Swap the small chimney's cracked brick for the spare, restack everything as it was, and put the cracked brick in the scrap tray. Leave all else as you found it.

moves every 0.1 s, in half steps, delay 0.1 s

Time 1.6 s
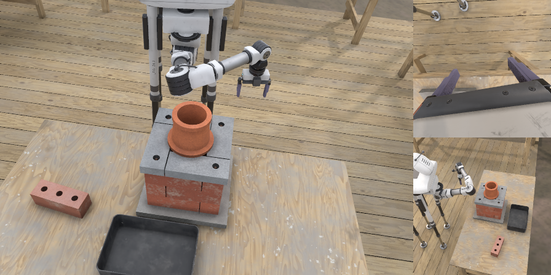C547 R567741539500600500600500508110e488693495

hold
R500498500
R500490500e500490500
R500478500e500476500
R500466500e500466500
R500458500e500460500
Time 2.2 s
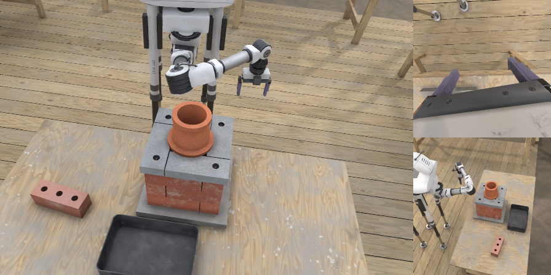C547 R567738539500600500600500508110e488688496

R500450500e500454500
R500446500e500450502
R500452500e500456500
R500458500e500458500
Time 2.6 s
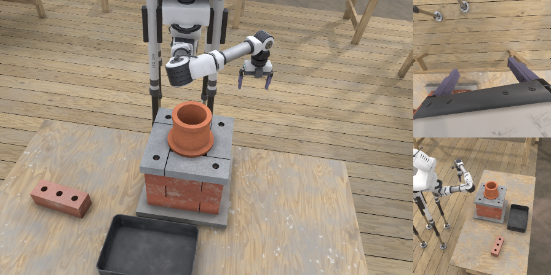C547 R567727539500600500600500508110e488679496

R500458500e500458500
R500460500e500458500
R500460500e500458500
R500458500e500458500
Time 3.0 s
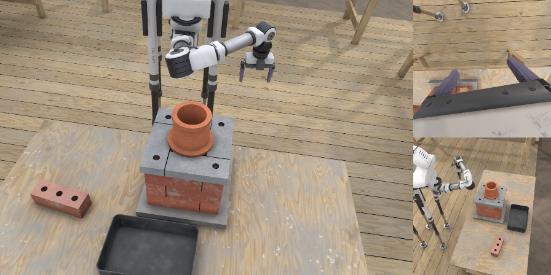C547 R567719539500600500600500508110e488670496

R500458500e500458500
R500458500e500458500
R500458500e500458500
R500458500e500458500
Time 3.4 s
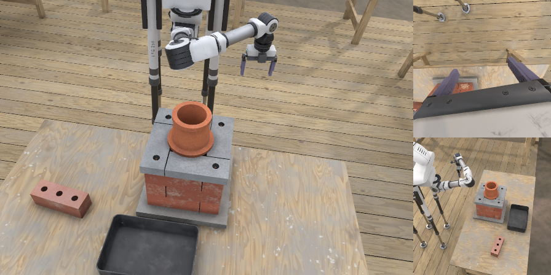C547 R567711539500600500600500508110e488663496

R500458500e500458500
R500460500e500460500
R500462500e500462500
R500464500e500462500
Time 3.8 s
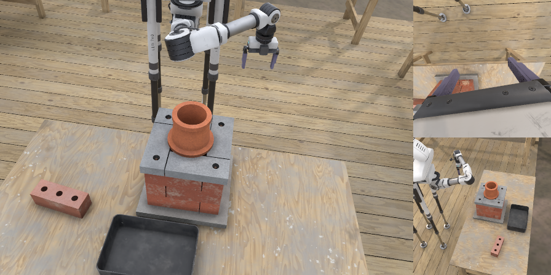C547 R567701539500600500600500508110e488652496

R500462500e500462500
R500462500e500462500
R500466500e500464500
R500474500e500468498
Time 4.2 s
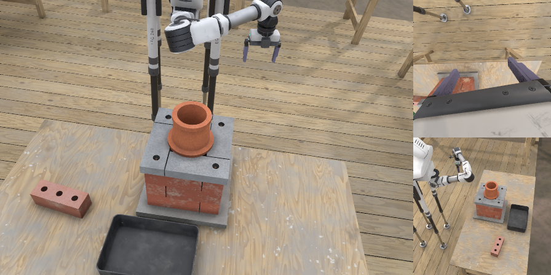C547 R567693539500600500600500508110e488644496

R500484500e500478498
hold
hold
hold
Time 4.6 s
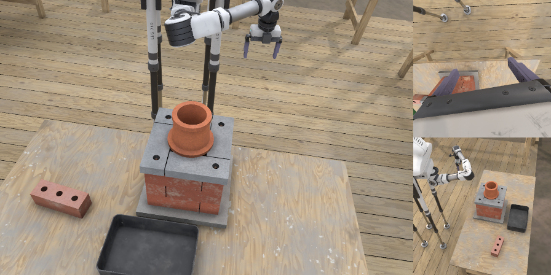C547 R567690539500600500600500508110e488641495

hold
hold
B501502499
B502506498
B504512496
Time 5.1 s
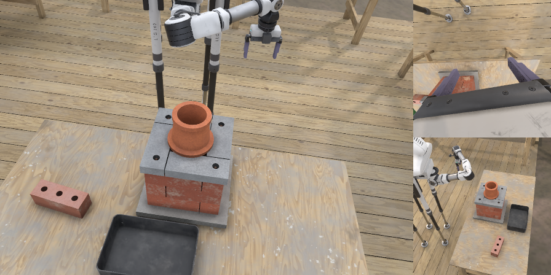C547 R567690539500600500600500508110e489642495

B506517494
B508522492
B509527490
B510531489
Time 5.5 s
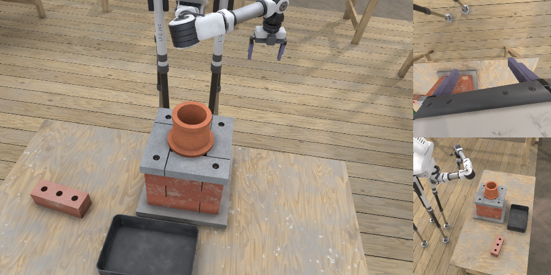C547 R573690535500600500600500506110e494642493

B512534488
B513537487
B514540485
B515542484
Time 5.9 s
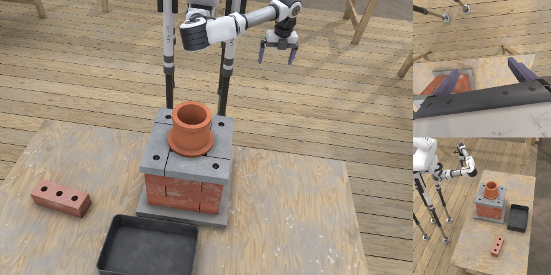C547 R583690529500600500600500503110e501642489

B515543484
B515544484
B515544484
B515543485
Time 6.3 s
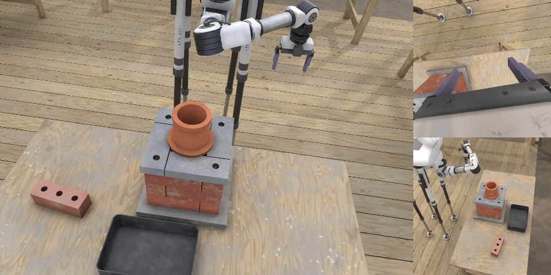C547 R597690518500600500600500498110e516642482

B515541485
B514539486
B513536486
B512533488
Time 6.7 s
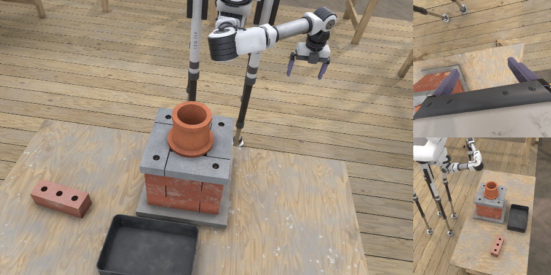C547 R610690509500600500600500493110e526642476

B510530489
B509526491
B507521492
B505515494
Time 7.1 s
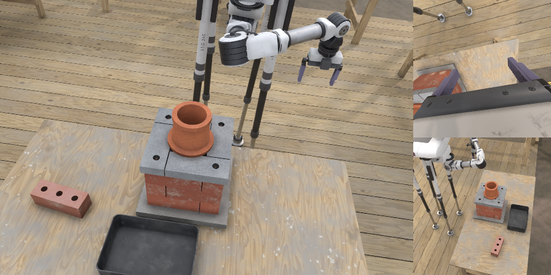C547 R617690502500600500600500491110e531642473

B503510496
B502505499
hold
hold
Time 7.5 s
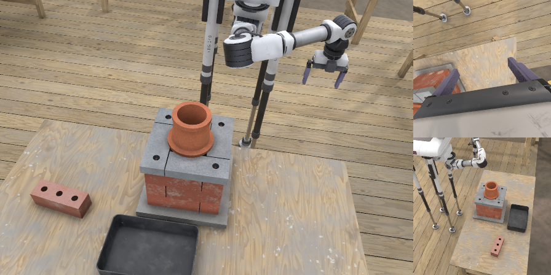C547 R620690499500600500599500489110e534642471

hold
hold
hold
R472494485500504500500
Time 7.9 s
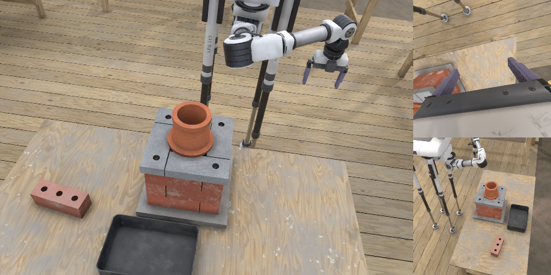C547 R620690499500600500599500490110e534642471

R442486466500508500500
R412478449500510500500
R395474440500512500460e384508544
R389472437500514502460e376482565
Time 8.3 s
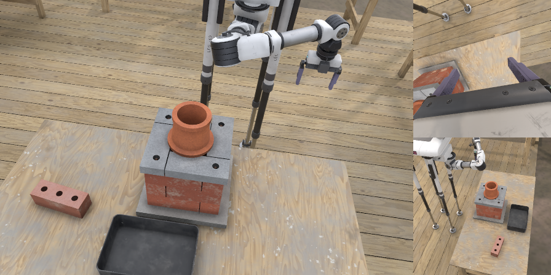C547 R607687491500600500599500484110e515644477

R389472435500516502460e387482572
R389472435500516500460e396480581
R389472435500514500460e408484582
R389470435500514502500e425492574
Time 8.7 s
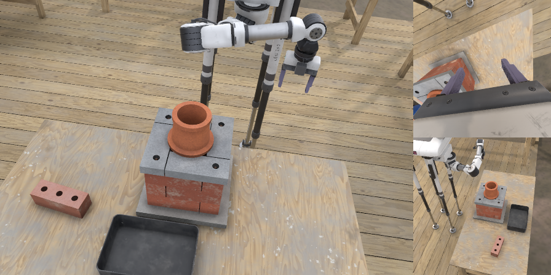C547 R586682479501600500597500474076e497641489

R389470435500514502500e437480577
R389472433500514500500e449478574
R389472433498514500500
R389472435498514502500
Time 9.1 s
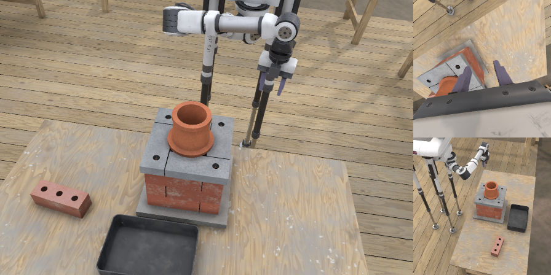C547 R562676465501600501593500464051e483637505

R391472433500514502500e481478546
R391472433500516500500e488470541
R389470433498516500500e493482527
R389472433498514500500
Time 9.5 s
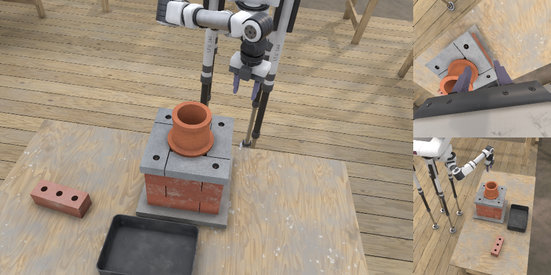C547 R536669450501600501588500453051e478634516

R391482435498514502500
R410520443498516502500
R433560457500518502500
R465568475500512500500
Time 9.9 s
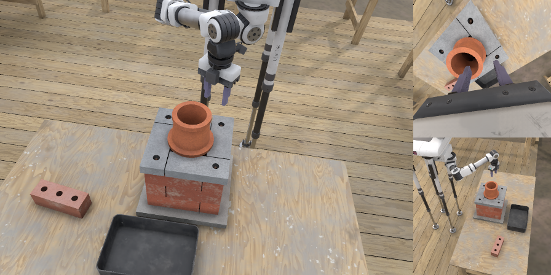C547 R516668438500600500584500445051e477636516

R489552491
R500532500
R502518500
R502510498
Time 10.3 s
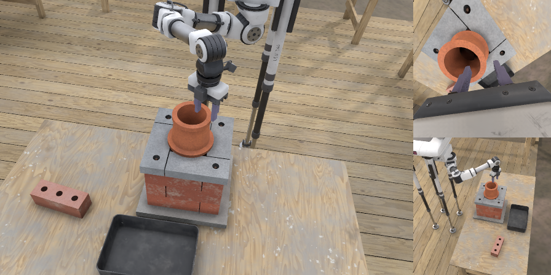C547 R512679435500600500581500441051e475642516

hold
hold
hold
R500518500
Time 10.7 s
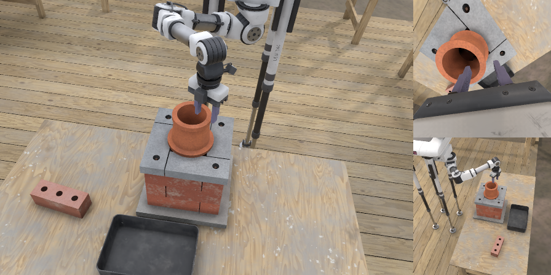C547 R512680435500600500581500441051e475642516

R500538500
R500554498
R500558498
R500550500
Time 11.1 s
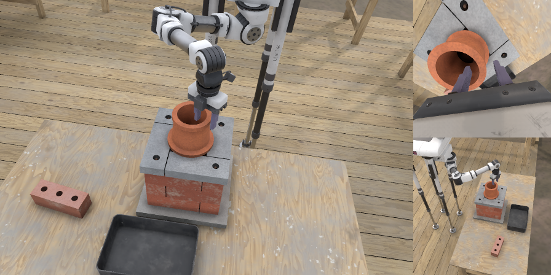C547 R512689435500600500581500441051e474645516

R500534500500502500460
R500518500500502500460
R500510500500500500460
R498504500500500500460
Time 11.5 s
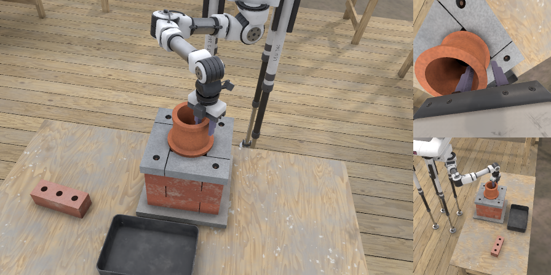C547 R512695435500600500580500440027e473649516

hold
hold
hold
hold
R500474500
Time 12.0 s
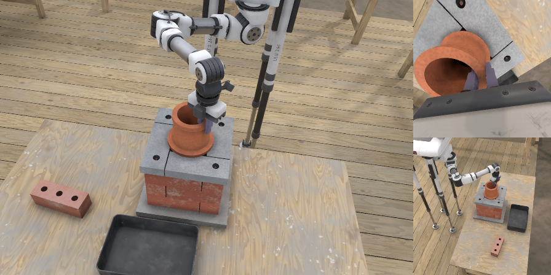C547 R512696435500600501580500440016e473649516

R500448500
R500434500498498502500
R500438504
R500452504
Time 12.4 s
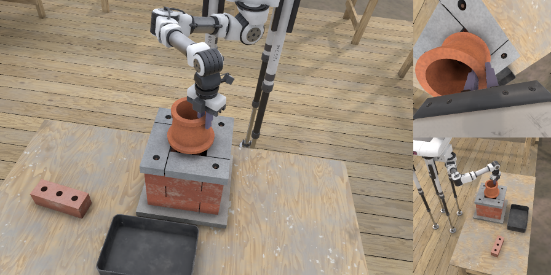C547 R512687435502600499580498440016e473646517

hold
hold
hold
R500490502505500506500
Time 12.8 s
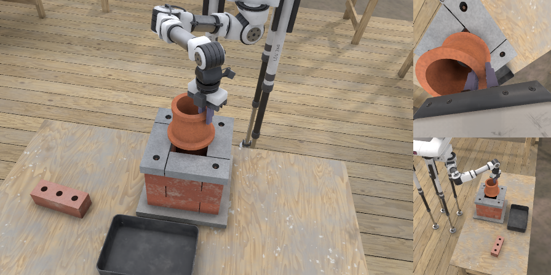C547 R512684435502600499580498440016e474645517

hold
R504472502505504506500
R510442501503510506500
R536430496503518506500
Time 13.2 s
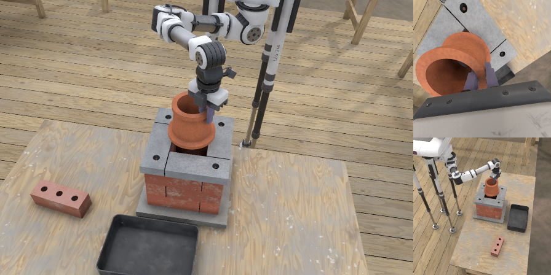C547 R513680435501600500578499438016e475642516

R575444488503524506500
R607474483503526506500
R618504478502524504500
R619522480502522504500
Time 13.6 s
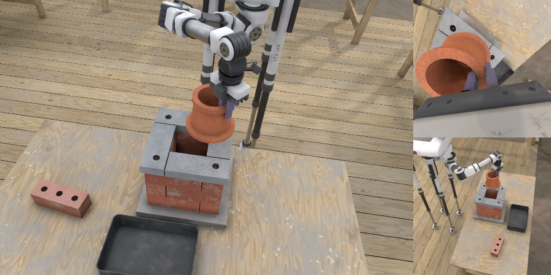C547 R529674431500600500567500426016e481636509

R619528480504522504500
R619528480504520504500
R619528480504520504500
R617528480502520504500
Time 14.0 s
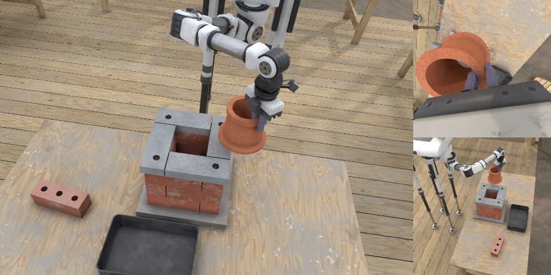C547 R554682427500600500554500416016e492636496

R617530480504522504500
R615536480504522504500
R613544480504524502500
R605554481504524502500
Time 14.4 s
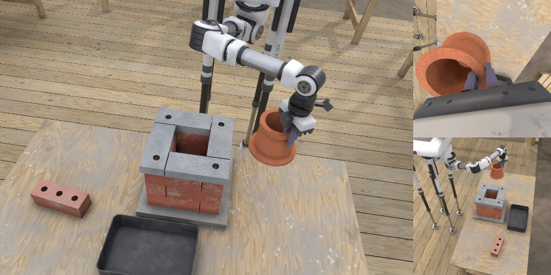C547 R579691422499600499539500408016e508638483

R597566482504524502500
R587576485504526502500
R579586488504526502500
R565596489506526501500
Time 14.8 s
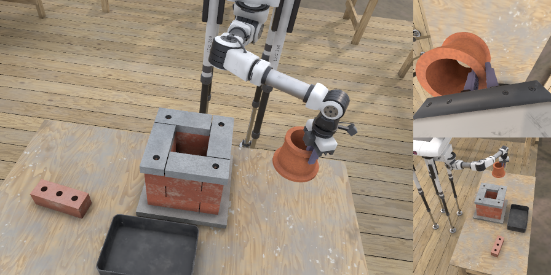C547 R601710418499600499518499402016e527647471

R553604491506526501500
R539610492504526502500
R528614495504524502500
R516612498506522501500
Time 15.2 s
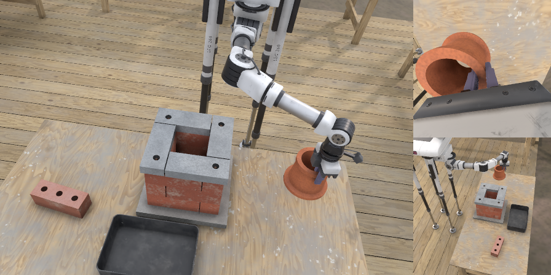C547 R611735416499600499499499400016e537659467

R508604499506520499500
R502584500504514500500
R498560502
R496536502506502499500
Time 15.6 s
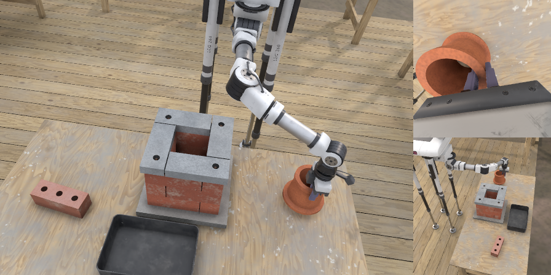C547 R612755416498600498489498401016e541670466

R496522504
R498514502504500496534
R500504504
R503502506
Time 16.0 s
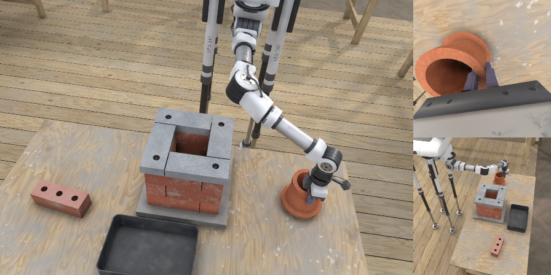C547 R612759415500600499489499401016e541673467

hold
hold
hold
hold
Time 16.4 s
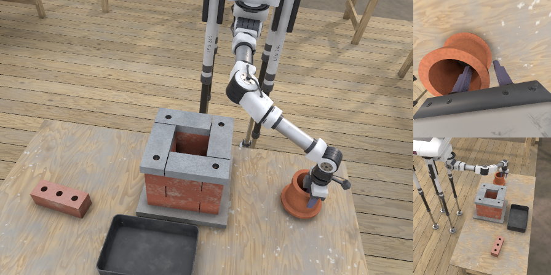C547 R612759416500600500489500401050e541673466

hold
hold
R500484500
R500468500
R500452500
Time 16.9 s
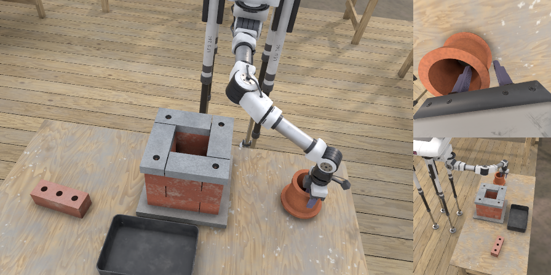C547 R612758416500600500489500401050e541672466

R496438500500500500540
R484412500500500500540
R466392501500500500540
R434398503500500502540
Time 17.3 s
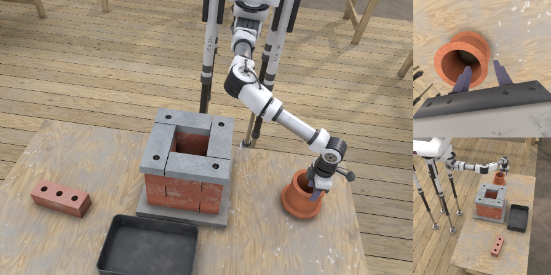C547 R610742416500600500489500401054e535661467

R404418502500500502539
R383438500
R377450500
R375454501
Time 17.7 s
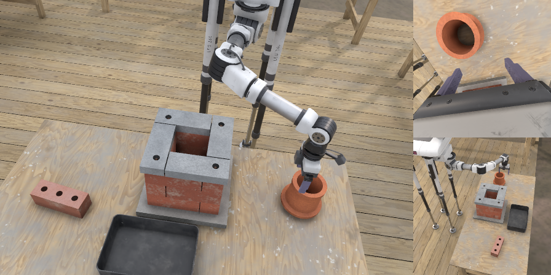C547 R589725416500600499488500401100e517652474

R375454501
R375454501
R373454501
R375454501
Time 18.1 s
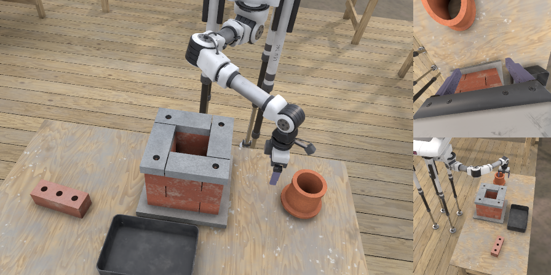C547 R563715416500600500488500401100e500647485

R375454501
R375454501
R375456499
R375456499
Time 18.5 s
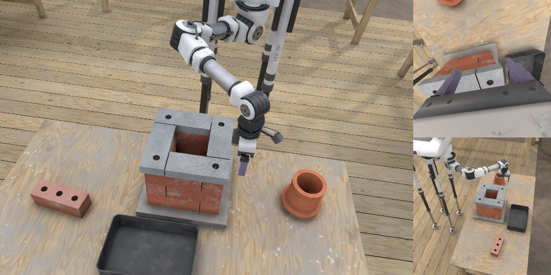C547 R537705416500600500488500401100e489643496

R379462500
R396504501
R419550498
R456562499
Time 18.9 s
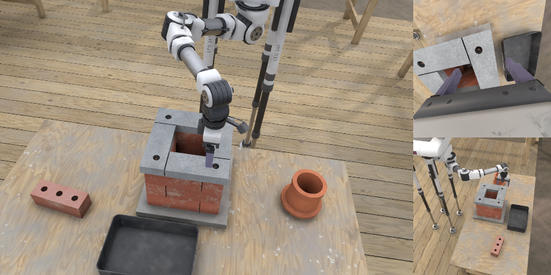C547 R515701416500600500488500401100e484643501

R484548498
R500530500
R502520500
R500510500498500500500
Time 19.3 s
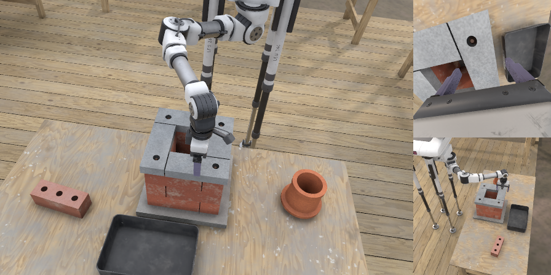C547 R509712416500600501488501401100e482649502

R500504500
hold
hold
R497522506
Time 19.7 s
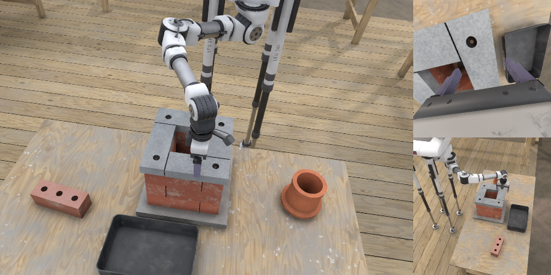C547 R509713416500600500488500401100e481649503

R491546511500498500500
R493552509
R498542502500500500466
R500526500
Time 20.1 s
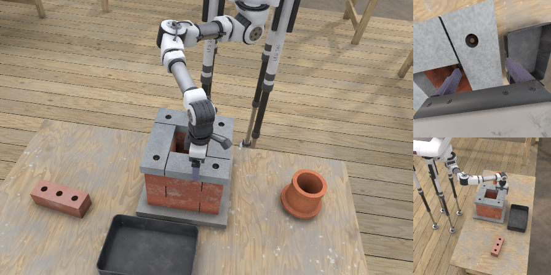C547 R508721417500600500489500401100e480653504

R500514500
hold
hold
hold
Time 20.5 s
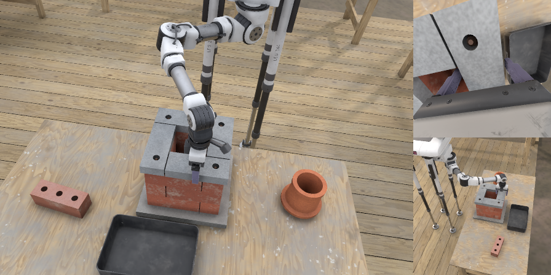C547 R508724417500600500489500401089e480654503

hold
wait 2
R500484502
R500466502
R500440500
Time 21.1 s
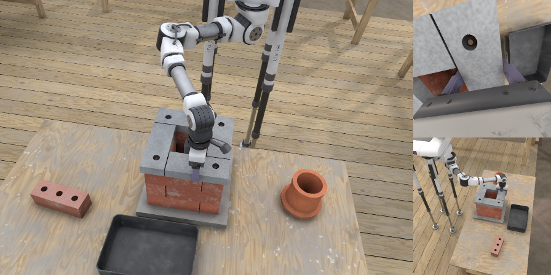C547 R508724417500600500489500401080e480654504

R496420502500502500500
R475398513500518500500
R448398523500536500500
R414432539498544500500
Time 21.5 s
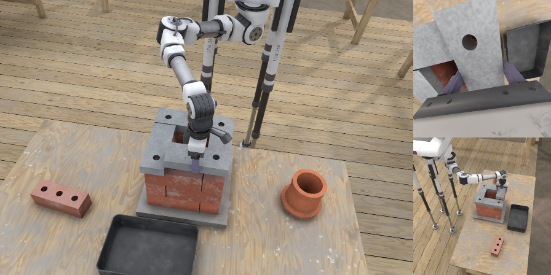C547 R505707419500600501480501402080e479644508

R389476552500542500500
R377500557500538500500
R379502555500536500500
R379502557500536500500
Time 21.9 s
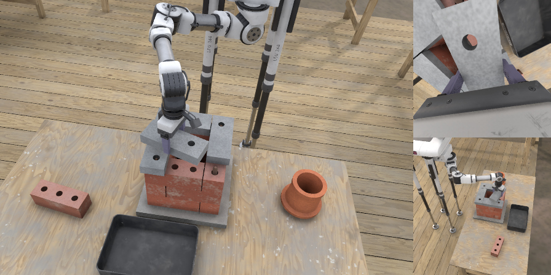C547 R485703428501600500455500411080e473643518

R379500557500538500500
R377502557500538502500
R379504555500538502500
R381512554500538500500
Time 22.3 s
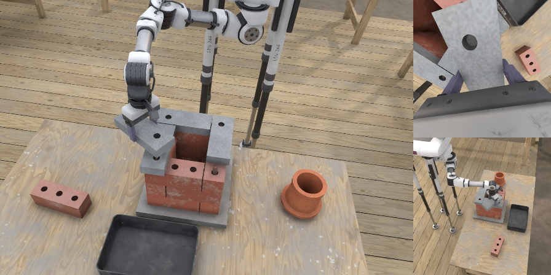C547 R456706441500600500430500429080e467645532

R390526549500540500500
R419564536500542500500
R454598521500544500500
R483620508500542500500
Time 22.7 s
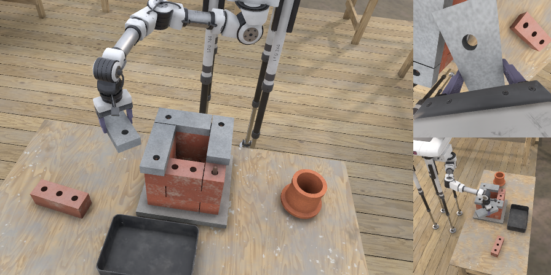C547 R436717450501600500412501453080e465653536

R496624500500538502500
R504626498500536500500
R504626498500536500500
R502626498500536500500
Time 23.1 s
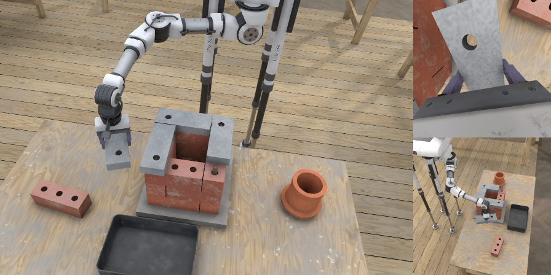C547 R434741450500600500403500477080e464663535

R502624498500536500500
R504616498500534500500
R502602498500530500500
R502576498498518500500
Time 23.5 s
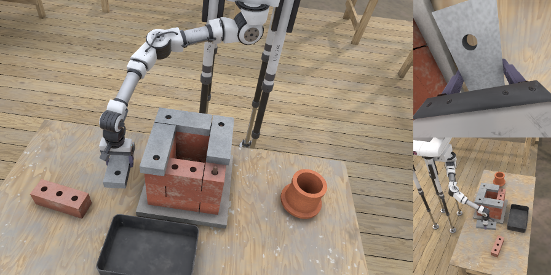C547 R434769451500600500400500503080e466678530

R502552498
R502528498
R504520498500500500520
hold
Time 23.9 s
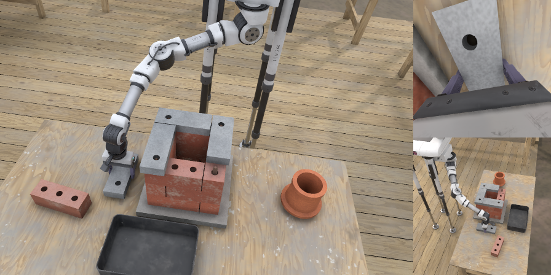C547 R434784450500600500401500511080e469687526

R502500500
hold
hold
hold
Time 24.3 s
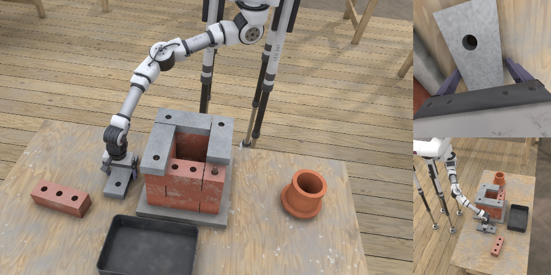C547 R434784450500600500401500512100e469687526

hold
hold
R502472500
R502440500
R500404502
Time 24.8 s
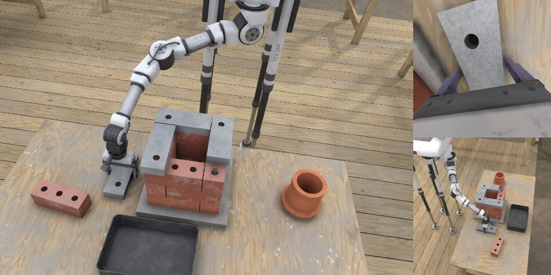C547 R435780450500600500401500511100e469686527

R500384502
R502372502
R504372500502498500500
R508372499
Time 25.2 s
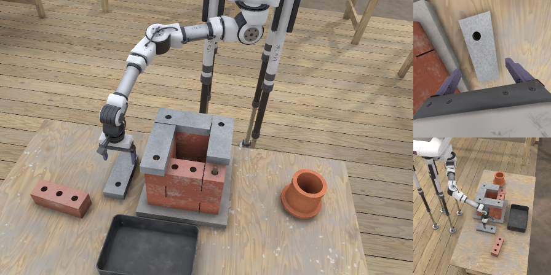C547 R435756450500600499401500512100e465672532

R516372494
R523374494
R533378491
R547384485
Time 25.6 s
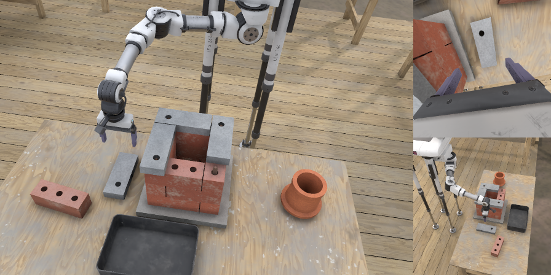C547 R439726449500600500401500511100e465654536

R560390480
R576402474
R589414471
R601434466
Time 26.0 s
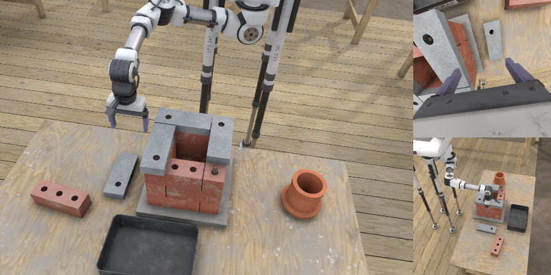C547 R452707445500600500401500512100e467644535

R605458465
R589512469
R564558477
R533570489
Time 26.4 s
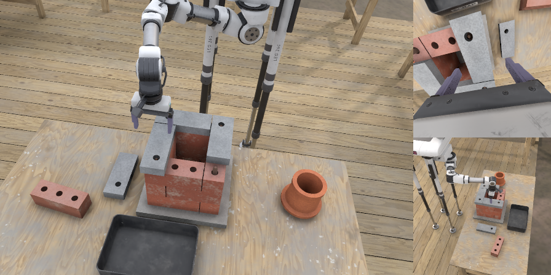C547 R473705437500600500401500512100e470640529

R510552497
R502532500
R500518500
R500510500
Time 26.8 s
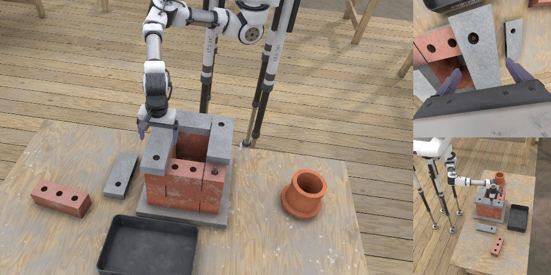C547 R474713437500600500401500511100e469643528

hold
hold
hold
R498522500
R498546500
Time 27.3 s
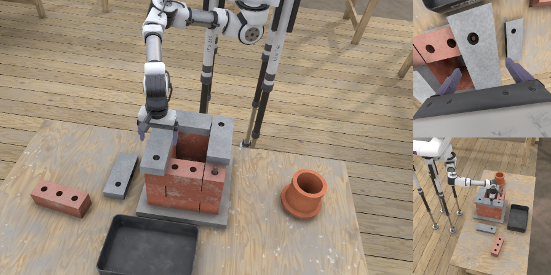C547 R474713437500600500401500511100e469643528

R500552500
R500542498500500500466
R500526500
R498512500
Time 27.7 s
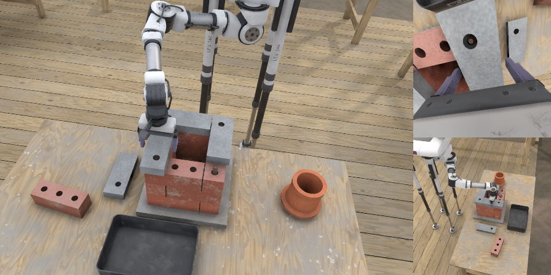C547 R474723437500600500401500511100e468649527

hold
R500500500
hold
hold
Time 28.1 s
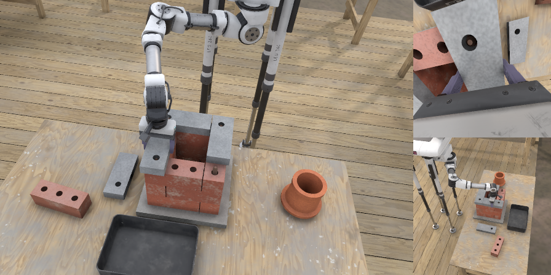C547 R474724437500600500401500511080e468649527

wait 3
R500484500
R500466502
R500442500
R496422502
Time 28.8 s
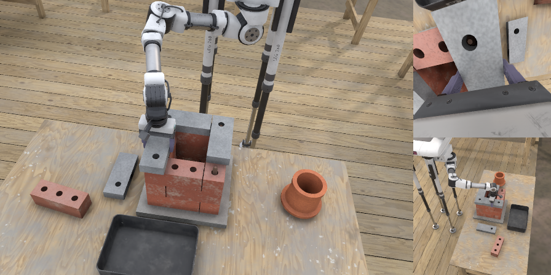C547 R474721437500600500401500511080e468648527

R473408509
R442416520
R409460531
R389510539500500500500
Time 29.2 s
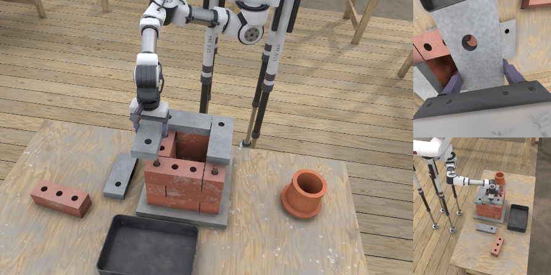C547 R466706440500600500401500511080e469641530

R385548540
R395564535
R413582529
R430598523
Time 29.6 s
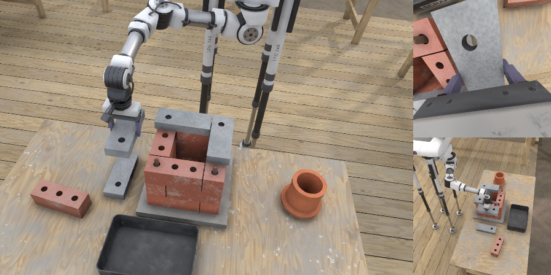C547 R441721448501600500401501511080e465651535

R455614515
R477620506
R492624501
R498624498
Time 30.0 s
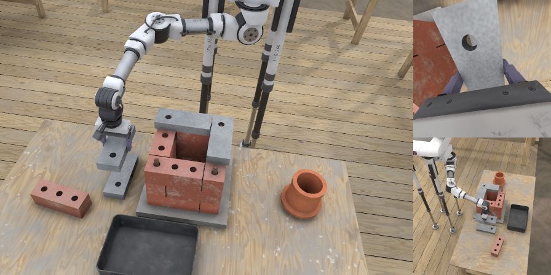C547 R434747450501600501401500511080e465666533

R502616498
R504602498498502500500
R502576498
R502552498
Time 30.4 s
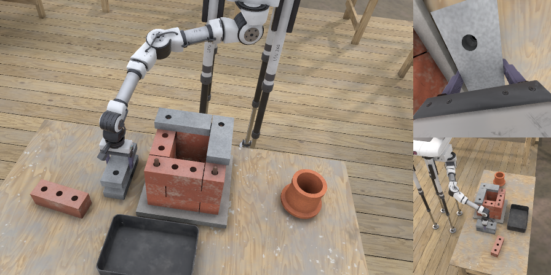C547 R434770451501600500401501512080e466679530

R502530498
R502522500500500500520
hold
R502500500500500500500
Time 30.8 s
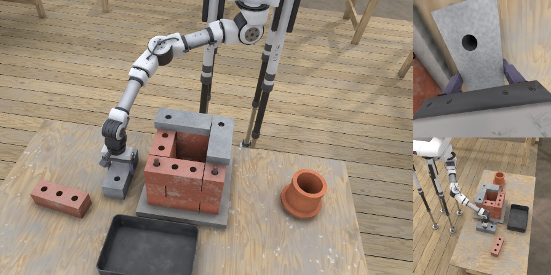C547 R434776450500600500401500512080e467682528

hold
hold
hold
hold
R500470500
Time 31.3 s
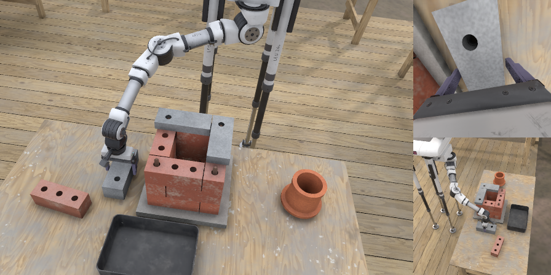C547 R435776450500600500401500512100e467682528

R502436500
R502400502
R508382503
R516370502
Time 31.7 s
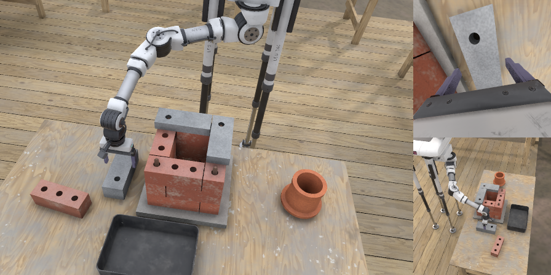C547 R435757450500600500401500512100e465671532

R528370501
R544376501502498500500
R559384502
R574392500
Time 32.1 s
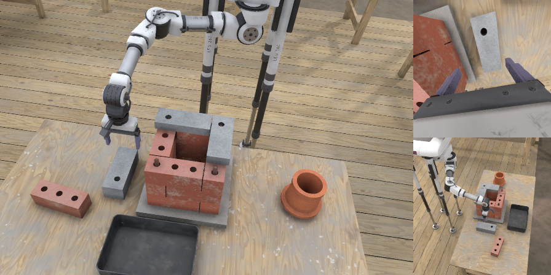C547 R444731451500600500401500511100e464655538

R587402501
R601416502
R611430503
R619444502
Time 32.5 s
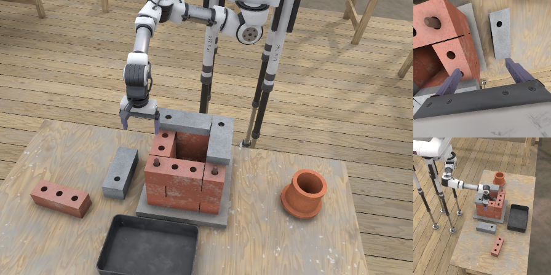C547 R461714451499600500401499511100e466644541

R625456501
R629466501502500498500e505492487
R631472501e502506478
R629476501e507498469
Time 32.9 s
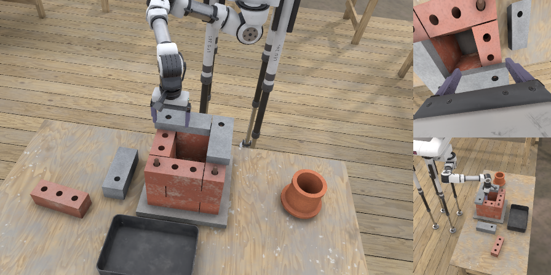C547 R487704451500600500401500511100e468637541

R629474503e506506461
R631474503e511506451
R627486501e517498446
R604524499
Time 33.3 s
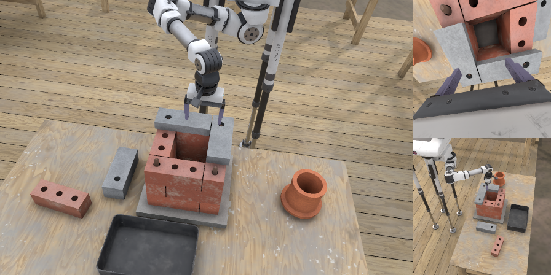C547 R514699452500600500401500511100e470638533

R576562500
R540568500
R514550501
R500530500
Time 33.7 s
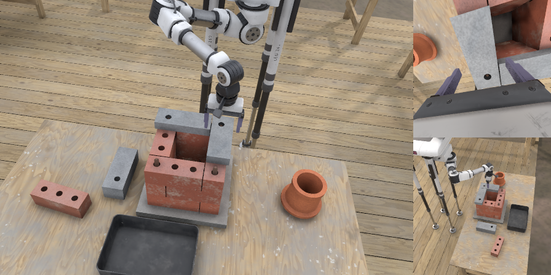C547 R528711452500600500401500511100e472641523

R498520500
hold
hold
hold
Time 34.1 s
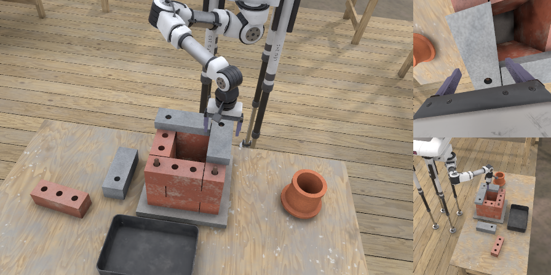C547 R528713452500600500401500511100e472642523

R500500500
hold
R500514498
R502536496
R502548496
R500546498
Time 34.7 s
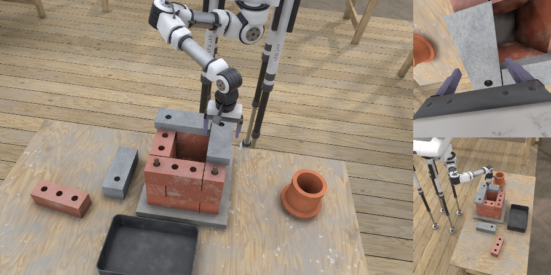C547 R528717451500600500401500511100e471644522

R498534500500500500466
R500518500
R500508500
hold
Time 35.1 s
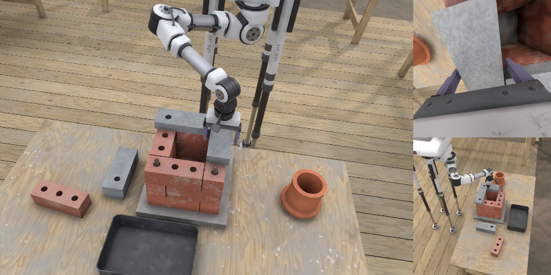C547 R528724451500600500401500511092e471647520

hold
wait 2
R500484500
R500468500
R500444500
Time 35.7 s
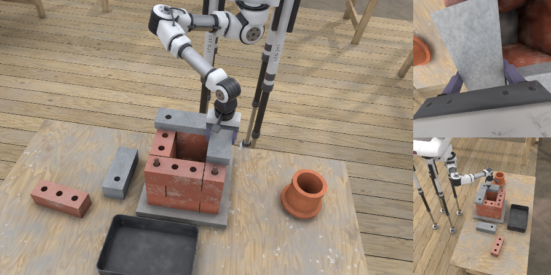C547 R528724451500600500401500511080e471647521

R496426500
R474400501
R444396500
R405426500
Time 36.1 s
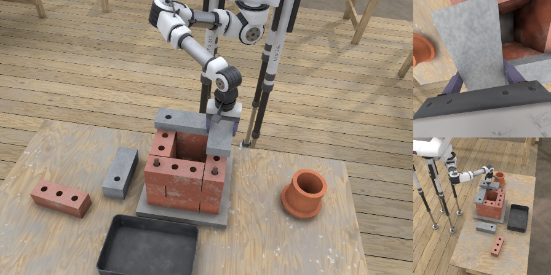C547 R526710451500600500401500511080e472641524

R379466498
R365490498
R365494500
R365492500
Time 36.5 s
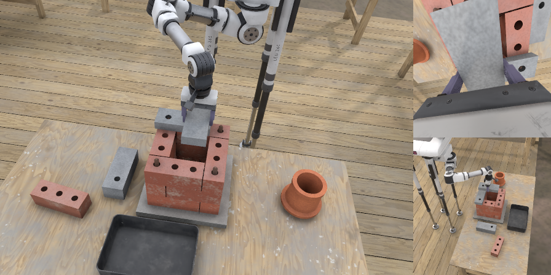C547 R499702451501600501401501511080e467640537

R365494498498500502500
R365502498
R365514498
R371528497
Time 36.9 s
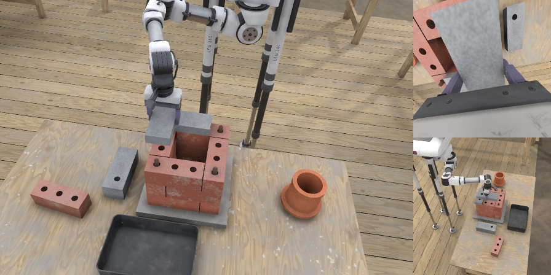C547 R474703450500600501401500511080e466643541

R379544498498502500500
R391566497
R403584498
R425602498
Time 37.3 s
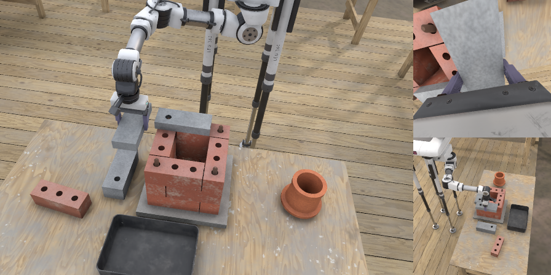C547 R449714450501600500401501512080e464652540

R443612498498500502500
R464620498
R478622498
R490616497
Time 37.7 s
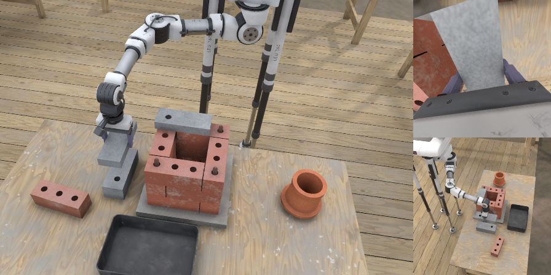C547 R435742450500600500401500511080e464669535

R498604496
R502578498
R504554498
R502528496
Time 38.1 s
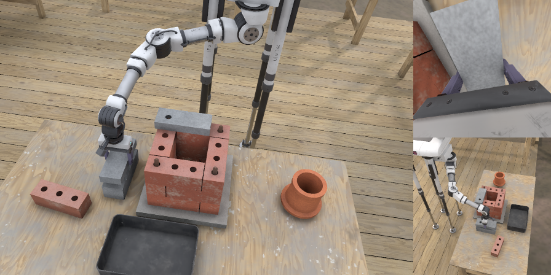C547 R434762450500600501401500511080e466678532

R502522498500500500520
hold
R502498500
hold
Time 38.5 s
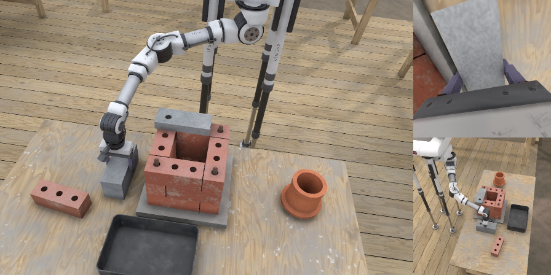C547 R434767450500600500401500511080e467681530

hold
R502502502
hold
hold
hold
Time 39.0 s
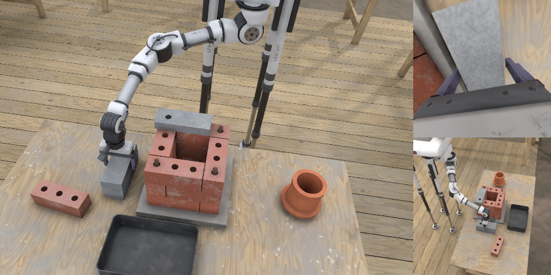C547 R434767450500600500401500511100e466681531

R502468500
R502432500500504500500
R508396503500524500500
R519378508500548500500
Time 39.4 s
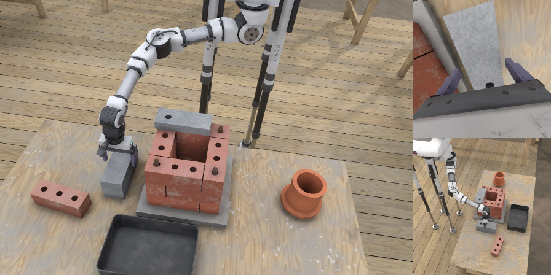C547 R435758450500600500401500514100e466677532

R536372514500560500500e488432541
R554378521500564498500
R575390528502562498500
R592404533502562498500
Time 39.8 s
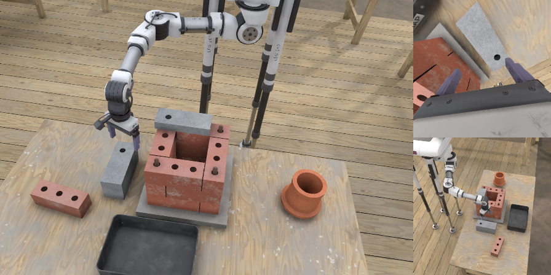C547 R443732453499600499416500554100e463663541

R604418538502560498500
R611426541502558498500
R613430541502556498500
R615432541502558498500
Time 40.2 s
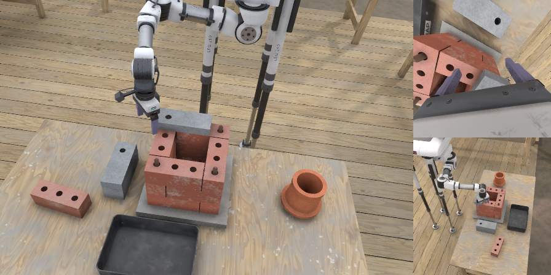C547 R468712462499600499451500587100e464646553

R615432541502558498500
R611442541502560498500e510466521
R590490533502564498500e499504512
R565538522500562498500e494520503
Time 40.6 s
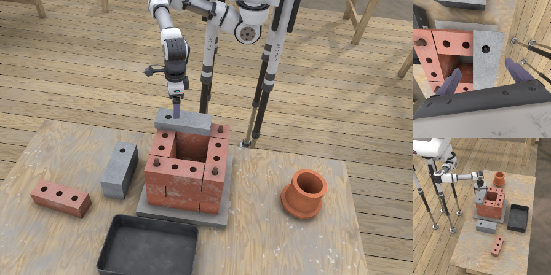C547 R488701469499600500487500599100e466637557

R533556511500540498500
R512546503500516498500
R502532500
R500520500
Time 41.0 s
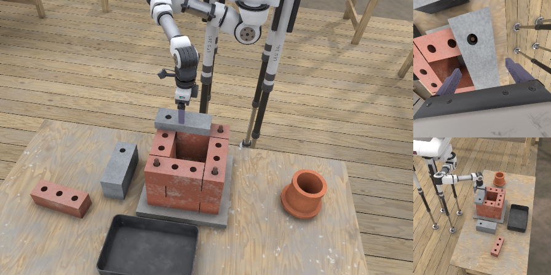C547 R494712471500600500511500599100e465642557

hold
hold
R500500500
hold
R500504498
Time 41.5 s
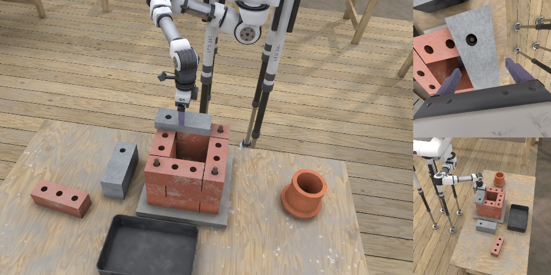C547 R494713471500600500511500599100e465642557

R500524496
R501544494
R500550496502500500500
R500542498502500500466
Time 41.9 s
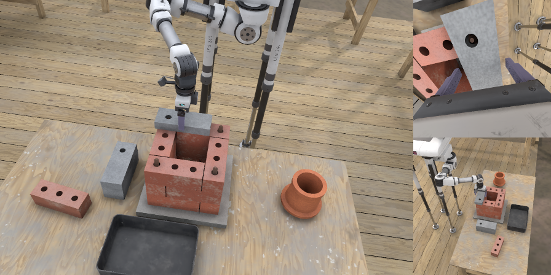C547 R494719471500600500511500599100e464644556

R500526500500500500500
R500512500
hold
hold
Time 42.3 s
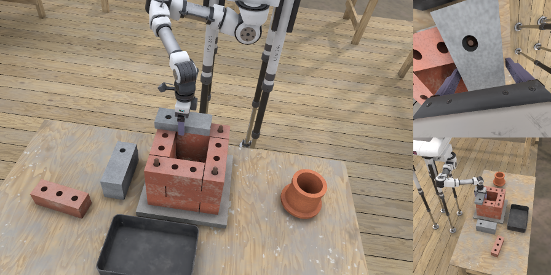C547 R494724470500600500511500599089e464647555

R500500500
hold
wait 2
R500484500
R500466500
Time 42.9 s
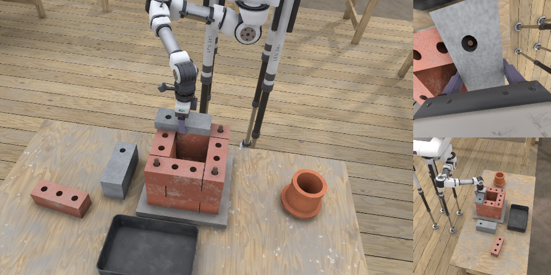C547 R494724471500600501511499599080e464647555

R500444500
R496420498500496500500
R475404491500472500500
R444404480498448500500
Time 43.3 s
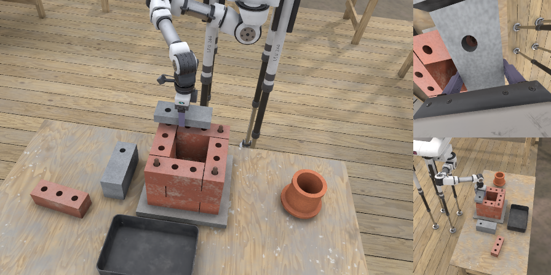C547 R492710470500600501503499600080e465641556

R408440469498442500500
R383480462498446500500
R371510457498446500500
R373522455498442502500
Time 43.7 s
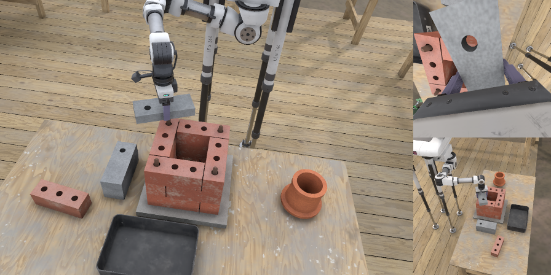C547 R473704463501600500466500594080e465643555

R379538458498440502500
R385554461498436502500
R398576464498434502500
R414592469498432502500
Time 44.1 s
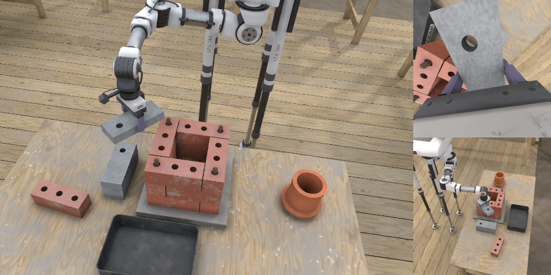C547 R448715455501600501428500569080e463653546

R435608476498434502500
R452616485498438502500
R471616491498444502500
R485606493498454502500
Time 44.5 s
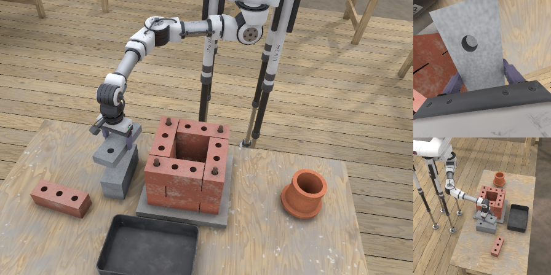C547 R436740451501600501404501528080e464667537

R496580496498472502500
R500552498
R500528500
R502522500500500500520
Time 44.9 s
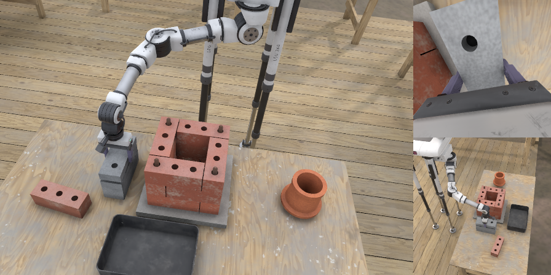C547 R434757450500600500401500511080e465677534

R502508500
R502498500
hold
hold
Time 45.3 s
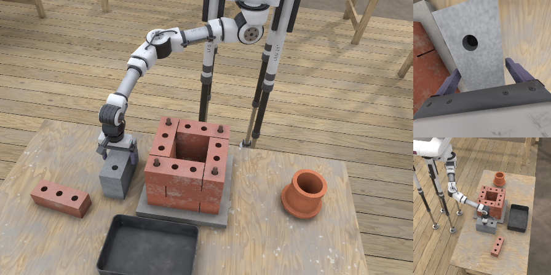C547 R435758450500600500401500511100e465678533

R500500502
R500500502
hold
hold
R500468500
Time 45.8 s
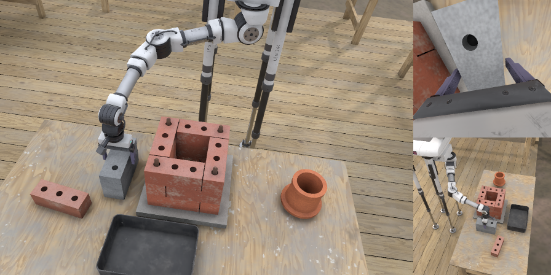C547 R435758450500600500401500511100e465678533

R502434500500500500492
R506404501
R515394505
R529392505
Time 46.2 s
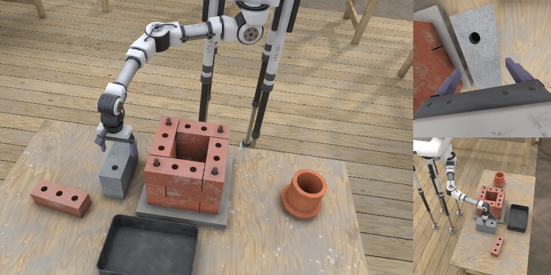C547 R436741450500600500401500511092e464669536

R545396505
R563406510502500500500
R578418512
R590432513e499466528
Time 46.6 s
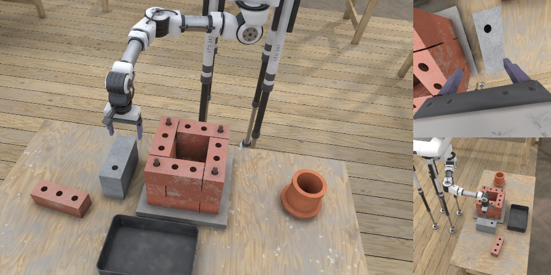C547 R448720452499600500401499512092e463657542

R598442514
R604450515
R602464514
R586506511
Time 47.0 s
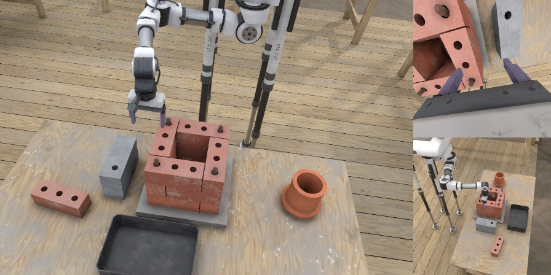C547 R466710455499600500401499512092e463652546

R565548507
R535560504
R512548501
R502532500
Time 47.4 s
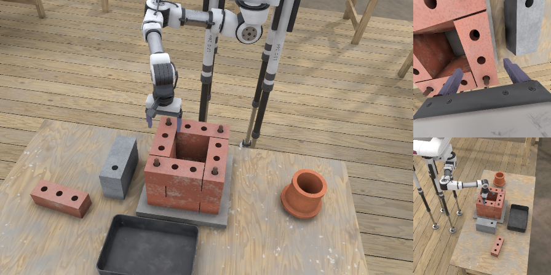C547 R477719456500600500401500512092e463655546

R500520500
R500510500
hold
hold
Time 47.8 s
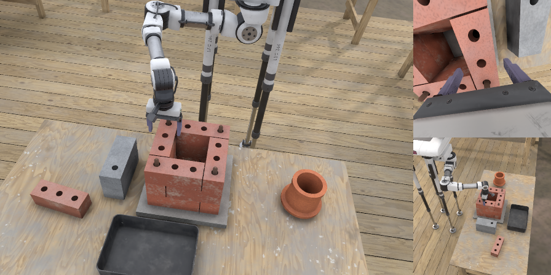C547 R478722456500600500401500512092e463656546

R500530498
R500560498
R500568498
R500554500500500500464
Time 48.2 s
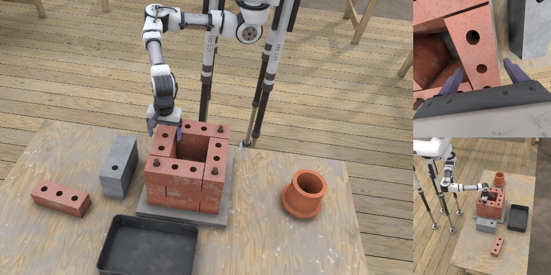C547 R478730456500600500401500511092e462659546

R500534500
R500516500
hold
hold
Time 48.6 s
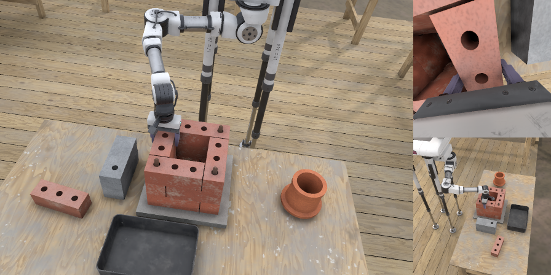C547 R478736456500600500401500511070e462663545

hold
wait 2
R498474500
R498448500
R500414500
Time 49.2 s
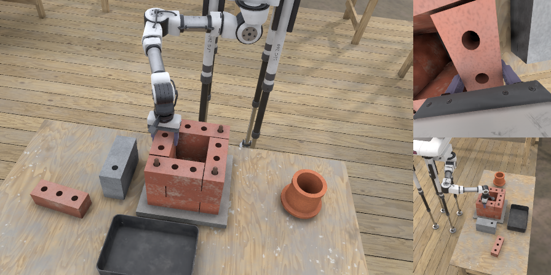C547 R478734456500600500401500511070e462663545

R504386502
R502380500
R506388499e508456497
R528394501e510456495
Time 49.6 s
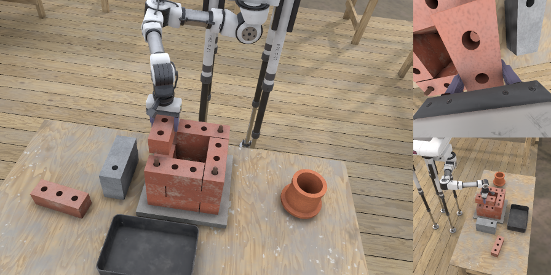C547 R478712456500600500401500512070e463651546

R558400500500498500500e511454489
R595432500e512460479
R621474502e511476469
R631498501500500500500e512484457
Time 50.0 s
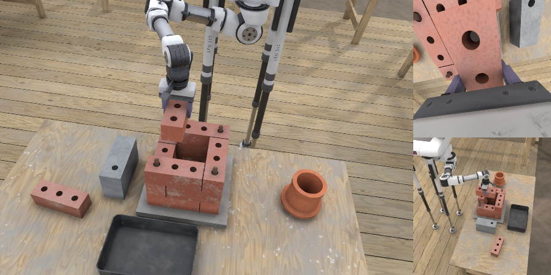C547 R496699456500600500401500511070e466644542

R631500501e515484448
R631500501e520482440
R631502503
R629508501
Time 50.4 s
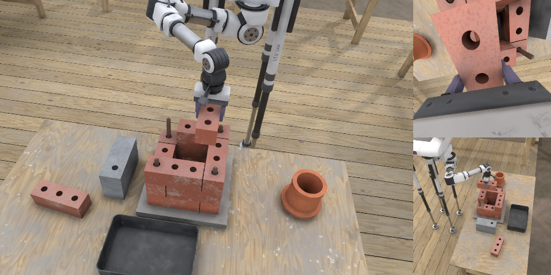C547 R523701456500600500401500512070e469641530

R629518501
R623532500
R617544500
R606562499e545530411
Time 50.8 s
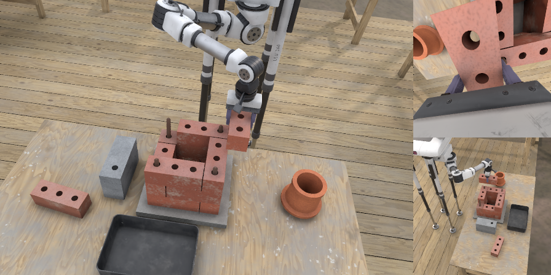C547 R546708456500600500401500511070e475640517

R595576500e546542415
R576592500e545550425
R560602500e540554438
R542612498e533560450
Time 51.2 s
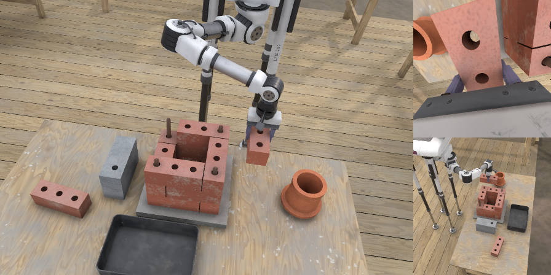C547 R566730456500600500401500511070e486651496

R528616497
R514620499500502500500
R506620499
R500612500
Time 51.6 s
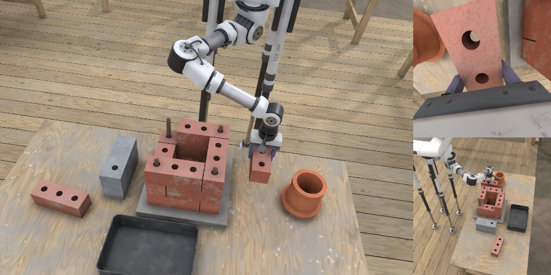C547 R570754456500600500401500512070e491662490

R498598500
R498574500
R498550500
R498528500
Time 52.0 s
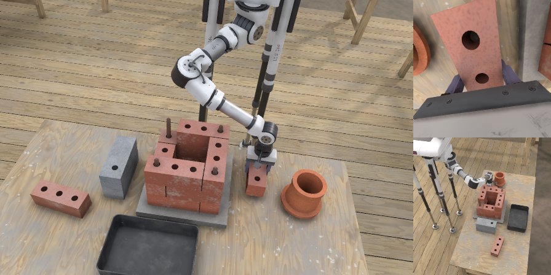C547 R570776456500600500401500511070e494677487

R498522500500500500522
hold
R500502500
hold
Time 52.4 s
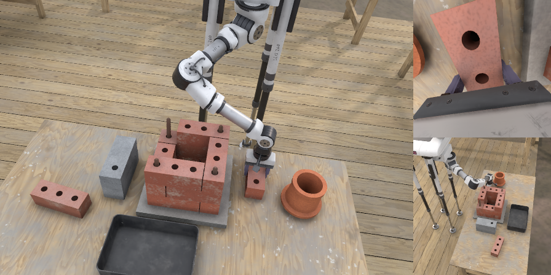C547 R570778456500600500401500511077e495678487

hold
hold
hold
hold
R498486500
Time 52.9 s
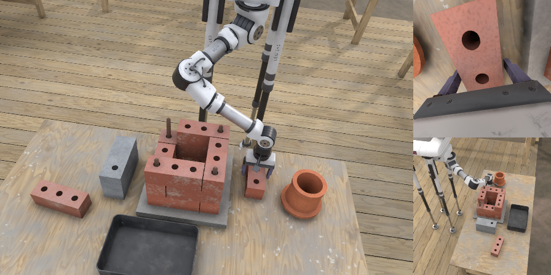C547 R570778456500600500401500511092e495678487

R500468502
R500448502
R500434502
R494410499
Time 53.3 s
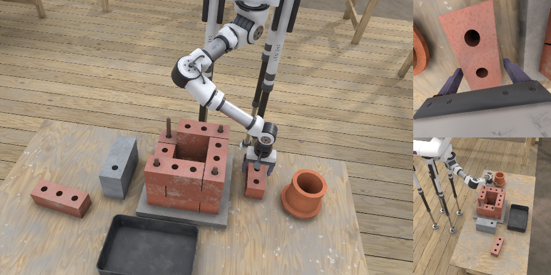C547 R570772456500600500401500511092e494675487

R492390497
R483380492
R473380487
R458384478
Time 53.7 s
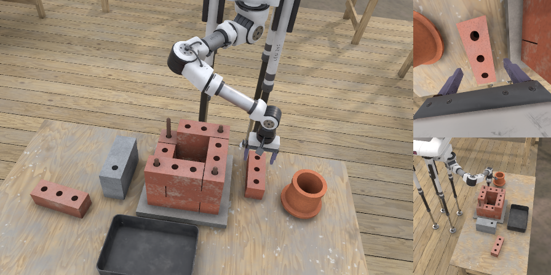C547 R568748455500600499401500512092e488658492

R447392473502498500500
R434400467
R424410462
R415420456
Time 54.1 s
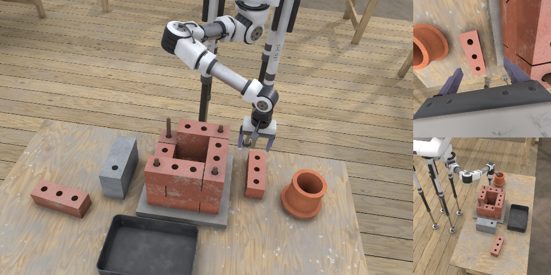C547 R557728450500600500401500511092e484649499

R409430453
R404438449
R404452449500500500500
R415496456
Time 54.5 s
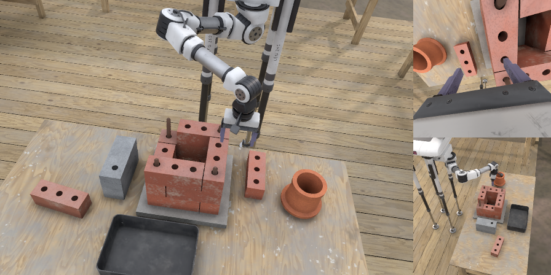C547 R538712440500600501401500511092e479643508

R434542465
R462558480
R487548493498500500500
R500530500
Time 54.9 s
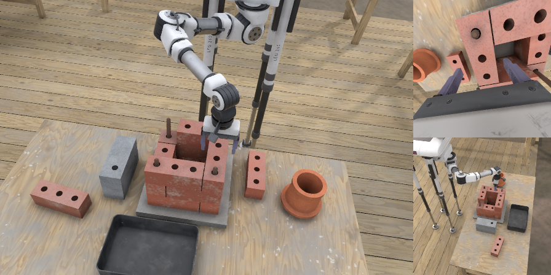C547 R524717432500600501401500511092e477647509

R500520500
Re498514498
R500504500
hold
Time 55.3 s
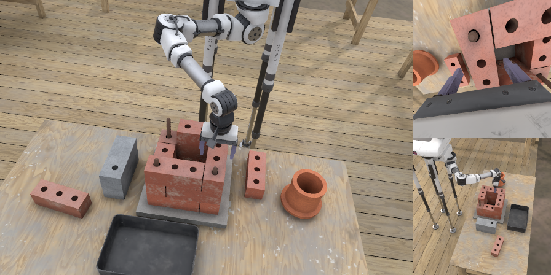C547 R524722432500600500401500511092e476650509

hold
R502530498
R502560498
R502568498
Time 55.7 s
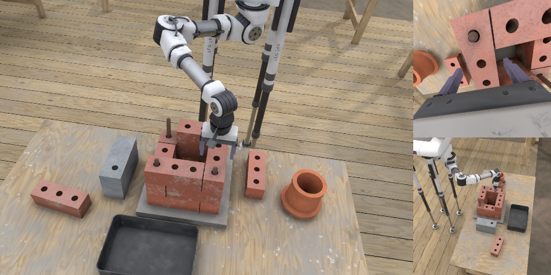C547 R524724432500600500401500511092e476651509

R500556498500500500464
R500534500
R500514500
R500504500
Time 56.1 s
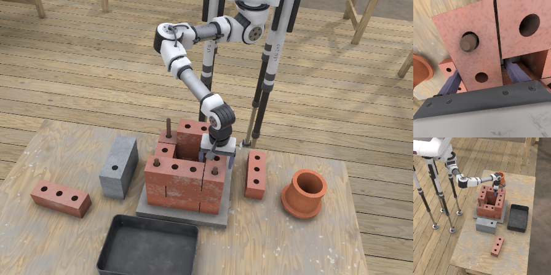C547 R525736432500600500401500511083e476657507

hold
hold
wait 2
R500476500
R500448500
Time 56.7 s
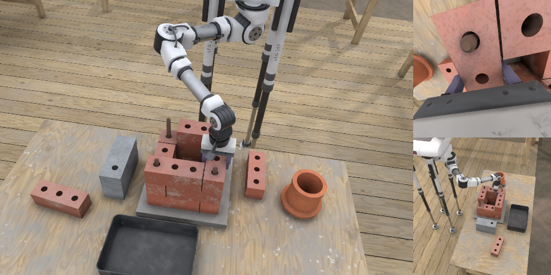C547 R525736432500600500401500511070e477657507

R502414500
R502384502
R502380502
R504388502
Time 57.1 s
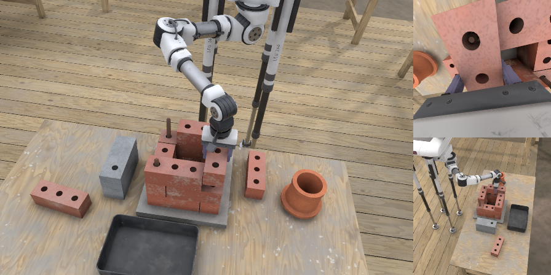C547 R525719432500600501401500511070e477647509

R524402514
R551414527
R579458542
R596506551
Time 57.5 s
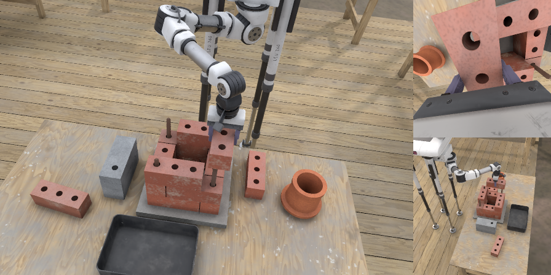C547 R529703435500600500401500512070e478640510

R600540554
R598548550
R591558547e524524457
R583568544
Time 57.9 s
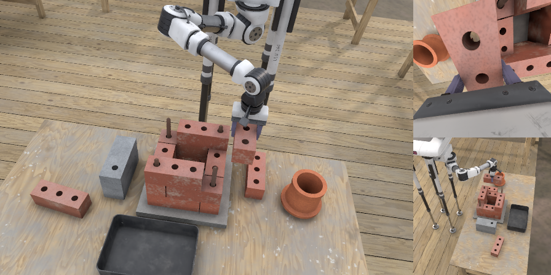C547 R552712446500600500401500511070e483641503

R570582539502500500500
R558590532
R545598524500500500500
R532602517
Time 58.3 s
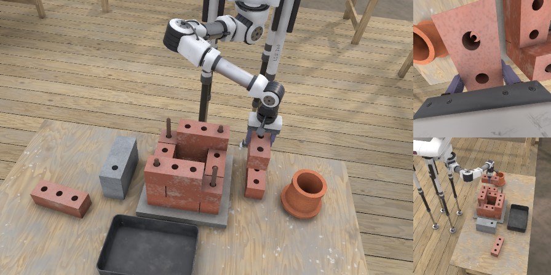C547 R565729453500600500401500512070e487648496

R519600510
R511590505
R502568502
R500546502
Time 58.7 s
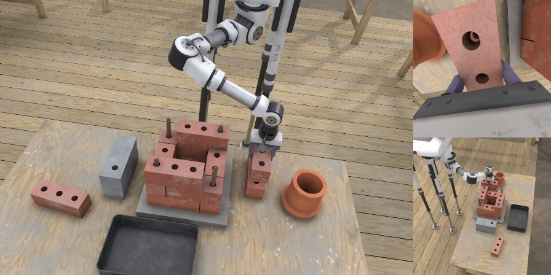C547 R570752456500600500401500511070e492660489

R498526500
R500522500500500500522
hold
R500502500
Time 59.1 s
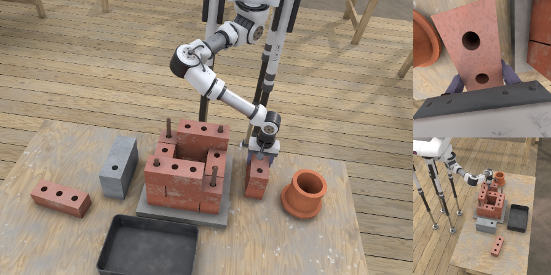C547 R570761456500600500401500511070e493665488

hold
hold
hold
hold
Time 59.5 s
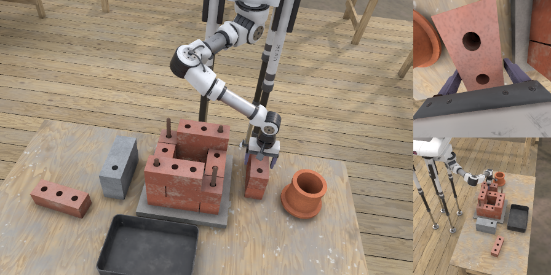C547 R570761456500600500401500511092e493665488

hold
R500486500
R500468502
R500450502
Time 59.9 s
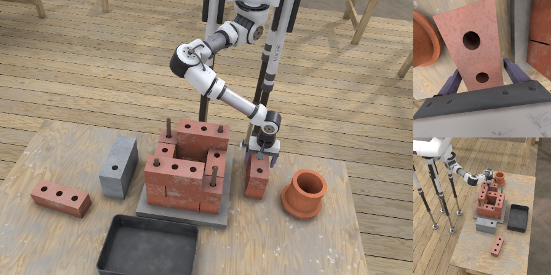C547 R570758456500600500401500511092e492663488

R498436500500504500500
R492412501500524500500
R484394506500548500500e477446531
R469390509502560500500
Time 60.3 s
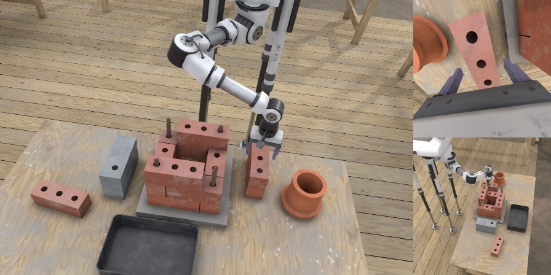C547 R569740456500600499404500528092e489654492

R449398513502564500500
R427410515502566500500
R412424521502566500500
R400440522500562502500
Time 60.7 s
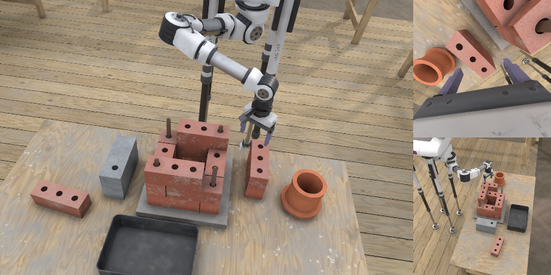C547 R555721459500600500428500569092e480642508

R394452523500558502500
R388458524502558500500e455490607
R386460524502556500500e452518605
R388466524500558500500e464516600
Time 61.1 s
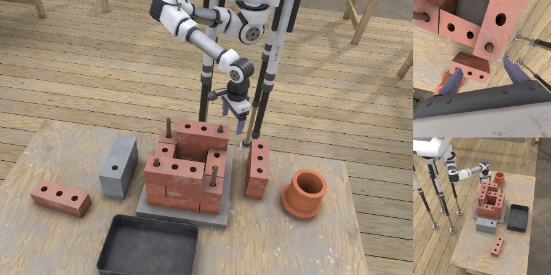C547 R534712464500600500458500591092e472637525

R396480521500560500500
R421518516500560502500
R449554511502558502500
R474562505502536500500
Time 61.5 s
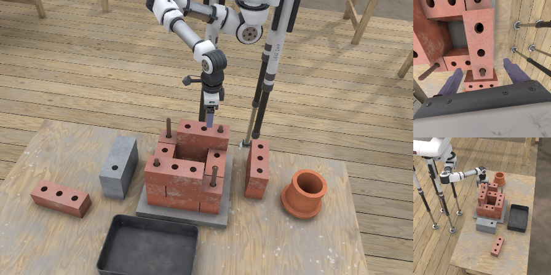C547 R514714468500600500506500600092e467640544

R492548501500514500500
R500532500
R502520500
R500510500
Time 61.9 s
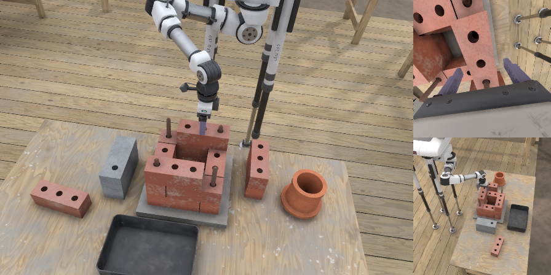C547 R513721468500600500512500599092e466643543

hold
hold
R502530496
R501558494500498500500
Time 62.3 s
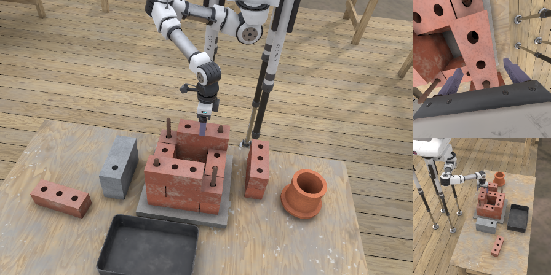C547 R513722468500600500512500599092e466643543

R501568494
R500556498500500500464
R500534500e494524499
R500514500
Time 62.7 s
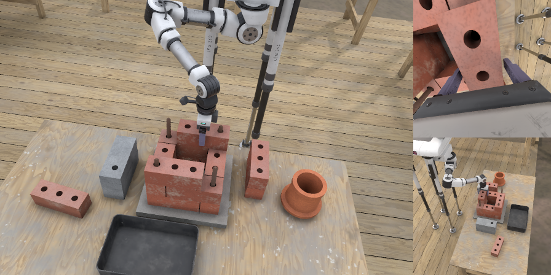C547 R513735467500600500511500599092e465649540

hold
R500500500
hold
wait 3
R500476500
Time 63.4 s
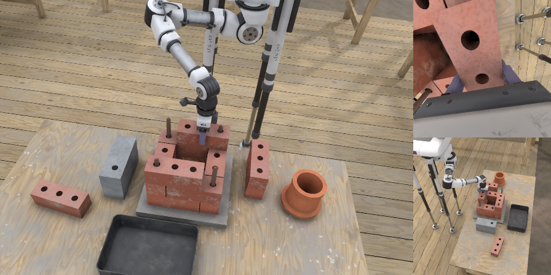C547 R513736467500600500511500599070e465651540

R500450500
R500418498
R502390500
R502384502
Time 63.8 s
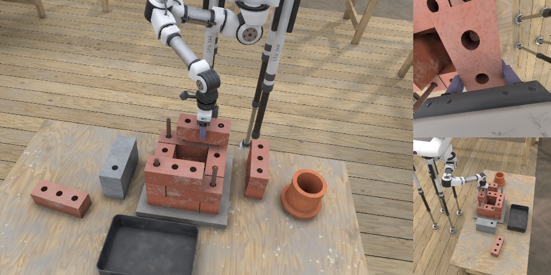C547 R513723467500600501511499599070e466644542

R504392500498494500500
R518402496498472500500
R539410492500450500500
R571446487500440500500
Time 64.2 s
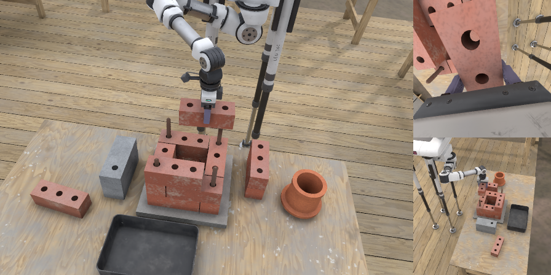C547 R517703466500600500492500600070e468636543

R599484482500438500500e514510420
R615510480500440500500e520518401
R616516478500442500500e531516394
R616520478498442500500e541514393
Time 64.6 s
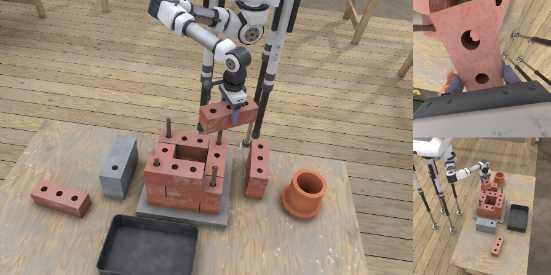C547 R536704463500600501455499589070e471638529

R614524478498440498500e550518394
R605538481500438498500e550526402
R593552482500438498500e549536413
R573568486500436500500e545548425
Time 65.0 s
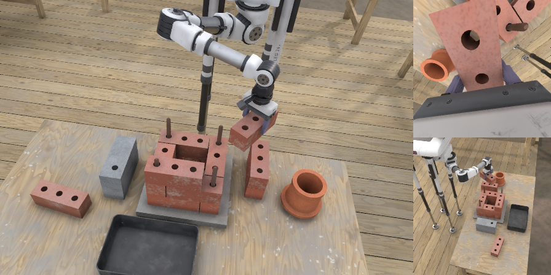C547 R560713459500600501420500560070e480642507

R553580489498436500500e536552442
R533588493500442498500e522552462
R516584496500452498500e514548476
R504566498500472500500e511536485
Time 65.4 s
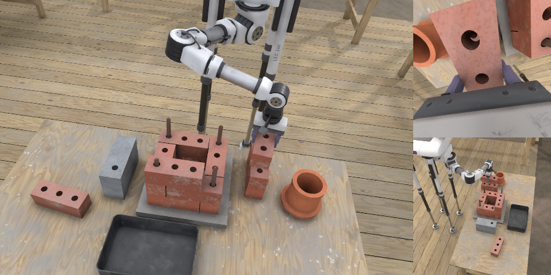C547 R570732456500600501402500519070e488654494

R500546500e505522491
R498526500
R498522500498502498522
hold
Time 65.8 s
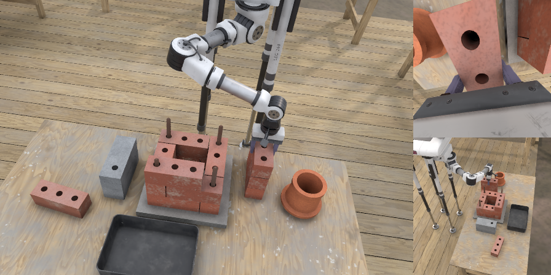C547 R571743456500600500401500511070e490660491

R498504500500500500500
R498502500
hold
hold
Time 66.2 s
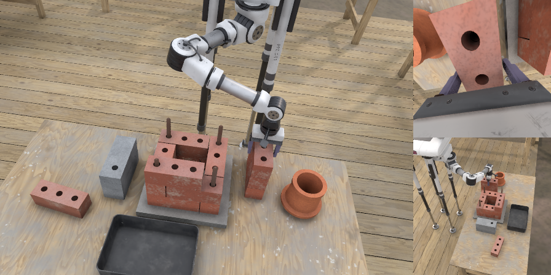C547 R570744456500600500401500511092e489661491

hold
hold
hold
R500484502
R500466502
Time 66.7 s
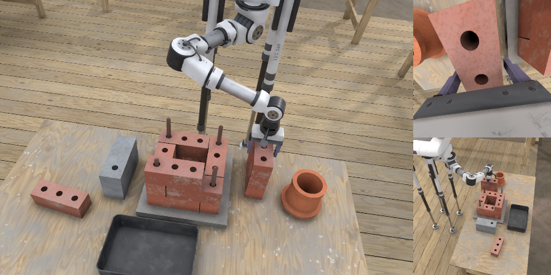C547 R570743456500600500401500511092e489660491

R500448500
R498436502500496500500
R484414504500472500500
R463402508500448500500
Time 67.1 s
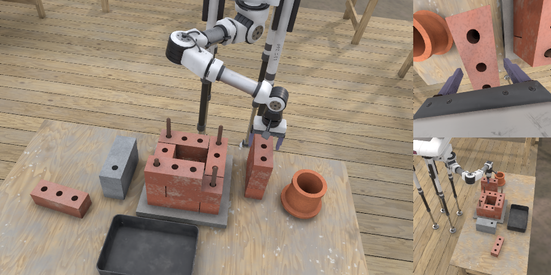C547 R569729457500600500400500503092e488653494

R425422514500436500500
R394456521500436500500
R376484523502438500500
R372498523502442500500
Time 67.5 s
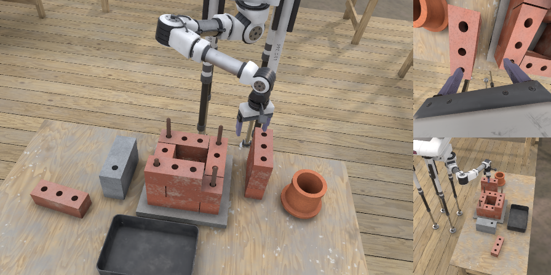C547 R549717460500600500409500459092e475649512

R370502523500444500500
R370502523500444500500
R370500523500442502500e467520606
R372504523500442502500
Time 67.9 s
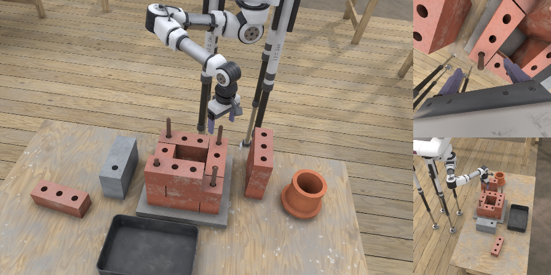C547 R522718465500600500433500426092e465652536

R375514521500440500500
R383530520500436500500
R411564515500434502500
R443590510498440502500
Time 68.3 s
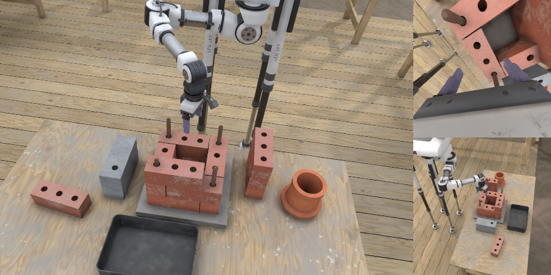C547 R498725469500600500472500404092e462659553

R474582505500462502500
R492554501500484500500
R500530498
R502520500
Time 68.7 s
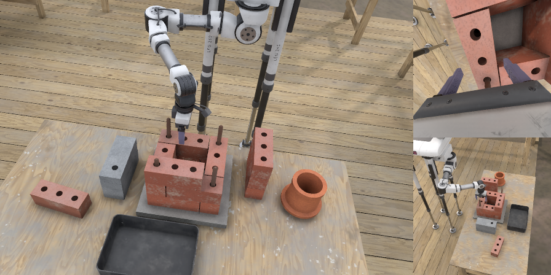C547 R495737470500600500489500401092e462665554

hold
hold
hold
R500500500
R500506500
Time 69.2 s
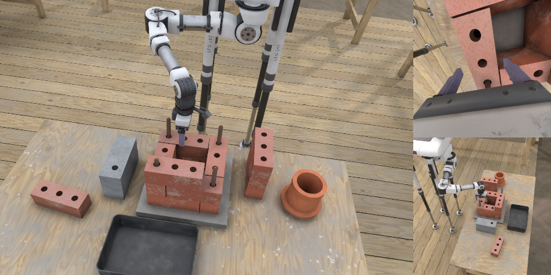C547 R495739470500600500489500401092e462666554

R500530498
R502556496
R502566498
R500558500500500500464
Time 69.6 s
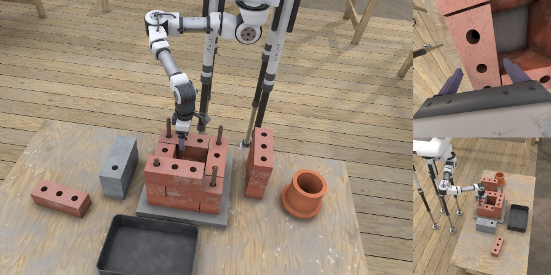C547 R495749469500600500489500401092e462671552

R500534500
R500514500
R500504500
hold
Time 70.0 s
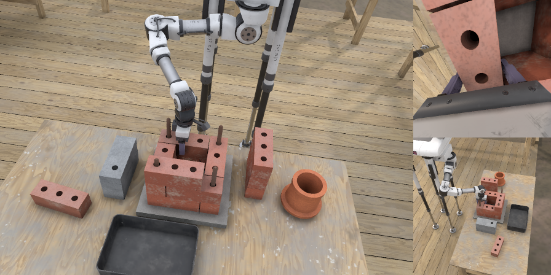C547 R495753469500600500489500401070e462673552

hold
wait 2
R500468498
R500434498e498468504
R500398498e497452508
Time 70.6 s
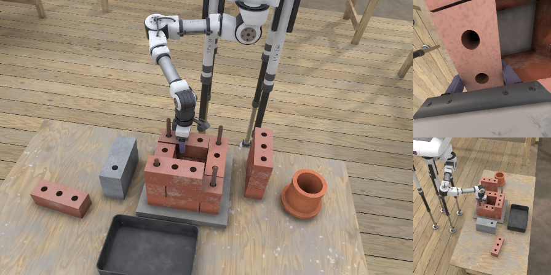C547 R495749469500600501489501401070e462671552

R502370502
R502366502
R502372500
R502378500
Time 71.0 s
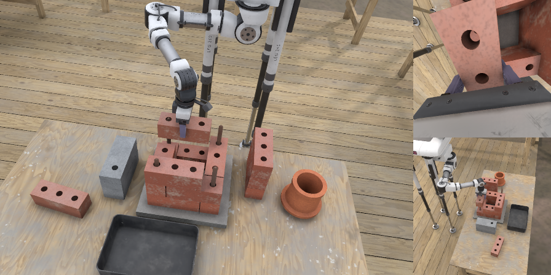C547 R495727469501600500489500401070e462661554

R504378498498502502500
R520384482498518502500
R540396462500534500500e513450448
R566434435500538500500e517462414
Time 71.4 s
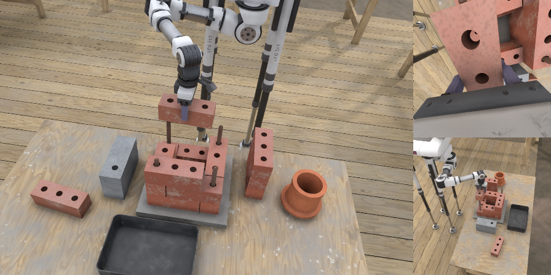C547 R499702465500600500476500403070e464646549

R584474417500534500500e523474391
R593496410500532500500e532482380
R593498408498532500500e540486381
R593496410498532500500e548490384
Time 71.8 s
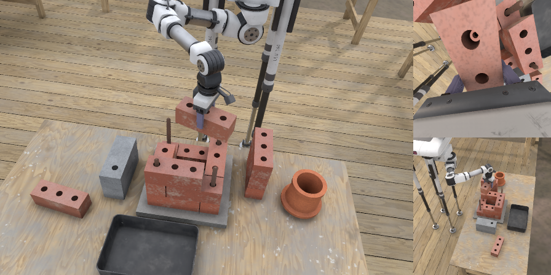C547 R515700450500600501455501411070e468643531

R593496410498532498500e557492388
R593498408498534498500e565494393
R593496408498534500500e574496396
R593496408498532500500e580500401
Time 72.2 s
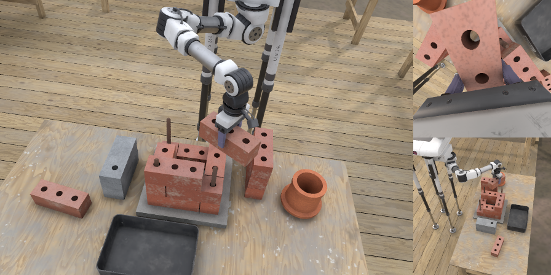C547 R535702431500600501434500425070e480642508

R591500410498532498500e585506407
R590514412498536498500e590516412
R584530415500540500500e591524422
R571558428500542500500e580538436
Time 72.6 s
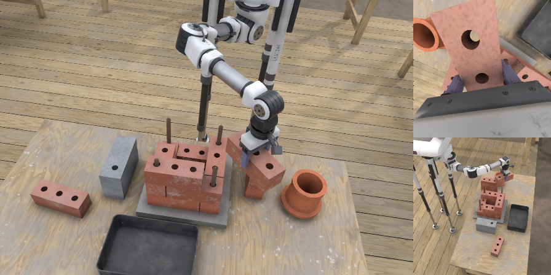C547 R556708410500600501415500447070e502646483

R553584444498542500500e561548451
R531606467498540500500e539554468
R512614483498538500500e520560480
R501618494500534500500e511558489
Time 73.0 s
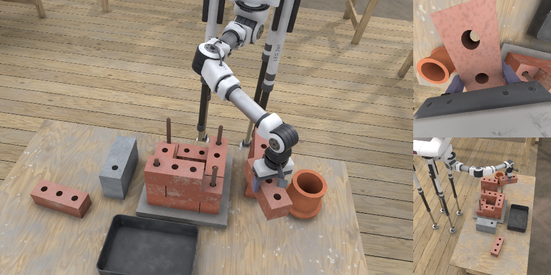C547 R564730402500600501403500475070e512658475

R498618498500532500500e511556491
R496620498500534500500
R496618500498534500500
R496610500498530500500
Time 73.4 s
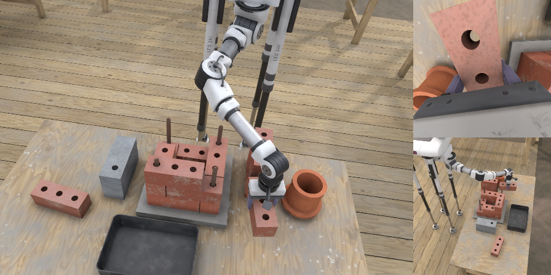C547 R565754402500600501400500496070e514668474

R496596500500526500500
R496572500500516500500
R496548500
R496526498
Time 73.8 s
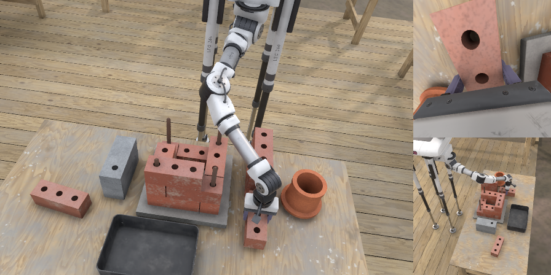C547 R564776402500600501401500512070e519682473

R498520500500500500522
hold
hold
R498496502
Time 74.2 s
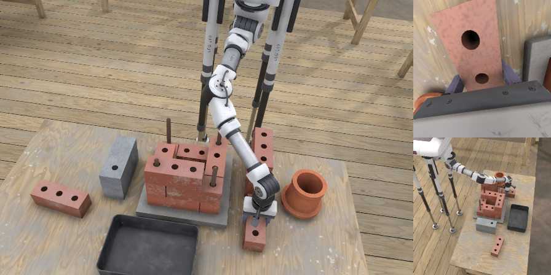C547 R564779402499600500401499512078e521684473

R498498502
hold
hold
hold
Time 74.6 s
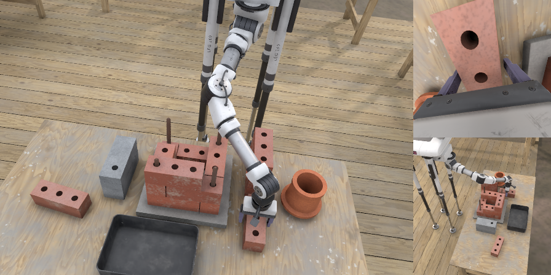C547 R564778402500600500401500512092e521683473

hold
R500486500
R500468500
R500448500
R500432502
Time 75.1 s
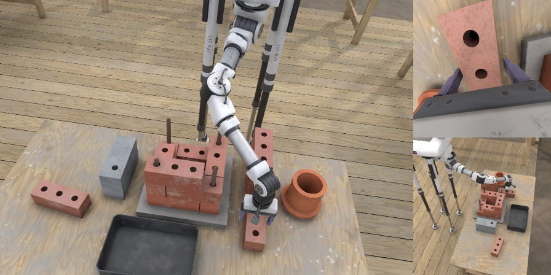C547 R564774402500600500401500512092e520682473

R495410509
R489390515
R479384530500498500500
R466390546
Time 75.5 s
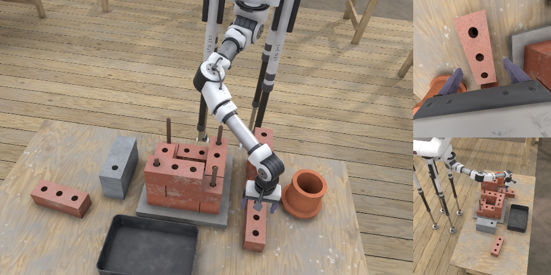C547 R563754404500600500401500512092e513671474

R452406563
R441422576
R435438587
R431448592
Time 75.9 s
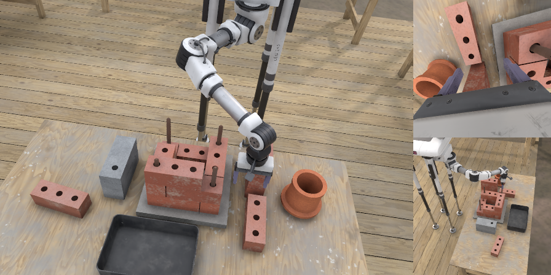C547 R550734419500600499401500511092e494653488

R429454594
R427458596502500502500
R425464596
R429480594
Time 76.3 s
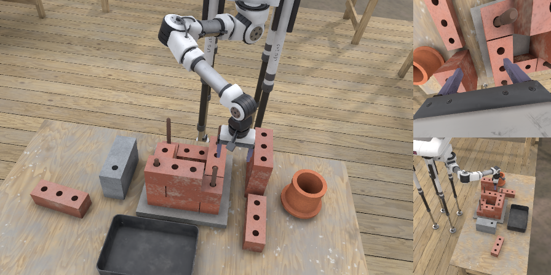C547 R537725437500600499401500511092e482646503

R443528574
R461572548
R480576524
R493554507
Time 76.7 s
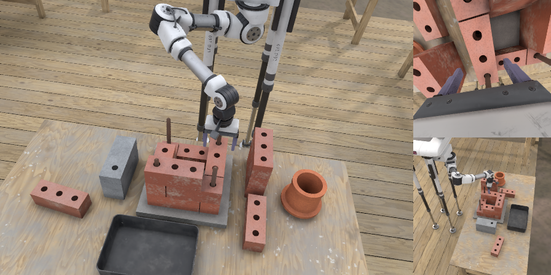C547 R527734450500600500401500511092e472647518

R500532500
R500520500
R500510500
hold
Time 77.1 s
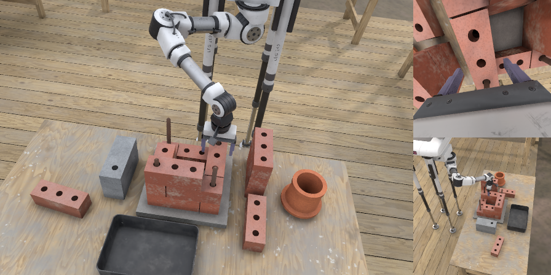C547 R526739451500600500401500511092e472650517

hold
R502530498
R502560498
R502568500
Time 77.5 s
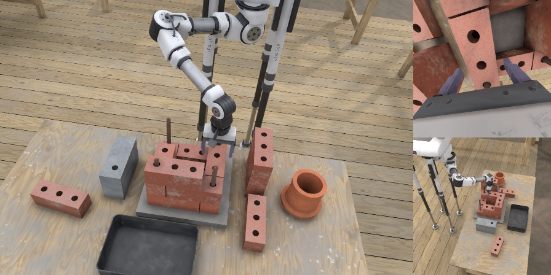C547 R527743451500600500401500511092e472651517

R500556500500500500464
R500534500
R500514500
hold
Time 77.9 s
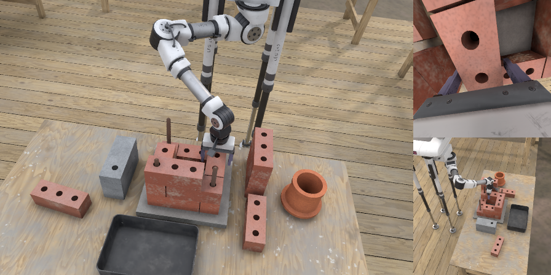C547 R527753450500600500401500511092e472658514

R500500500
hold
hold
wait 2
R500470500
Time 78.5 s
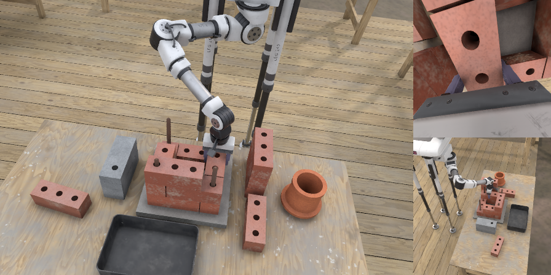C547 R527753450500600500401500511070e473658514

R500434500e496468517
R502396498
R502370502
R502366502
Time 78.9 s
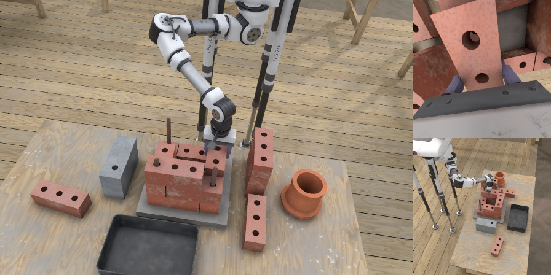C547 R527740451500600501401500511070e472653516

R502372500
R502376500
R506378495e503470514
R518388478e507494487
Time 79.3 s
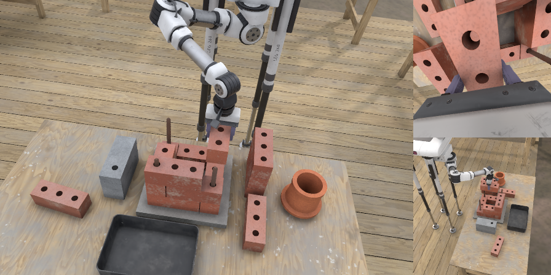C547 R527715450500600501401500511070e473639521

R536408454e524490457
R555452428e543494425
R569496410e554508404
R574520402e564520397
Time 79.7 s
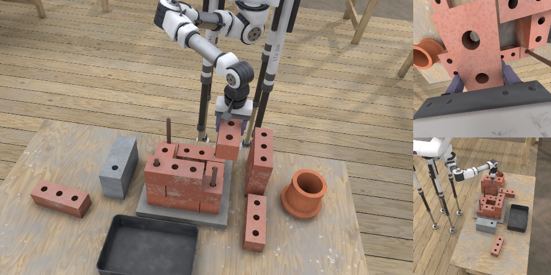C547 R535702439500600501401500512070e478638513

R574526402e570524402
R574524402498500498500e577526408
R575524404e582528415
R573530404e587530423
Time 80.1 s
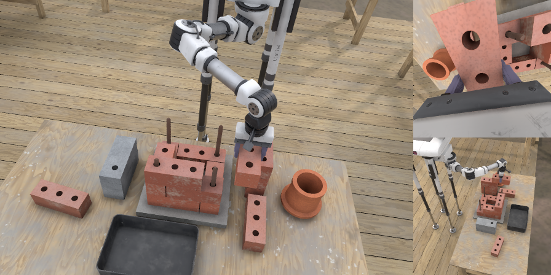C547 R553711416500600501401500512070e497646488

R567542413
R549566433
R530592457
R512608481
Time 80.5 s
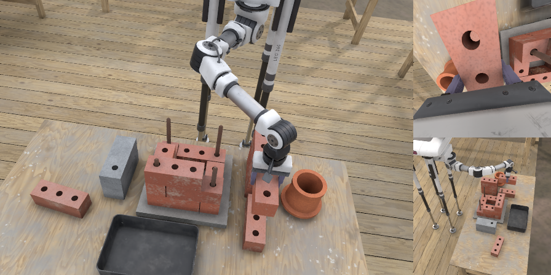C547 R564728402500600501401500511070e511656476

R503610494
R498604500498500500500
R498592500
R498568500
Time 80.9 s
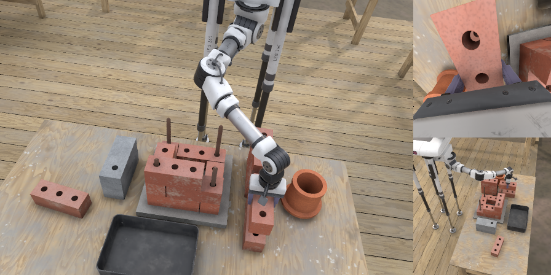C547 R564749402500600501401500511070e513666474

R498546500
R500524500
R498522500500502500522
hold
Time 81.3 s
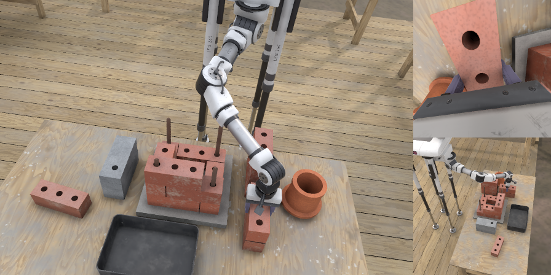C547 R564761402500600500401500511070e515674474

R498498500
hold
R500502502
hold
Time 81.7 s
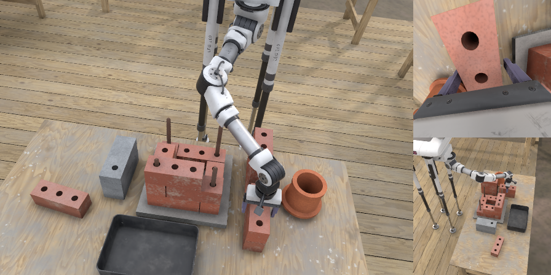C547 R564761401500600500401500512092e516674473

hold
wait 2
R500484500
R500466502
R500448500
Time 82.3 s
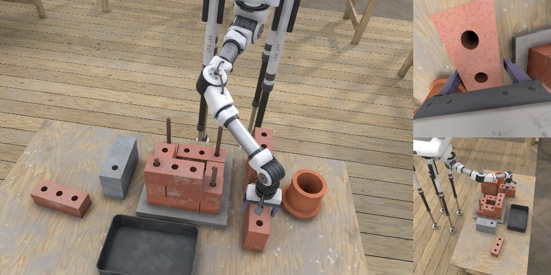C547 R564760402500600501401500512092e516674474

R496438504500502500500
R482424524500520500500
R465418548500540500500
R443432572500550500500
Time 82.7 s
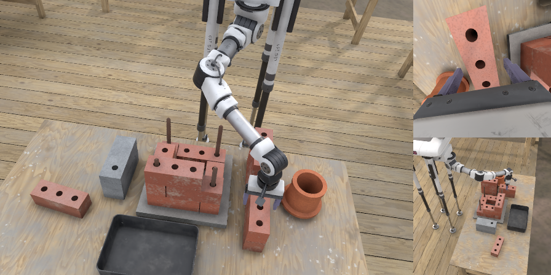C547 R563747403500600500402500517092e511666475

R433454589502550500500
R428466598502550500500
R426466600502548500500
R424466600502548500500
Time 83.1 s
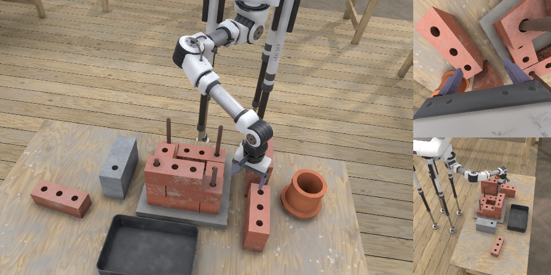C547 R550735420500600499414500551092e493654489

R424466598502548500500
R426468598502548500500
R426468598504550500500e445466606
R426474600504552500500
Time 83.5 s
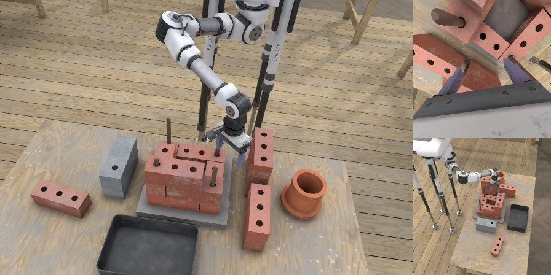C547 R532727443500600499440501580092e475643515

R426488598502556500500
R433518589502562500500
R443550574502566500500
R461586550502564500500
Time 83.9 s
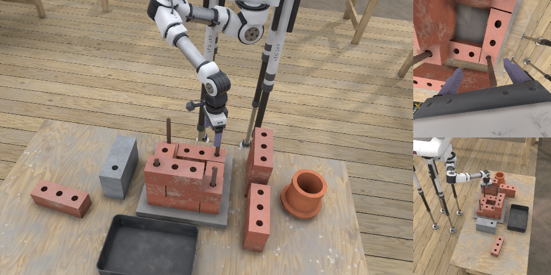C547 R517727462500600500479500598092e468640536

R475608529500556500500e485550508
R489608511500534500500e488562485
R496594502
R500568500500502500500
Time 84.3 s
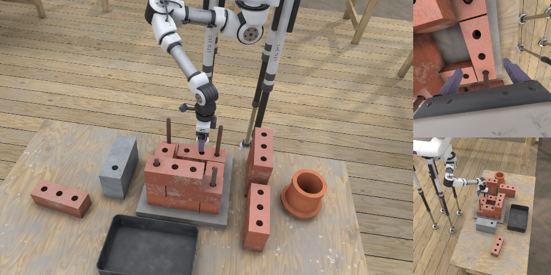C547 R513748468501600500511500599092e466651535

R500544500
R500520500
R500508500
hold
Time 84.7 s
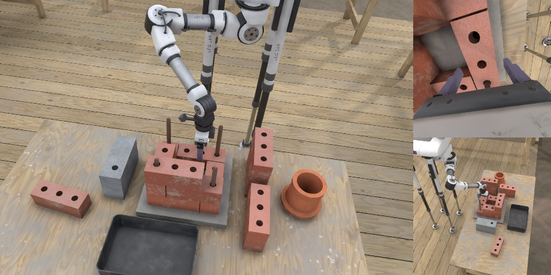C547 R513757468501600500512500599092e465655533

hold
R502528498
R504558498
R504568498
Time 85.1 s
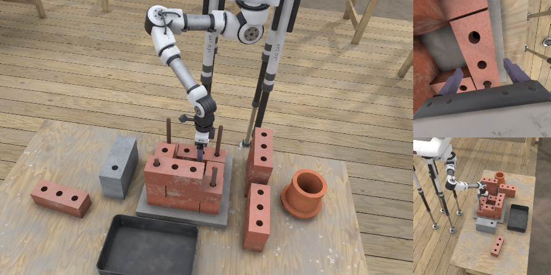C547 R513761468500600500511500599092e465659531

R500556498500500502464
R500534500
R500514500
hold
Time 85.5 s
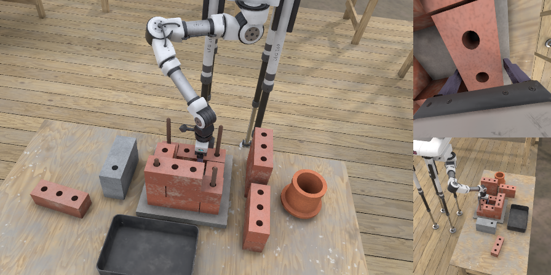C547 R514770468500600500511500599084e466664529

hold
R500500498
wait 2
R500470498
R500438500
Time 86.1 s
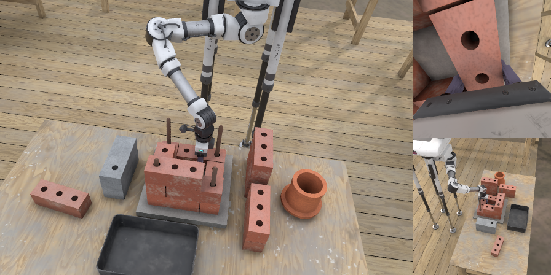C547 R514770468500600501511499599070e466663529

R502398500
R500364502
R500354500
R500360500500498500500
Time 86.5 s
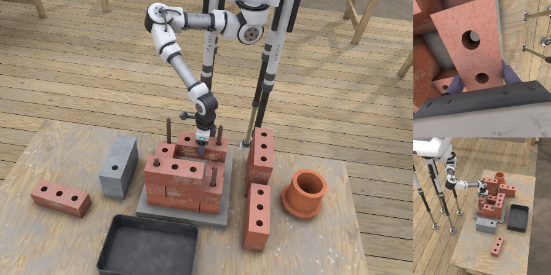C547 R514750467500600500512500599070e466652533

R502366502
R502366500e504466538
R502368500e500486536
R500378500e495500531
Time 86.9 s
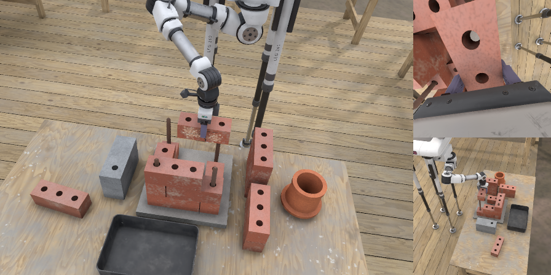C547 R514720468500600501511499599070e467639543

R500402500e498496518
R500430500e501492510
R500460500e504488504
Re502492504
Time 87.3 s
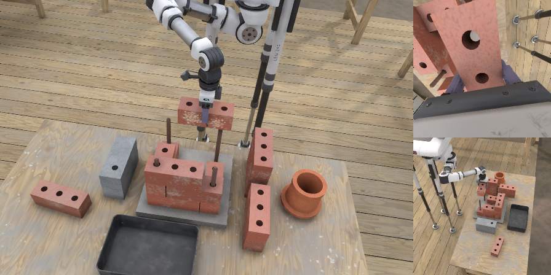C547 R514706467500600500511500599070e467638545

hold
hold
B500499500
B504496500
B511489500
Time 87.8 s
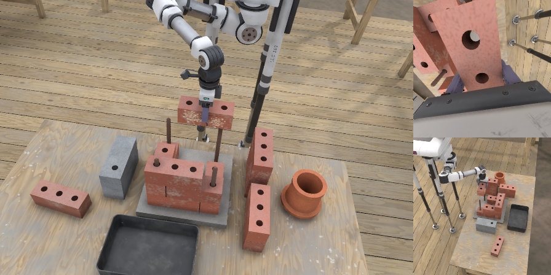C547 R513706467500600500511500599070e466638545

B519481500
B527473499
B533468499
B537464499
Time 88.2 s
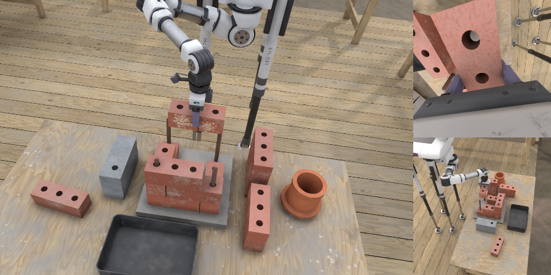C547 R504706460500600500511500599070e459638539

R500492500 B539461500
B540460500
B539461500
B536464499
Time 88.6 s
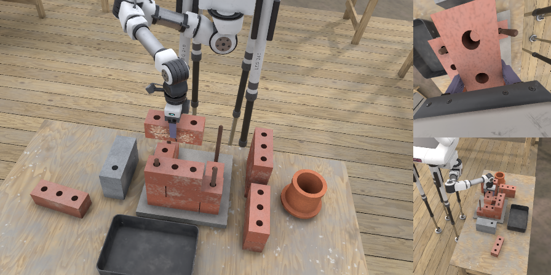C547 R485706445500600500511500599070e441638525

B531469499
B526475499
B519481500
B511489500
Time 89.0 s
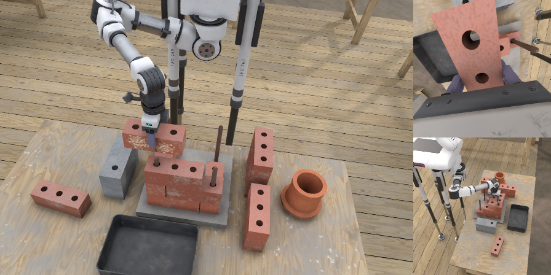C547 R470707433500600500512500599070e424638511

hold
hold
hold
hold
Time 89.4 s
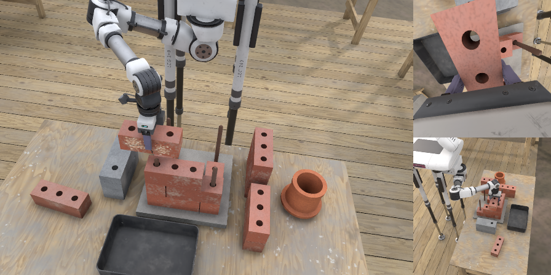C547 R469706433500600500512500599070e423638511

hold
hold
hold
R501488470
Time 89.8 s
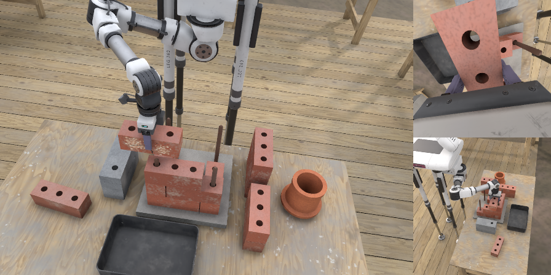C547 R469706433500600500512500599070e423638511

R501488434
R503488397
R503488379498500500500
R502490369
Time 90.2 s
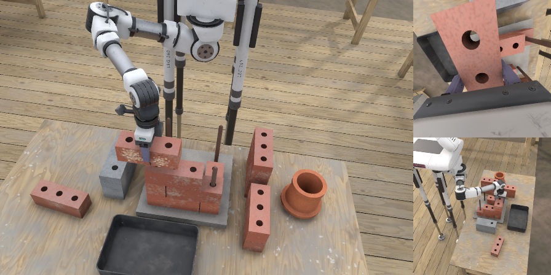C547 R469706414500600501512499599070e426639494

R502498369
R502512373e543536395
R503526377498500500500e547546398
R502548387e551550408
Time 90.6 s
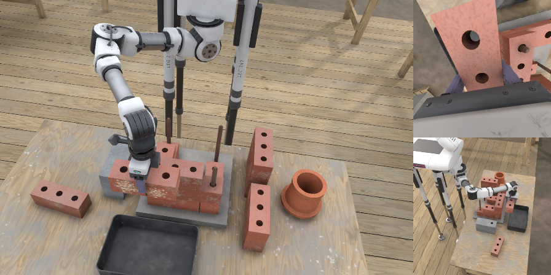C547 R470711387500600501512499599070e435646471

R501568399e553554416
R501586419498500500500e547560433
R501598436e542564445
R500608458e534564460
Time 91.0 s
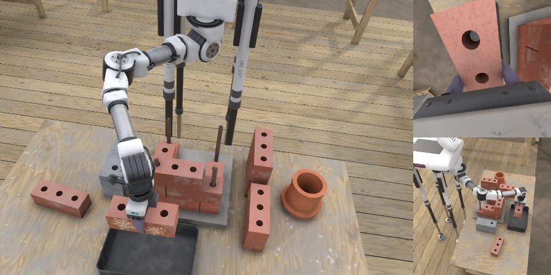C547 R470731369500600501511499599070e445660456

R499606474e527554471
R499584488
R500550496
R500518500
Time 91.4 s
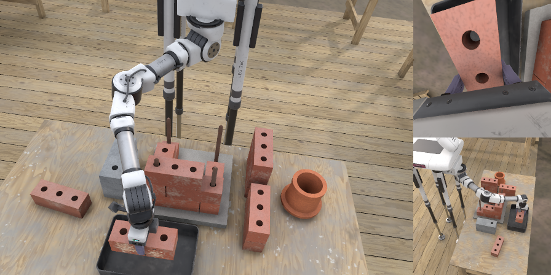C547 R470751366500600501511499599070e450669452

hold
hold
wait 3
R500486502
R500484504
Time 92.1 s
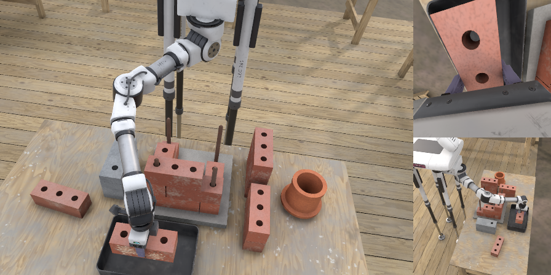C547 R470753366500600500511500599070e450671452

hold
hold
R500488500
hold
R502502502
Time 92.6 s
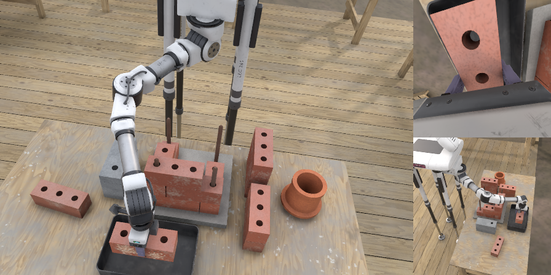C547 R470753366500600500511500599070e450671452

R507528505
R509554507
R506570503
R502568502
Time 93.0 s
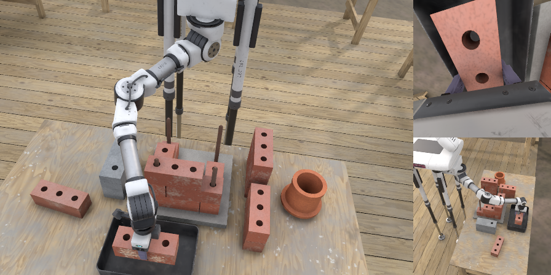C547 R471762367500600500511500599070e451675452

R500556500
R500536500498502500500
R500520500
R500516500500500500522
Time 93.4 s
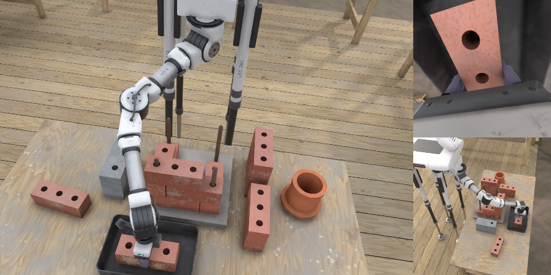C547 R472776367500600500512500599070e454683450

R500502502
hold
hold
R500496502
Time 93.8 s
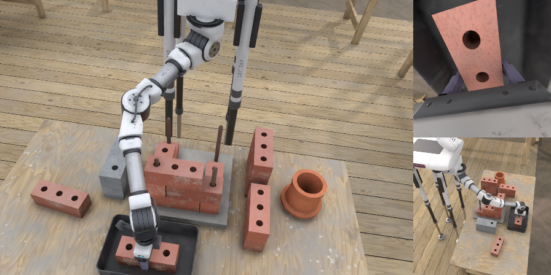C547 R472776366500600500511500599085e455684450

hold
hold
hold
hold
hold
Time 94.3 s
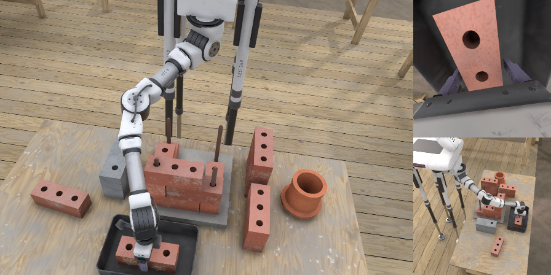C547 R472776367500600500511500599092e455684450

hold
R500502500
R500504500
hold
hold
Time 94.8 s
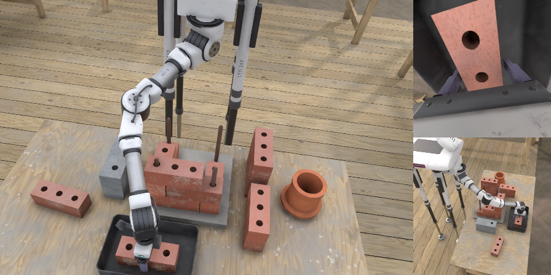C547 R472777367500600500511500599092e455685450

hold
R500480500
R500458500
R500438500
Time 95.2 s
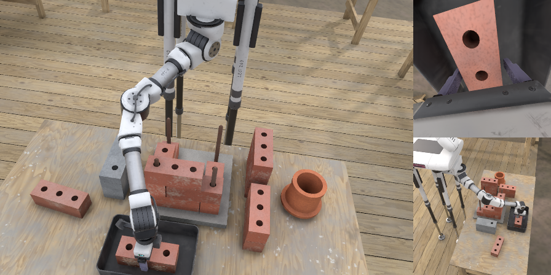C547 R472774367500600500511500599092e455684450

R496424502
R483404512500502500500
R460394524500504500500
R426420542500506500500
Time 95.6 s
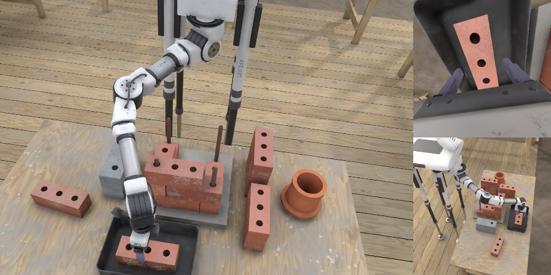C547 R469757368500600499512501599092e450674452

R400456557502506500500
R384484567502506500500
R380494567500504500500
R379500569500504500500
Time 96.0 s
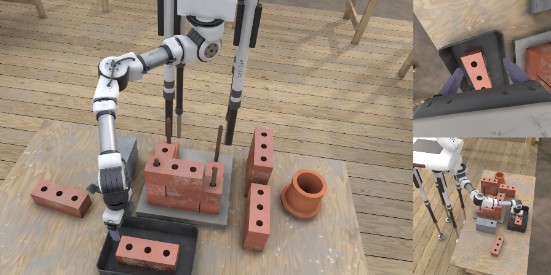C547 R445748382500600500517500599092e434666469

R378500567500506500500
R380500567
R380498567500504500500
R380498567500506500500
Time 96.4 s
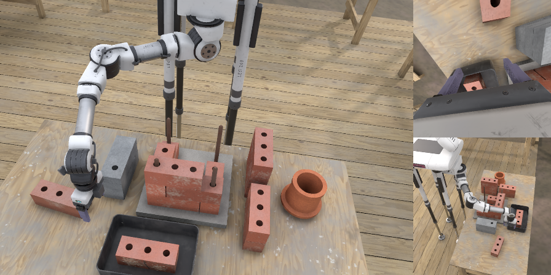C547 R423748394500600500520500598092e427665481

R380498567500506500500
R380498567500504500500
R382502565500504500500
R396528557500506500500
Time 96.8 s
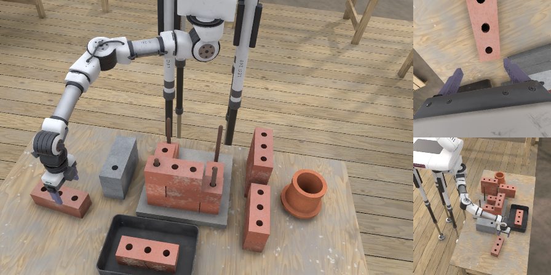C547 R394748410500600499524500597092e422666494

R418554545500506502500
R452564525
R483556508
R500534500
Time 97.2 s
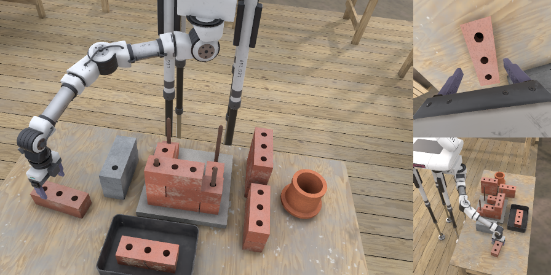C547 R383758416500600500526500597092e422672495

hold
hold
R500500500
R500504500
R506522501
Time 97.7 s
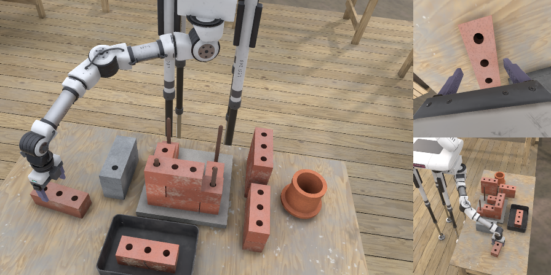C547 R383761416499600500526500597092e422675494

R511542505
R511560505
R506566501
R504558500
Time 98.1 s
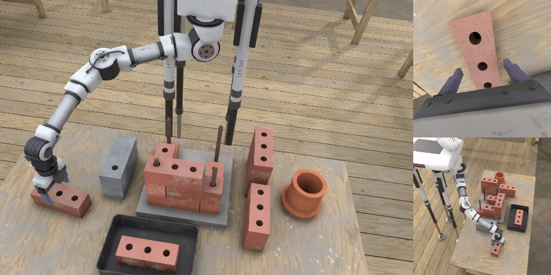C547 R385768417500600500526500597092e422679494

R502542500500500500464
R500522500
R500510500
R500504500
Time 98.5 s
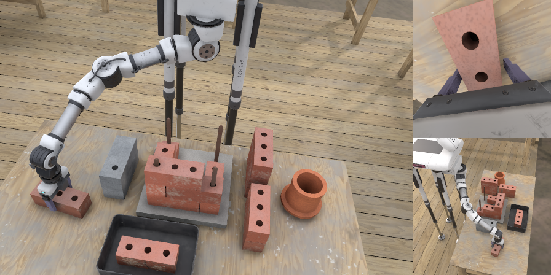C547 R385778417500600500526500597078e424684492

hold
hold
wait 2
R502474502
R502444502
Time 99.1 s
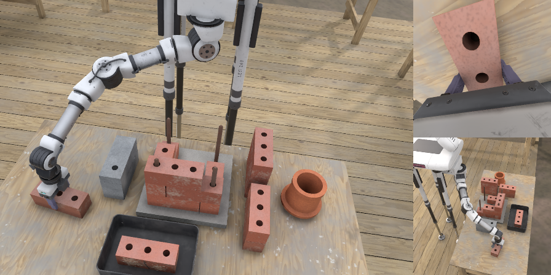C547 R385778417500600500526500597070e424684492

R500404500
R498372500e483434528
R498352500500500500500
R498354498
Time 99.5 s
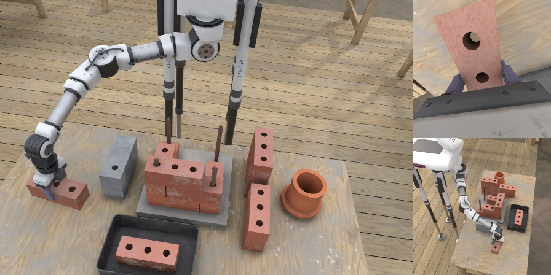C547 R386761417500600500526500597070e422676496

R500360498
R502366500
R502364500
R500364500
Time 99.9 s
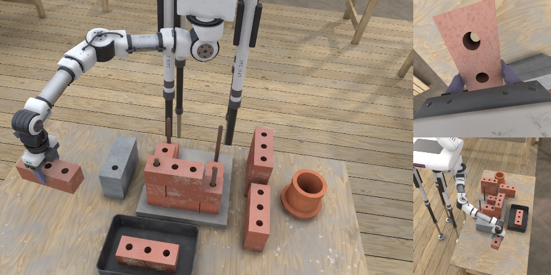C547 R385735417500600501526499596070e420662500

R500370500
R502380500
R502404502
R502432502
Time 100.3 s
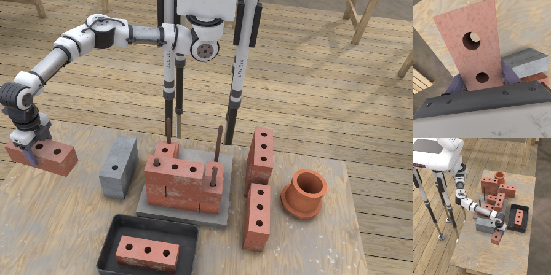C547 R385709417500600500527500596070e422647500

R500462500
R500480500
hold
hold
hold
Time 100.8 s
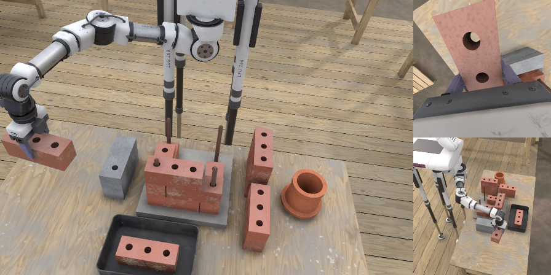C547 R385706417500600500527500596070e422646500

hold
hold
R502486502
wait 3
B499501500
B495504500
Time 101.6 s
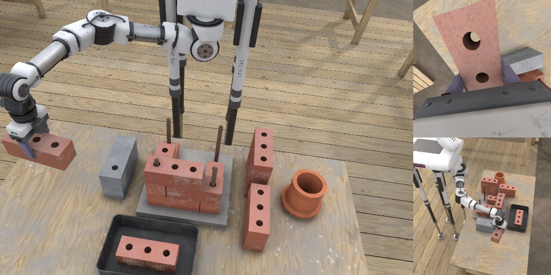C547 R385705417500600500527500596070e422646500

B489511500
B480519500
B472527500
B466533500
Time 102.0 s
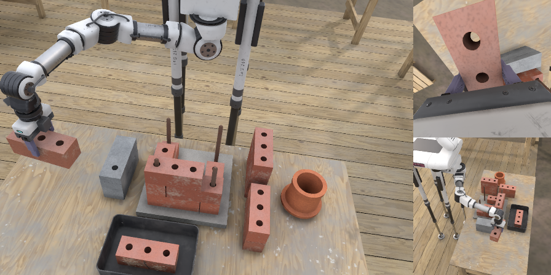C547 R389706420500600500527499596070e427646504

B462537500
B459539500
B459540500
B460539500
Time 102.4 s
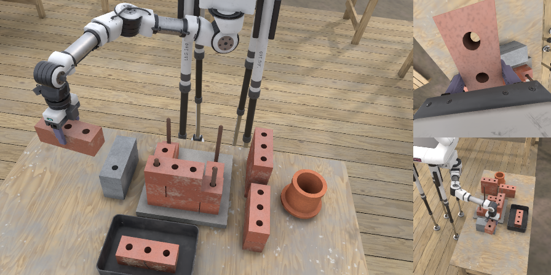C547 R409706436500600500527500596070e448646522

B463536501
B467531501
B474525500
B481518500
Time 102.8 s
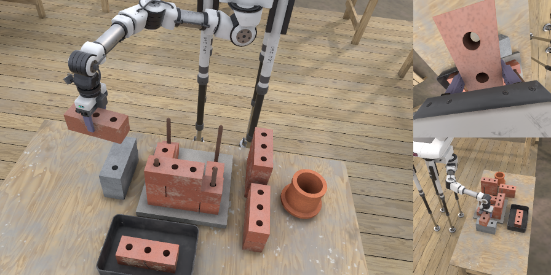C547 R426705449500600500526500596070e464646534

B490510500
R500490500500498500500
hold
hold
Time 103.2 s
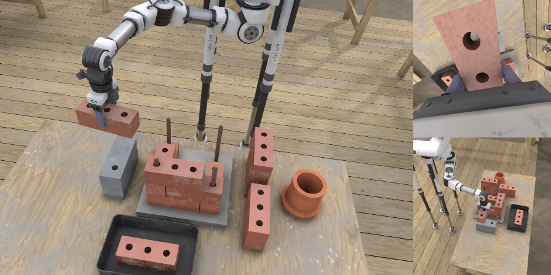C547 R430705453500600500526500597070e467646536

R500488502
hold
hold
hold
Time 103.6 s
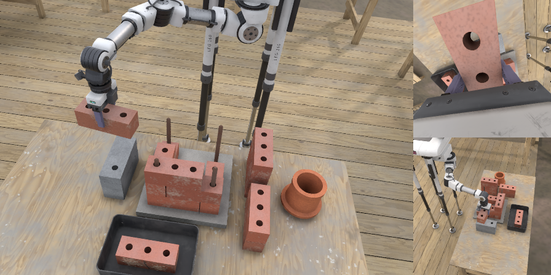C547 R429705453500600500526500597070e466646536

R531484507
R564480513500498500500
R598476518500494500500
R615474524500494500500
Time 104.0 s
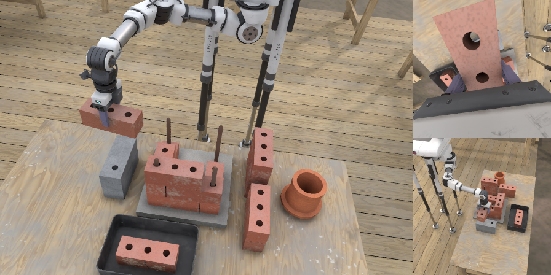C547 R435705454500600500525500597070e466644540

R625474525500494500500
R627474525500494498500
R629476525502494498500e503486526
R627476525502494500500e496506519
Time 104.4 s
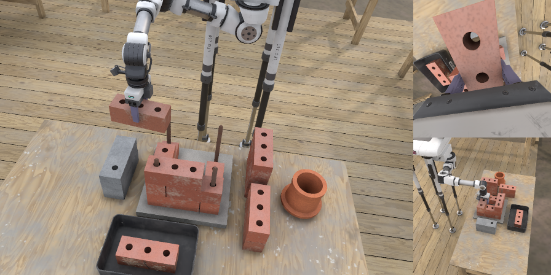C547 R464701459500600499521501598070e467636551

R625476523500494500500e499502510
R625474523500494498500e504486504
R627474525500494498500e501500492
R625478523500492500500e498510480
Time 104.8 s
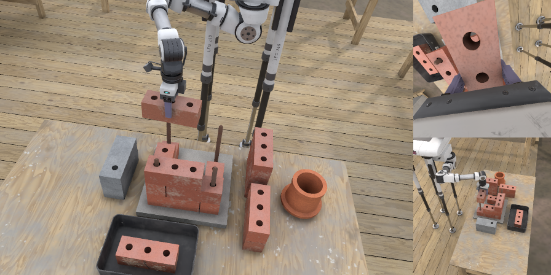C547 R490698464500600500517500599070e467637552

R613504522500492498500e499510474
R596528518502492498500
R562540512
R528538503
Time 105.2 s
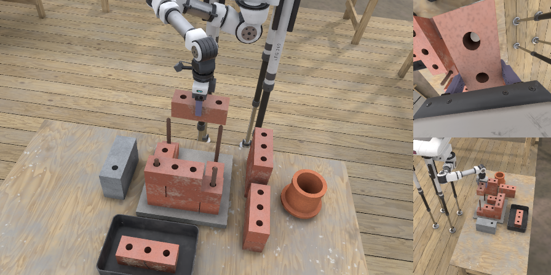C547 R510700467500600500512500599070e467638548

R504520502
R500500502498498500500
hold
R502488502500500500500
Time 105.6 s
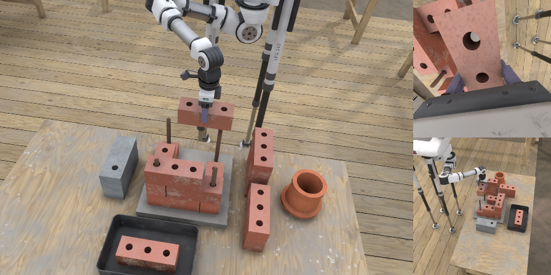C547 R513707468500600500511500599070e466640546

R500492500
R500504500
R498516500
R500522500
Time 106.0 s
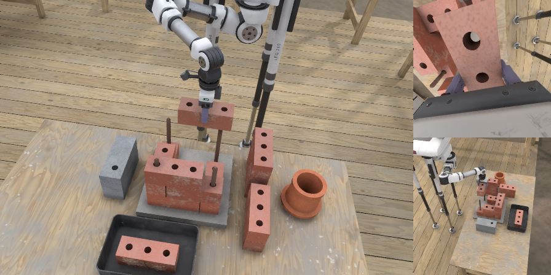C547 R513709468500600500511500599070e466641545

R500524500
R500538502
R500556502
R500570500
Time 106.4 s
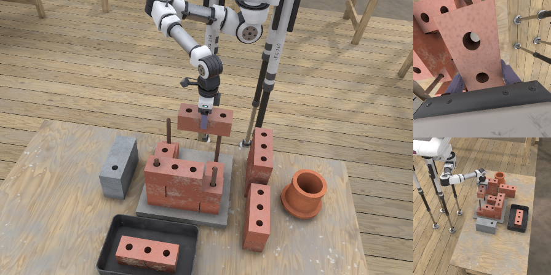C547 R513716468500600500511500599070e465644544

R498574500e495548486
R500576502e493550491
R500576502e497546488
R500574502e497538490
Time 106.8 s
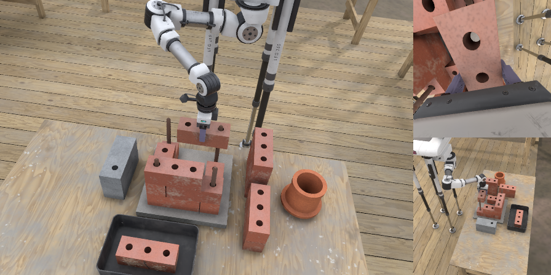C547 R513737468500600500511500599070e464657541

R500570500
R500556500
R500544502
R498548500
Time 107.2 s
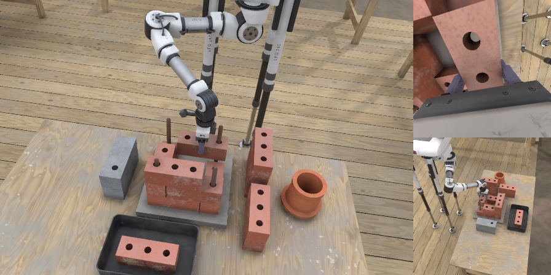C547 R513753468500600500511500599070e464665538

R500556500
R500552500
R500538502
R500524502
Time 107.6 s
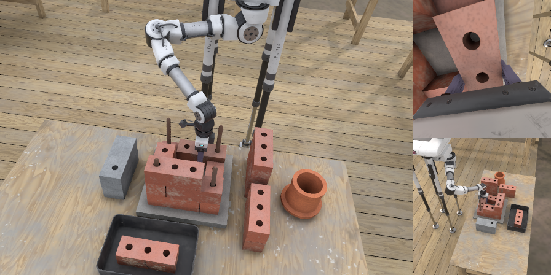C547 R513765468500600500510500599070e464671536

R500522502500502500522
hold
R500500500
hold
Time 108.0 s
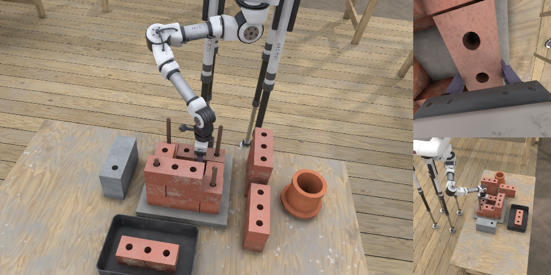C547 R513770468500600500511500599077e465674535

hold
hold
hold
hold
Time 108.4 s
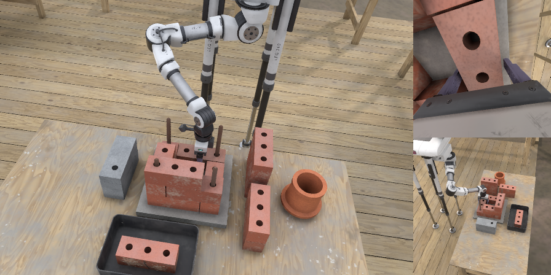C547 R513770468500600500511500599092e465674535

hold
hold
R498500498
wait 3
R500476500
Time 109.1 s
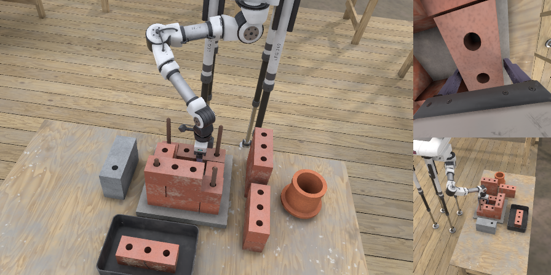C547 R513770467500600500511500599092e465674535

R502448500
R502424502
R500412502
R500406502
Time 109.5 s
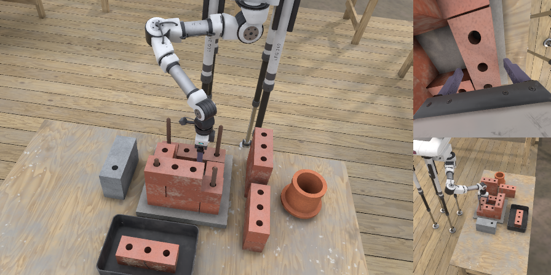C547 R513758468500600500511500599092e464668537

R502402500500494500500
R507394493500476500500
R514390484500456500500
R530400463500442498500
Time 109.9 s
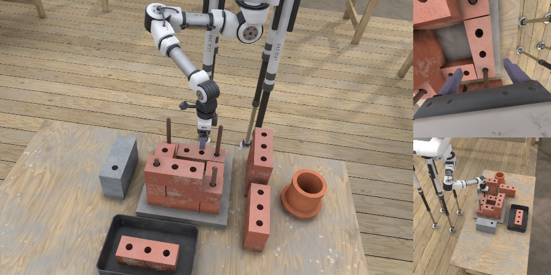C547 R514736467500600500500500600092e464656540

R546420443500436498500
R560450421500436500500
R569478408500440500500
R574500402500446500500
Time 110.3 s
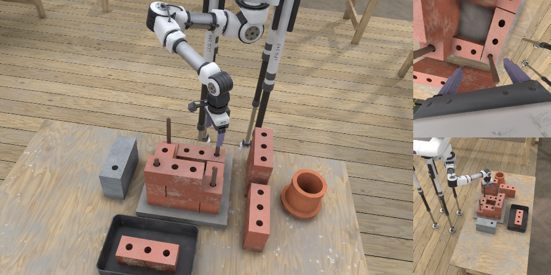C547 R526722451500600500452500588092e470649522

R576512401500450500500
R576518401498452500500
R574518400498452500500
R574518400498452500500
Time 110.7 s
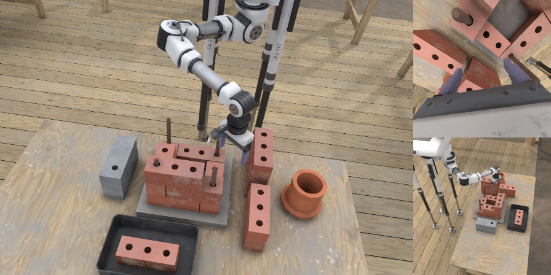C547 R540724433500600500427500568092e480652505

R574518402498452498500
R574516402498452498500
R572522404498452500500
R562544417498450500500
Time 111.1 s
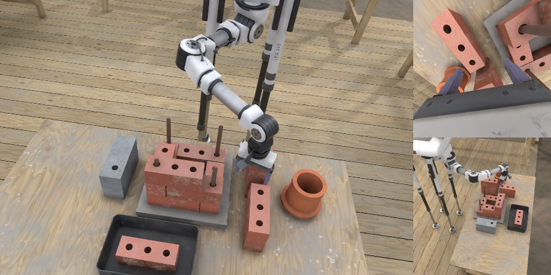C547 R556728413500600501408500538092e497658486

R546568437498452500500
R522572463496470500500
R506560485
R498536498498498500500
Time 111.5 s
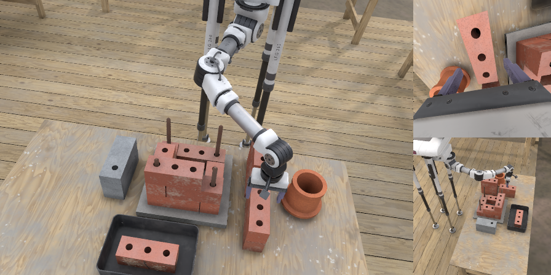C547 R564742402500600500401500511092e513667476

hold
hold
hold
R498522498
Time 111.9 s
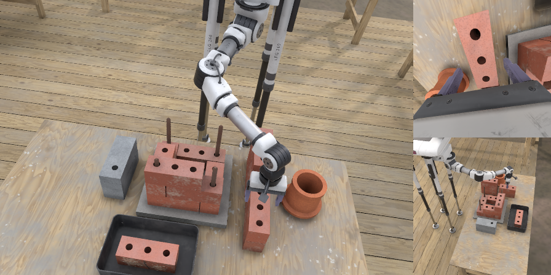C547 R564743402500600500401500511092e513668476

R500546498500502498500
R500564498
R500566498
R500556498
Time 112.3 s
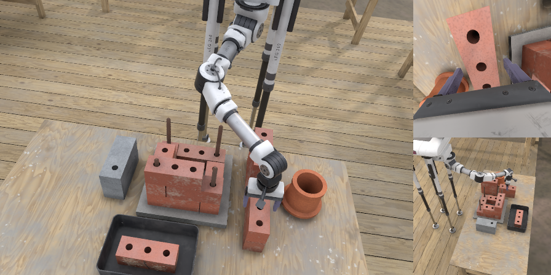C547 R564755402501600500401501512092e514674475

R502540500500500500464
R498522498
R498512500
hold
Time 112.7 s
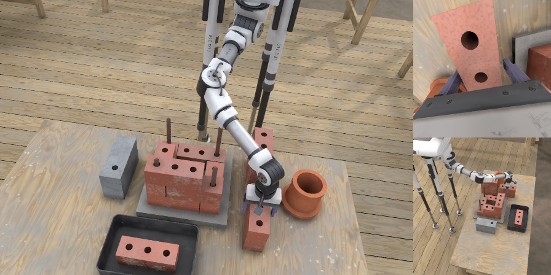C547 R564761401501600500401500512083e516677475

hold
hold
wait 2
R496472500
R496442500
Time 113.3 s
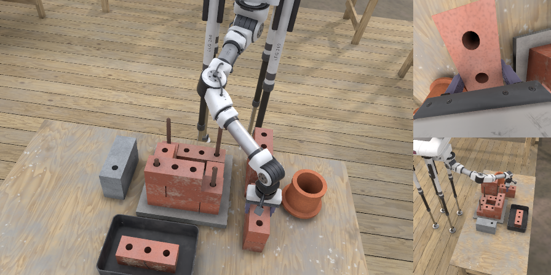C547 R564761401500600500401500512071e516678475

R500396500
R502360502498500500500
R502336502
R497342506
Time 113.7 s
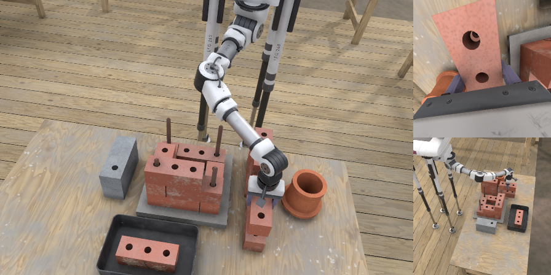C547 R564741402500600501401500512070e512665476

R482356524e466440522
R465376550e444446538
R442404577e420446559
R428428596
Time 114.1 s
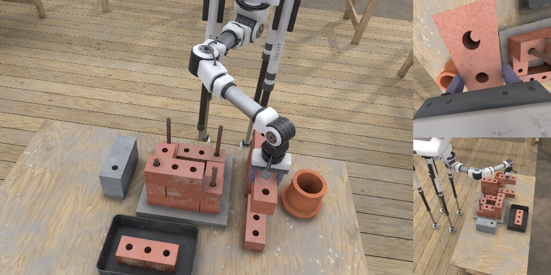C547 R560717406500600500401500512070e506655480

R423442605
R423446605500498502500
R423446605
R423450605
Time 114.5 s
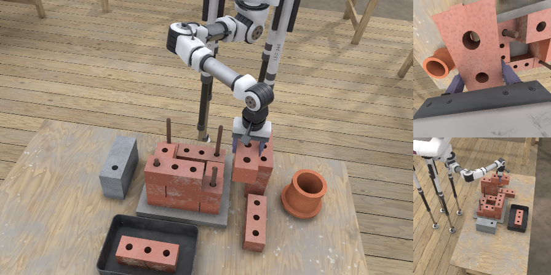C547 R543705429500600499401500511070e483646503

R426470602
R431494592
R456520559
R481534526
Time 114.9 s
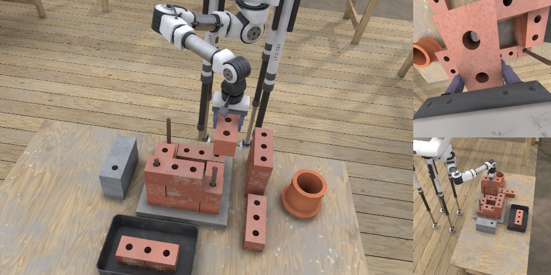C547 R528702449500600499401500511070e471645522

R499526506
hold
hold
hold
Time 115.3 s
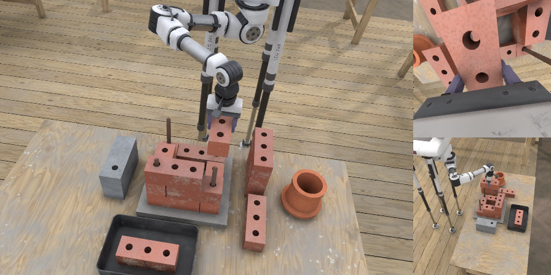C547 R527708450500600500401500511070e471647522

hold
hold
R500504502
R500516502
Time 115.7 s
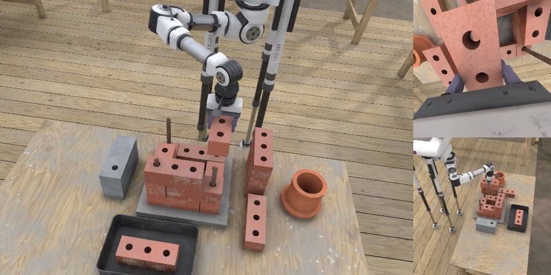C547 R527708450500600500401500511070e471648522

R498524502
R498526502
R500542502
R500558502
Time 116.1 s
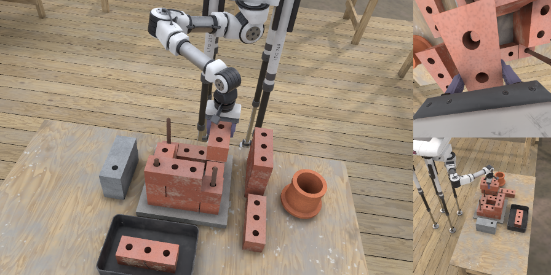C547 R527717450500600500401500511070e470652522

R500570500
R500572500
R500560502
R500546502
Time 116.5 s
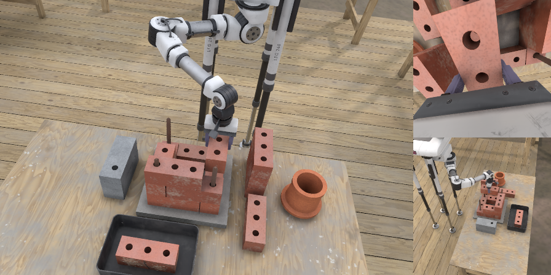C547 R527734450500600500401500511070e470660520

R500548500e500538496
R500558500e501542492
R500556502
R500542502
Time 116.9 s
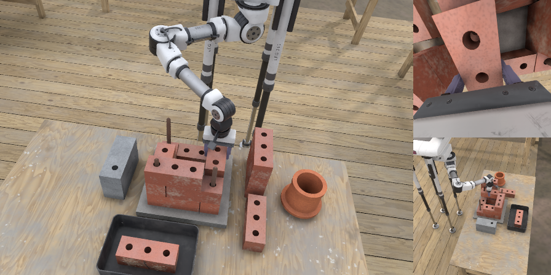C547 R527746450500600500401500511070e470666520

R500524502
R500524502500502500522
hold
R500502502
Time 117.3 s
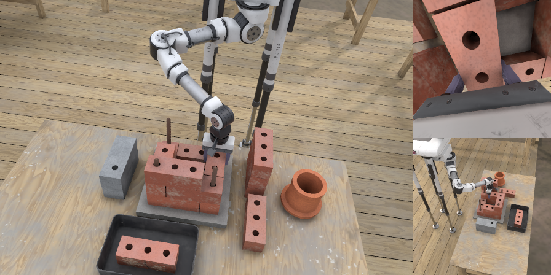C547 R527753450500600499401500511070e470671518

R500500502
hold
hold
hold
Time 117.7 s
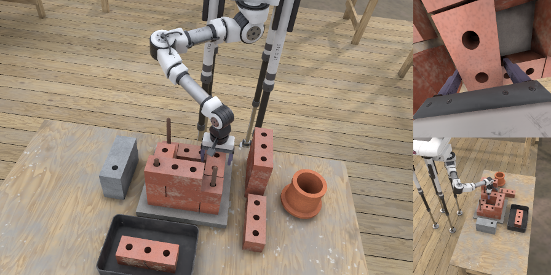C547 R527753450500600500401500512092e470671519

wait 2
R500486500
R500470500
R500452500
R502438498
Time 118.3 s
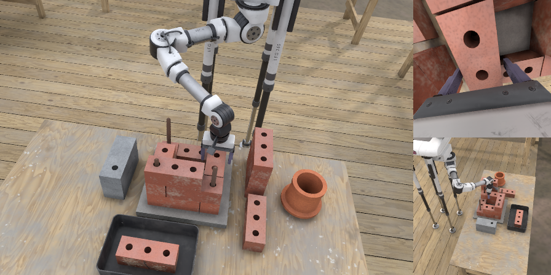C547 R527749450500600500401500512092e470668519

R514414484
R528400465
R553424432
R571462406
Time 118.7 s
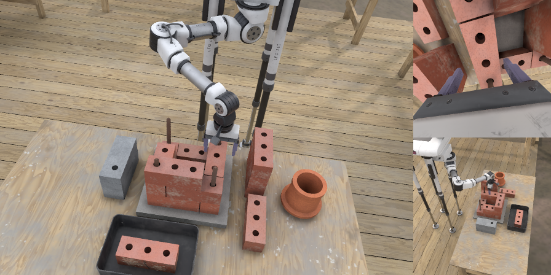C547 R531731445500600499401500512092e474659512

R581492391
R583502389
R583512391
R581526393498500498500
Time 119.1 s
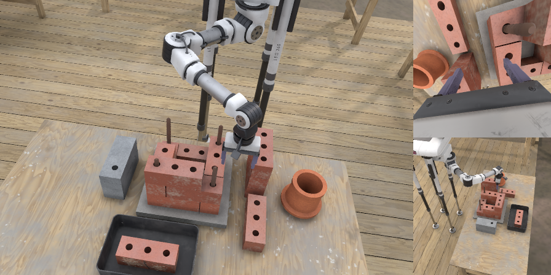C547 R546728426500600501401500512092e487660495

R572554402
R560582417
R540608441
R521622466
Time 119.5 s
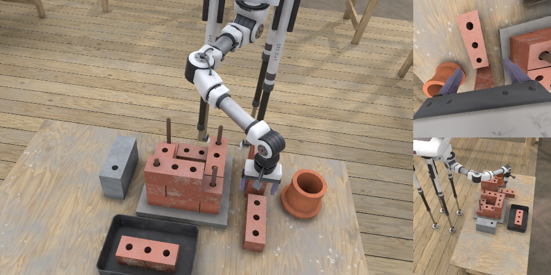C547 R562741404500600501401500512092e511670477

R506604485
R500574496
R498538500
hold
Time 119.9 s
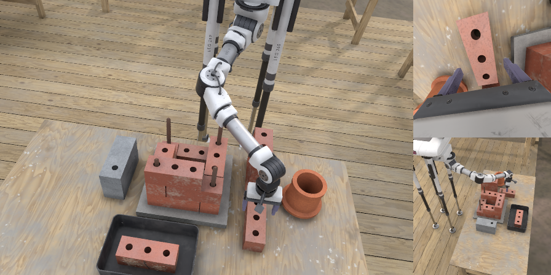C547 R564759402500600500401500512092e515678475

hold
hold
R500522498
R500544498500502500500
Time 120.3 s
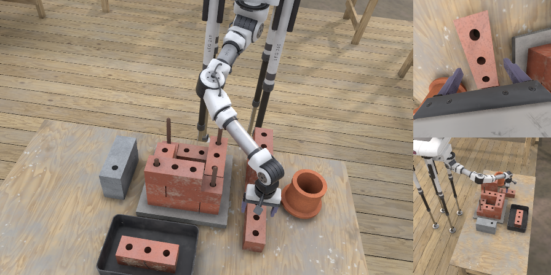C547 R564762402500600500401500512092e516679475

R502564498
R500566498
R502558500
R500540498500500500464
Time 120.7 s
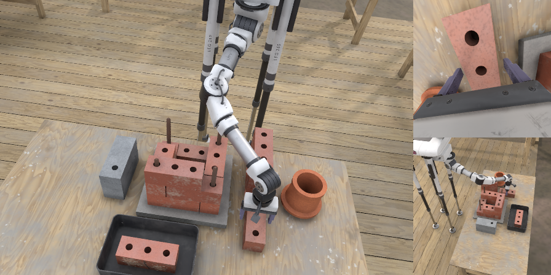C547 R564774402500600500401500512092e519685475

R500522500
R500510500
hold
hold
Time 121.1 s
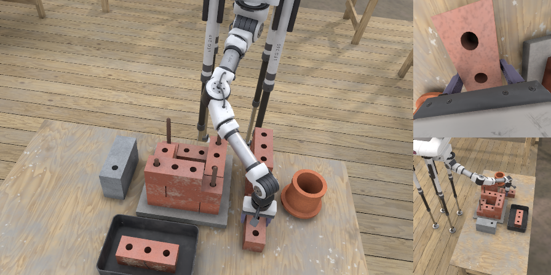C547 R564778401500600500401500512071e521688475

hold
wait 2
R498474500
R498442500500498500500
R500394500498486498500
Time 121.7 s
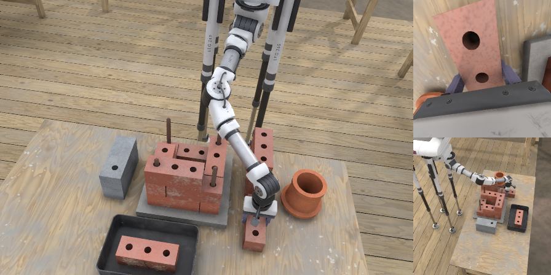C547 R564777402500600501401500512070e519686475

R500356500498474498500
R500334500498466500500
R500338500498464500500
R500342500498464500500
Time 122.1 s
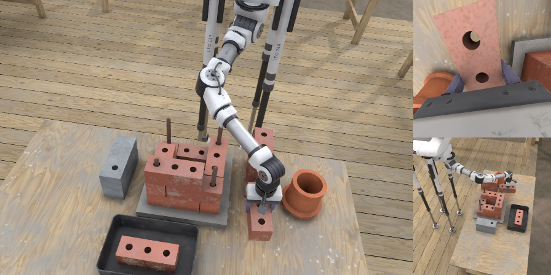C547 R564754402500600500400500496070e514675475

R500346502500466500500
R497346506500464500500e489440509
R488350515498460500500e480442516
R466364536498458500500e459436530
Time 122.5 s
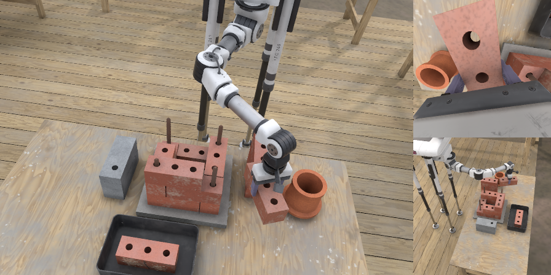C547 R564725402500600501405500470070e512661476

R444382556498456500500e437440547
R424414576500456500500e416456565
R411444590500460500500e404474581
R404466597500464500500e403486591
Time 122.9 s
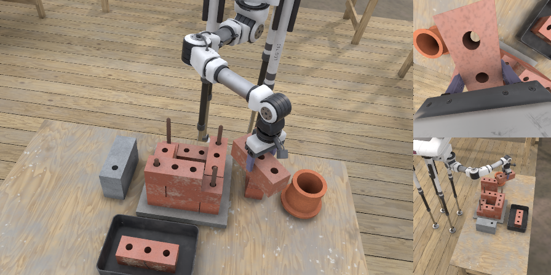C547 R551702414500600500421500438070e494649490

R402476599500464500500e408494598
R402480601500466500500e416500603
R402480601500466500500e425498610
R400480599500466500500e434502616
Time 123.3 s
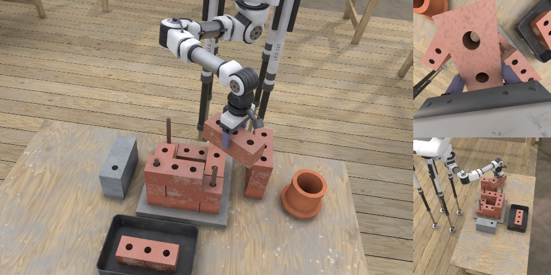C547 R533699432500600500437500422070e479649506

R400480599502466502500e442506619
R402480599500466502500e452510620
R404486599500466500500e461516623
R409504594500464500500e470526618
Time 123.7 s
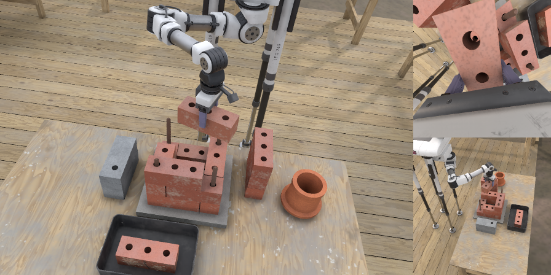C547 R510696455500600500463500407070e465652537

R420524581500462500500e482514611
R449542552502468500500e492496577
R476544523502480500500e498500534
R495524507500492500500e499504510
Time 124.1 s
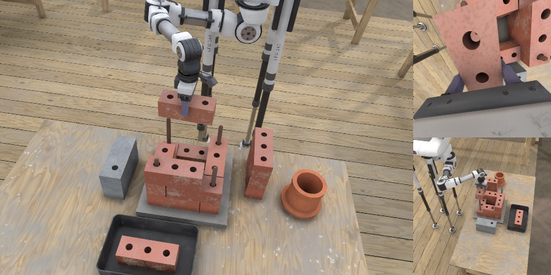C547 R496704469500600500487500401070e462655553

Re500502502
hold
hold
hold
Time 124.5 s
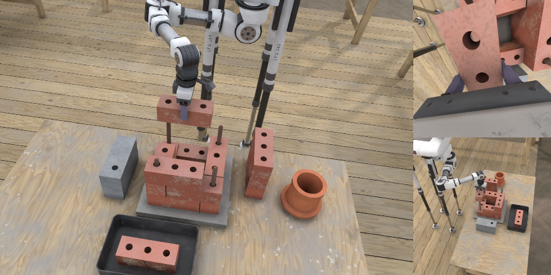C547 R495707469500600500489500401070e462656554

hold
R500504502
R502518502
R502524502
R500524500
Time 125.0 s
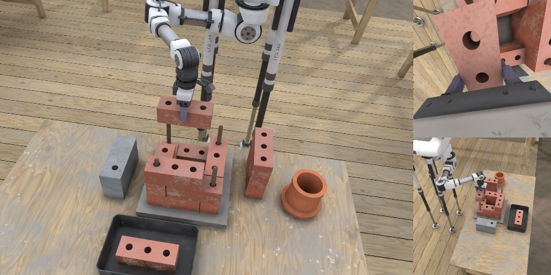C547 R495710469500600500489500401070e462657554

R498540502
R500560502
R500572502
R500572500
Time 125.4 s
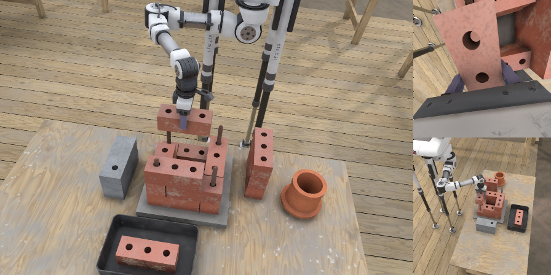C547 R495723469500600500489500401070e462665554

R500558500
R500546502
R500550502
R500560502
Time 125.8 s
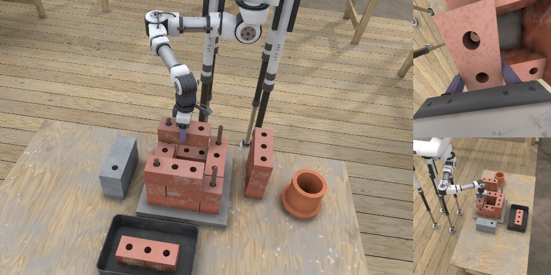C547 R495736469500600500489500401070e462670554

R500554500
R500540500
R500524500
R500524502500500500522
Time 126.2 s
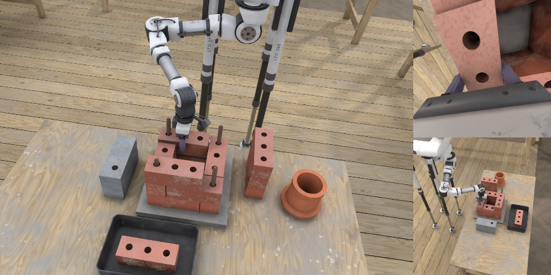C547 R495750469500600500489500401070e462676553

hold
R502502502
R502500502
hold
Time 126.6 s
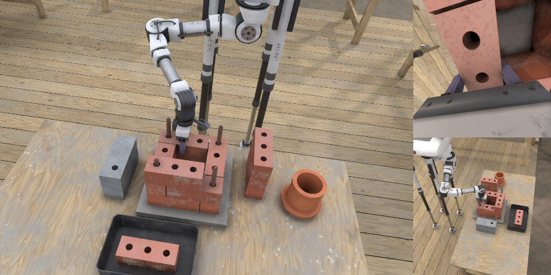C547 R495753469500600500489500401070e462677553

R500500502
hold
hold
hold
R500486500
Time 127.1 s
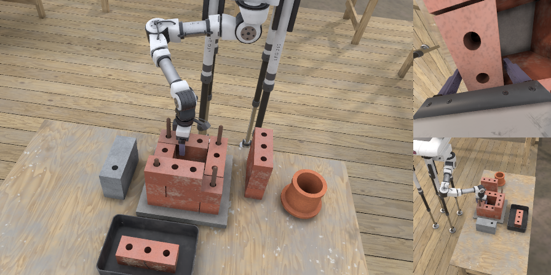C547 R496753469500600500489500401092e462677553

R500470500
R500452500
R502438500500504500500e498476502
R516412498500526500500e498468498
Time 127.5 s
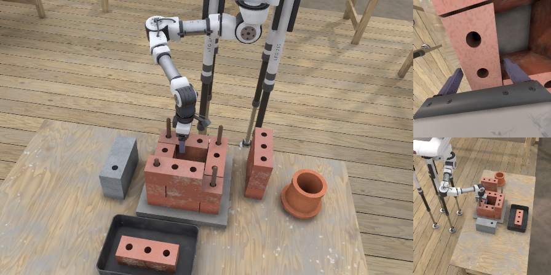C547 R496745469500600500489500401092e462673553

R538396494500550500500
R571406488502562500500
R601428483502564500500
R618448479500562500500
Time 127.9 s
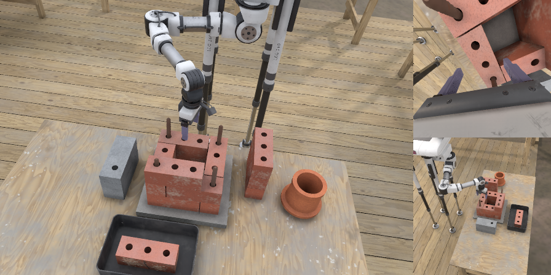C547 R503728468500600500460500408092e462666549

R624460477500560500500
R628466476500558500500e529480394
R628468476500556500500e539480389
R626468479500558498500e547478392
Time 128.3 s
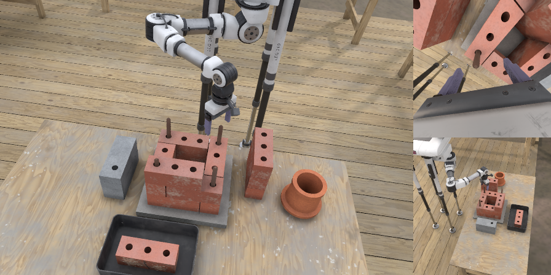C547 R532717463499600500422499438092e468660524

R624466477500558498500
R624472477500560500500
R620486477500562500500
R595526484500566498500
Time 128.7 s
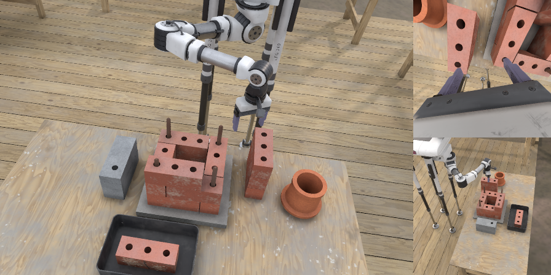C547 R559711458499600500403499476092e482653501

R561566490500562498500e541526449
R527576493500540498500
R508562497
R500534500
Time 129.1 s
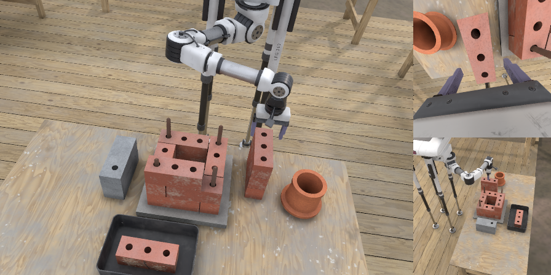C547 R570723456500600500401500511092e487658494

R500512502500500500500
R500500500
hold
hold
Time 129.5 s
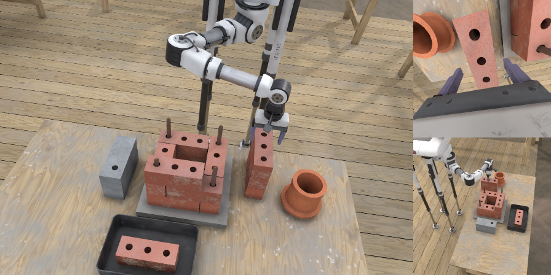C547 R570726456500600500401500511092e488659494

hold
R500522498
R500546496
R500562496
R500566498
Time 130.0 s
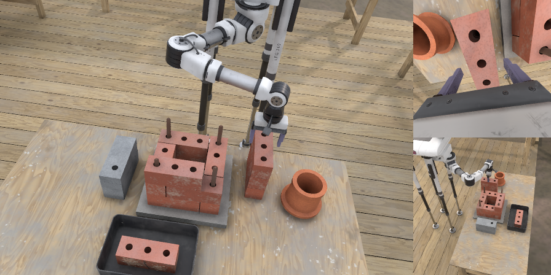C547 R570730456500600500401500511092e488661494

R500556500
R500540500500500500464
R500522500
R500510500
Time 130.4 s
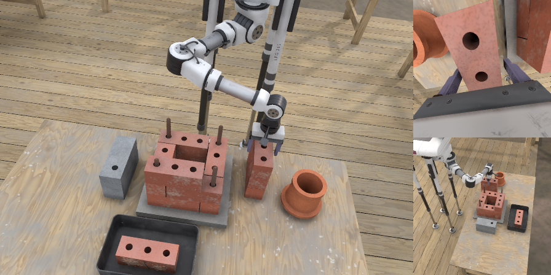C547 R570742456500600500401500511092e488667493

hold
hold
hold
hold
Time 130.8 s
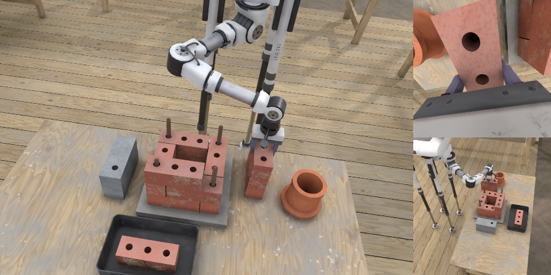C547 R571743456500600500401500511070e489667493

hold
R498474500
R498442500500506500500
R492398501498528500500
R483362506498552500500
R461362510498566500500e468440542
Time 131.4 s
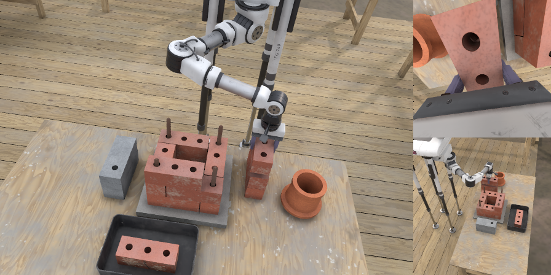C547 R570734456500600501402500520070e488662494

R439380514500570500500e458448559
R414406519500570500500e450452578
R396422521500568500500e446456594
R384438524498566500500
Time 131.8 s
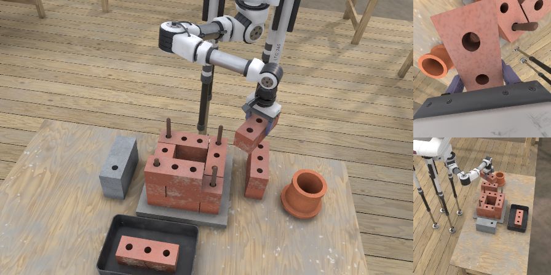C547 R555709459500600500428500569070e476649511

R376450525500564500500
R374456525500562500500
R376462525500562502500
R390484522500564502500
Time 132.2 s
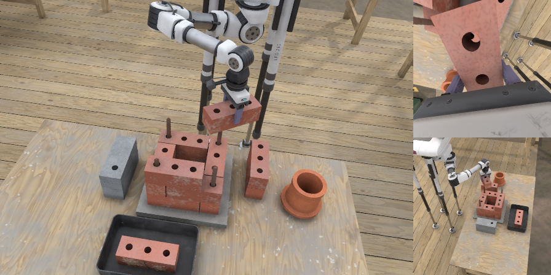C547 R532701463501600500461500592070e469646529

R409510518500564500500
R445532512500552500500e488518541
R476536505500534500500e492522517
R496522502500514500500e498512500
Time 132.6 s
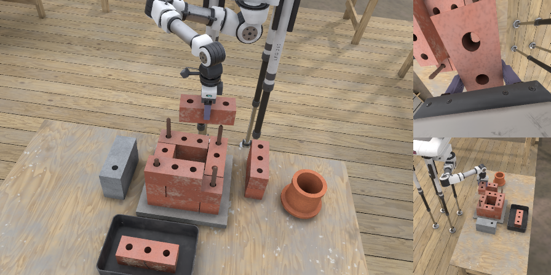C547 R513705467500600500507500600070e465647544

hold
hold
hold
R500490500
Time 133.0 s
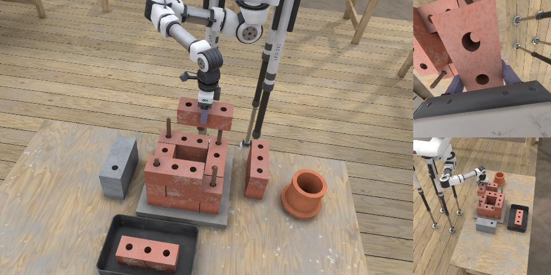C547 R513708467500600500511500599070e464648544

hold
R500496500
R502510502
R502522502500502500500
R500524502
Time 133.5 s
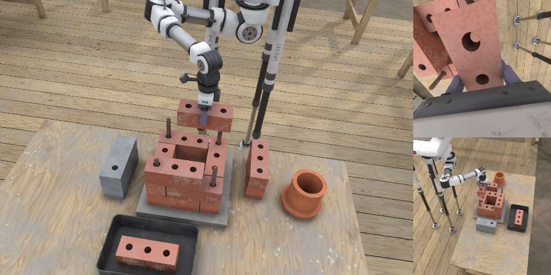C547 R513711467500600500511500599070e464649544

R500524500
R500530502
R500542502
R498556500
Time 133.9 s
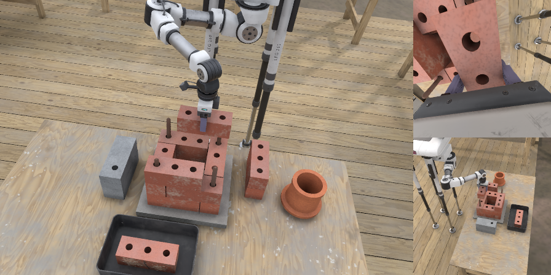C547 R513719467500600500511500599070e464652544

R500560500
R500550502
R500534502
R500520500
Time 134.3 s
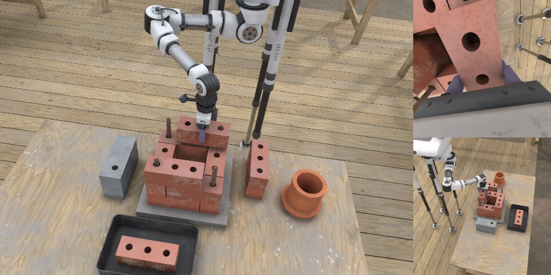C547 R513734467500600500511500599070e463660542

R500516502500500500522
hold
R500500502
hold
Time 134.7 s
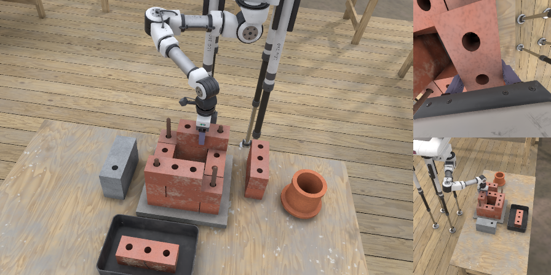C547 R513736467500600500511500599075e463661542

R500500500
hold
hold
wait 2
R500484502
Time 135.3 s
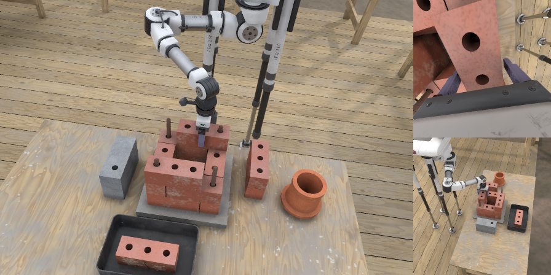C547 R513736467500600500511500599092e463661542

R500466502
R500448500
R502436500500496500500
R510422499500474500500
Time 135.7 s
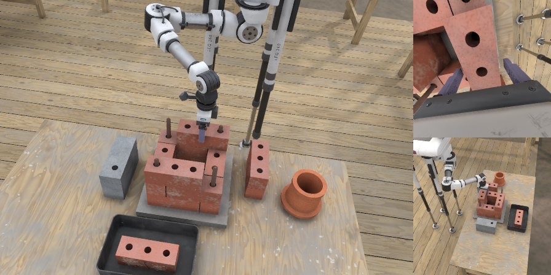C547 R513726467500600500510500599092e463655543

R524414497500450500500
R545430491500438500500e509478471
R565456487500436500500
R587488483500438500500
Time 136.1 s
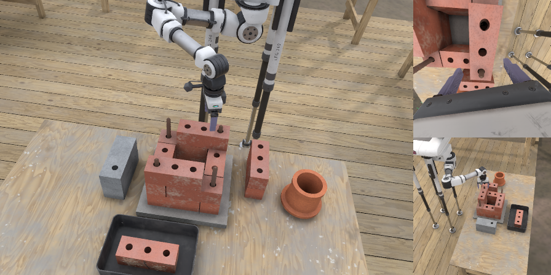C547 R520712466500600500476500597092e465650540

R602510479500440500500
R612526478500440500500
R612530478500442500500
R612530478500442498500
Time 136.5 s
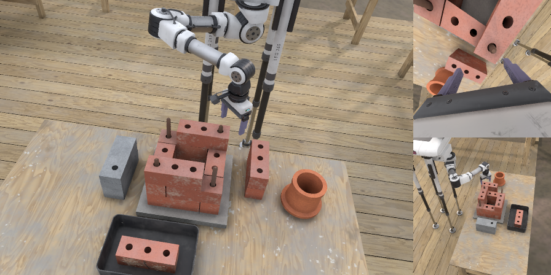C547 R541715462499600500436500577092e470651523

R610532478500442498500e558528399
R600544479500440500500
R584560481500440500500
R559580488500440498500
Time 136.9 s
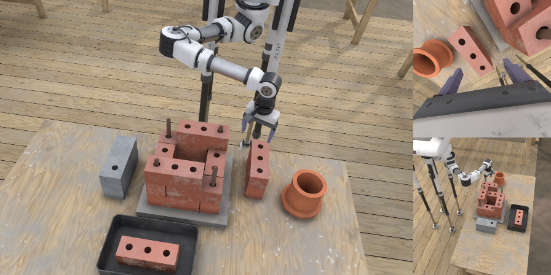C547 R565725457499600500407499538092e484658498

R535592492500444498500
R514584497498464498500
R504562498
R500532500
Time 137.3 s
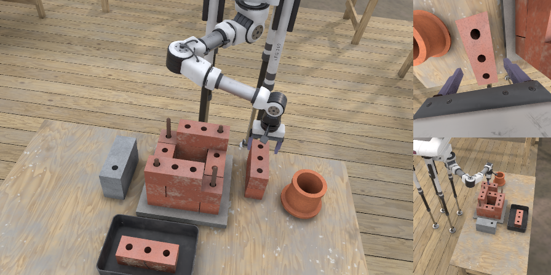C547 R570741456500600500401500511092e488665493

R500510500
R500502500500500500500
hold
hold
R500520500
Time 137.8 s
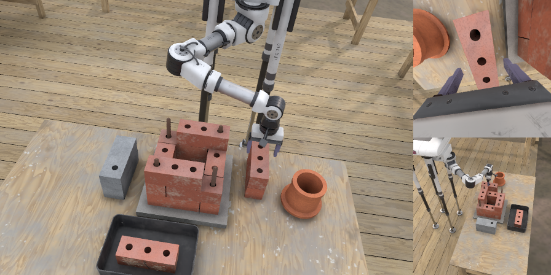C547 R570744456500600500401500511092e488667493

R500544498
R500562496
R500566498
R500554498500502500500
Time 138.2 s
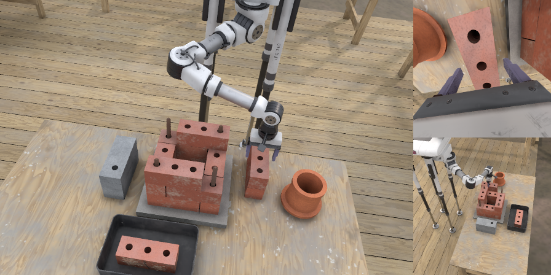C547 R570751456500600500401500511092e489671493

R500538500500502500464
R500522500
R500512500
hold
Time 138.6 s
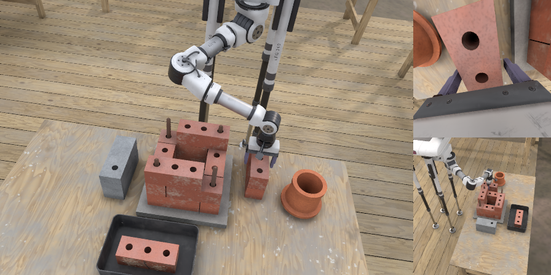C547 R570761456500600500401500512092e490676492

hold
hold
hold
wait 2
R498472500
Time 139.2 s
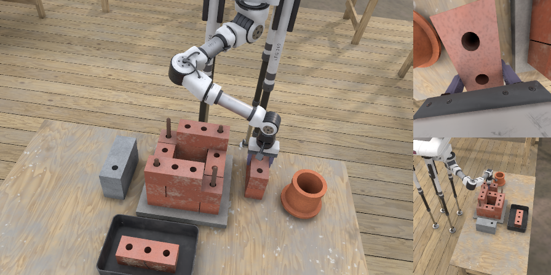C547 R570761456500600500401500512070e490676492

R498440500
R496398496
R487364495e483440514
R472356487498498500500
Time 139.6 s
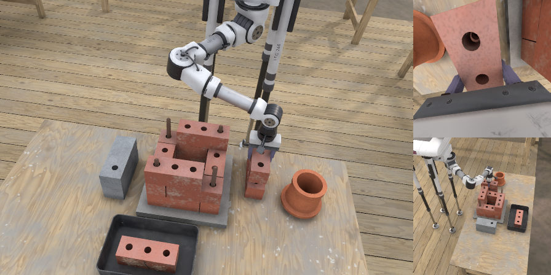C547 R569744455500600500401500512070e488668494

R457368478
R442384468
R428392461500500500500
R415404455
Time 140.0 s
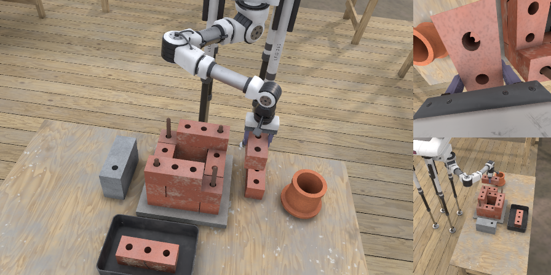C547 R559723450500600500401500511070e483659499

R408414451
R406420450498500500500
R406424450
R406444452
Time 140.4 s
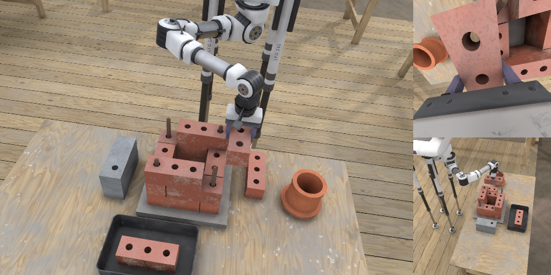C547 R537705438500600501401500511070e478650508

R413470455
R443504470
R475528489
R498522500
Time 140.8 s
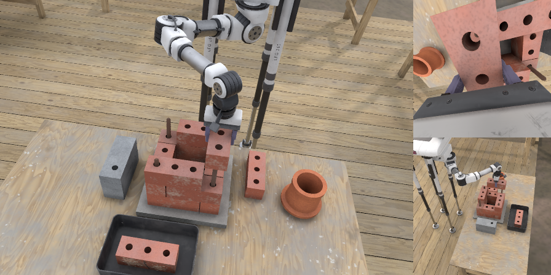C547 R524707432500600500401500511070e477651509

R502502502
hold
hold
hold
R500504502
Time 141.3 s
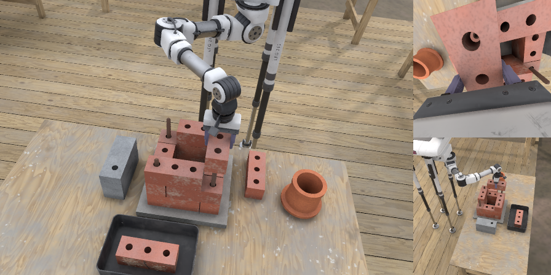C547 R525708432500600500401500511070e477652509

R502516502
R500524502
R500524500
R500528502
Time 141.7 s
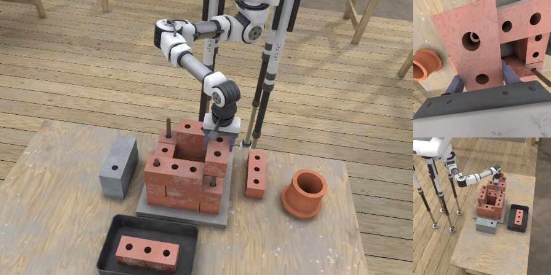C547 R525714432500600500401500511070e476655509

R500536502
R500548500
R500560502
R500556502
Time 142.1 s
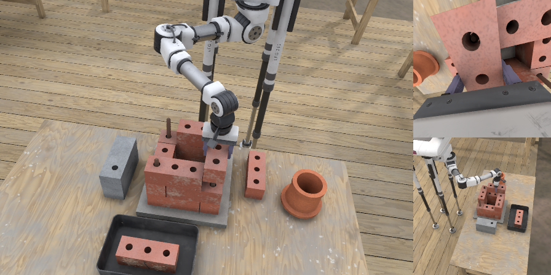C547 R525723432500600500401500511070e476659509

R500544502
R500528500
R500526502500500500522
hold
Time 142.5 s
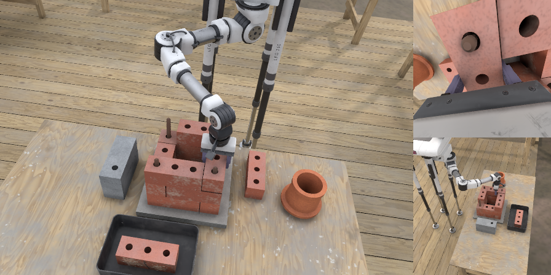C547 R525736432500600500401500511070e476665508

R500502502
hold
hold
hold
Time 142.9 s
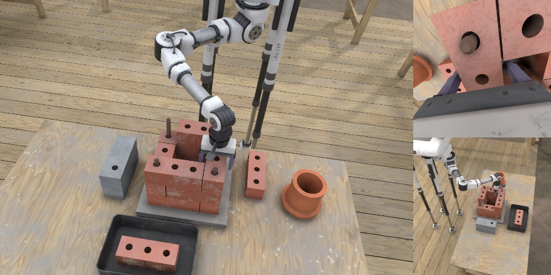C547 R525736432500600500401500511092e476665508

hold
hold
R500484500
R500466500
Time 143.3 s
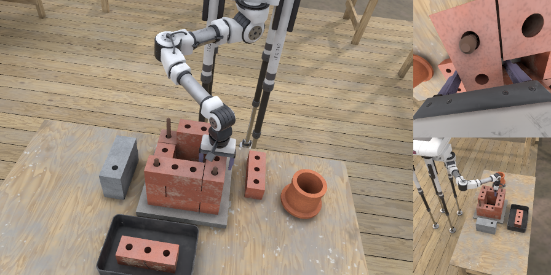C547 R525736432500600500401500511092e476666508

R500448502e497482506
R504436504
R519414510
R538404520
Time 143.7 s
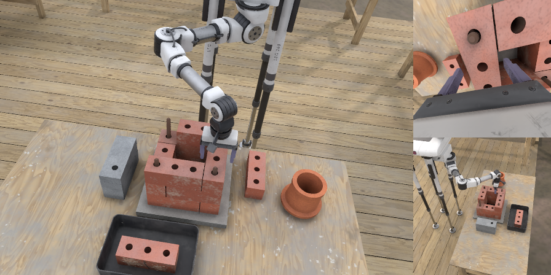C547 R525724432500600500401500511092e476662509

R570442539
R596494552
R609536557
R607552557
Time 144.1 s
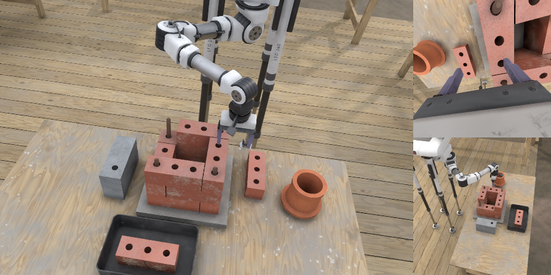C547 R544717442500600500401500511092e479655506

R602566556
R594578550e530542457
R579594540e530554459
R562608532e530558463
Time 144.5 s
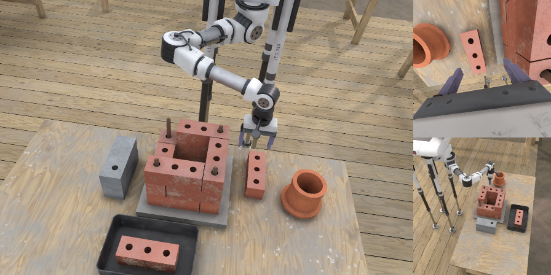C547 R562730452500600500401500511092e483660499

R540618520500502500500
R523618512
R511596505
R502566502
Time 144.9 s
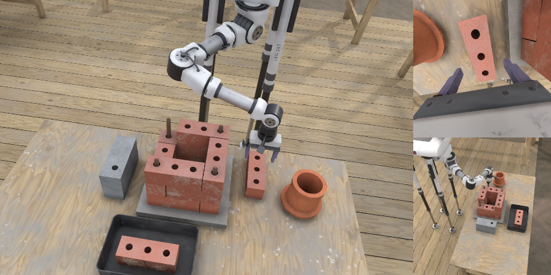C547 R570757456500600500401500512092e490675492

R498532500
R500510498
hold
R500500500
R500504500
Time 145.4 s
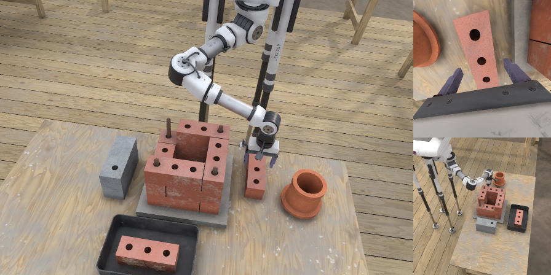C547 R570761456500600500401500512092e490677492

R500522498
R500542496
R502558496
R502566498
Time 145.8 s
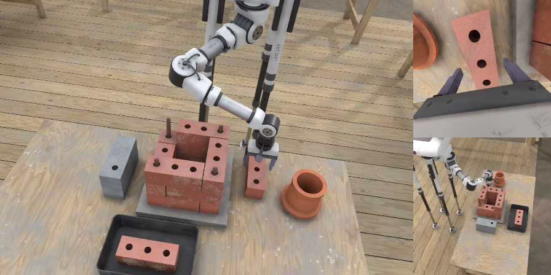C547 R570767456500600500401500512092e491681492

R500556498
R500540498500502500464
R500522500
R500510500
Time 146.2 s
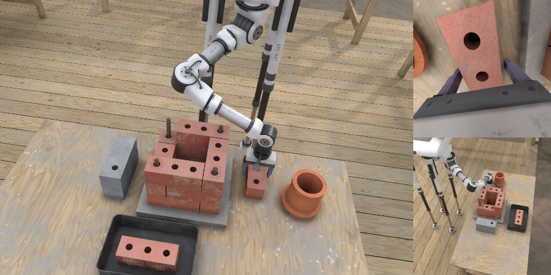C547 R570777456500600500401500512092e493685491

hold
hold
R500500500
hold
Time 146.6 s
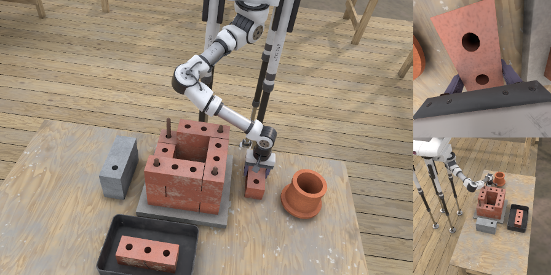C547 R570778456500600500401500512070e493686491

hold
hold
R500474500e491492507
R500442502
R502398500
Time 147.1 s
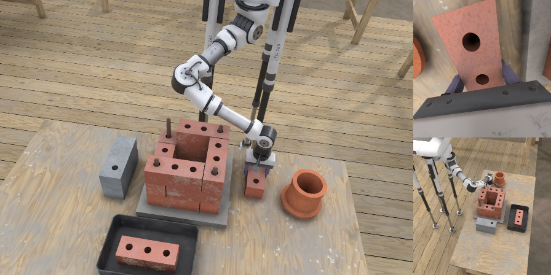C547 R570776456500600501401500512070e493686492

R502362500
R500354500498498498500
R498358500
R490364501
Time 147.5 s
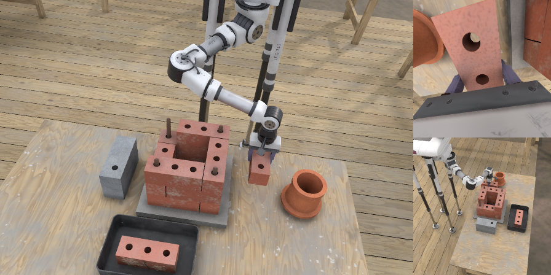C547 R570751456500600500401500512070e489674493

R482364502
R466370502
R452374501
R436384501500500500500e463456552
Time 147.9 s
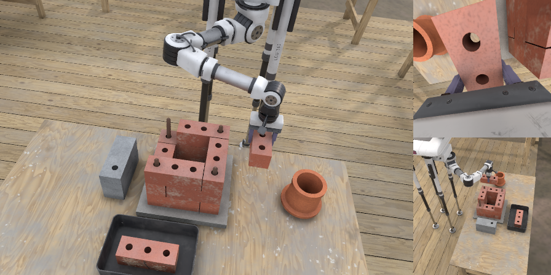C547 R565725456501600500401501512070e485660497

R422394500e458464563
R405410500e457470571
R393424499e456474579
R383440500e460482581
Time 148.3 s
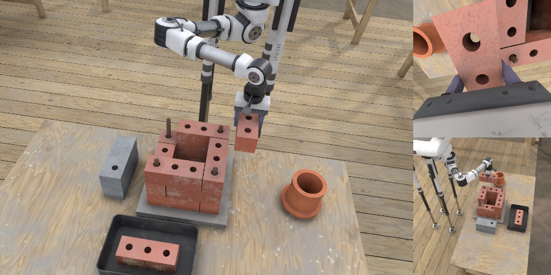C547 R544705456501600500401501512070e474651514

R379452499e464488580
R375466501e468498578
R375474499498500502500e473504571
R373478499e479506565
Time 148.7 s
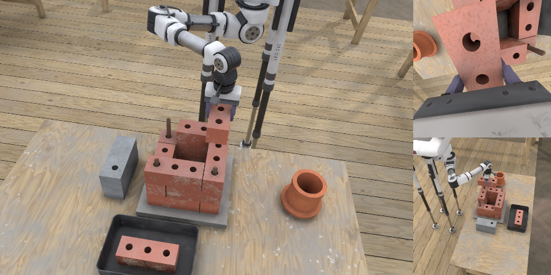C547 R518699455500600500401500511070e467651530

R373480499500500500500e484504556
R373480501e487500552
R375484501e490502543
R385506500e492512535
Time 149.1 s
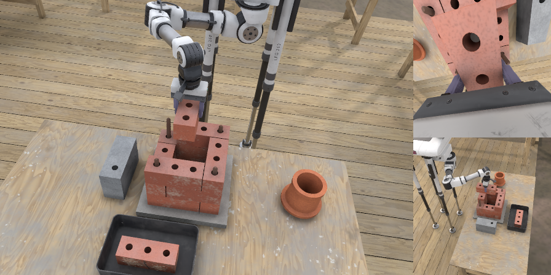C547 R492697455501600500401500511070e464653541

R403530498e493522525
R441544498e495524513
R476540501e497524506
R498520500498500500500e498512504
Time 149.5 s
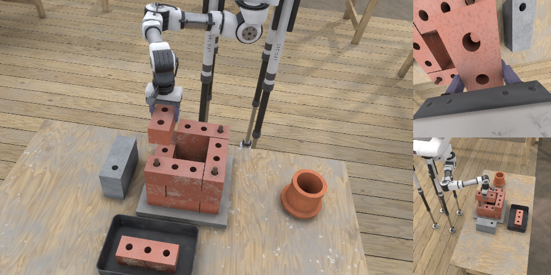C547 R478706455500600501401500511070e463657544

Re500498500
hold
hold
hold
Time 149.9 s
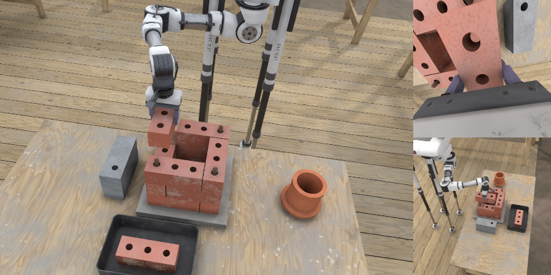C547 R478708455500600500401500511070e463659545

hold
hold
R502488502
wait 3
R500502502
R500516502
R500526502
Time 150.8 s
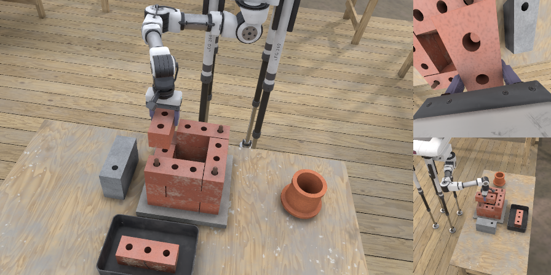C547 R478711455500600500401500511070e463660545

R500526502
R500528502
R502534502
R500548502
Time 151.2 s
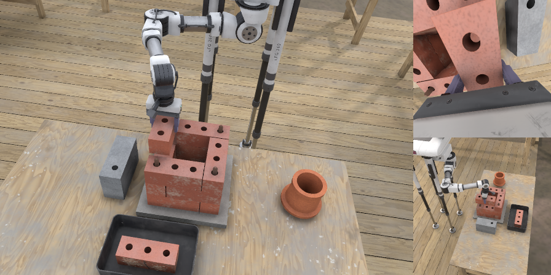C547 R478719455500600500401500511070e462664545

R500560500
R498556502
R500544502
R500528502
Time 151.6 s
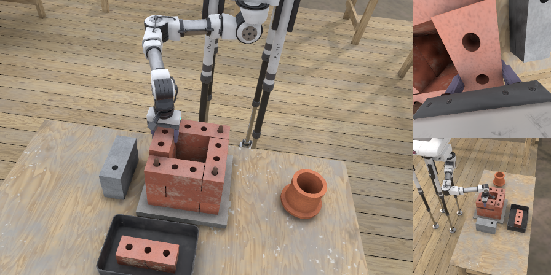C547 R478733455500600500401500511070e462671546

R500524500500500500522
hold
hold
R502500502
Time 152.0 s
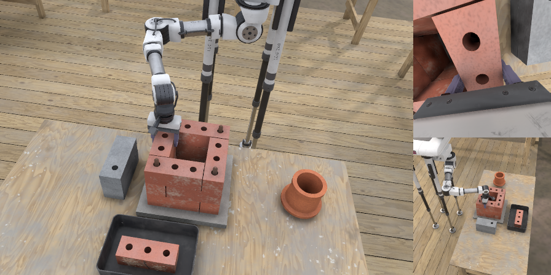C547 R478736455500600500401500511070e463672545

hold
R502500502
hold
hold
hold
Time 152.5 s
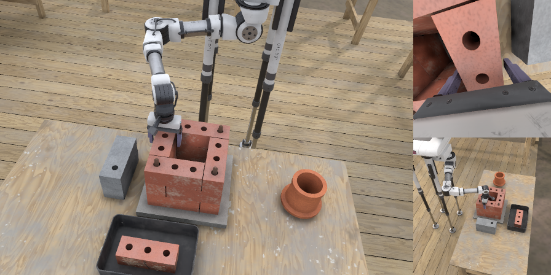C547 R478736455500600500401500511092e463672545

hold
hold
R498500500
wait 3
R500486500
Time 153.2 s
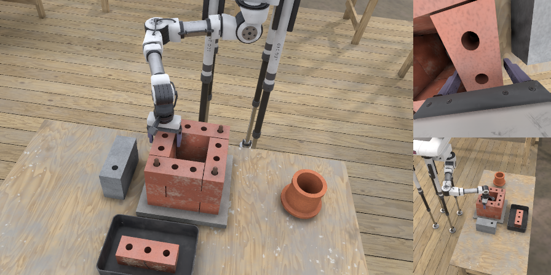C547 R478736455500600500401500511092e463672545

R502468500
R502448500
R496436500500500500508
R477424496
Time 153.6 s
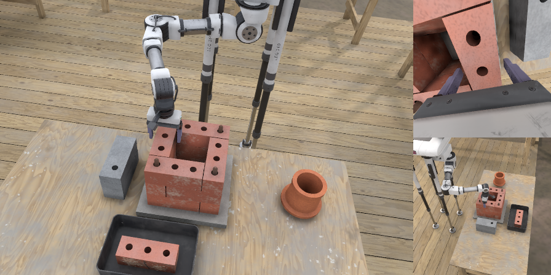C547 R478726455500600500401500511092e462667546

R453422495
R423452490
R398492487
R386516486
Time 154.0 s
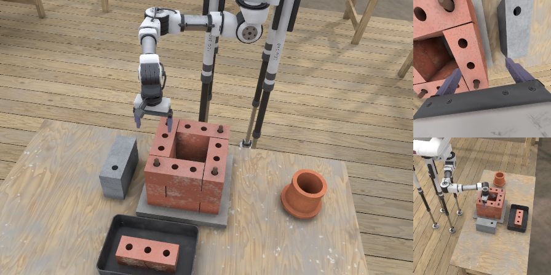C547 R463717453501600500401501511100e463662545

R384526486
R390540487498500502500
R402558486
R427580490
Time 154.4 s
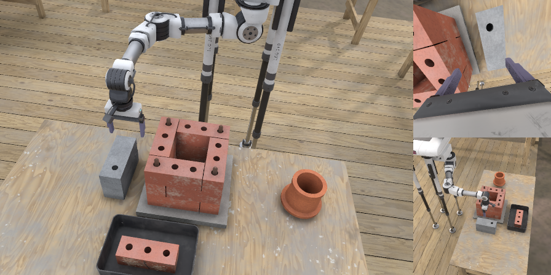C547 R443723451501600500401501511100e463664541

R455594493
R480582498
R494558499
R498534500
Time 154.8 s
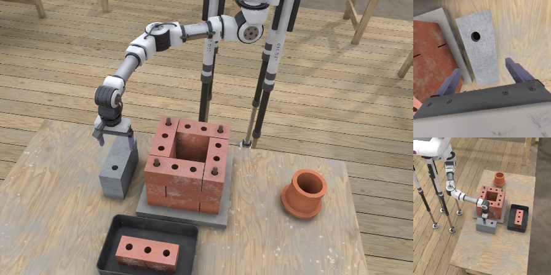C547 R434739450500600500401500511100e464672536

R500520500
R500510500
R500504500500502500500
hold
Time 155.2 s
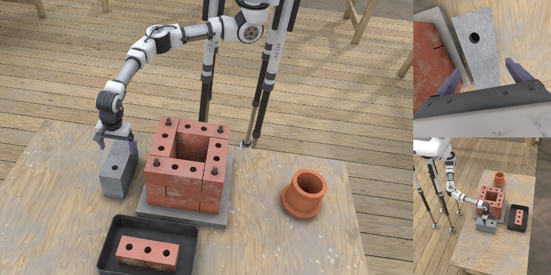C547 R434744450500600500401500511100e465675535

hold
R500530500
R498558500500502500500
R498568500
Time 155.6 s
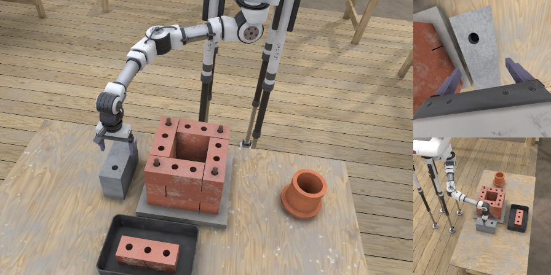C547 R434747450500600500401500512100e465676535

R498556498500502500466
R500536498
R500516500
hold
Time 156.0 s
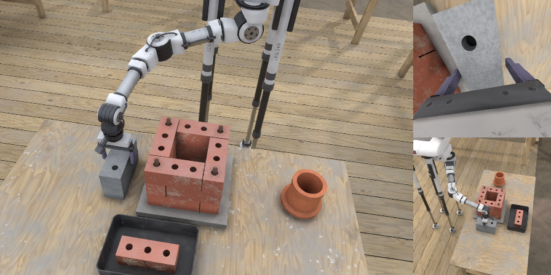C547 R434757450500600500401500513100e466681533

hold
hold
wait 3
R498472500e499496506
R500440500500504500500e495480511
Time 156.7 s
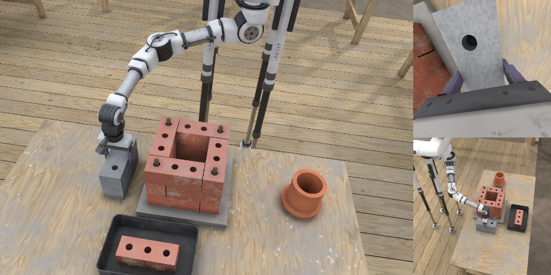C547 R434758450500600500401500513080e466682534

R504398502498522500500e487454513
R513366505500540500500
R527358509500554500500
R541366512500558500500
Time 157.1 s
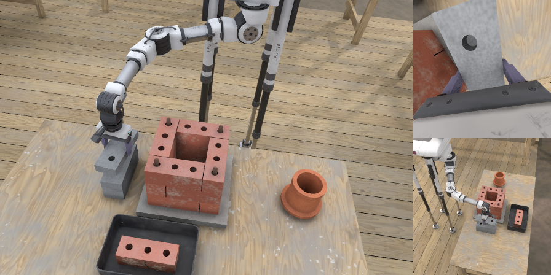C547 R435741451500600500404500528080e464674537

R558382520500560500500
R575392526500562498500
R592408533500562498500
R602422535502560498500e496474543
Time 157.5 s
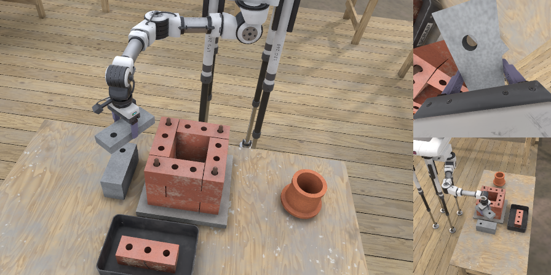C547 R446717454500600500426500567080e463663544

R611440539502556500500e498480538
R617452540502552500500e500478534
R621462542502550498500e501476528
R619466540500550498500e502474520
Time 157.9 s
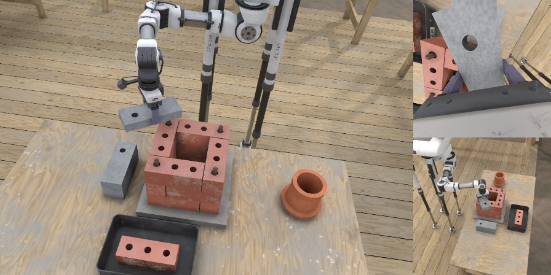C547 R468705462499600500460500591080e462658552

R611492539500554498500e501486514
R594518532500556498500e501496508
R558536520502544498500e498508504
R525538509502528500500e498512500
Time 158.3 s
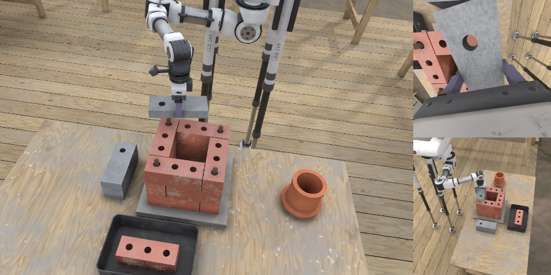C547 R491704469500600499498501600080e462655556

R506524501500514500500e498508502
R502504500e500500500
hold
hold
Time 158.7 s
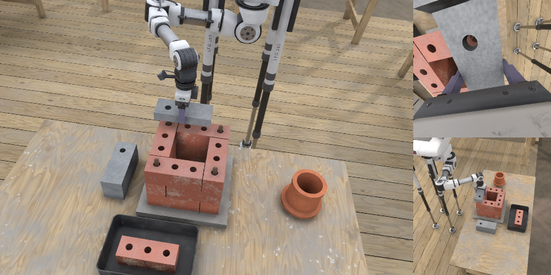C547 R494711470499600500511500599080e462657556

R500504502
R500516502
R500522502
R502522500
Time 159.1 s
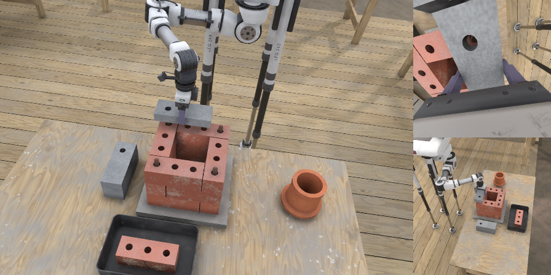C547 R494714470500600500511500599080e462659556

R500524502
R500526502
R500524502
R502522500500500498520
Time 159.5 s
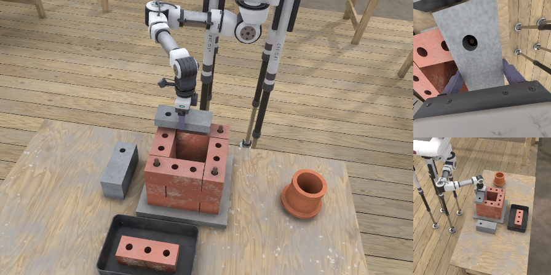C547 R494721471500600500511500599080e462662556

hold
R500498500
hold
hold
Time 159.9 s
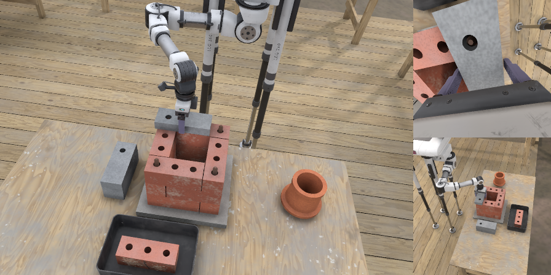C547 R494723471500600500511500599099e462662556

hold
hold
hold
R500472500
R498444500500496500500
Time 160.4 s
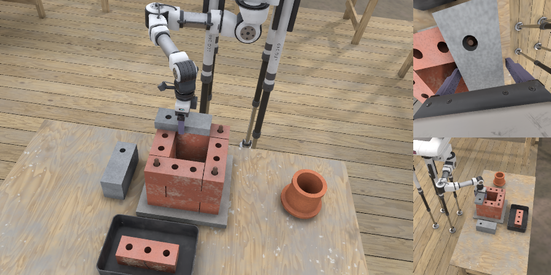C547 R494721470500600500511500599100e462662556

R481426496500474502500
R460428486500450500500
R427458474500440500500
R402498464500440500500
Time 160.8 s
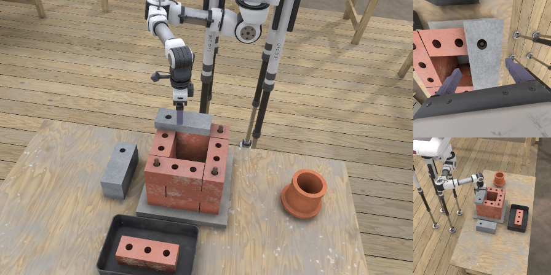C547 R486708468500600500482500598100e462656556

R387522462500440500500
R385530460498442500500
R383534460498444502500
R385536460498444502500
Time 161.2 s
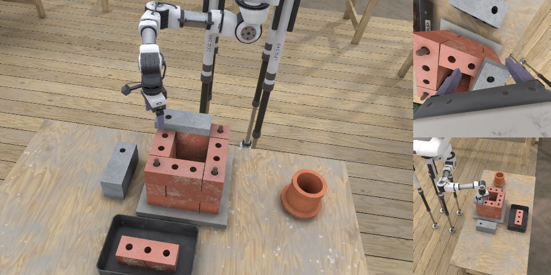C547 R465712460501600500447500585100e462659552

R389548461498440502500
R396560465498436502500
R412580471498434502500
R431596475498434502500
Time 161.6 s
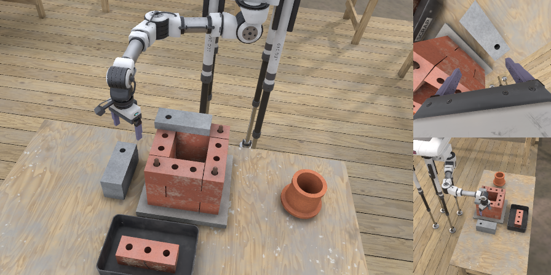C547 R441725452501600500413501549100e463666541

R454612483498436502500
R473614491498444502500
R487590495498466502500
R496558498498486502500
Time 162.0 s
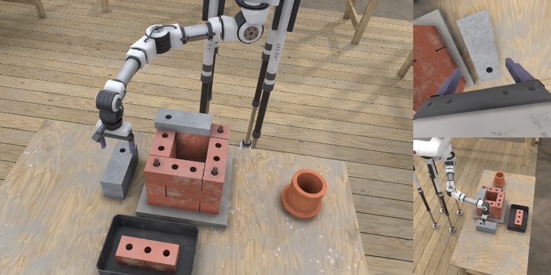C547 R435745450501600500401501514100e465675536

R498532500
R500522500
hold
hold
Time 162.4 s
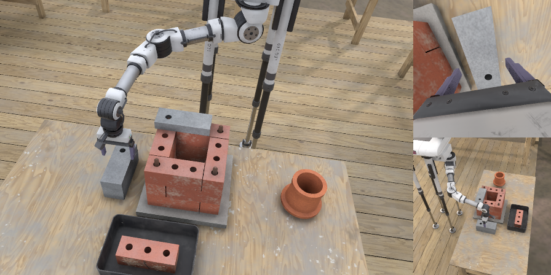C547 R435752450500600500401500511100e465679535

hold
R498530500
R498560498
R498570498
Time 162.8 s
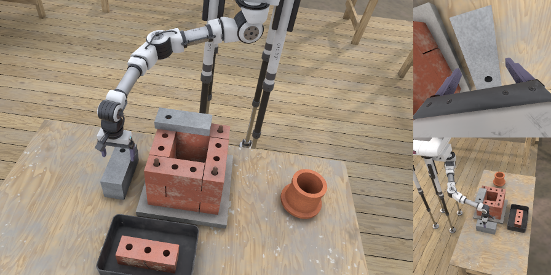C547 R434756450500600500401500511100e466680535

R500556498500502500466
R498534502
R500516500
hold
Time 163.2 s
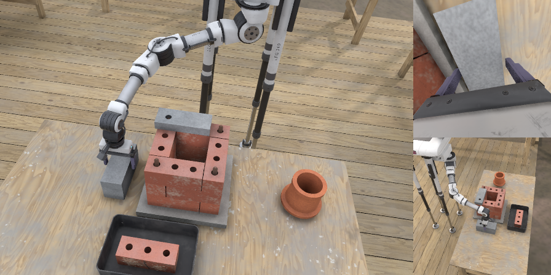C547 R434766450500600500401500512092e467686532

hold
hold
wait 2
R500472500
R500440500
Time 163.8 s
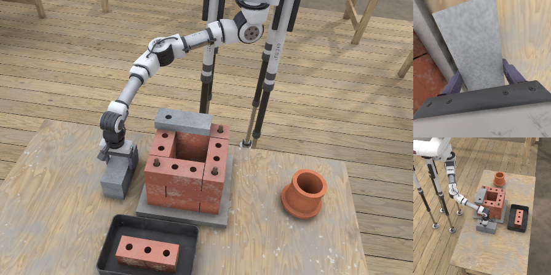C547 R434766450500600500401500512080e467686532

R500396500500500500500
R502362502e486442518
R508352501e488440519
R516356500e492438517
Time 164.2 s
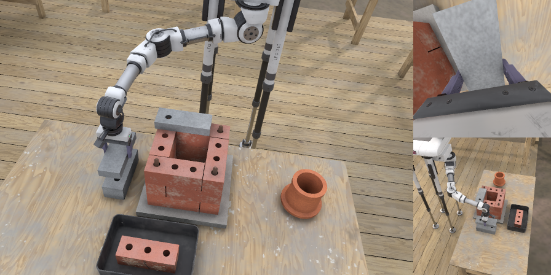C547 R435746450500600500401500512080e465678535

R528364501500498500500e494434517
R544368499
R564380501
R581386502
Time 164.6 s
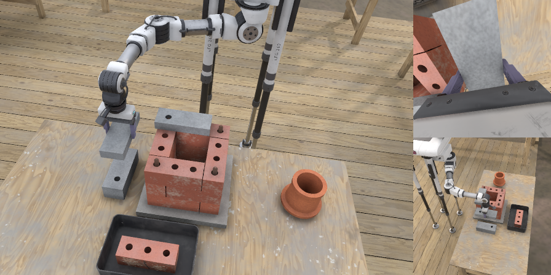C547 R441720450500600500401500512080e464666538

R599406504
R613424502
R623446501500498500500
R629460502
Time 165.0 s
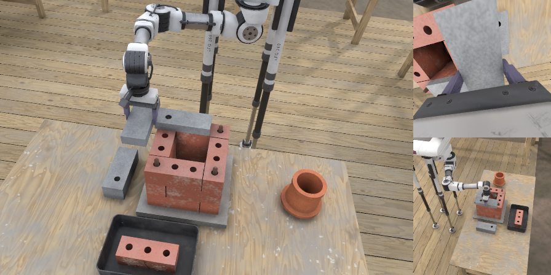C547 R462703450500600500401500512080e464656541

R631474502
R633484502
R635490502
R635492502
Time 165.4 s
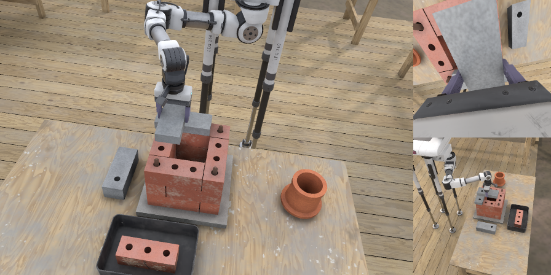C547 R489699451500600500401500511080e465652539

R633492502
R631496502
R623516501500500500500e520504440
R605538501e518520442
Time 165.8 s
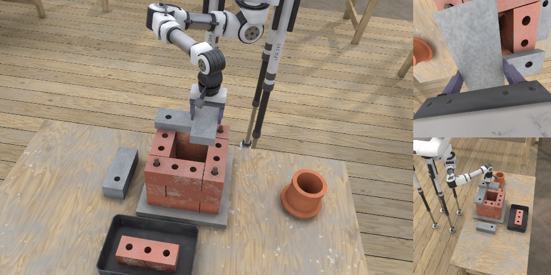C547 R519701451499600500401499512080e469650526

R566550499e510526463
R526544499e503520486
R504524502500500498500e500510498
hold
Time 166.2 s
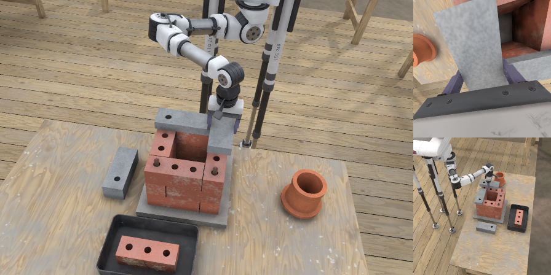C547 R528711451500600500401500511080e470655521

hold
hold
hold
R500504500
R500516502
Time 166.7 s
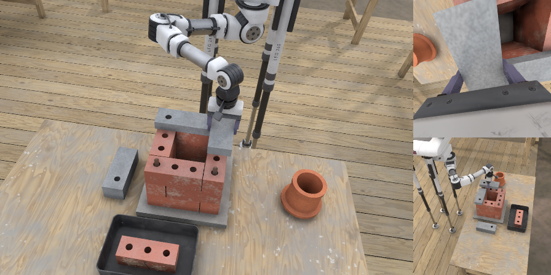C547 R528711451500600500401500511080e470655521

R500524502
R500522500
R500524500
R500526502
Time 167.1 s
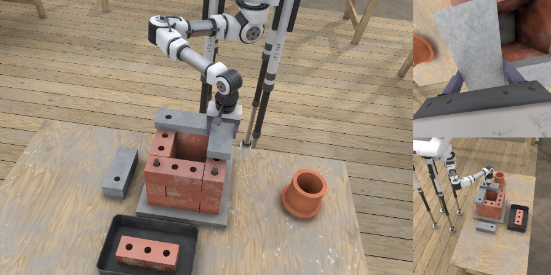C547 R528718451500600500401500511080e469658521

R500524502
R500522500500500500520
hold
R500500502
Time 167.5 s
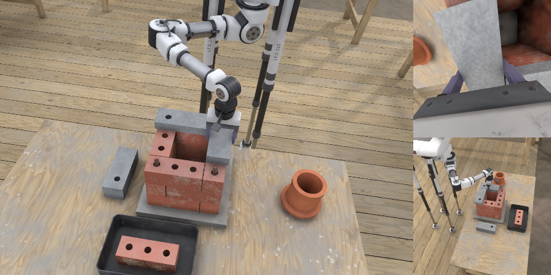C547 R528723451500600500401500511080e469660521

hold
hold
hold
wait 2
R500472500
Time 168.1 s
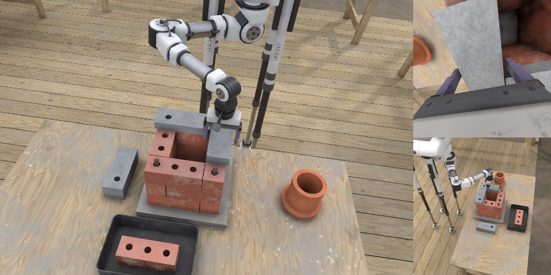C547 R528723451500600500401500511100e469660521

R496442500
R472420501
R442418500
R405450498
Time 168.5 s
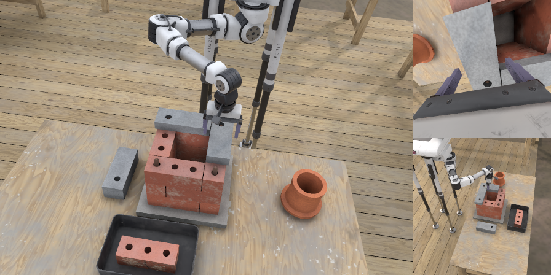C547 R524711451500600500401500511100e468653525

R381490498
R367514498
R365518498e483524550
R367518498
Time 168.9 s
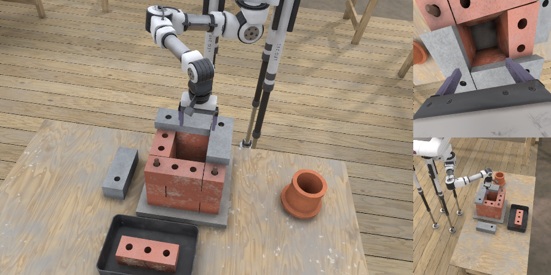C547 R499709451500600500401500511100e465656536

R367518498
R369520498
R369522498498500502500
R371532498
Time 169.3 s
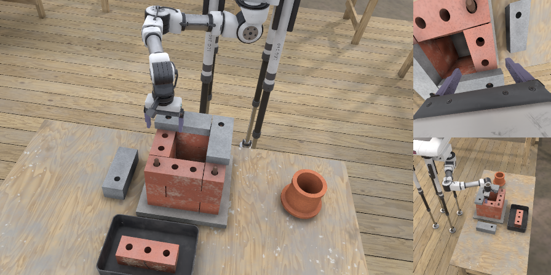C547 R472713451501600501401500511100e463659541

R375544497
R387566496
R399584497498502500500
R419602496
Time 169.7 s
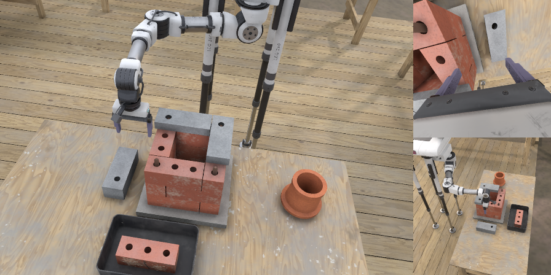C547 R449722450500600501401500511100e463663540

R439616496
R463626496
R479624496
R494594497
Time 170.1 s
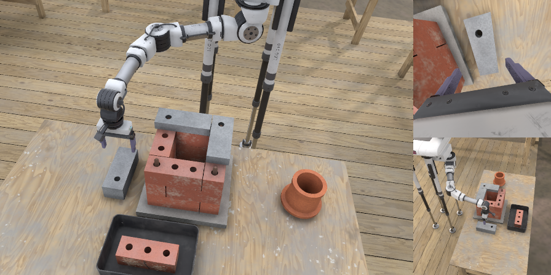C547 R435745450501600500401501512100e465675536

R498558496
R502532498
R502520498
R500510500
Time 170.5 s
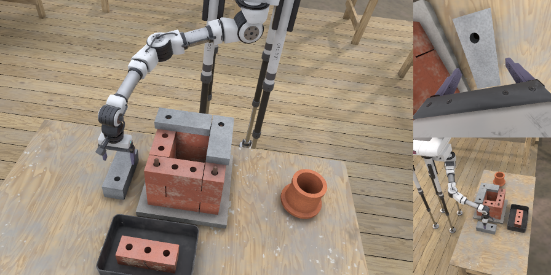C547 R435760450500600500401500511100e466682533

hold
hold
hold
R498530500
R498560500500502500500
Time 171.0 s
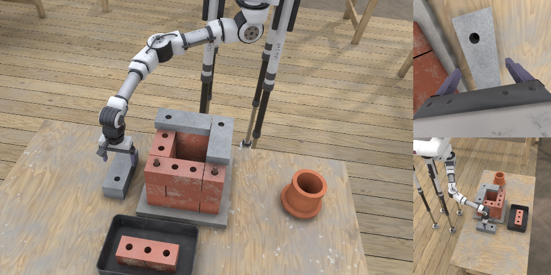C547 R435761450500600500401500511100e466682533

R500568500
R500556498500500500466
R500534498
R500516500
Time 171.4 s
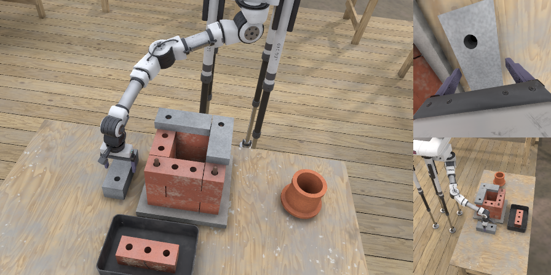C547 R434773450500600500401500512100e469688530

hold
hold
hold
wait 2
R498474500
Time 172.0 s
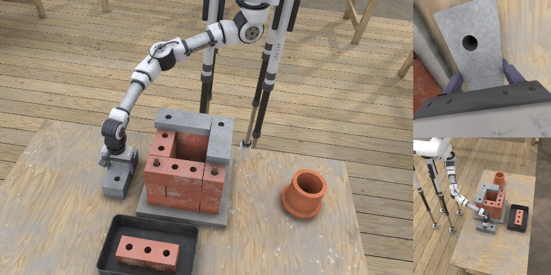C547 R435775450501600500401500512080e469689530

R498442502
R498400500
R500364500e482446524
R502354498e484438520
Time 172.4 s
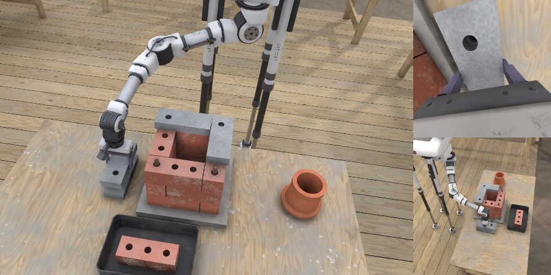C547 R434763450500600500401500512080e467685532

R502358500e488434517
R508364497e491434509
R518364496e493428507
R535370490500498500500e498434504
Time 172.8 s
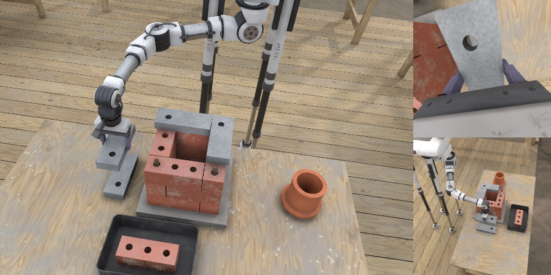C547 R436732450500600500401500512080e464669536

R552376482e502442496
R574392474e505452489
R591408468e508452485
R603426465
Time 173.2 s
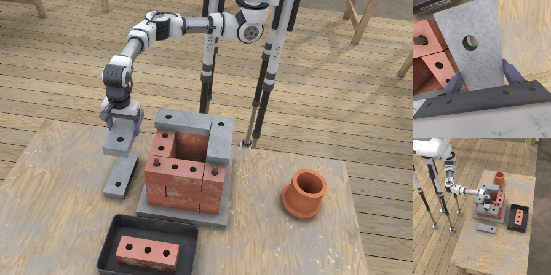C547 R449711445500600500401500512080e465658535

R609440464500498500500
R607466465
R595498470
R562524479
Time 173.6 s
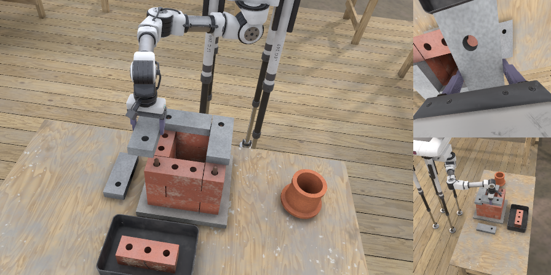C547 R471705438500600500401500512080e467654529

R525534491
R504522500
hold
hold
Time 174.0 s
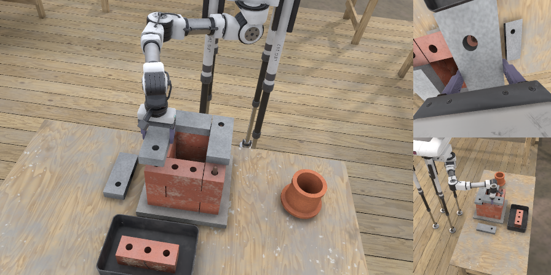C547 R474711436500600500401500511080e467657527

hold
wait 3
R498490502
hold
hold
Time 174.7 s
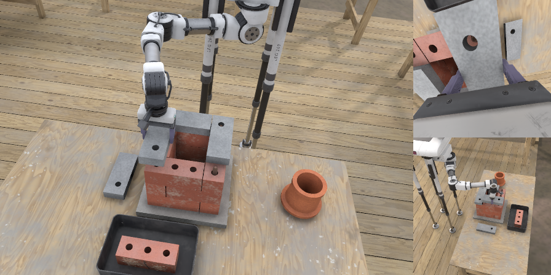C547 R474711436500600500401500511080e467657528

hold
R502504502
R504516504
R502524504
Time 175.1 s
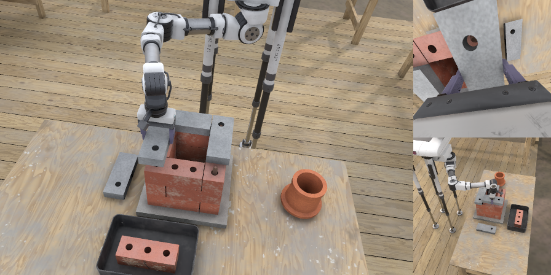C547 R474712437500600500401500511080e467657528

R502522502
R500526500
R500528500
R500526500
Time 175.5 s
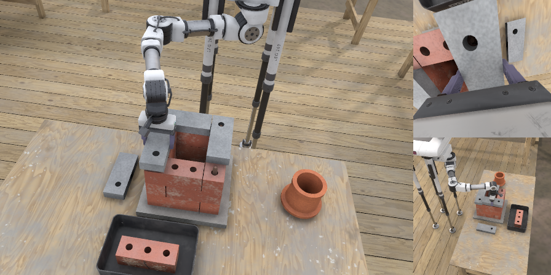C547 R474720437500600500401500511080e467661528

R502522502500500500520
R500508502
R500498502
hold
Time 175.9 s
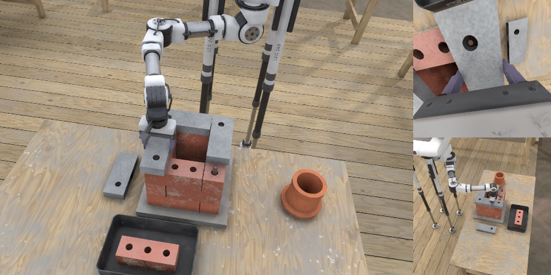C547 R474723437500600500401500511081e467663528

hold
hold
hold
hold
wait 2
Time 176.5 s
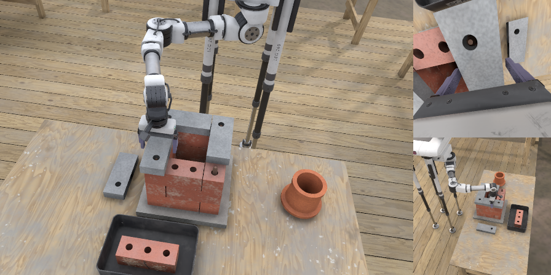C547 R474723437500600500401500511100e467663528

hold
R500502500
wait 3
R502472500
R498444500
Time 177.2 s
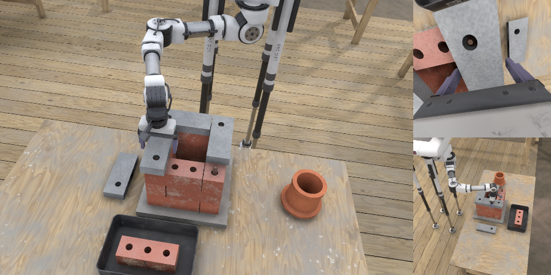C547 R475723437500600500401500511100e467662528

R481416506
R459410514
R424442526
R397490535
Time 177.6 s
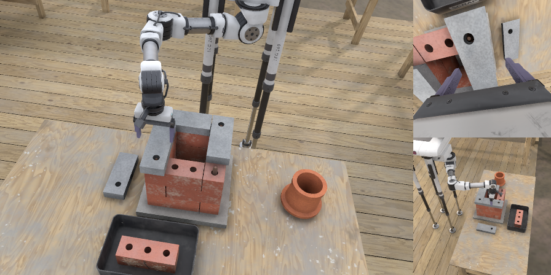C547 R470708438500600500401500511100e467656529

R387532538
R395556533
R410580528
R428598524
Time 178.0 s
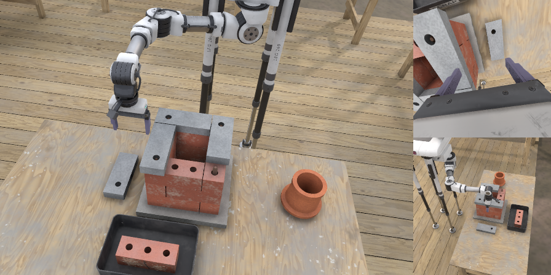C547 R448712445500600500401500511100e465658535

R446614518
R461620512
R477622506
R484624504498502502500
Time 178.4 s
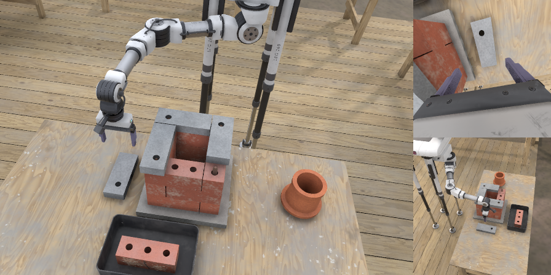C547 R436738450500600501401500511100e464672535

R492624501
R496616498
R500588498
R500556500
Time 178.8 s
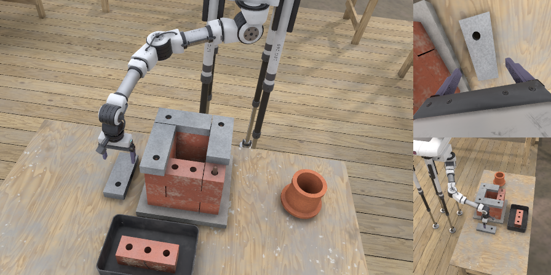C547 R435761450500600500401500512100e466682533

R498530500
R500518500
R500510500
hold
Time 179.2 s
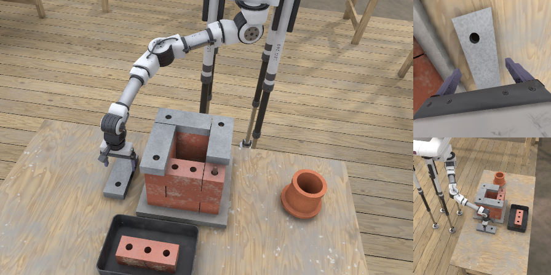C547 R435769450500600500401500512100e468686532

hold
hold
R498528500
R498558500
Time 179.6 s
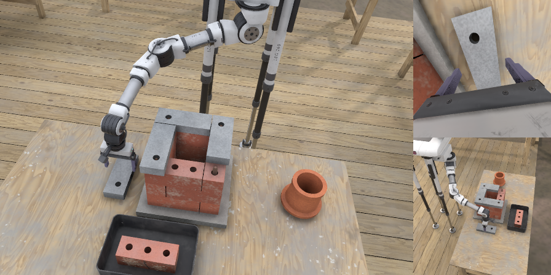C547 R434772450500600500401500512100e468688531

R500570498500502500500
R498556498500502500466
R500534500
R498514502
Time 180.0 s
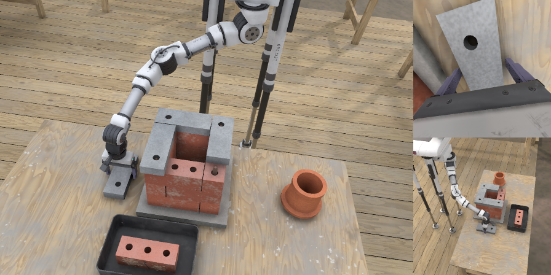C547 R434783450500600500401500512100e471693528

R500504500
hold
hold
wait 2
R498474500
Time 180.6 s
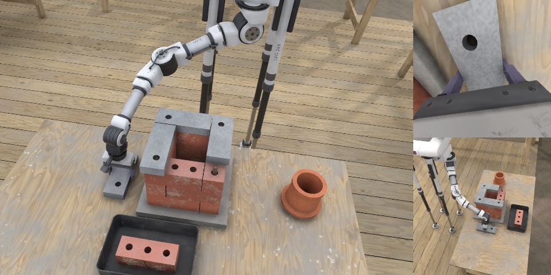C547 R434784450500600500401500512080e471694527

R500442500500498500500e488476517
R500398500500486500500
R500360500498472500500
R500350500498464500500
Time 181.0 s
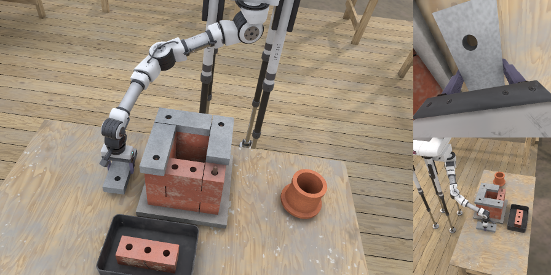C547 R434767450500600500400500502080e467686532

R500354500500464500500
R502360500500464500500
R502358500500464500500
R502358502500464502500
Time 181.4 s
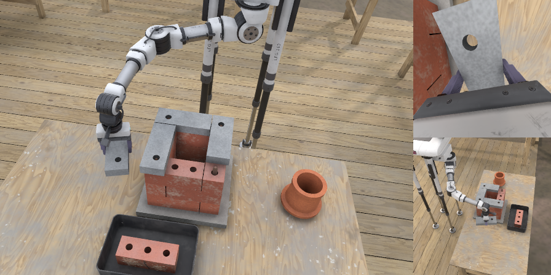C547 R434743450500600500402500479080e465675535

R502358500500462502500
R510360495498462500500
R525368489498460500500
R558396476500458500500
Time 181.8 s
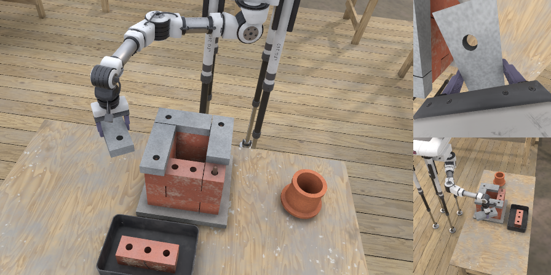C547 R435715450500600500411500453080e464661536

R592430460500458500500
R613460450500460500500
R619476447500462500500
R619482447500464500500e515502454
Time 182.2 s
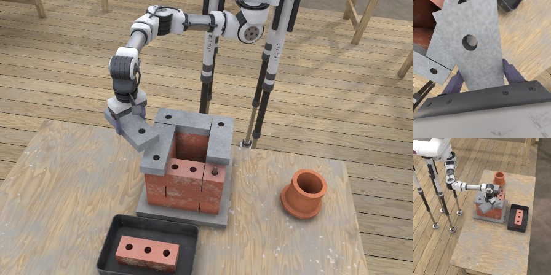C547 R454704441500600500429500429080e466653532

R619482449500466500500e519500448
R619482449500466500500e523496447
R619480447500464500500e528492443
R619482447500464500500e533492436
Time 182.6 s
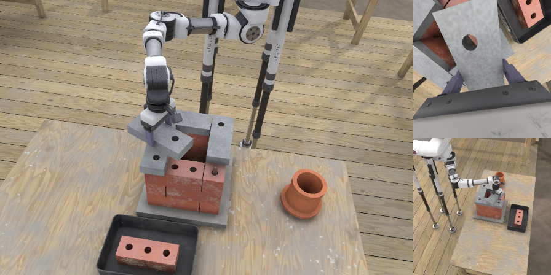C547 R483701428500600500453500412080e471653518

R617486449500464500500e537494436
R608506454498460500500e536502440
R592528460498460500500e533514446
R558544474500468498500e519526468
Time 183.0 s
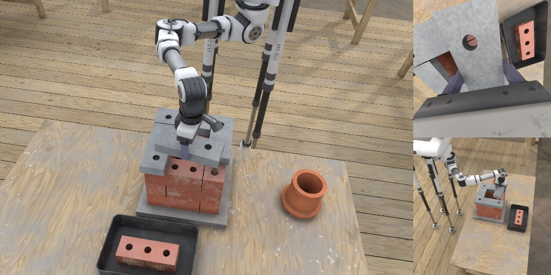C547 R503703419499600500476500403080e477653508

R523542490500480498500e506526485
R500524500500492500500e500512498
Re500500500
R500490502
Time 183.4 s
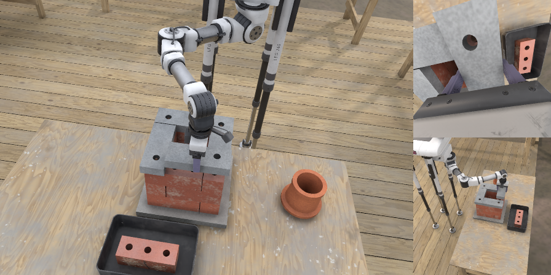C547 R508711417500600500489500401080e480658504

hold
hold
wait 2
R498490502
hold
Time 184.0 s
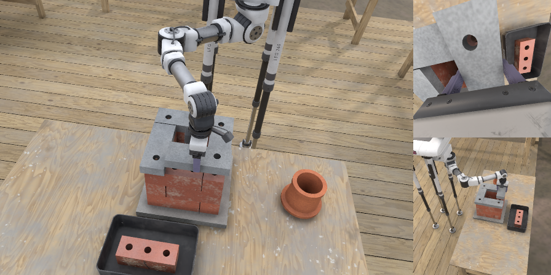C547 R508711417500600500489500401080e480658504

hold
hold
R502504502
R502516502
R500524502
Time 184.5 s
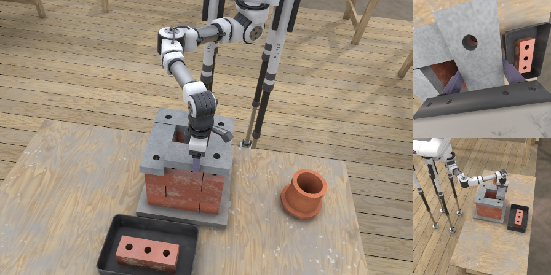C547 R508712417500600500489500401080e480658504

R500522502
R500524502
R500528502
R500526502
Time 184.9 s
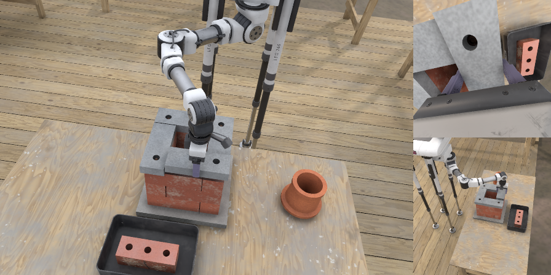C547 R508720417500600500489500401080e479662504

R500524500500500500520
hold
R500498502
hold
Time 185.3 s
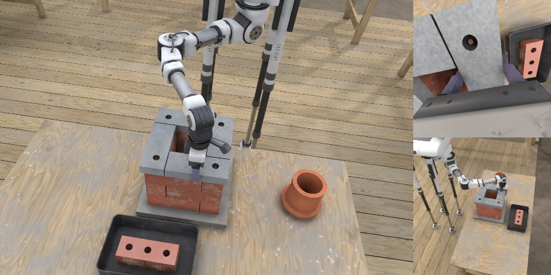C547 R508724417500600500489500401084e479664504

hold
hold
hold
hold
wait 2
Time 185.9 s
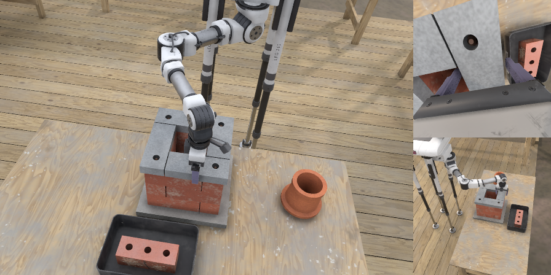C547 R508723417500600500489500401100e479664504

R502500500
hold
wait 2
R500474500
R504444500500500500460
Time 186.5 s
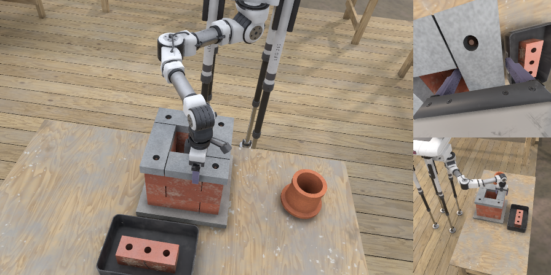C547 R509723418500600500489500401100e479663504

R528420499500500500460
R556420500500500500460
R590454498
R614494498500500500460
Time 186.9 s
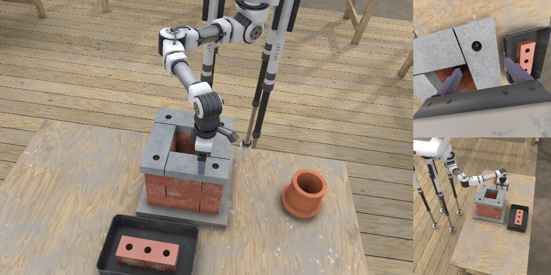C547 R514709417500600500489500401091e481656502

R626516497
R626520497
R627520499
R627520499
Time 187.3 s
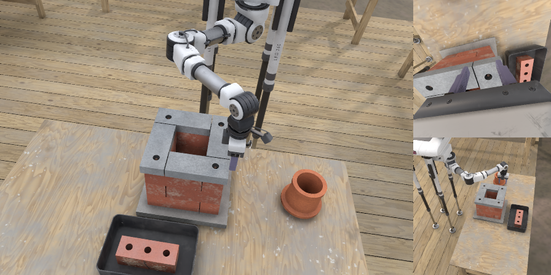C547 R543711417500600500489500401057e492656490

R626522497
R626520497
R626520497
R626520497e583514451
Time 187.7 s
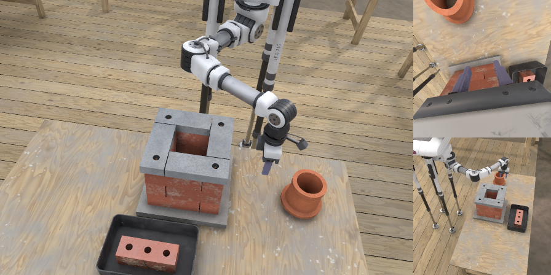C547 R566715416500600500489500401051e503657482

R626520497e588520455
R627522499e590520460
R622532497500500498500e593516466
R612550498e590526472
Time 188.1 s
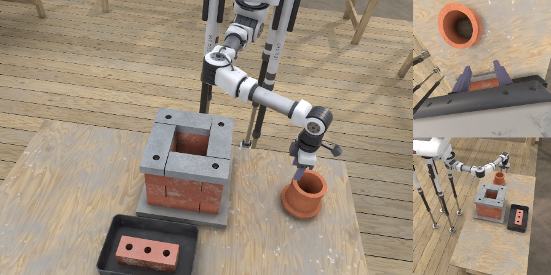C547 R593719416500600500489500401051e521660472

R582576497500502500500
R550596497
R522590498
R508566499
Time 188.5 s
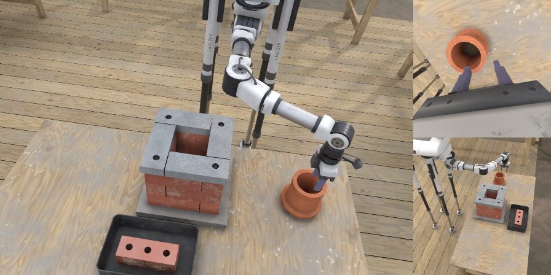C547 R612737416499600500488500401051e538670468

R500534500
R498512500
hold
hold
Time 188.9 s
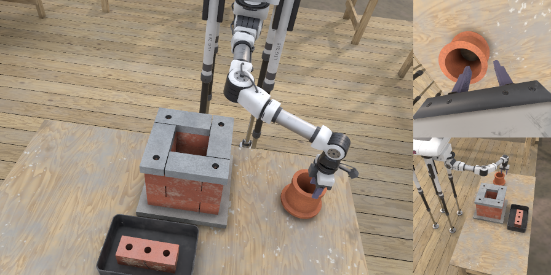C547 R612743416500600500488500401051e538672468

R498522498
R495546494
R495566494
R497568494
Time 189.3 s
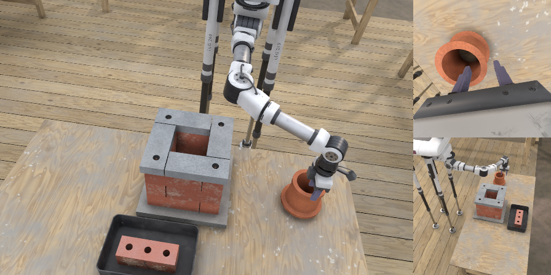C547 R611749415500600500488500401051e539676468

R500558498
R500542500500500500460
R500524500500500500460
R500512500500500498460
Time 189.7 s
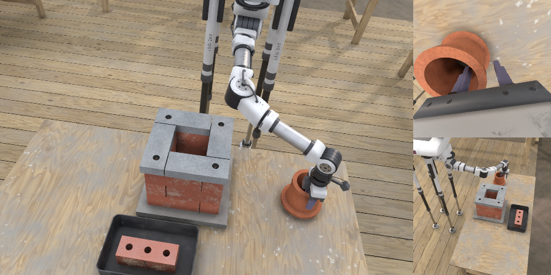C547 R611760415500600500489500401051e540681469

R500504500
R500500500500500500500
R500500500500500500460
hold
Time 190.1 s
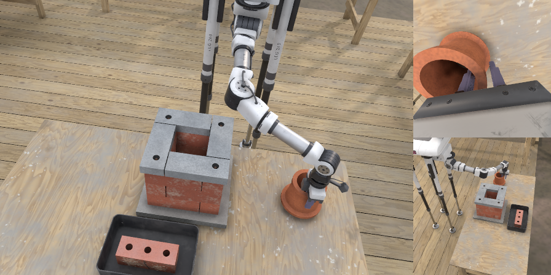C547 R611761415500600500489500401025e540682469

R498500498
hold
hold
R498474500
R498442500500498502500
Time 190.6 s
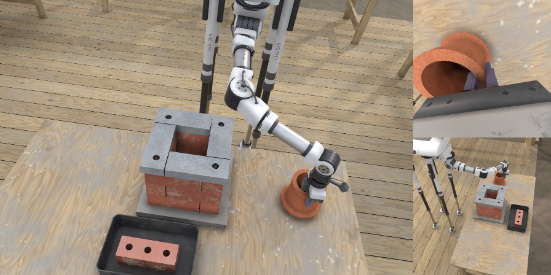C547 R611761415500600499488499401016e540681469

R498396500502490500500
R496354504506482499500
R487346507504478500500
R475354509504476500500
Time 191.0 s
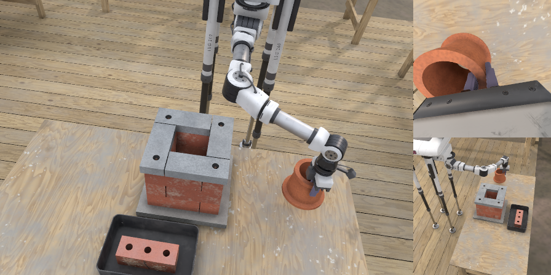C547 R610737415500600498500498400016e536668468

R461366512504474500500
R451368513504474500500
R437376517504474500500
R426384520504474500500
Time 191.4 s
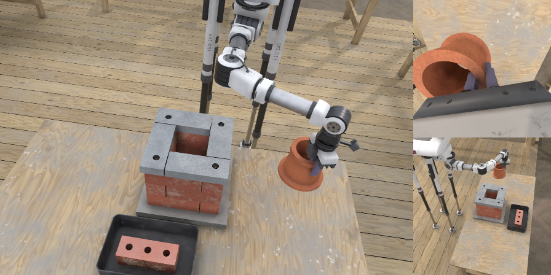C547 R602714417500600498516498401016e529658470

R412396521504474500500
R402404524504474502500
R392416525504476502500e424476544
R386426528504476502500e426482546
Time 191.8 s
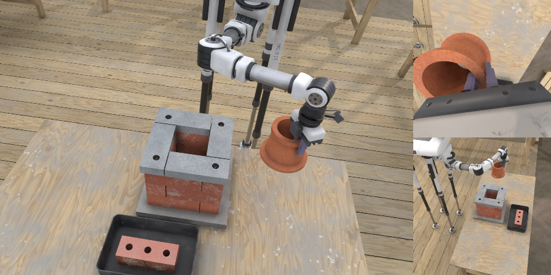C547 R583695421500600499535498406016e514649477

R380436527504478502500e423474556
R378442527504478502500e429454566
R376446529502478502500e433462567
R376448529504478504500e439476567
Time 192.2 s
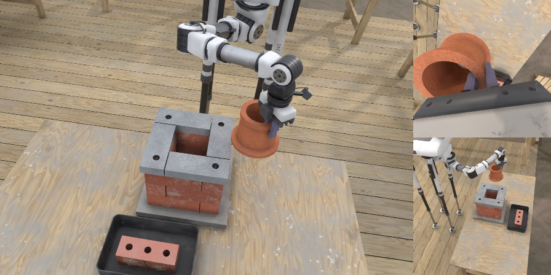C547 R555683426502600498553497415016e493642493

R376450527504480504500e446484562
R376452527504480504500e452488561
R374458529504478504500e457472569
R376472529504476504500e463472568
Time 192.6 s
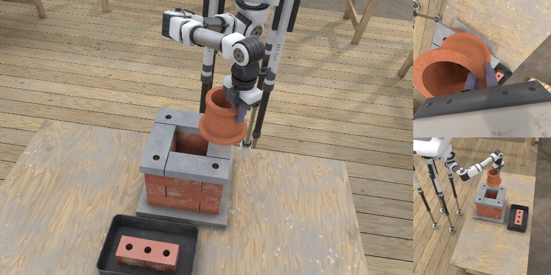C547 R532675431501600498564498423016e484641503

R394514523502474504500e464502556
R420558519502472504500e468534536
R455570509504478504500e476538523
R482552504504488504500e490526505
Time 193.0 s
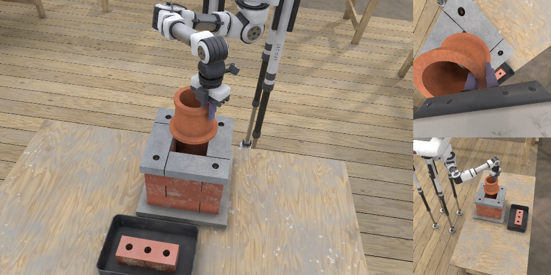C547 R511685435502600498579497439016e474645518

R498524504e500508496
Re504494496
hold
hold
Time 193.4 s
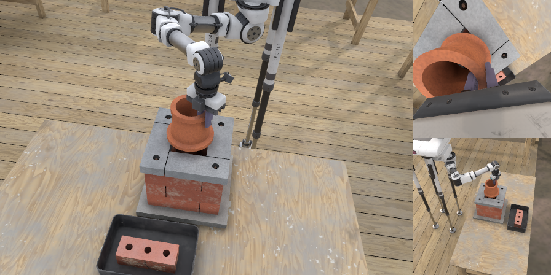C547 R511689435502600499580498440016e473647518

hold
R500488502505500508500
hold
hold
hold
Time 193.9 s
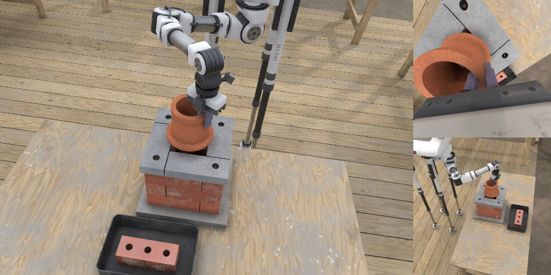C547 R511689435501600500580499440016e473646517

R503488508
R505490512
R505496510
R500504504
R498510502505498506500
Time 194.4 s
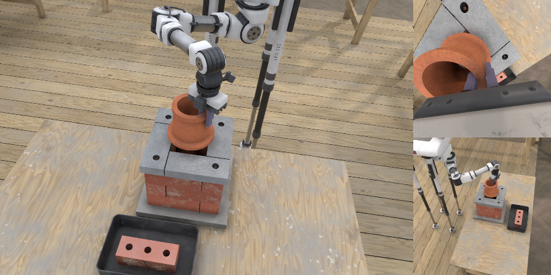C547 R512689437501600500580499440016e473647518

R498512502
R500514504
R500516504
R498516502
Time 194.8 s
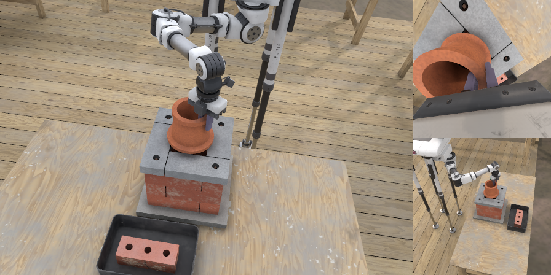C547 R512694436500600500581500441016e473649517

R498520502500502500534
R500508502
R498500504
hold
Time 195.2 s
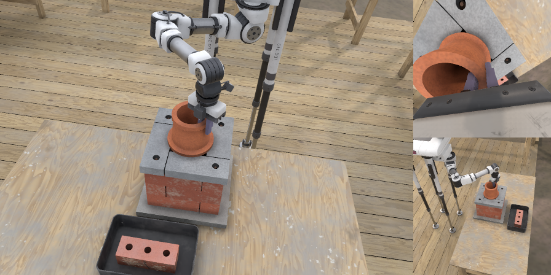C547 R512697437500600500580500440016e472651518

R498498502500500500500
hold
hold
hold
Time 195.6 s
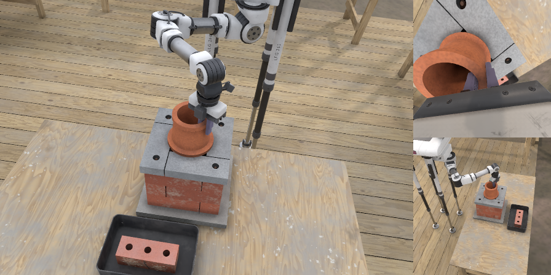C547 R512697437499600500580500441031e472650518

hold
hold
hold
hold
hold
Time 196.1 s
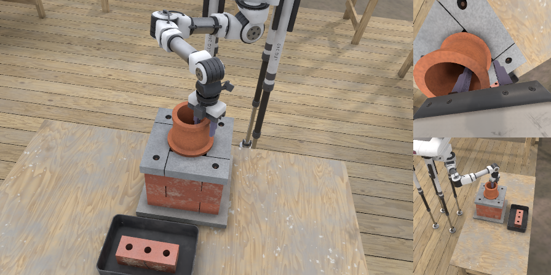C547 R512697437500600500580500440050e472650518

hold
R500502500
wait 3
R500466500
R500430500500500500540
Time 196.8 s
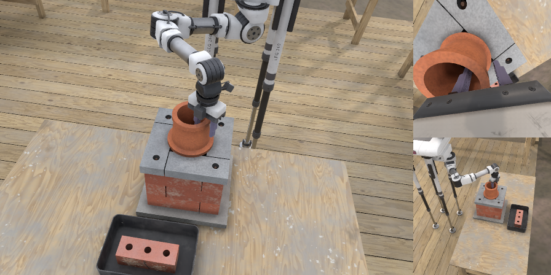C547 R512697437500600500580500440050e472650518

R502396504500500500540
R508382515500500500540
R517388546500500500540
R527410580502500500540
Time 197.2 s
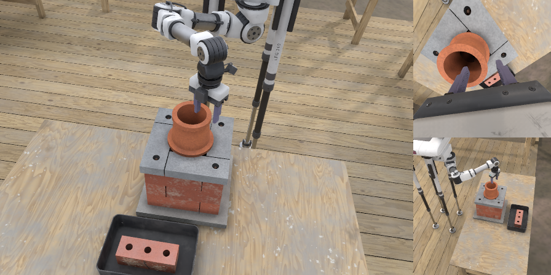C547 R513675439500600500580500440075e475638520

R533436603502500500528
R536454609
R530470589
R521482562
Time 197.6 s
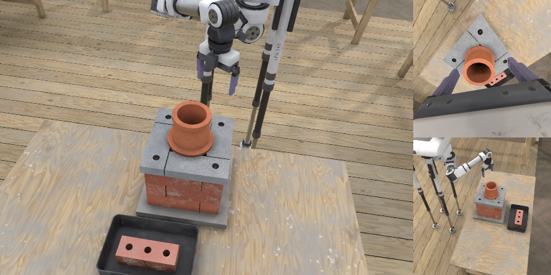C547 R520662459500600499580500440110e472633532

R511492531502500500500
hold
hold
hold
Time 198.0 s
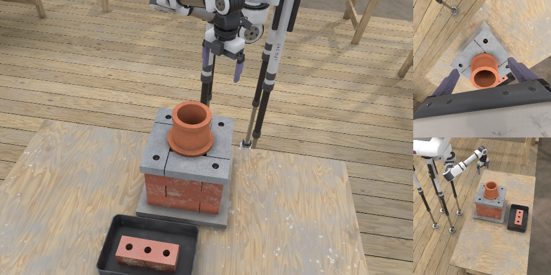C547 R522660465500600500580500440110e471632534

hold
hold
hold
hold
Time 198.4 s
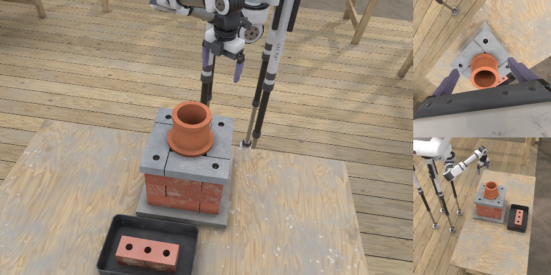C547 R522660465500600500580500440110e471632534

hold
hold
hold
hold
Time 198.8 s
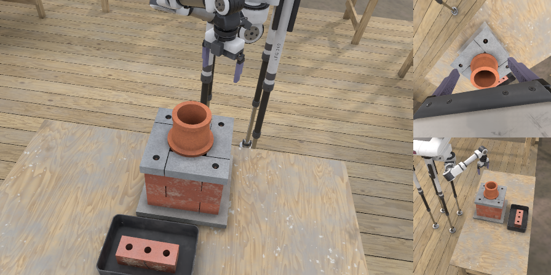C547 R522660465500600500580500440110e471632534

done
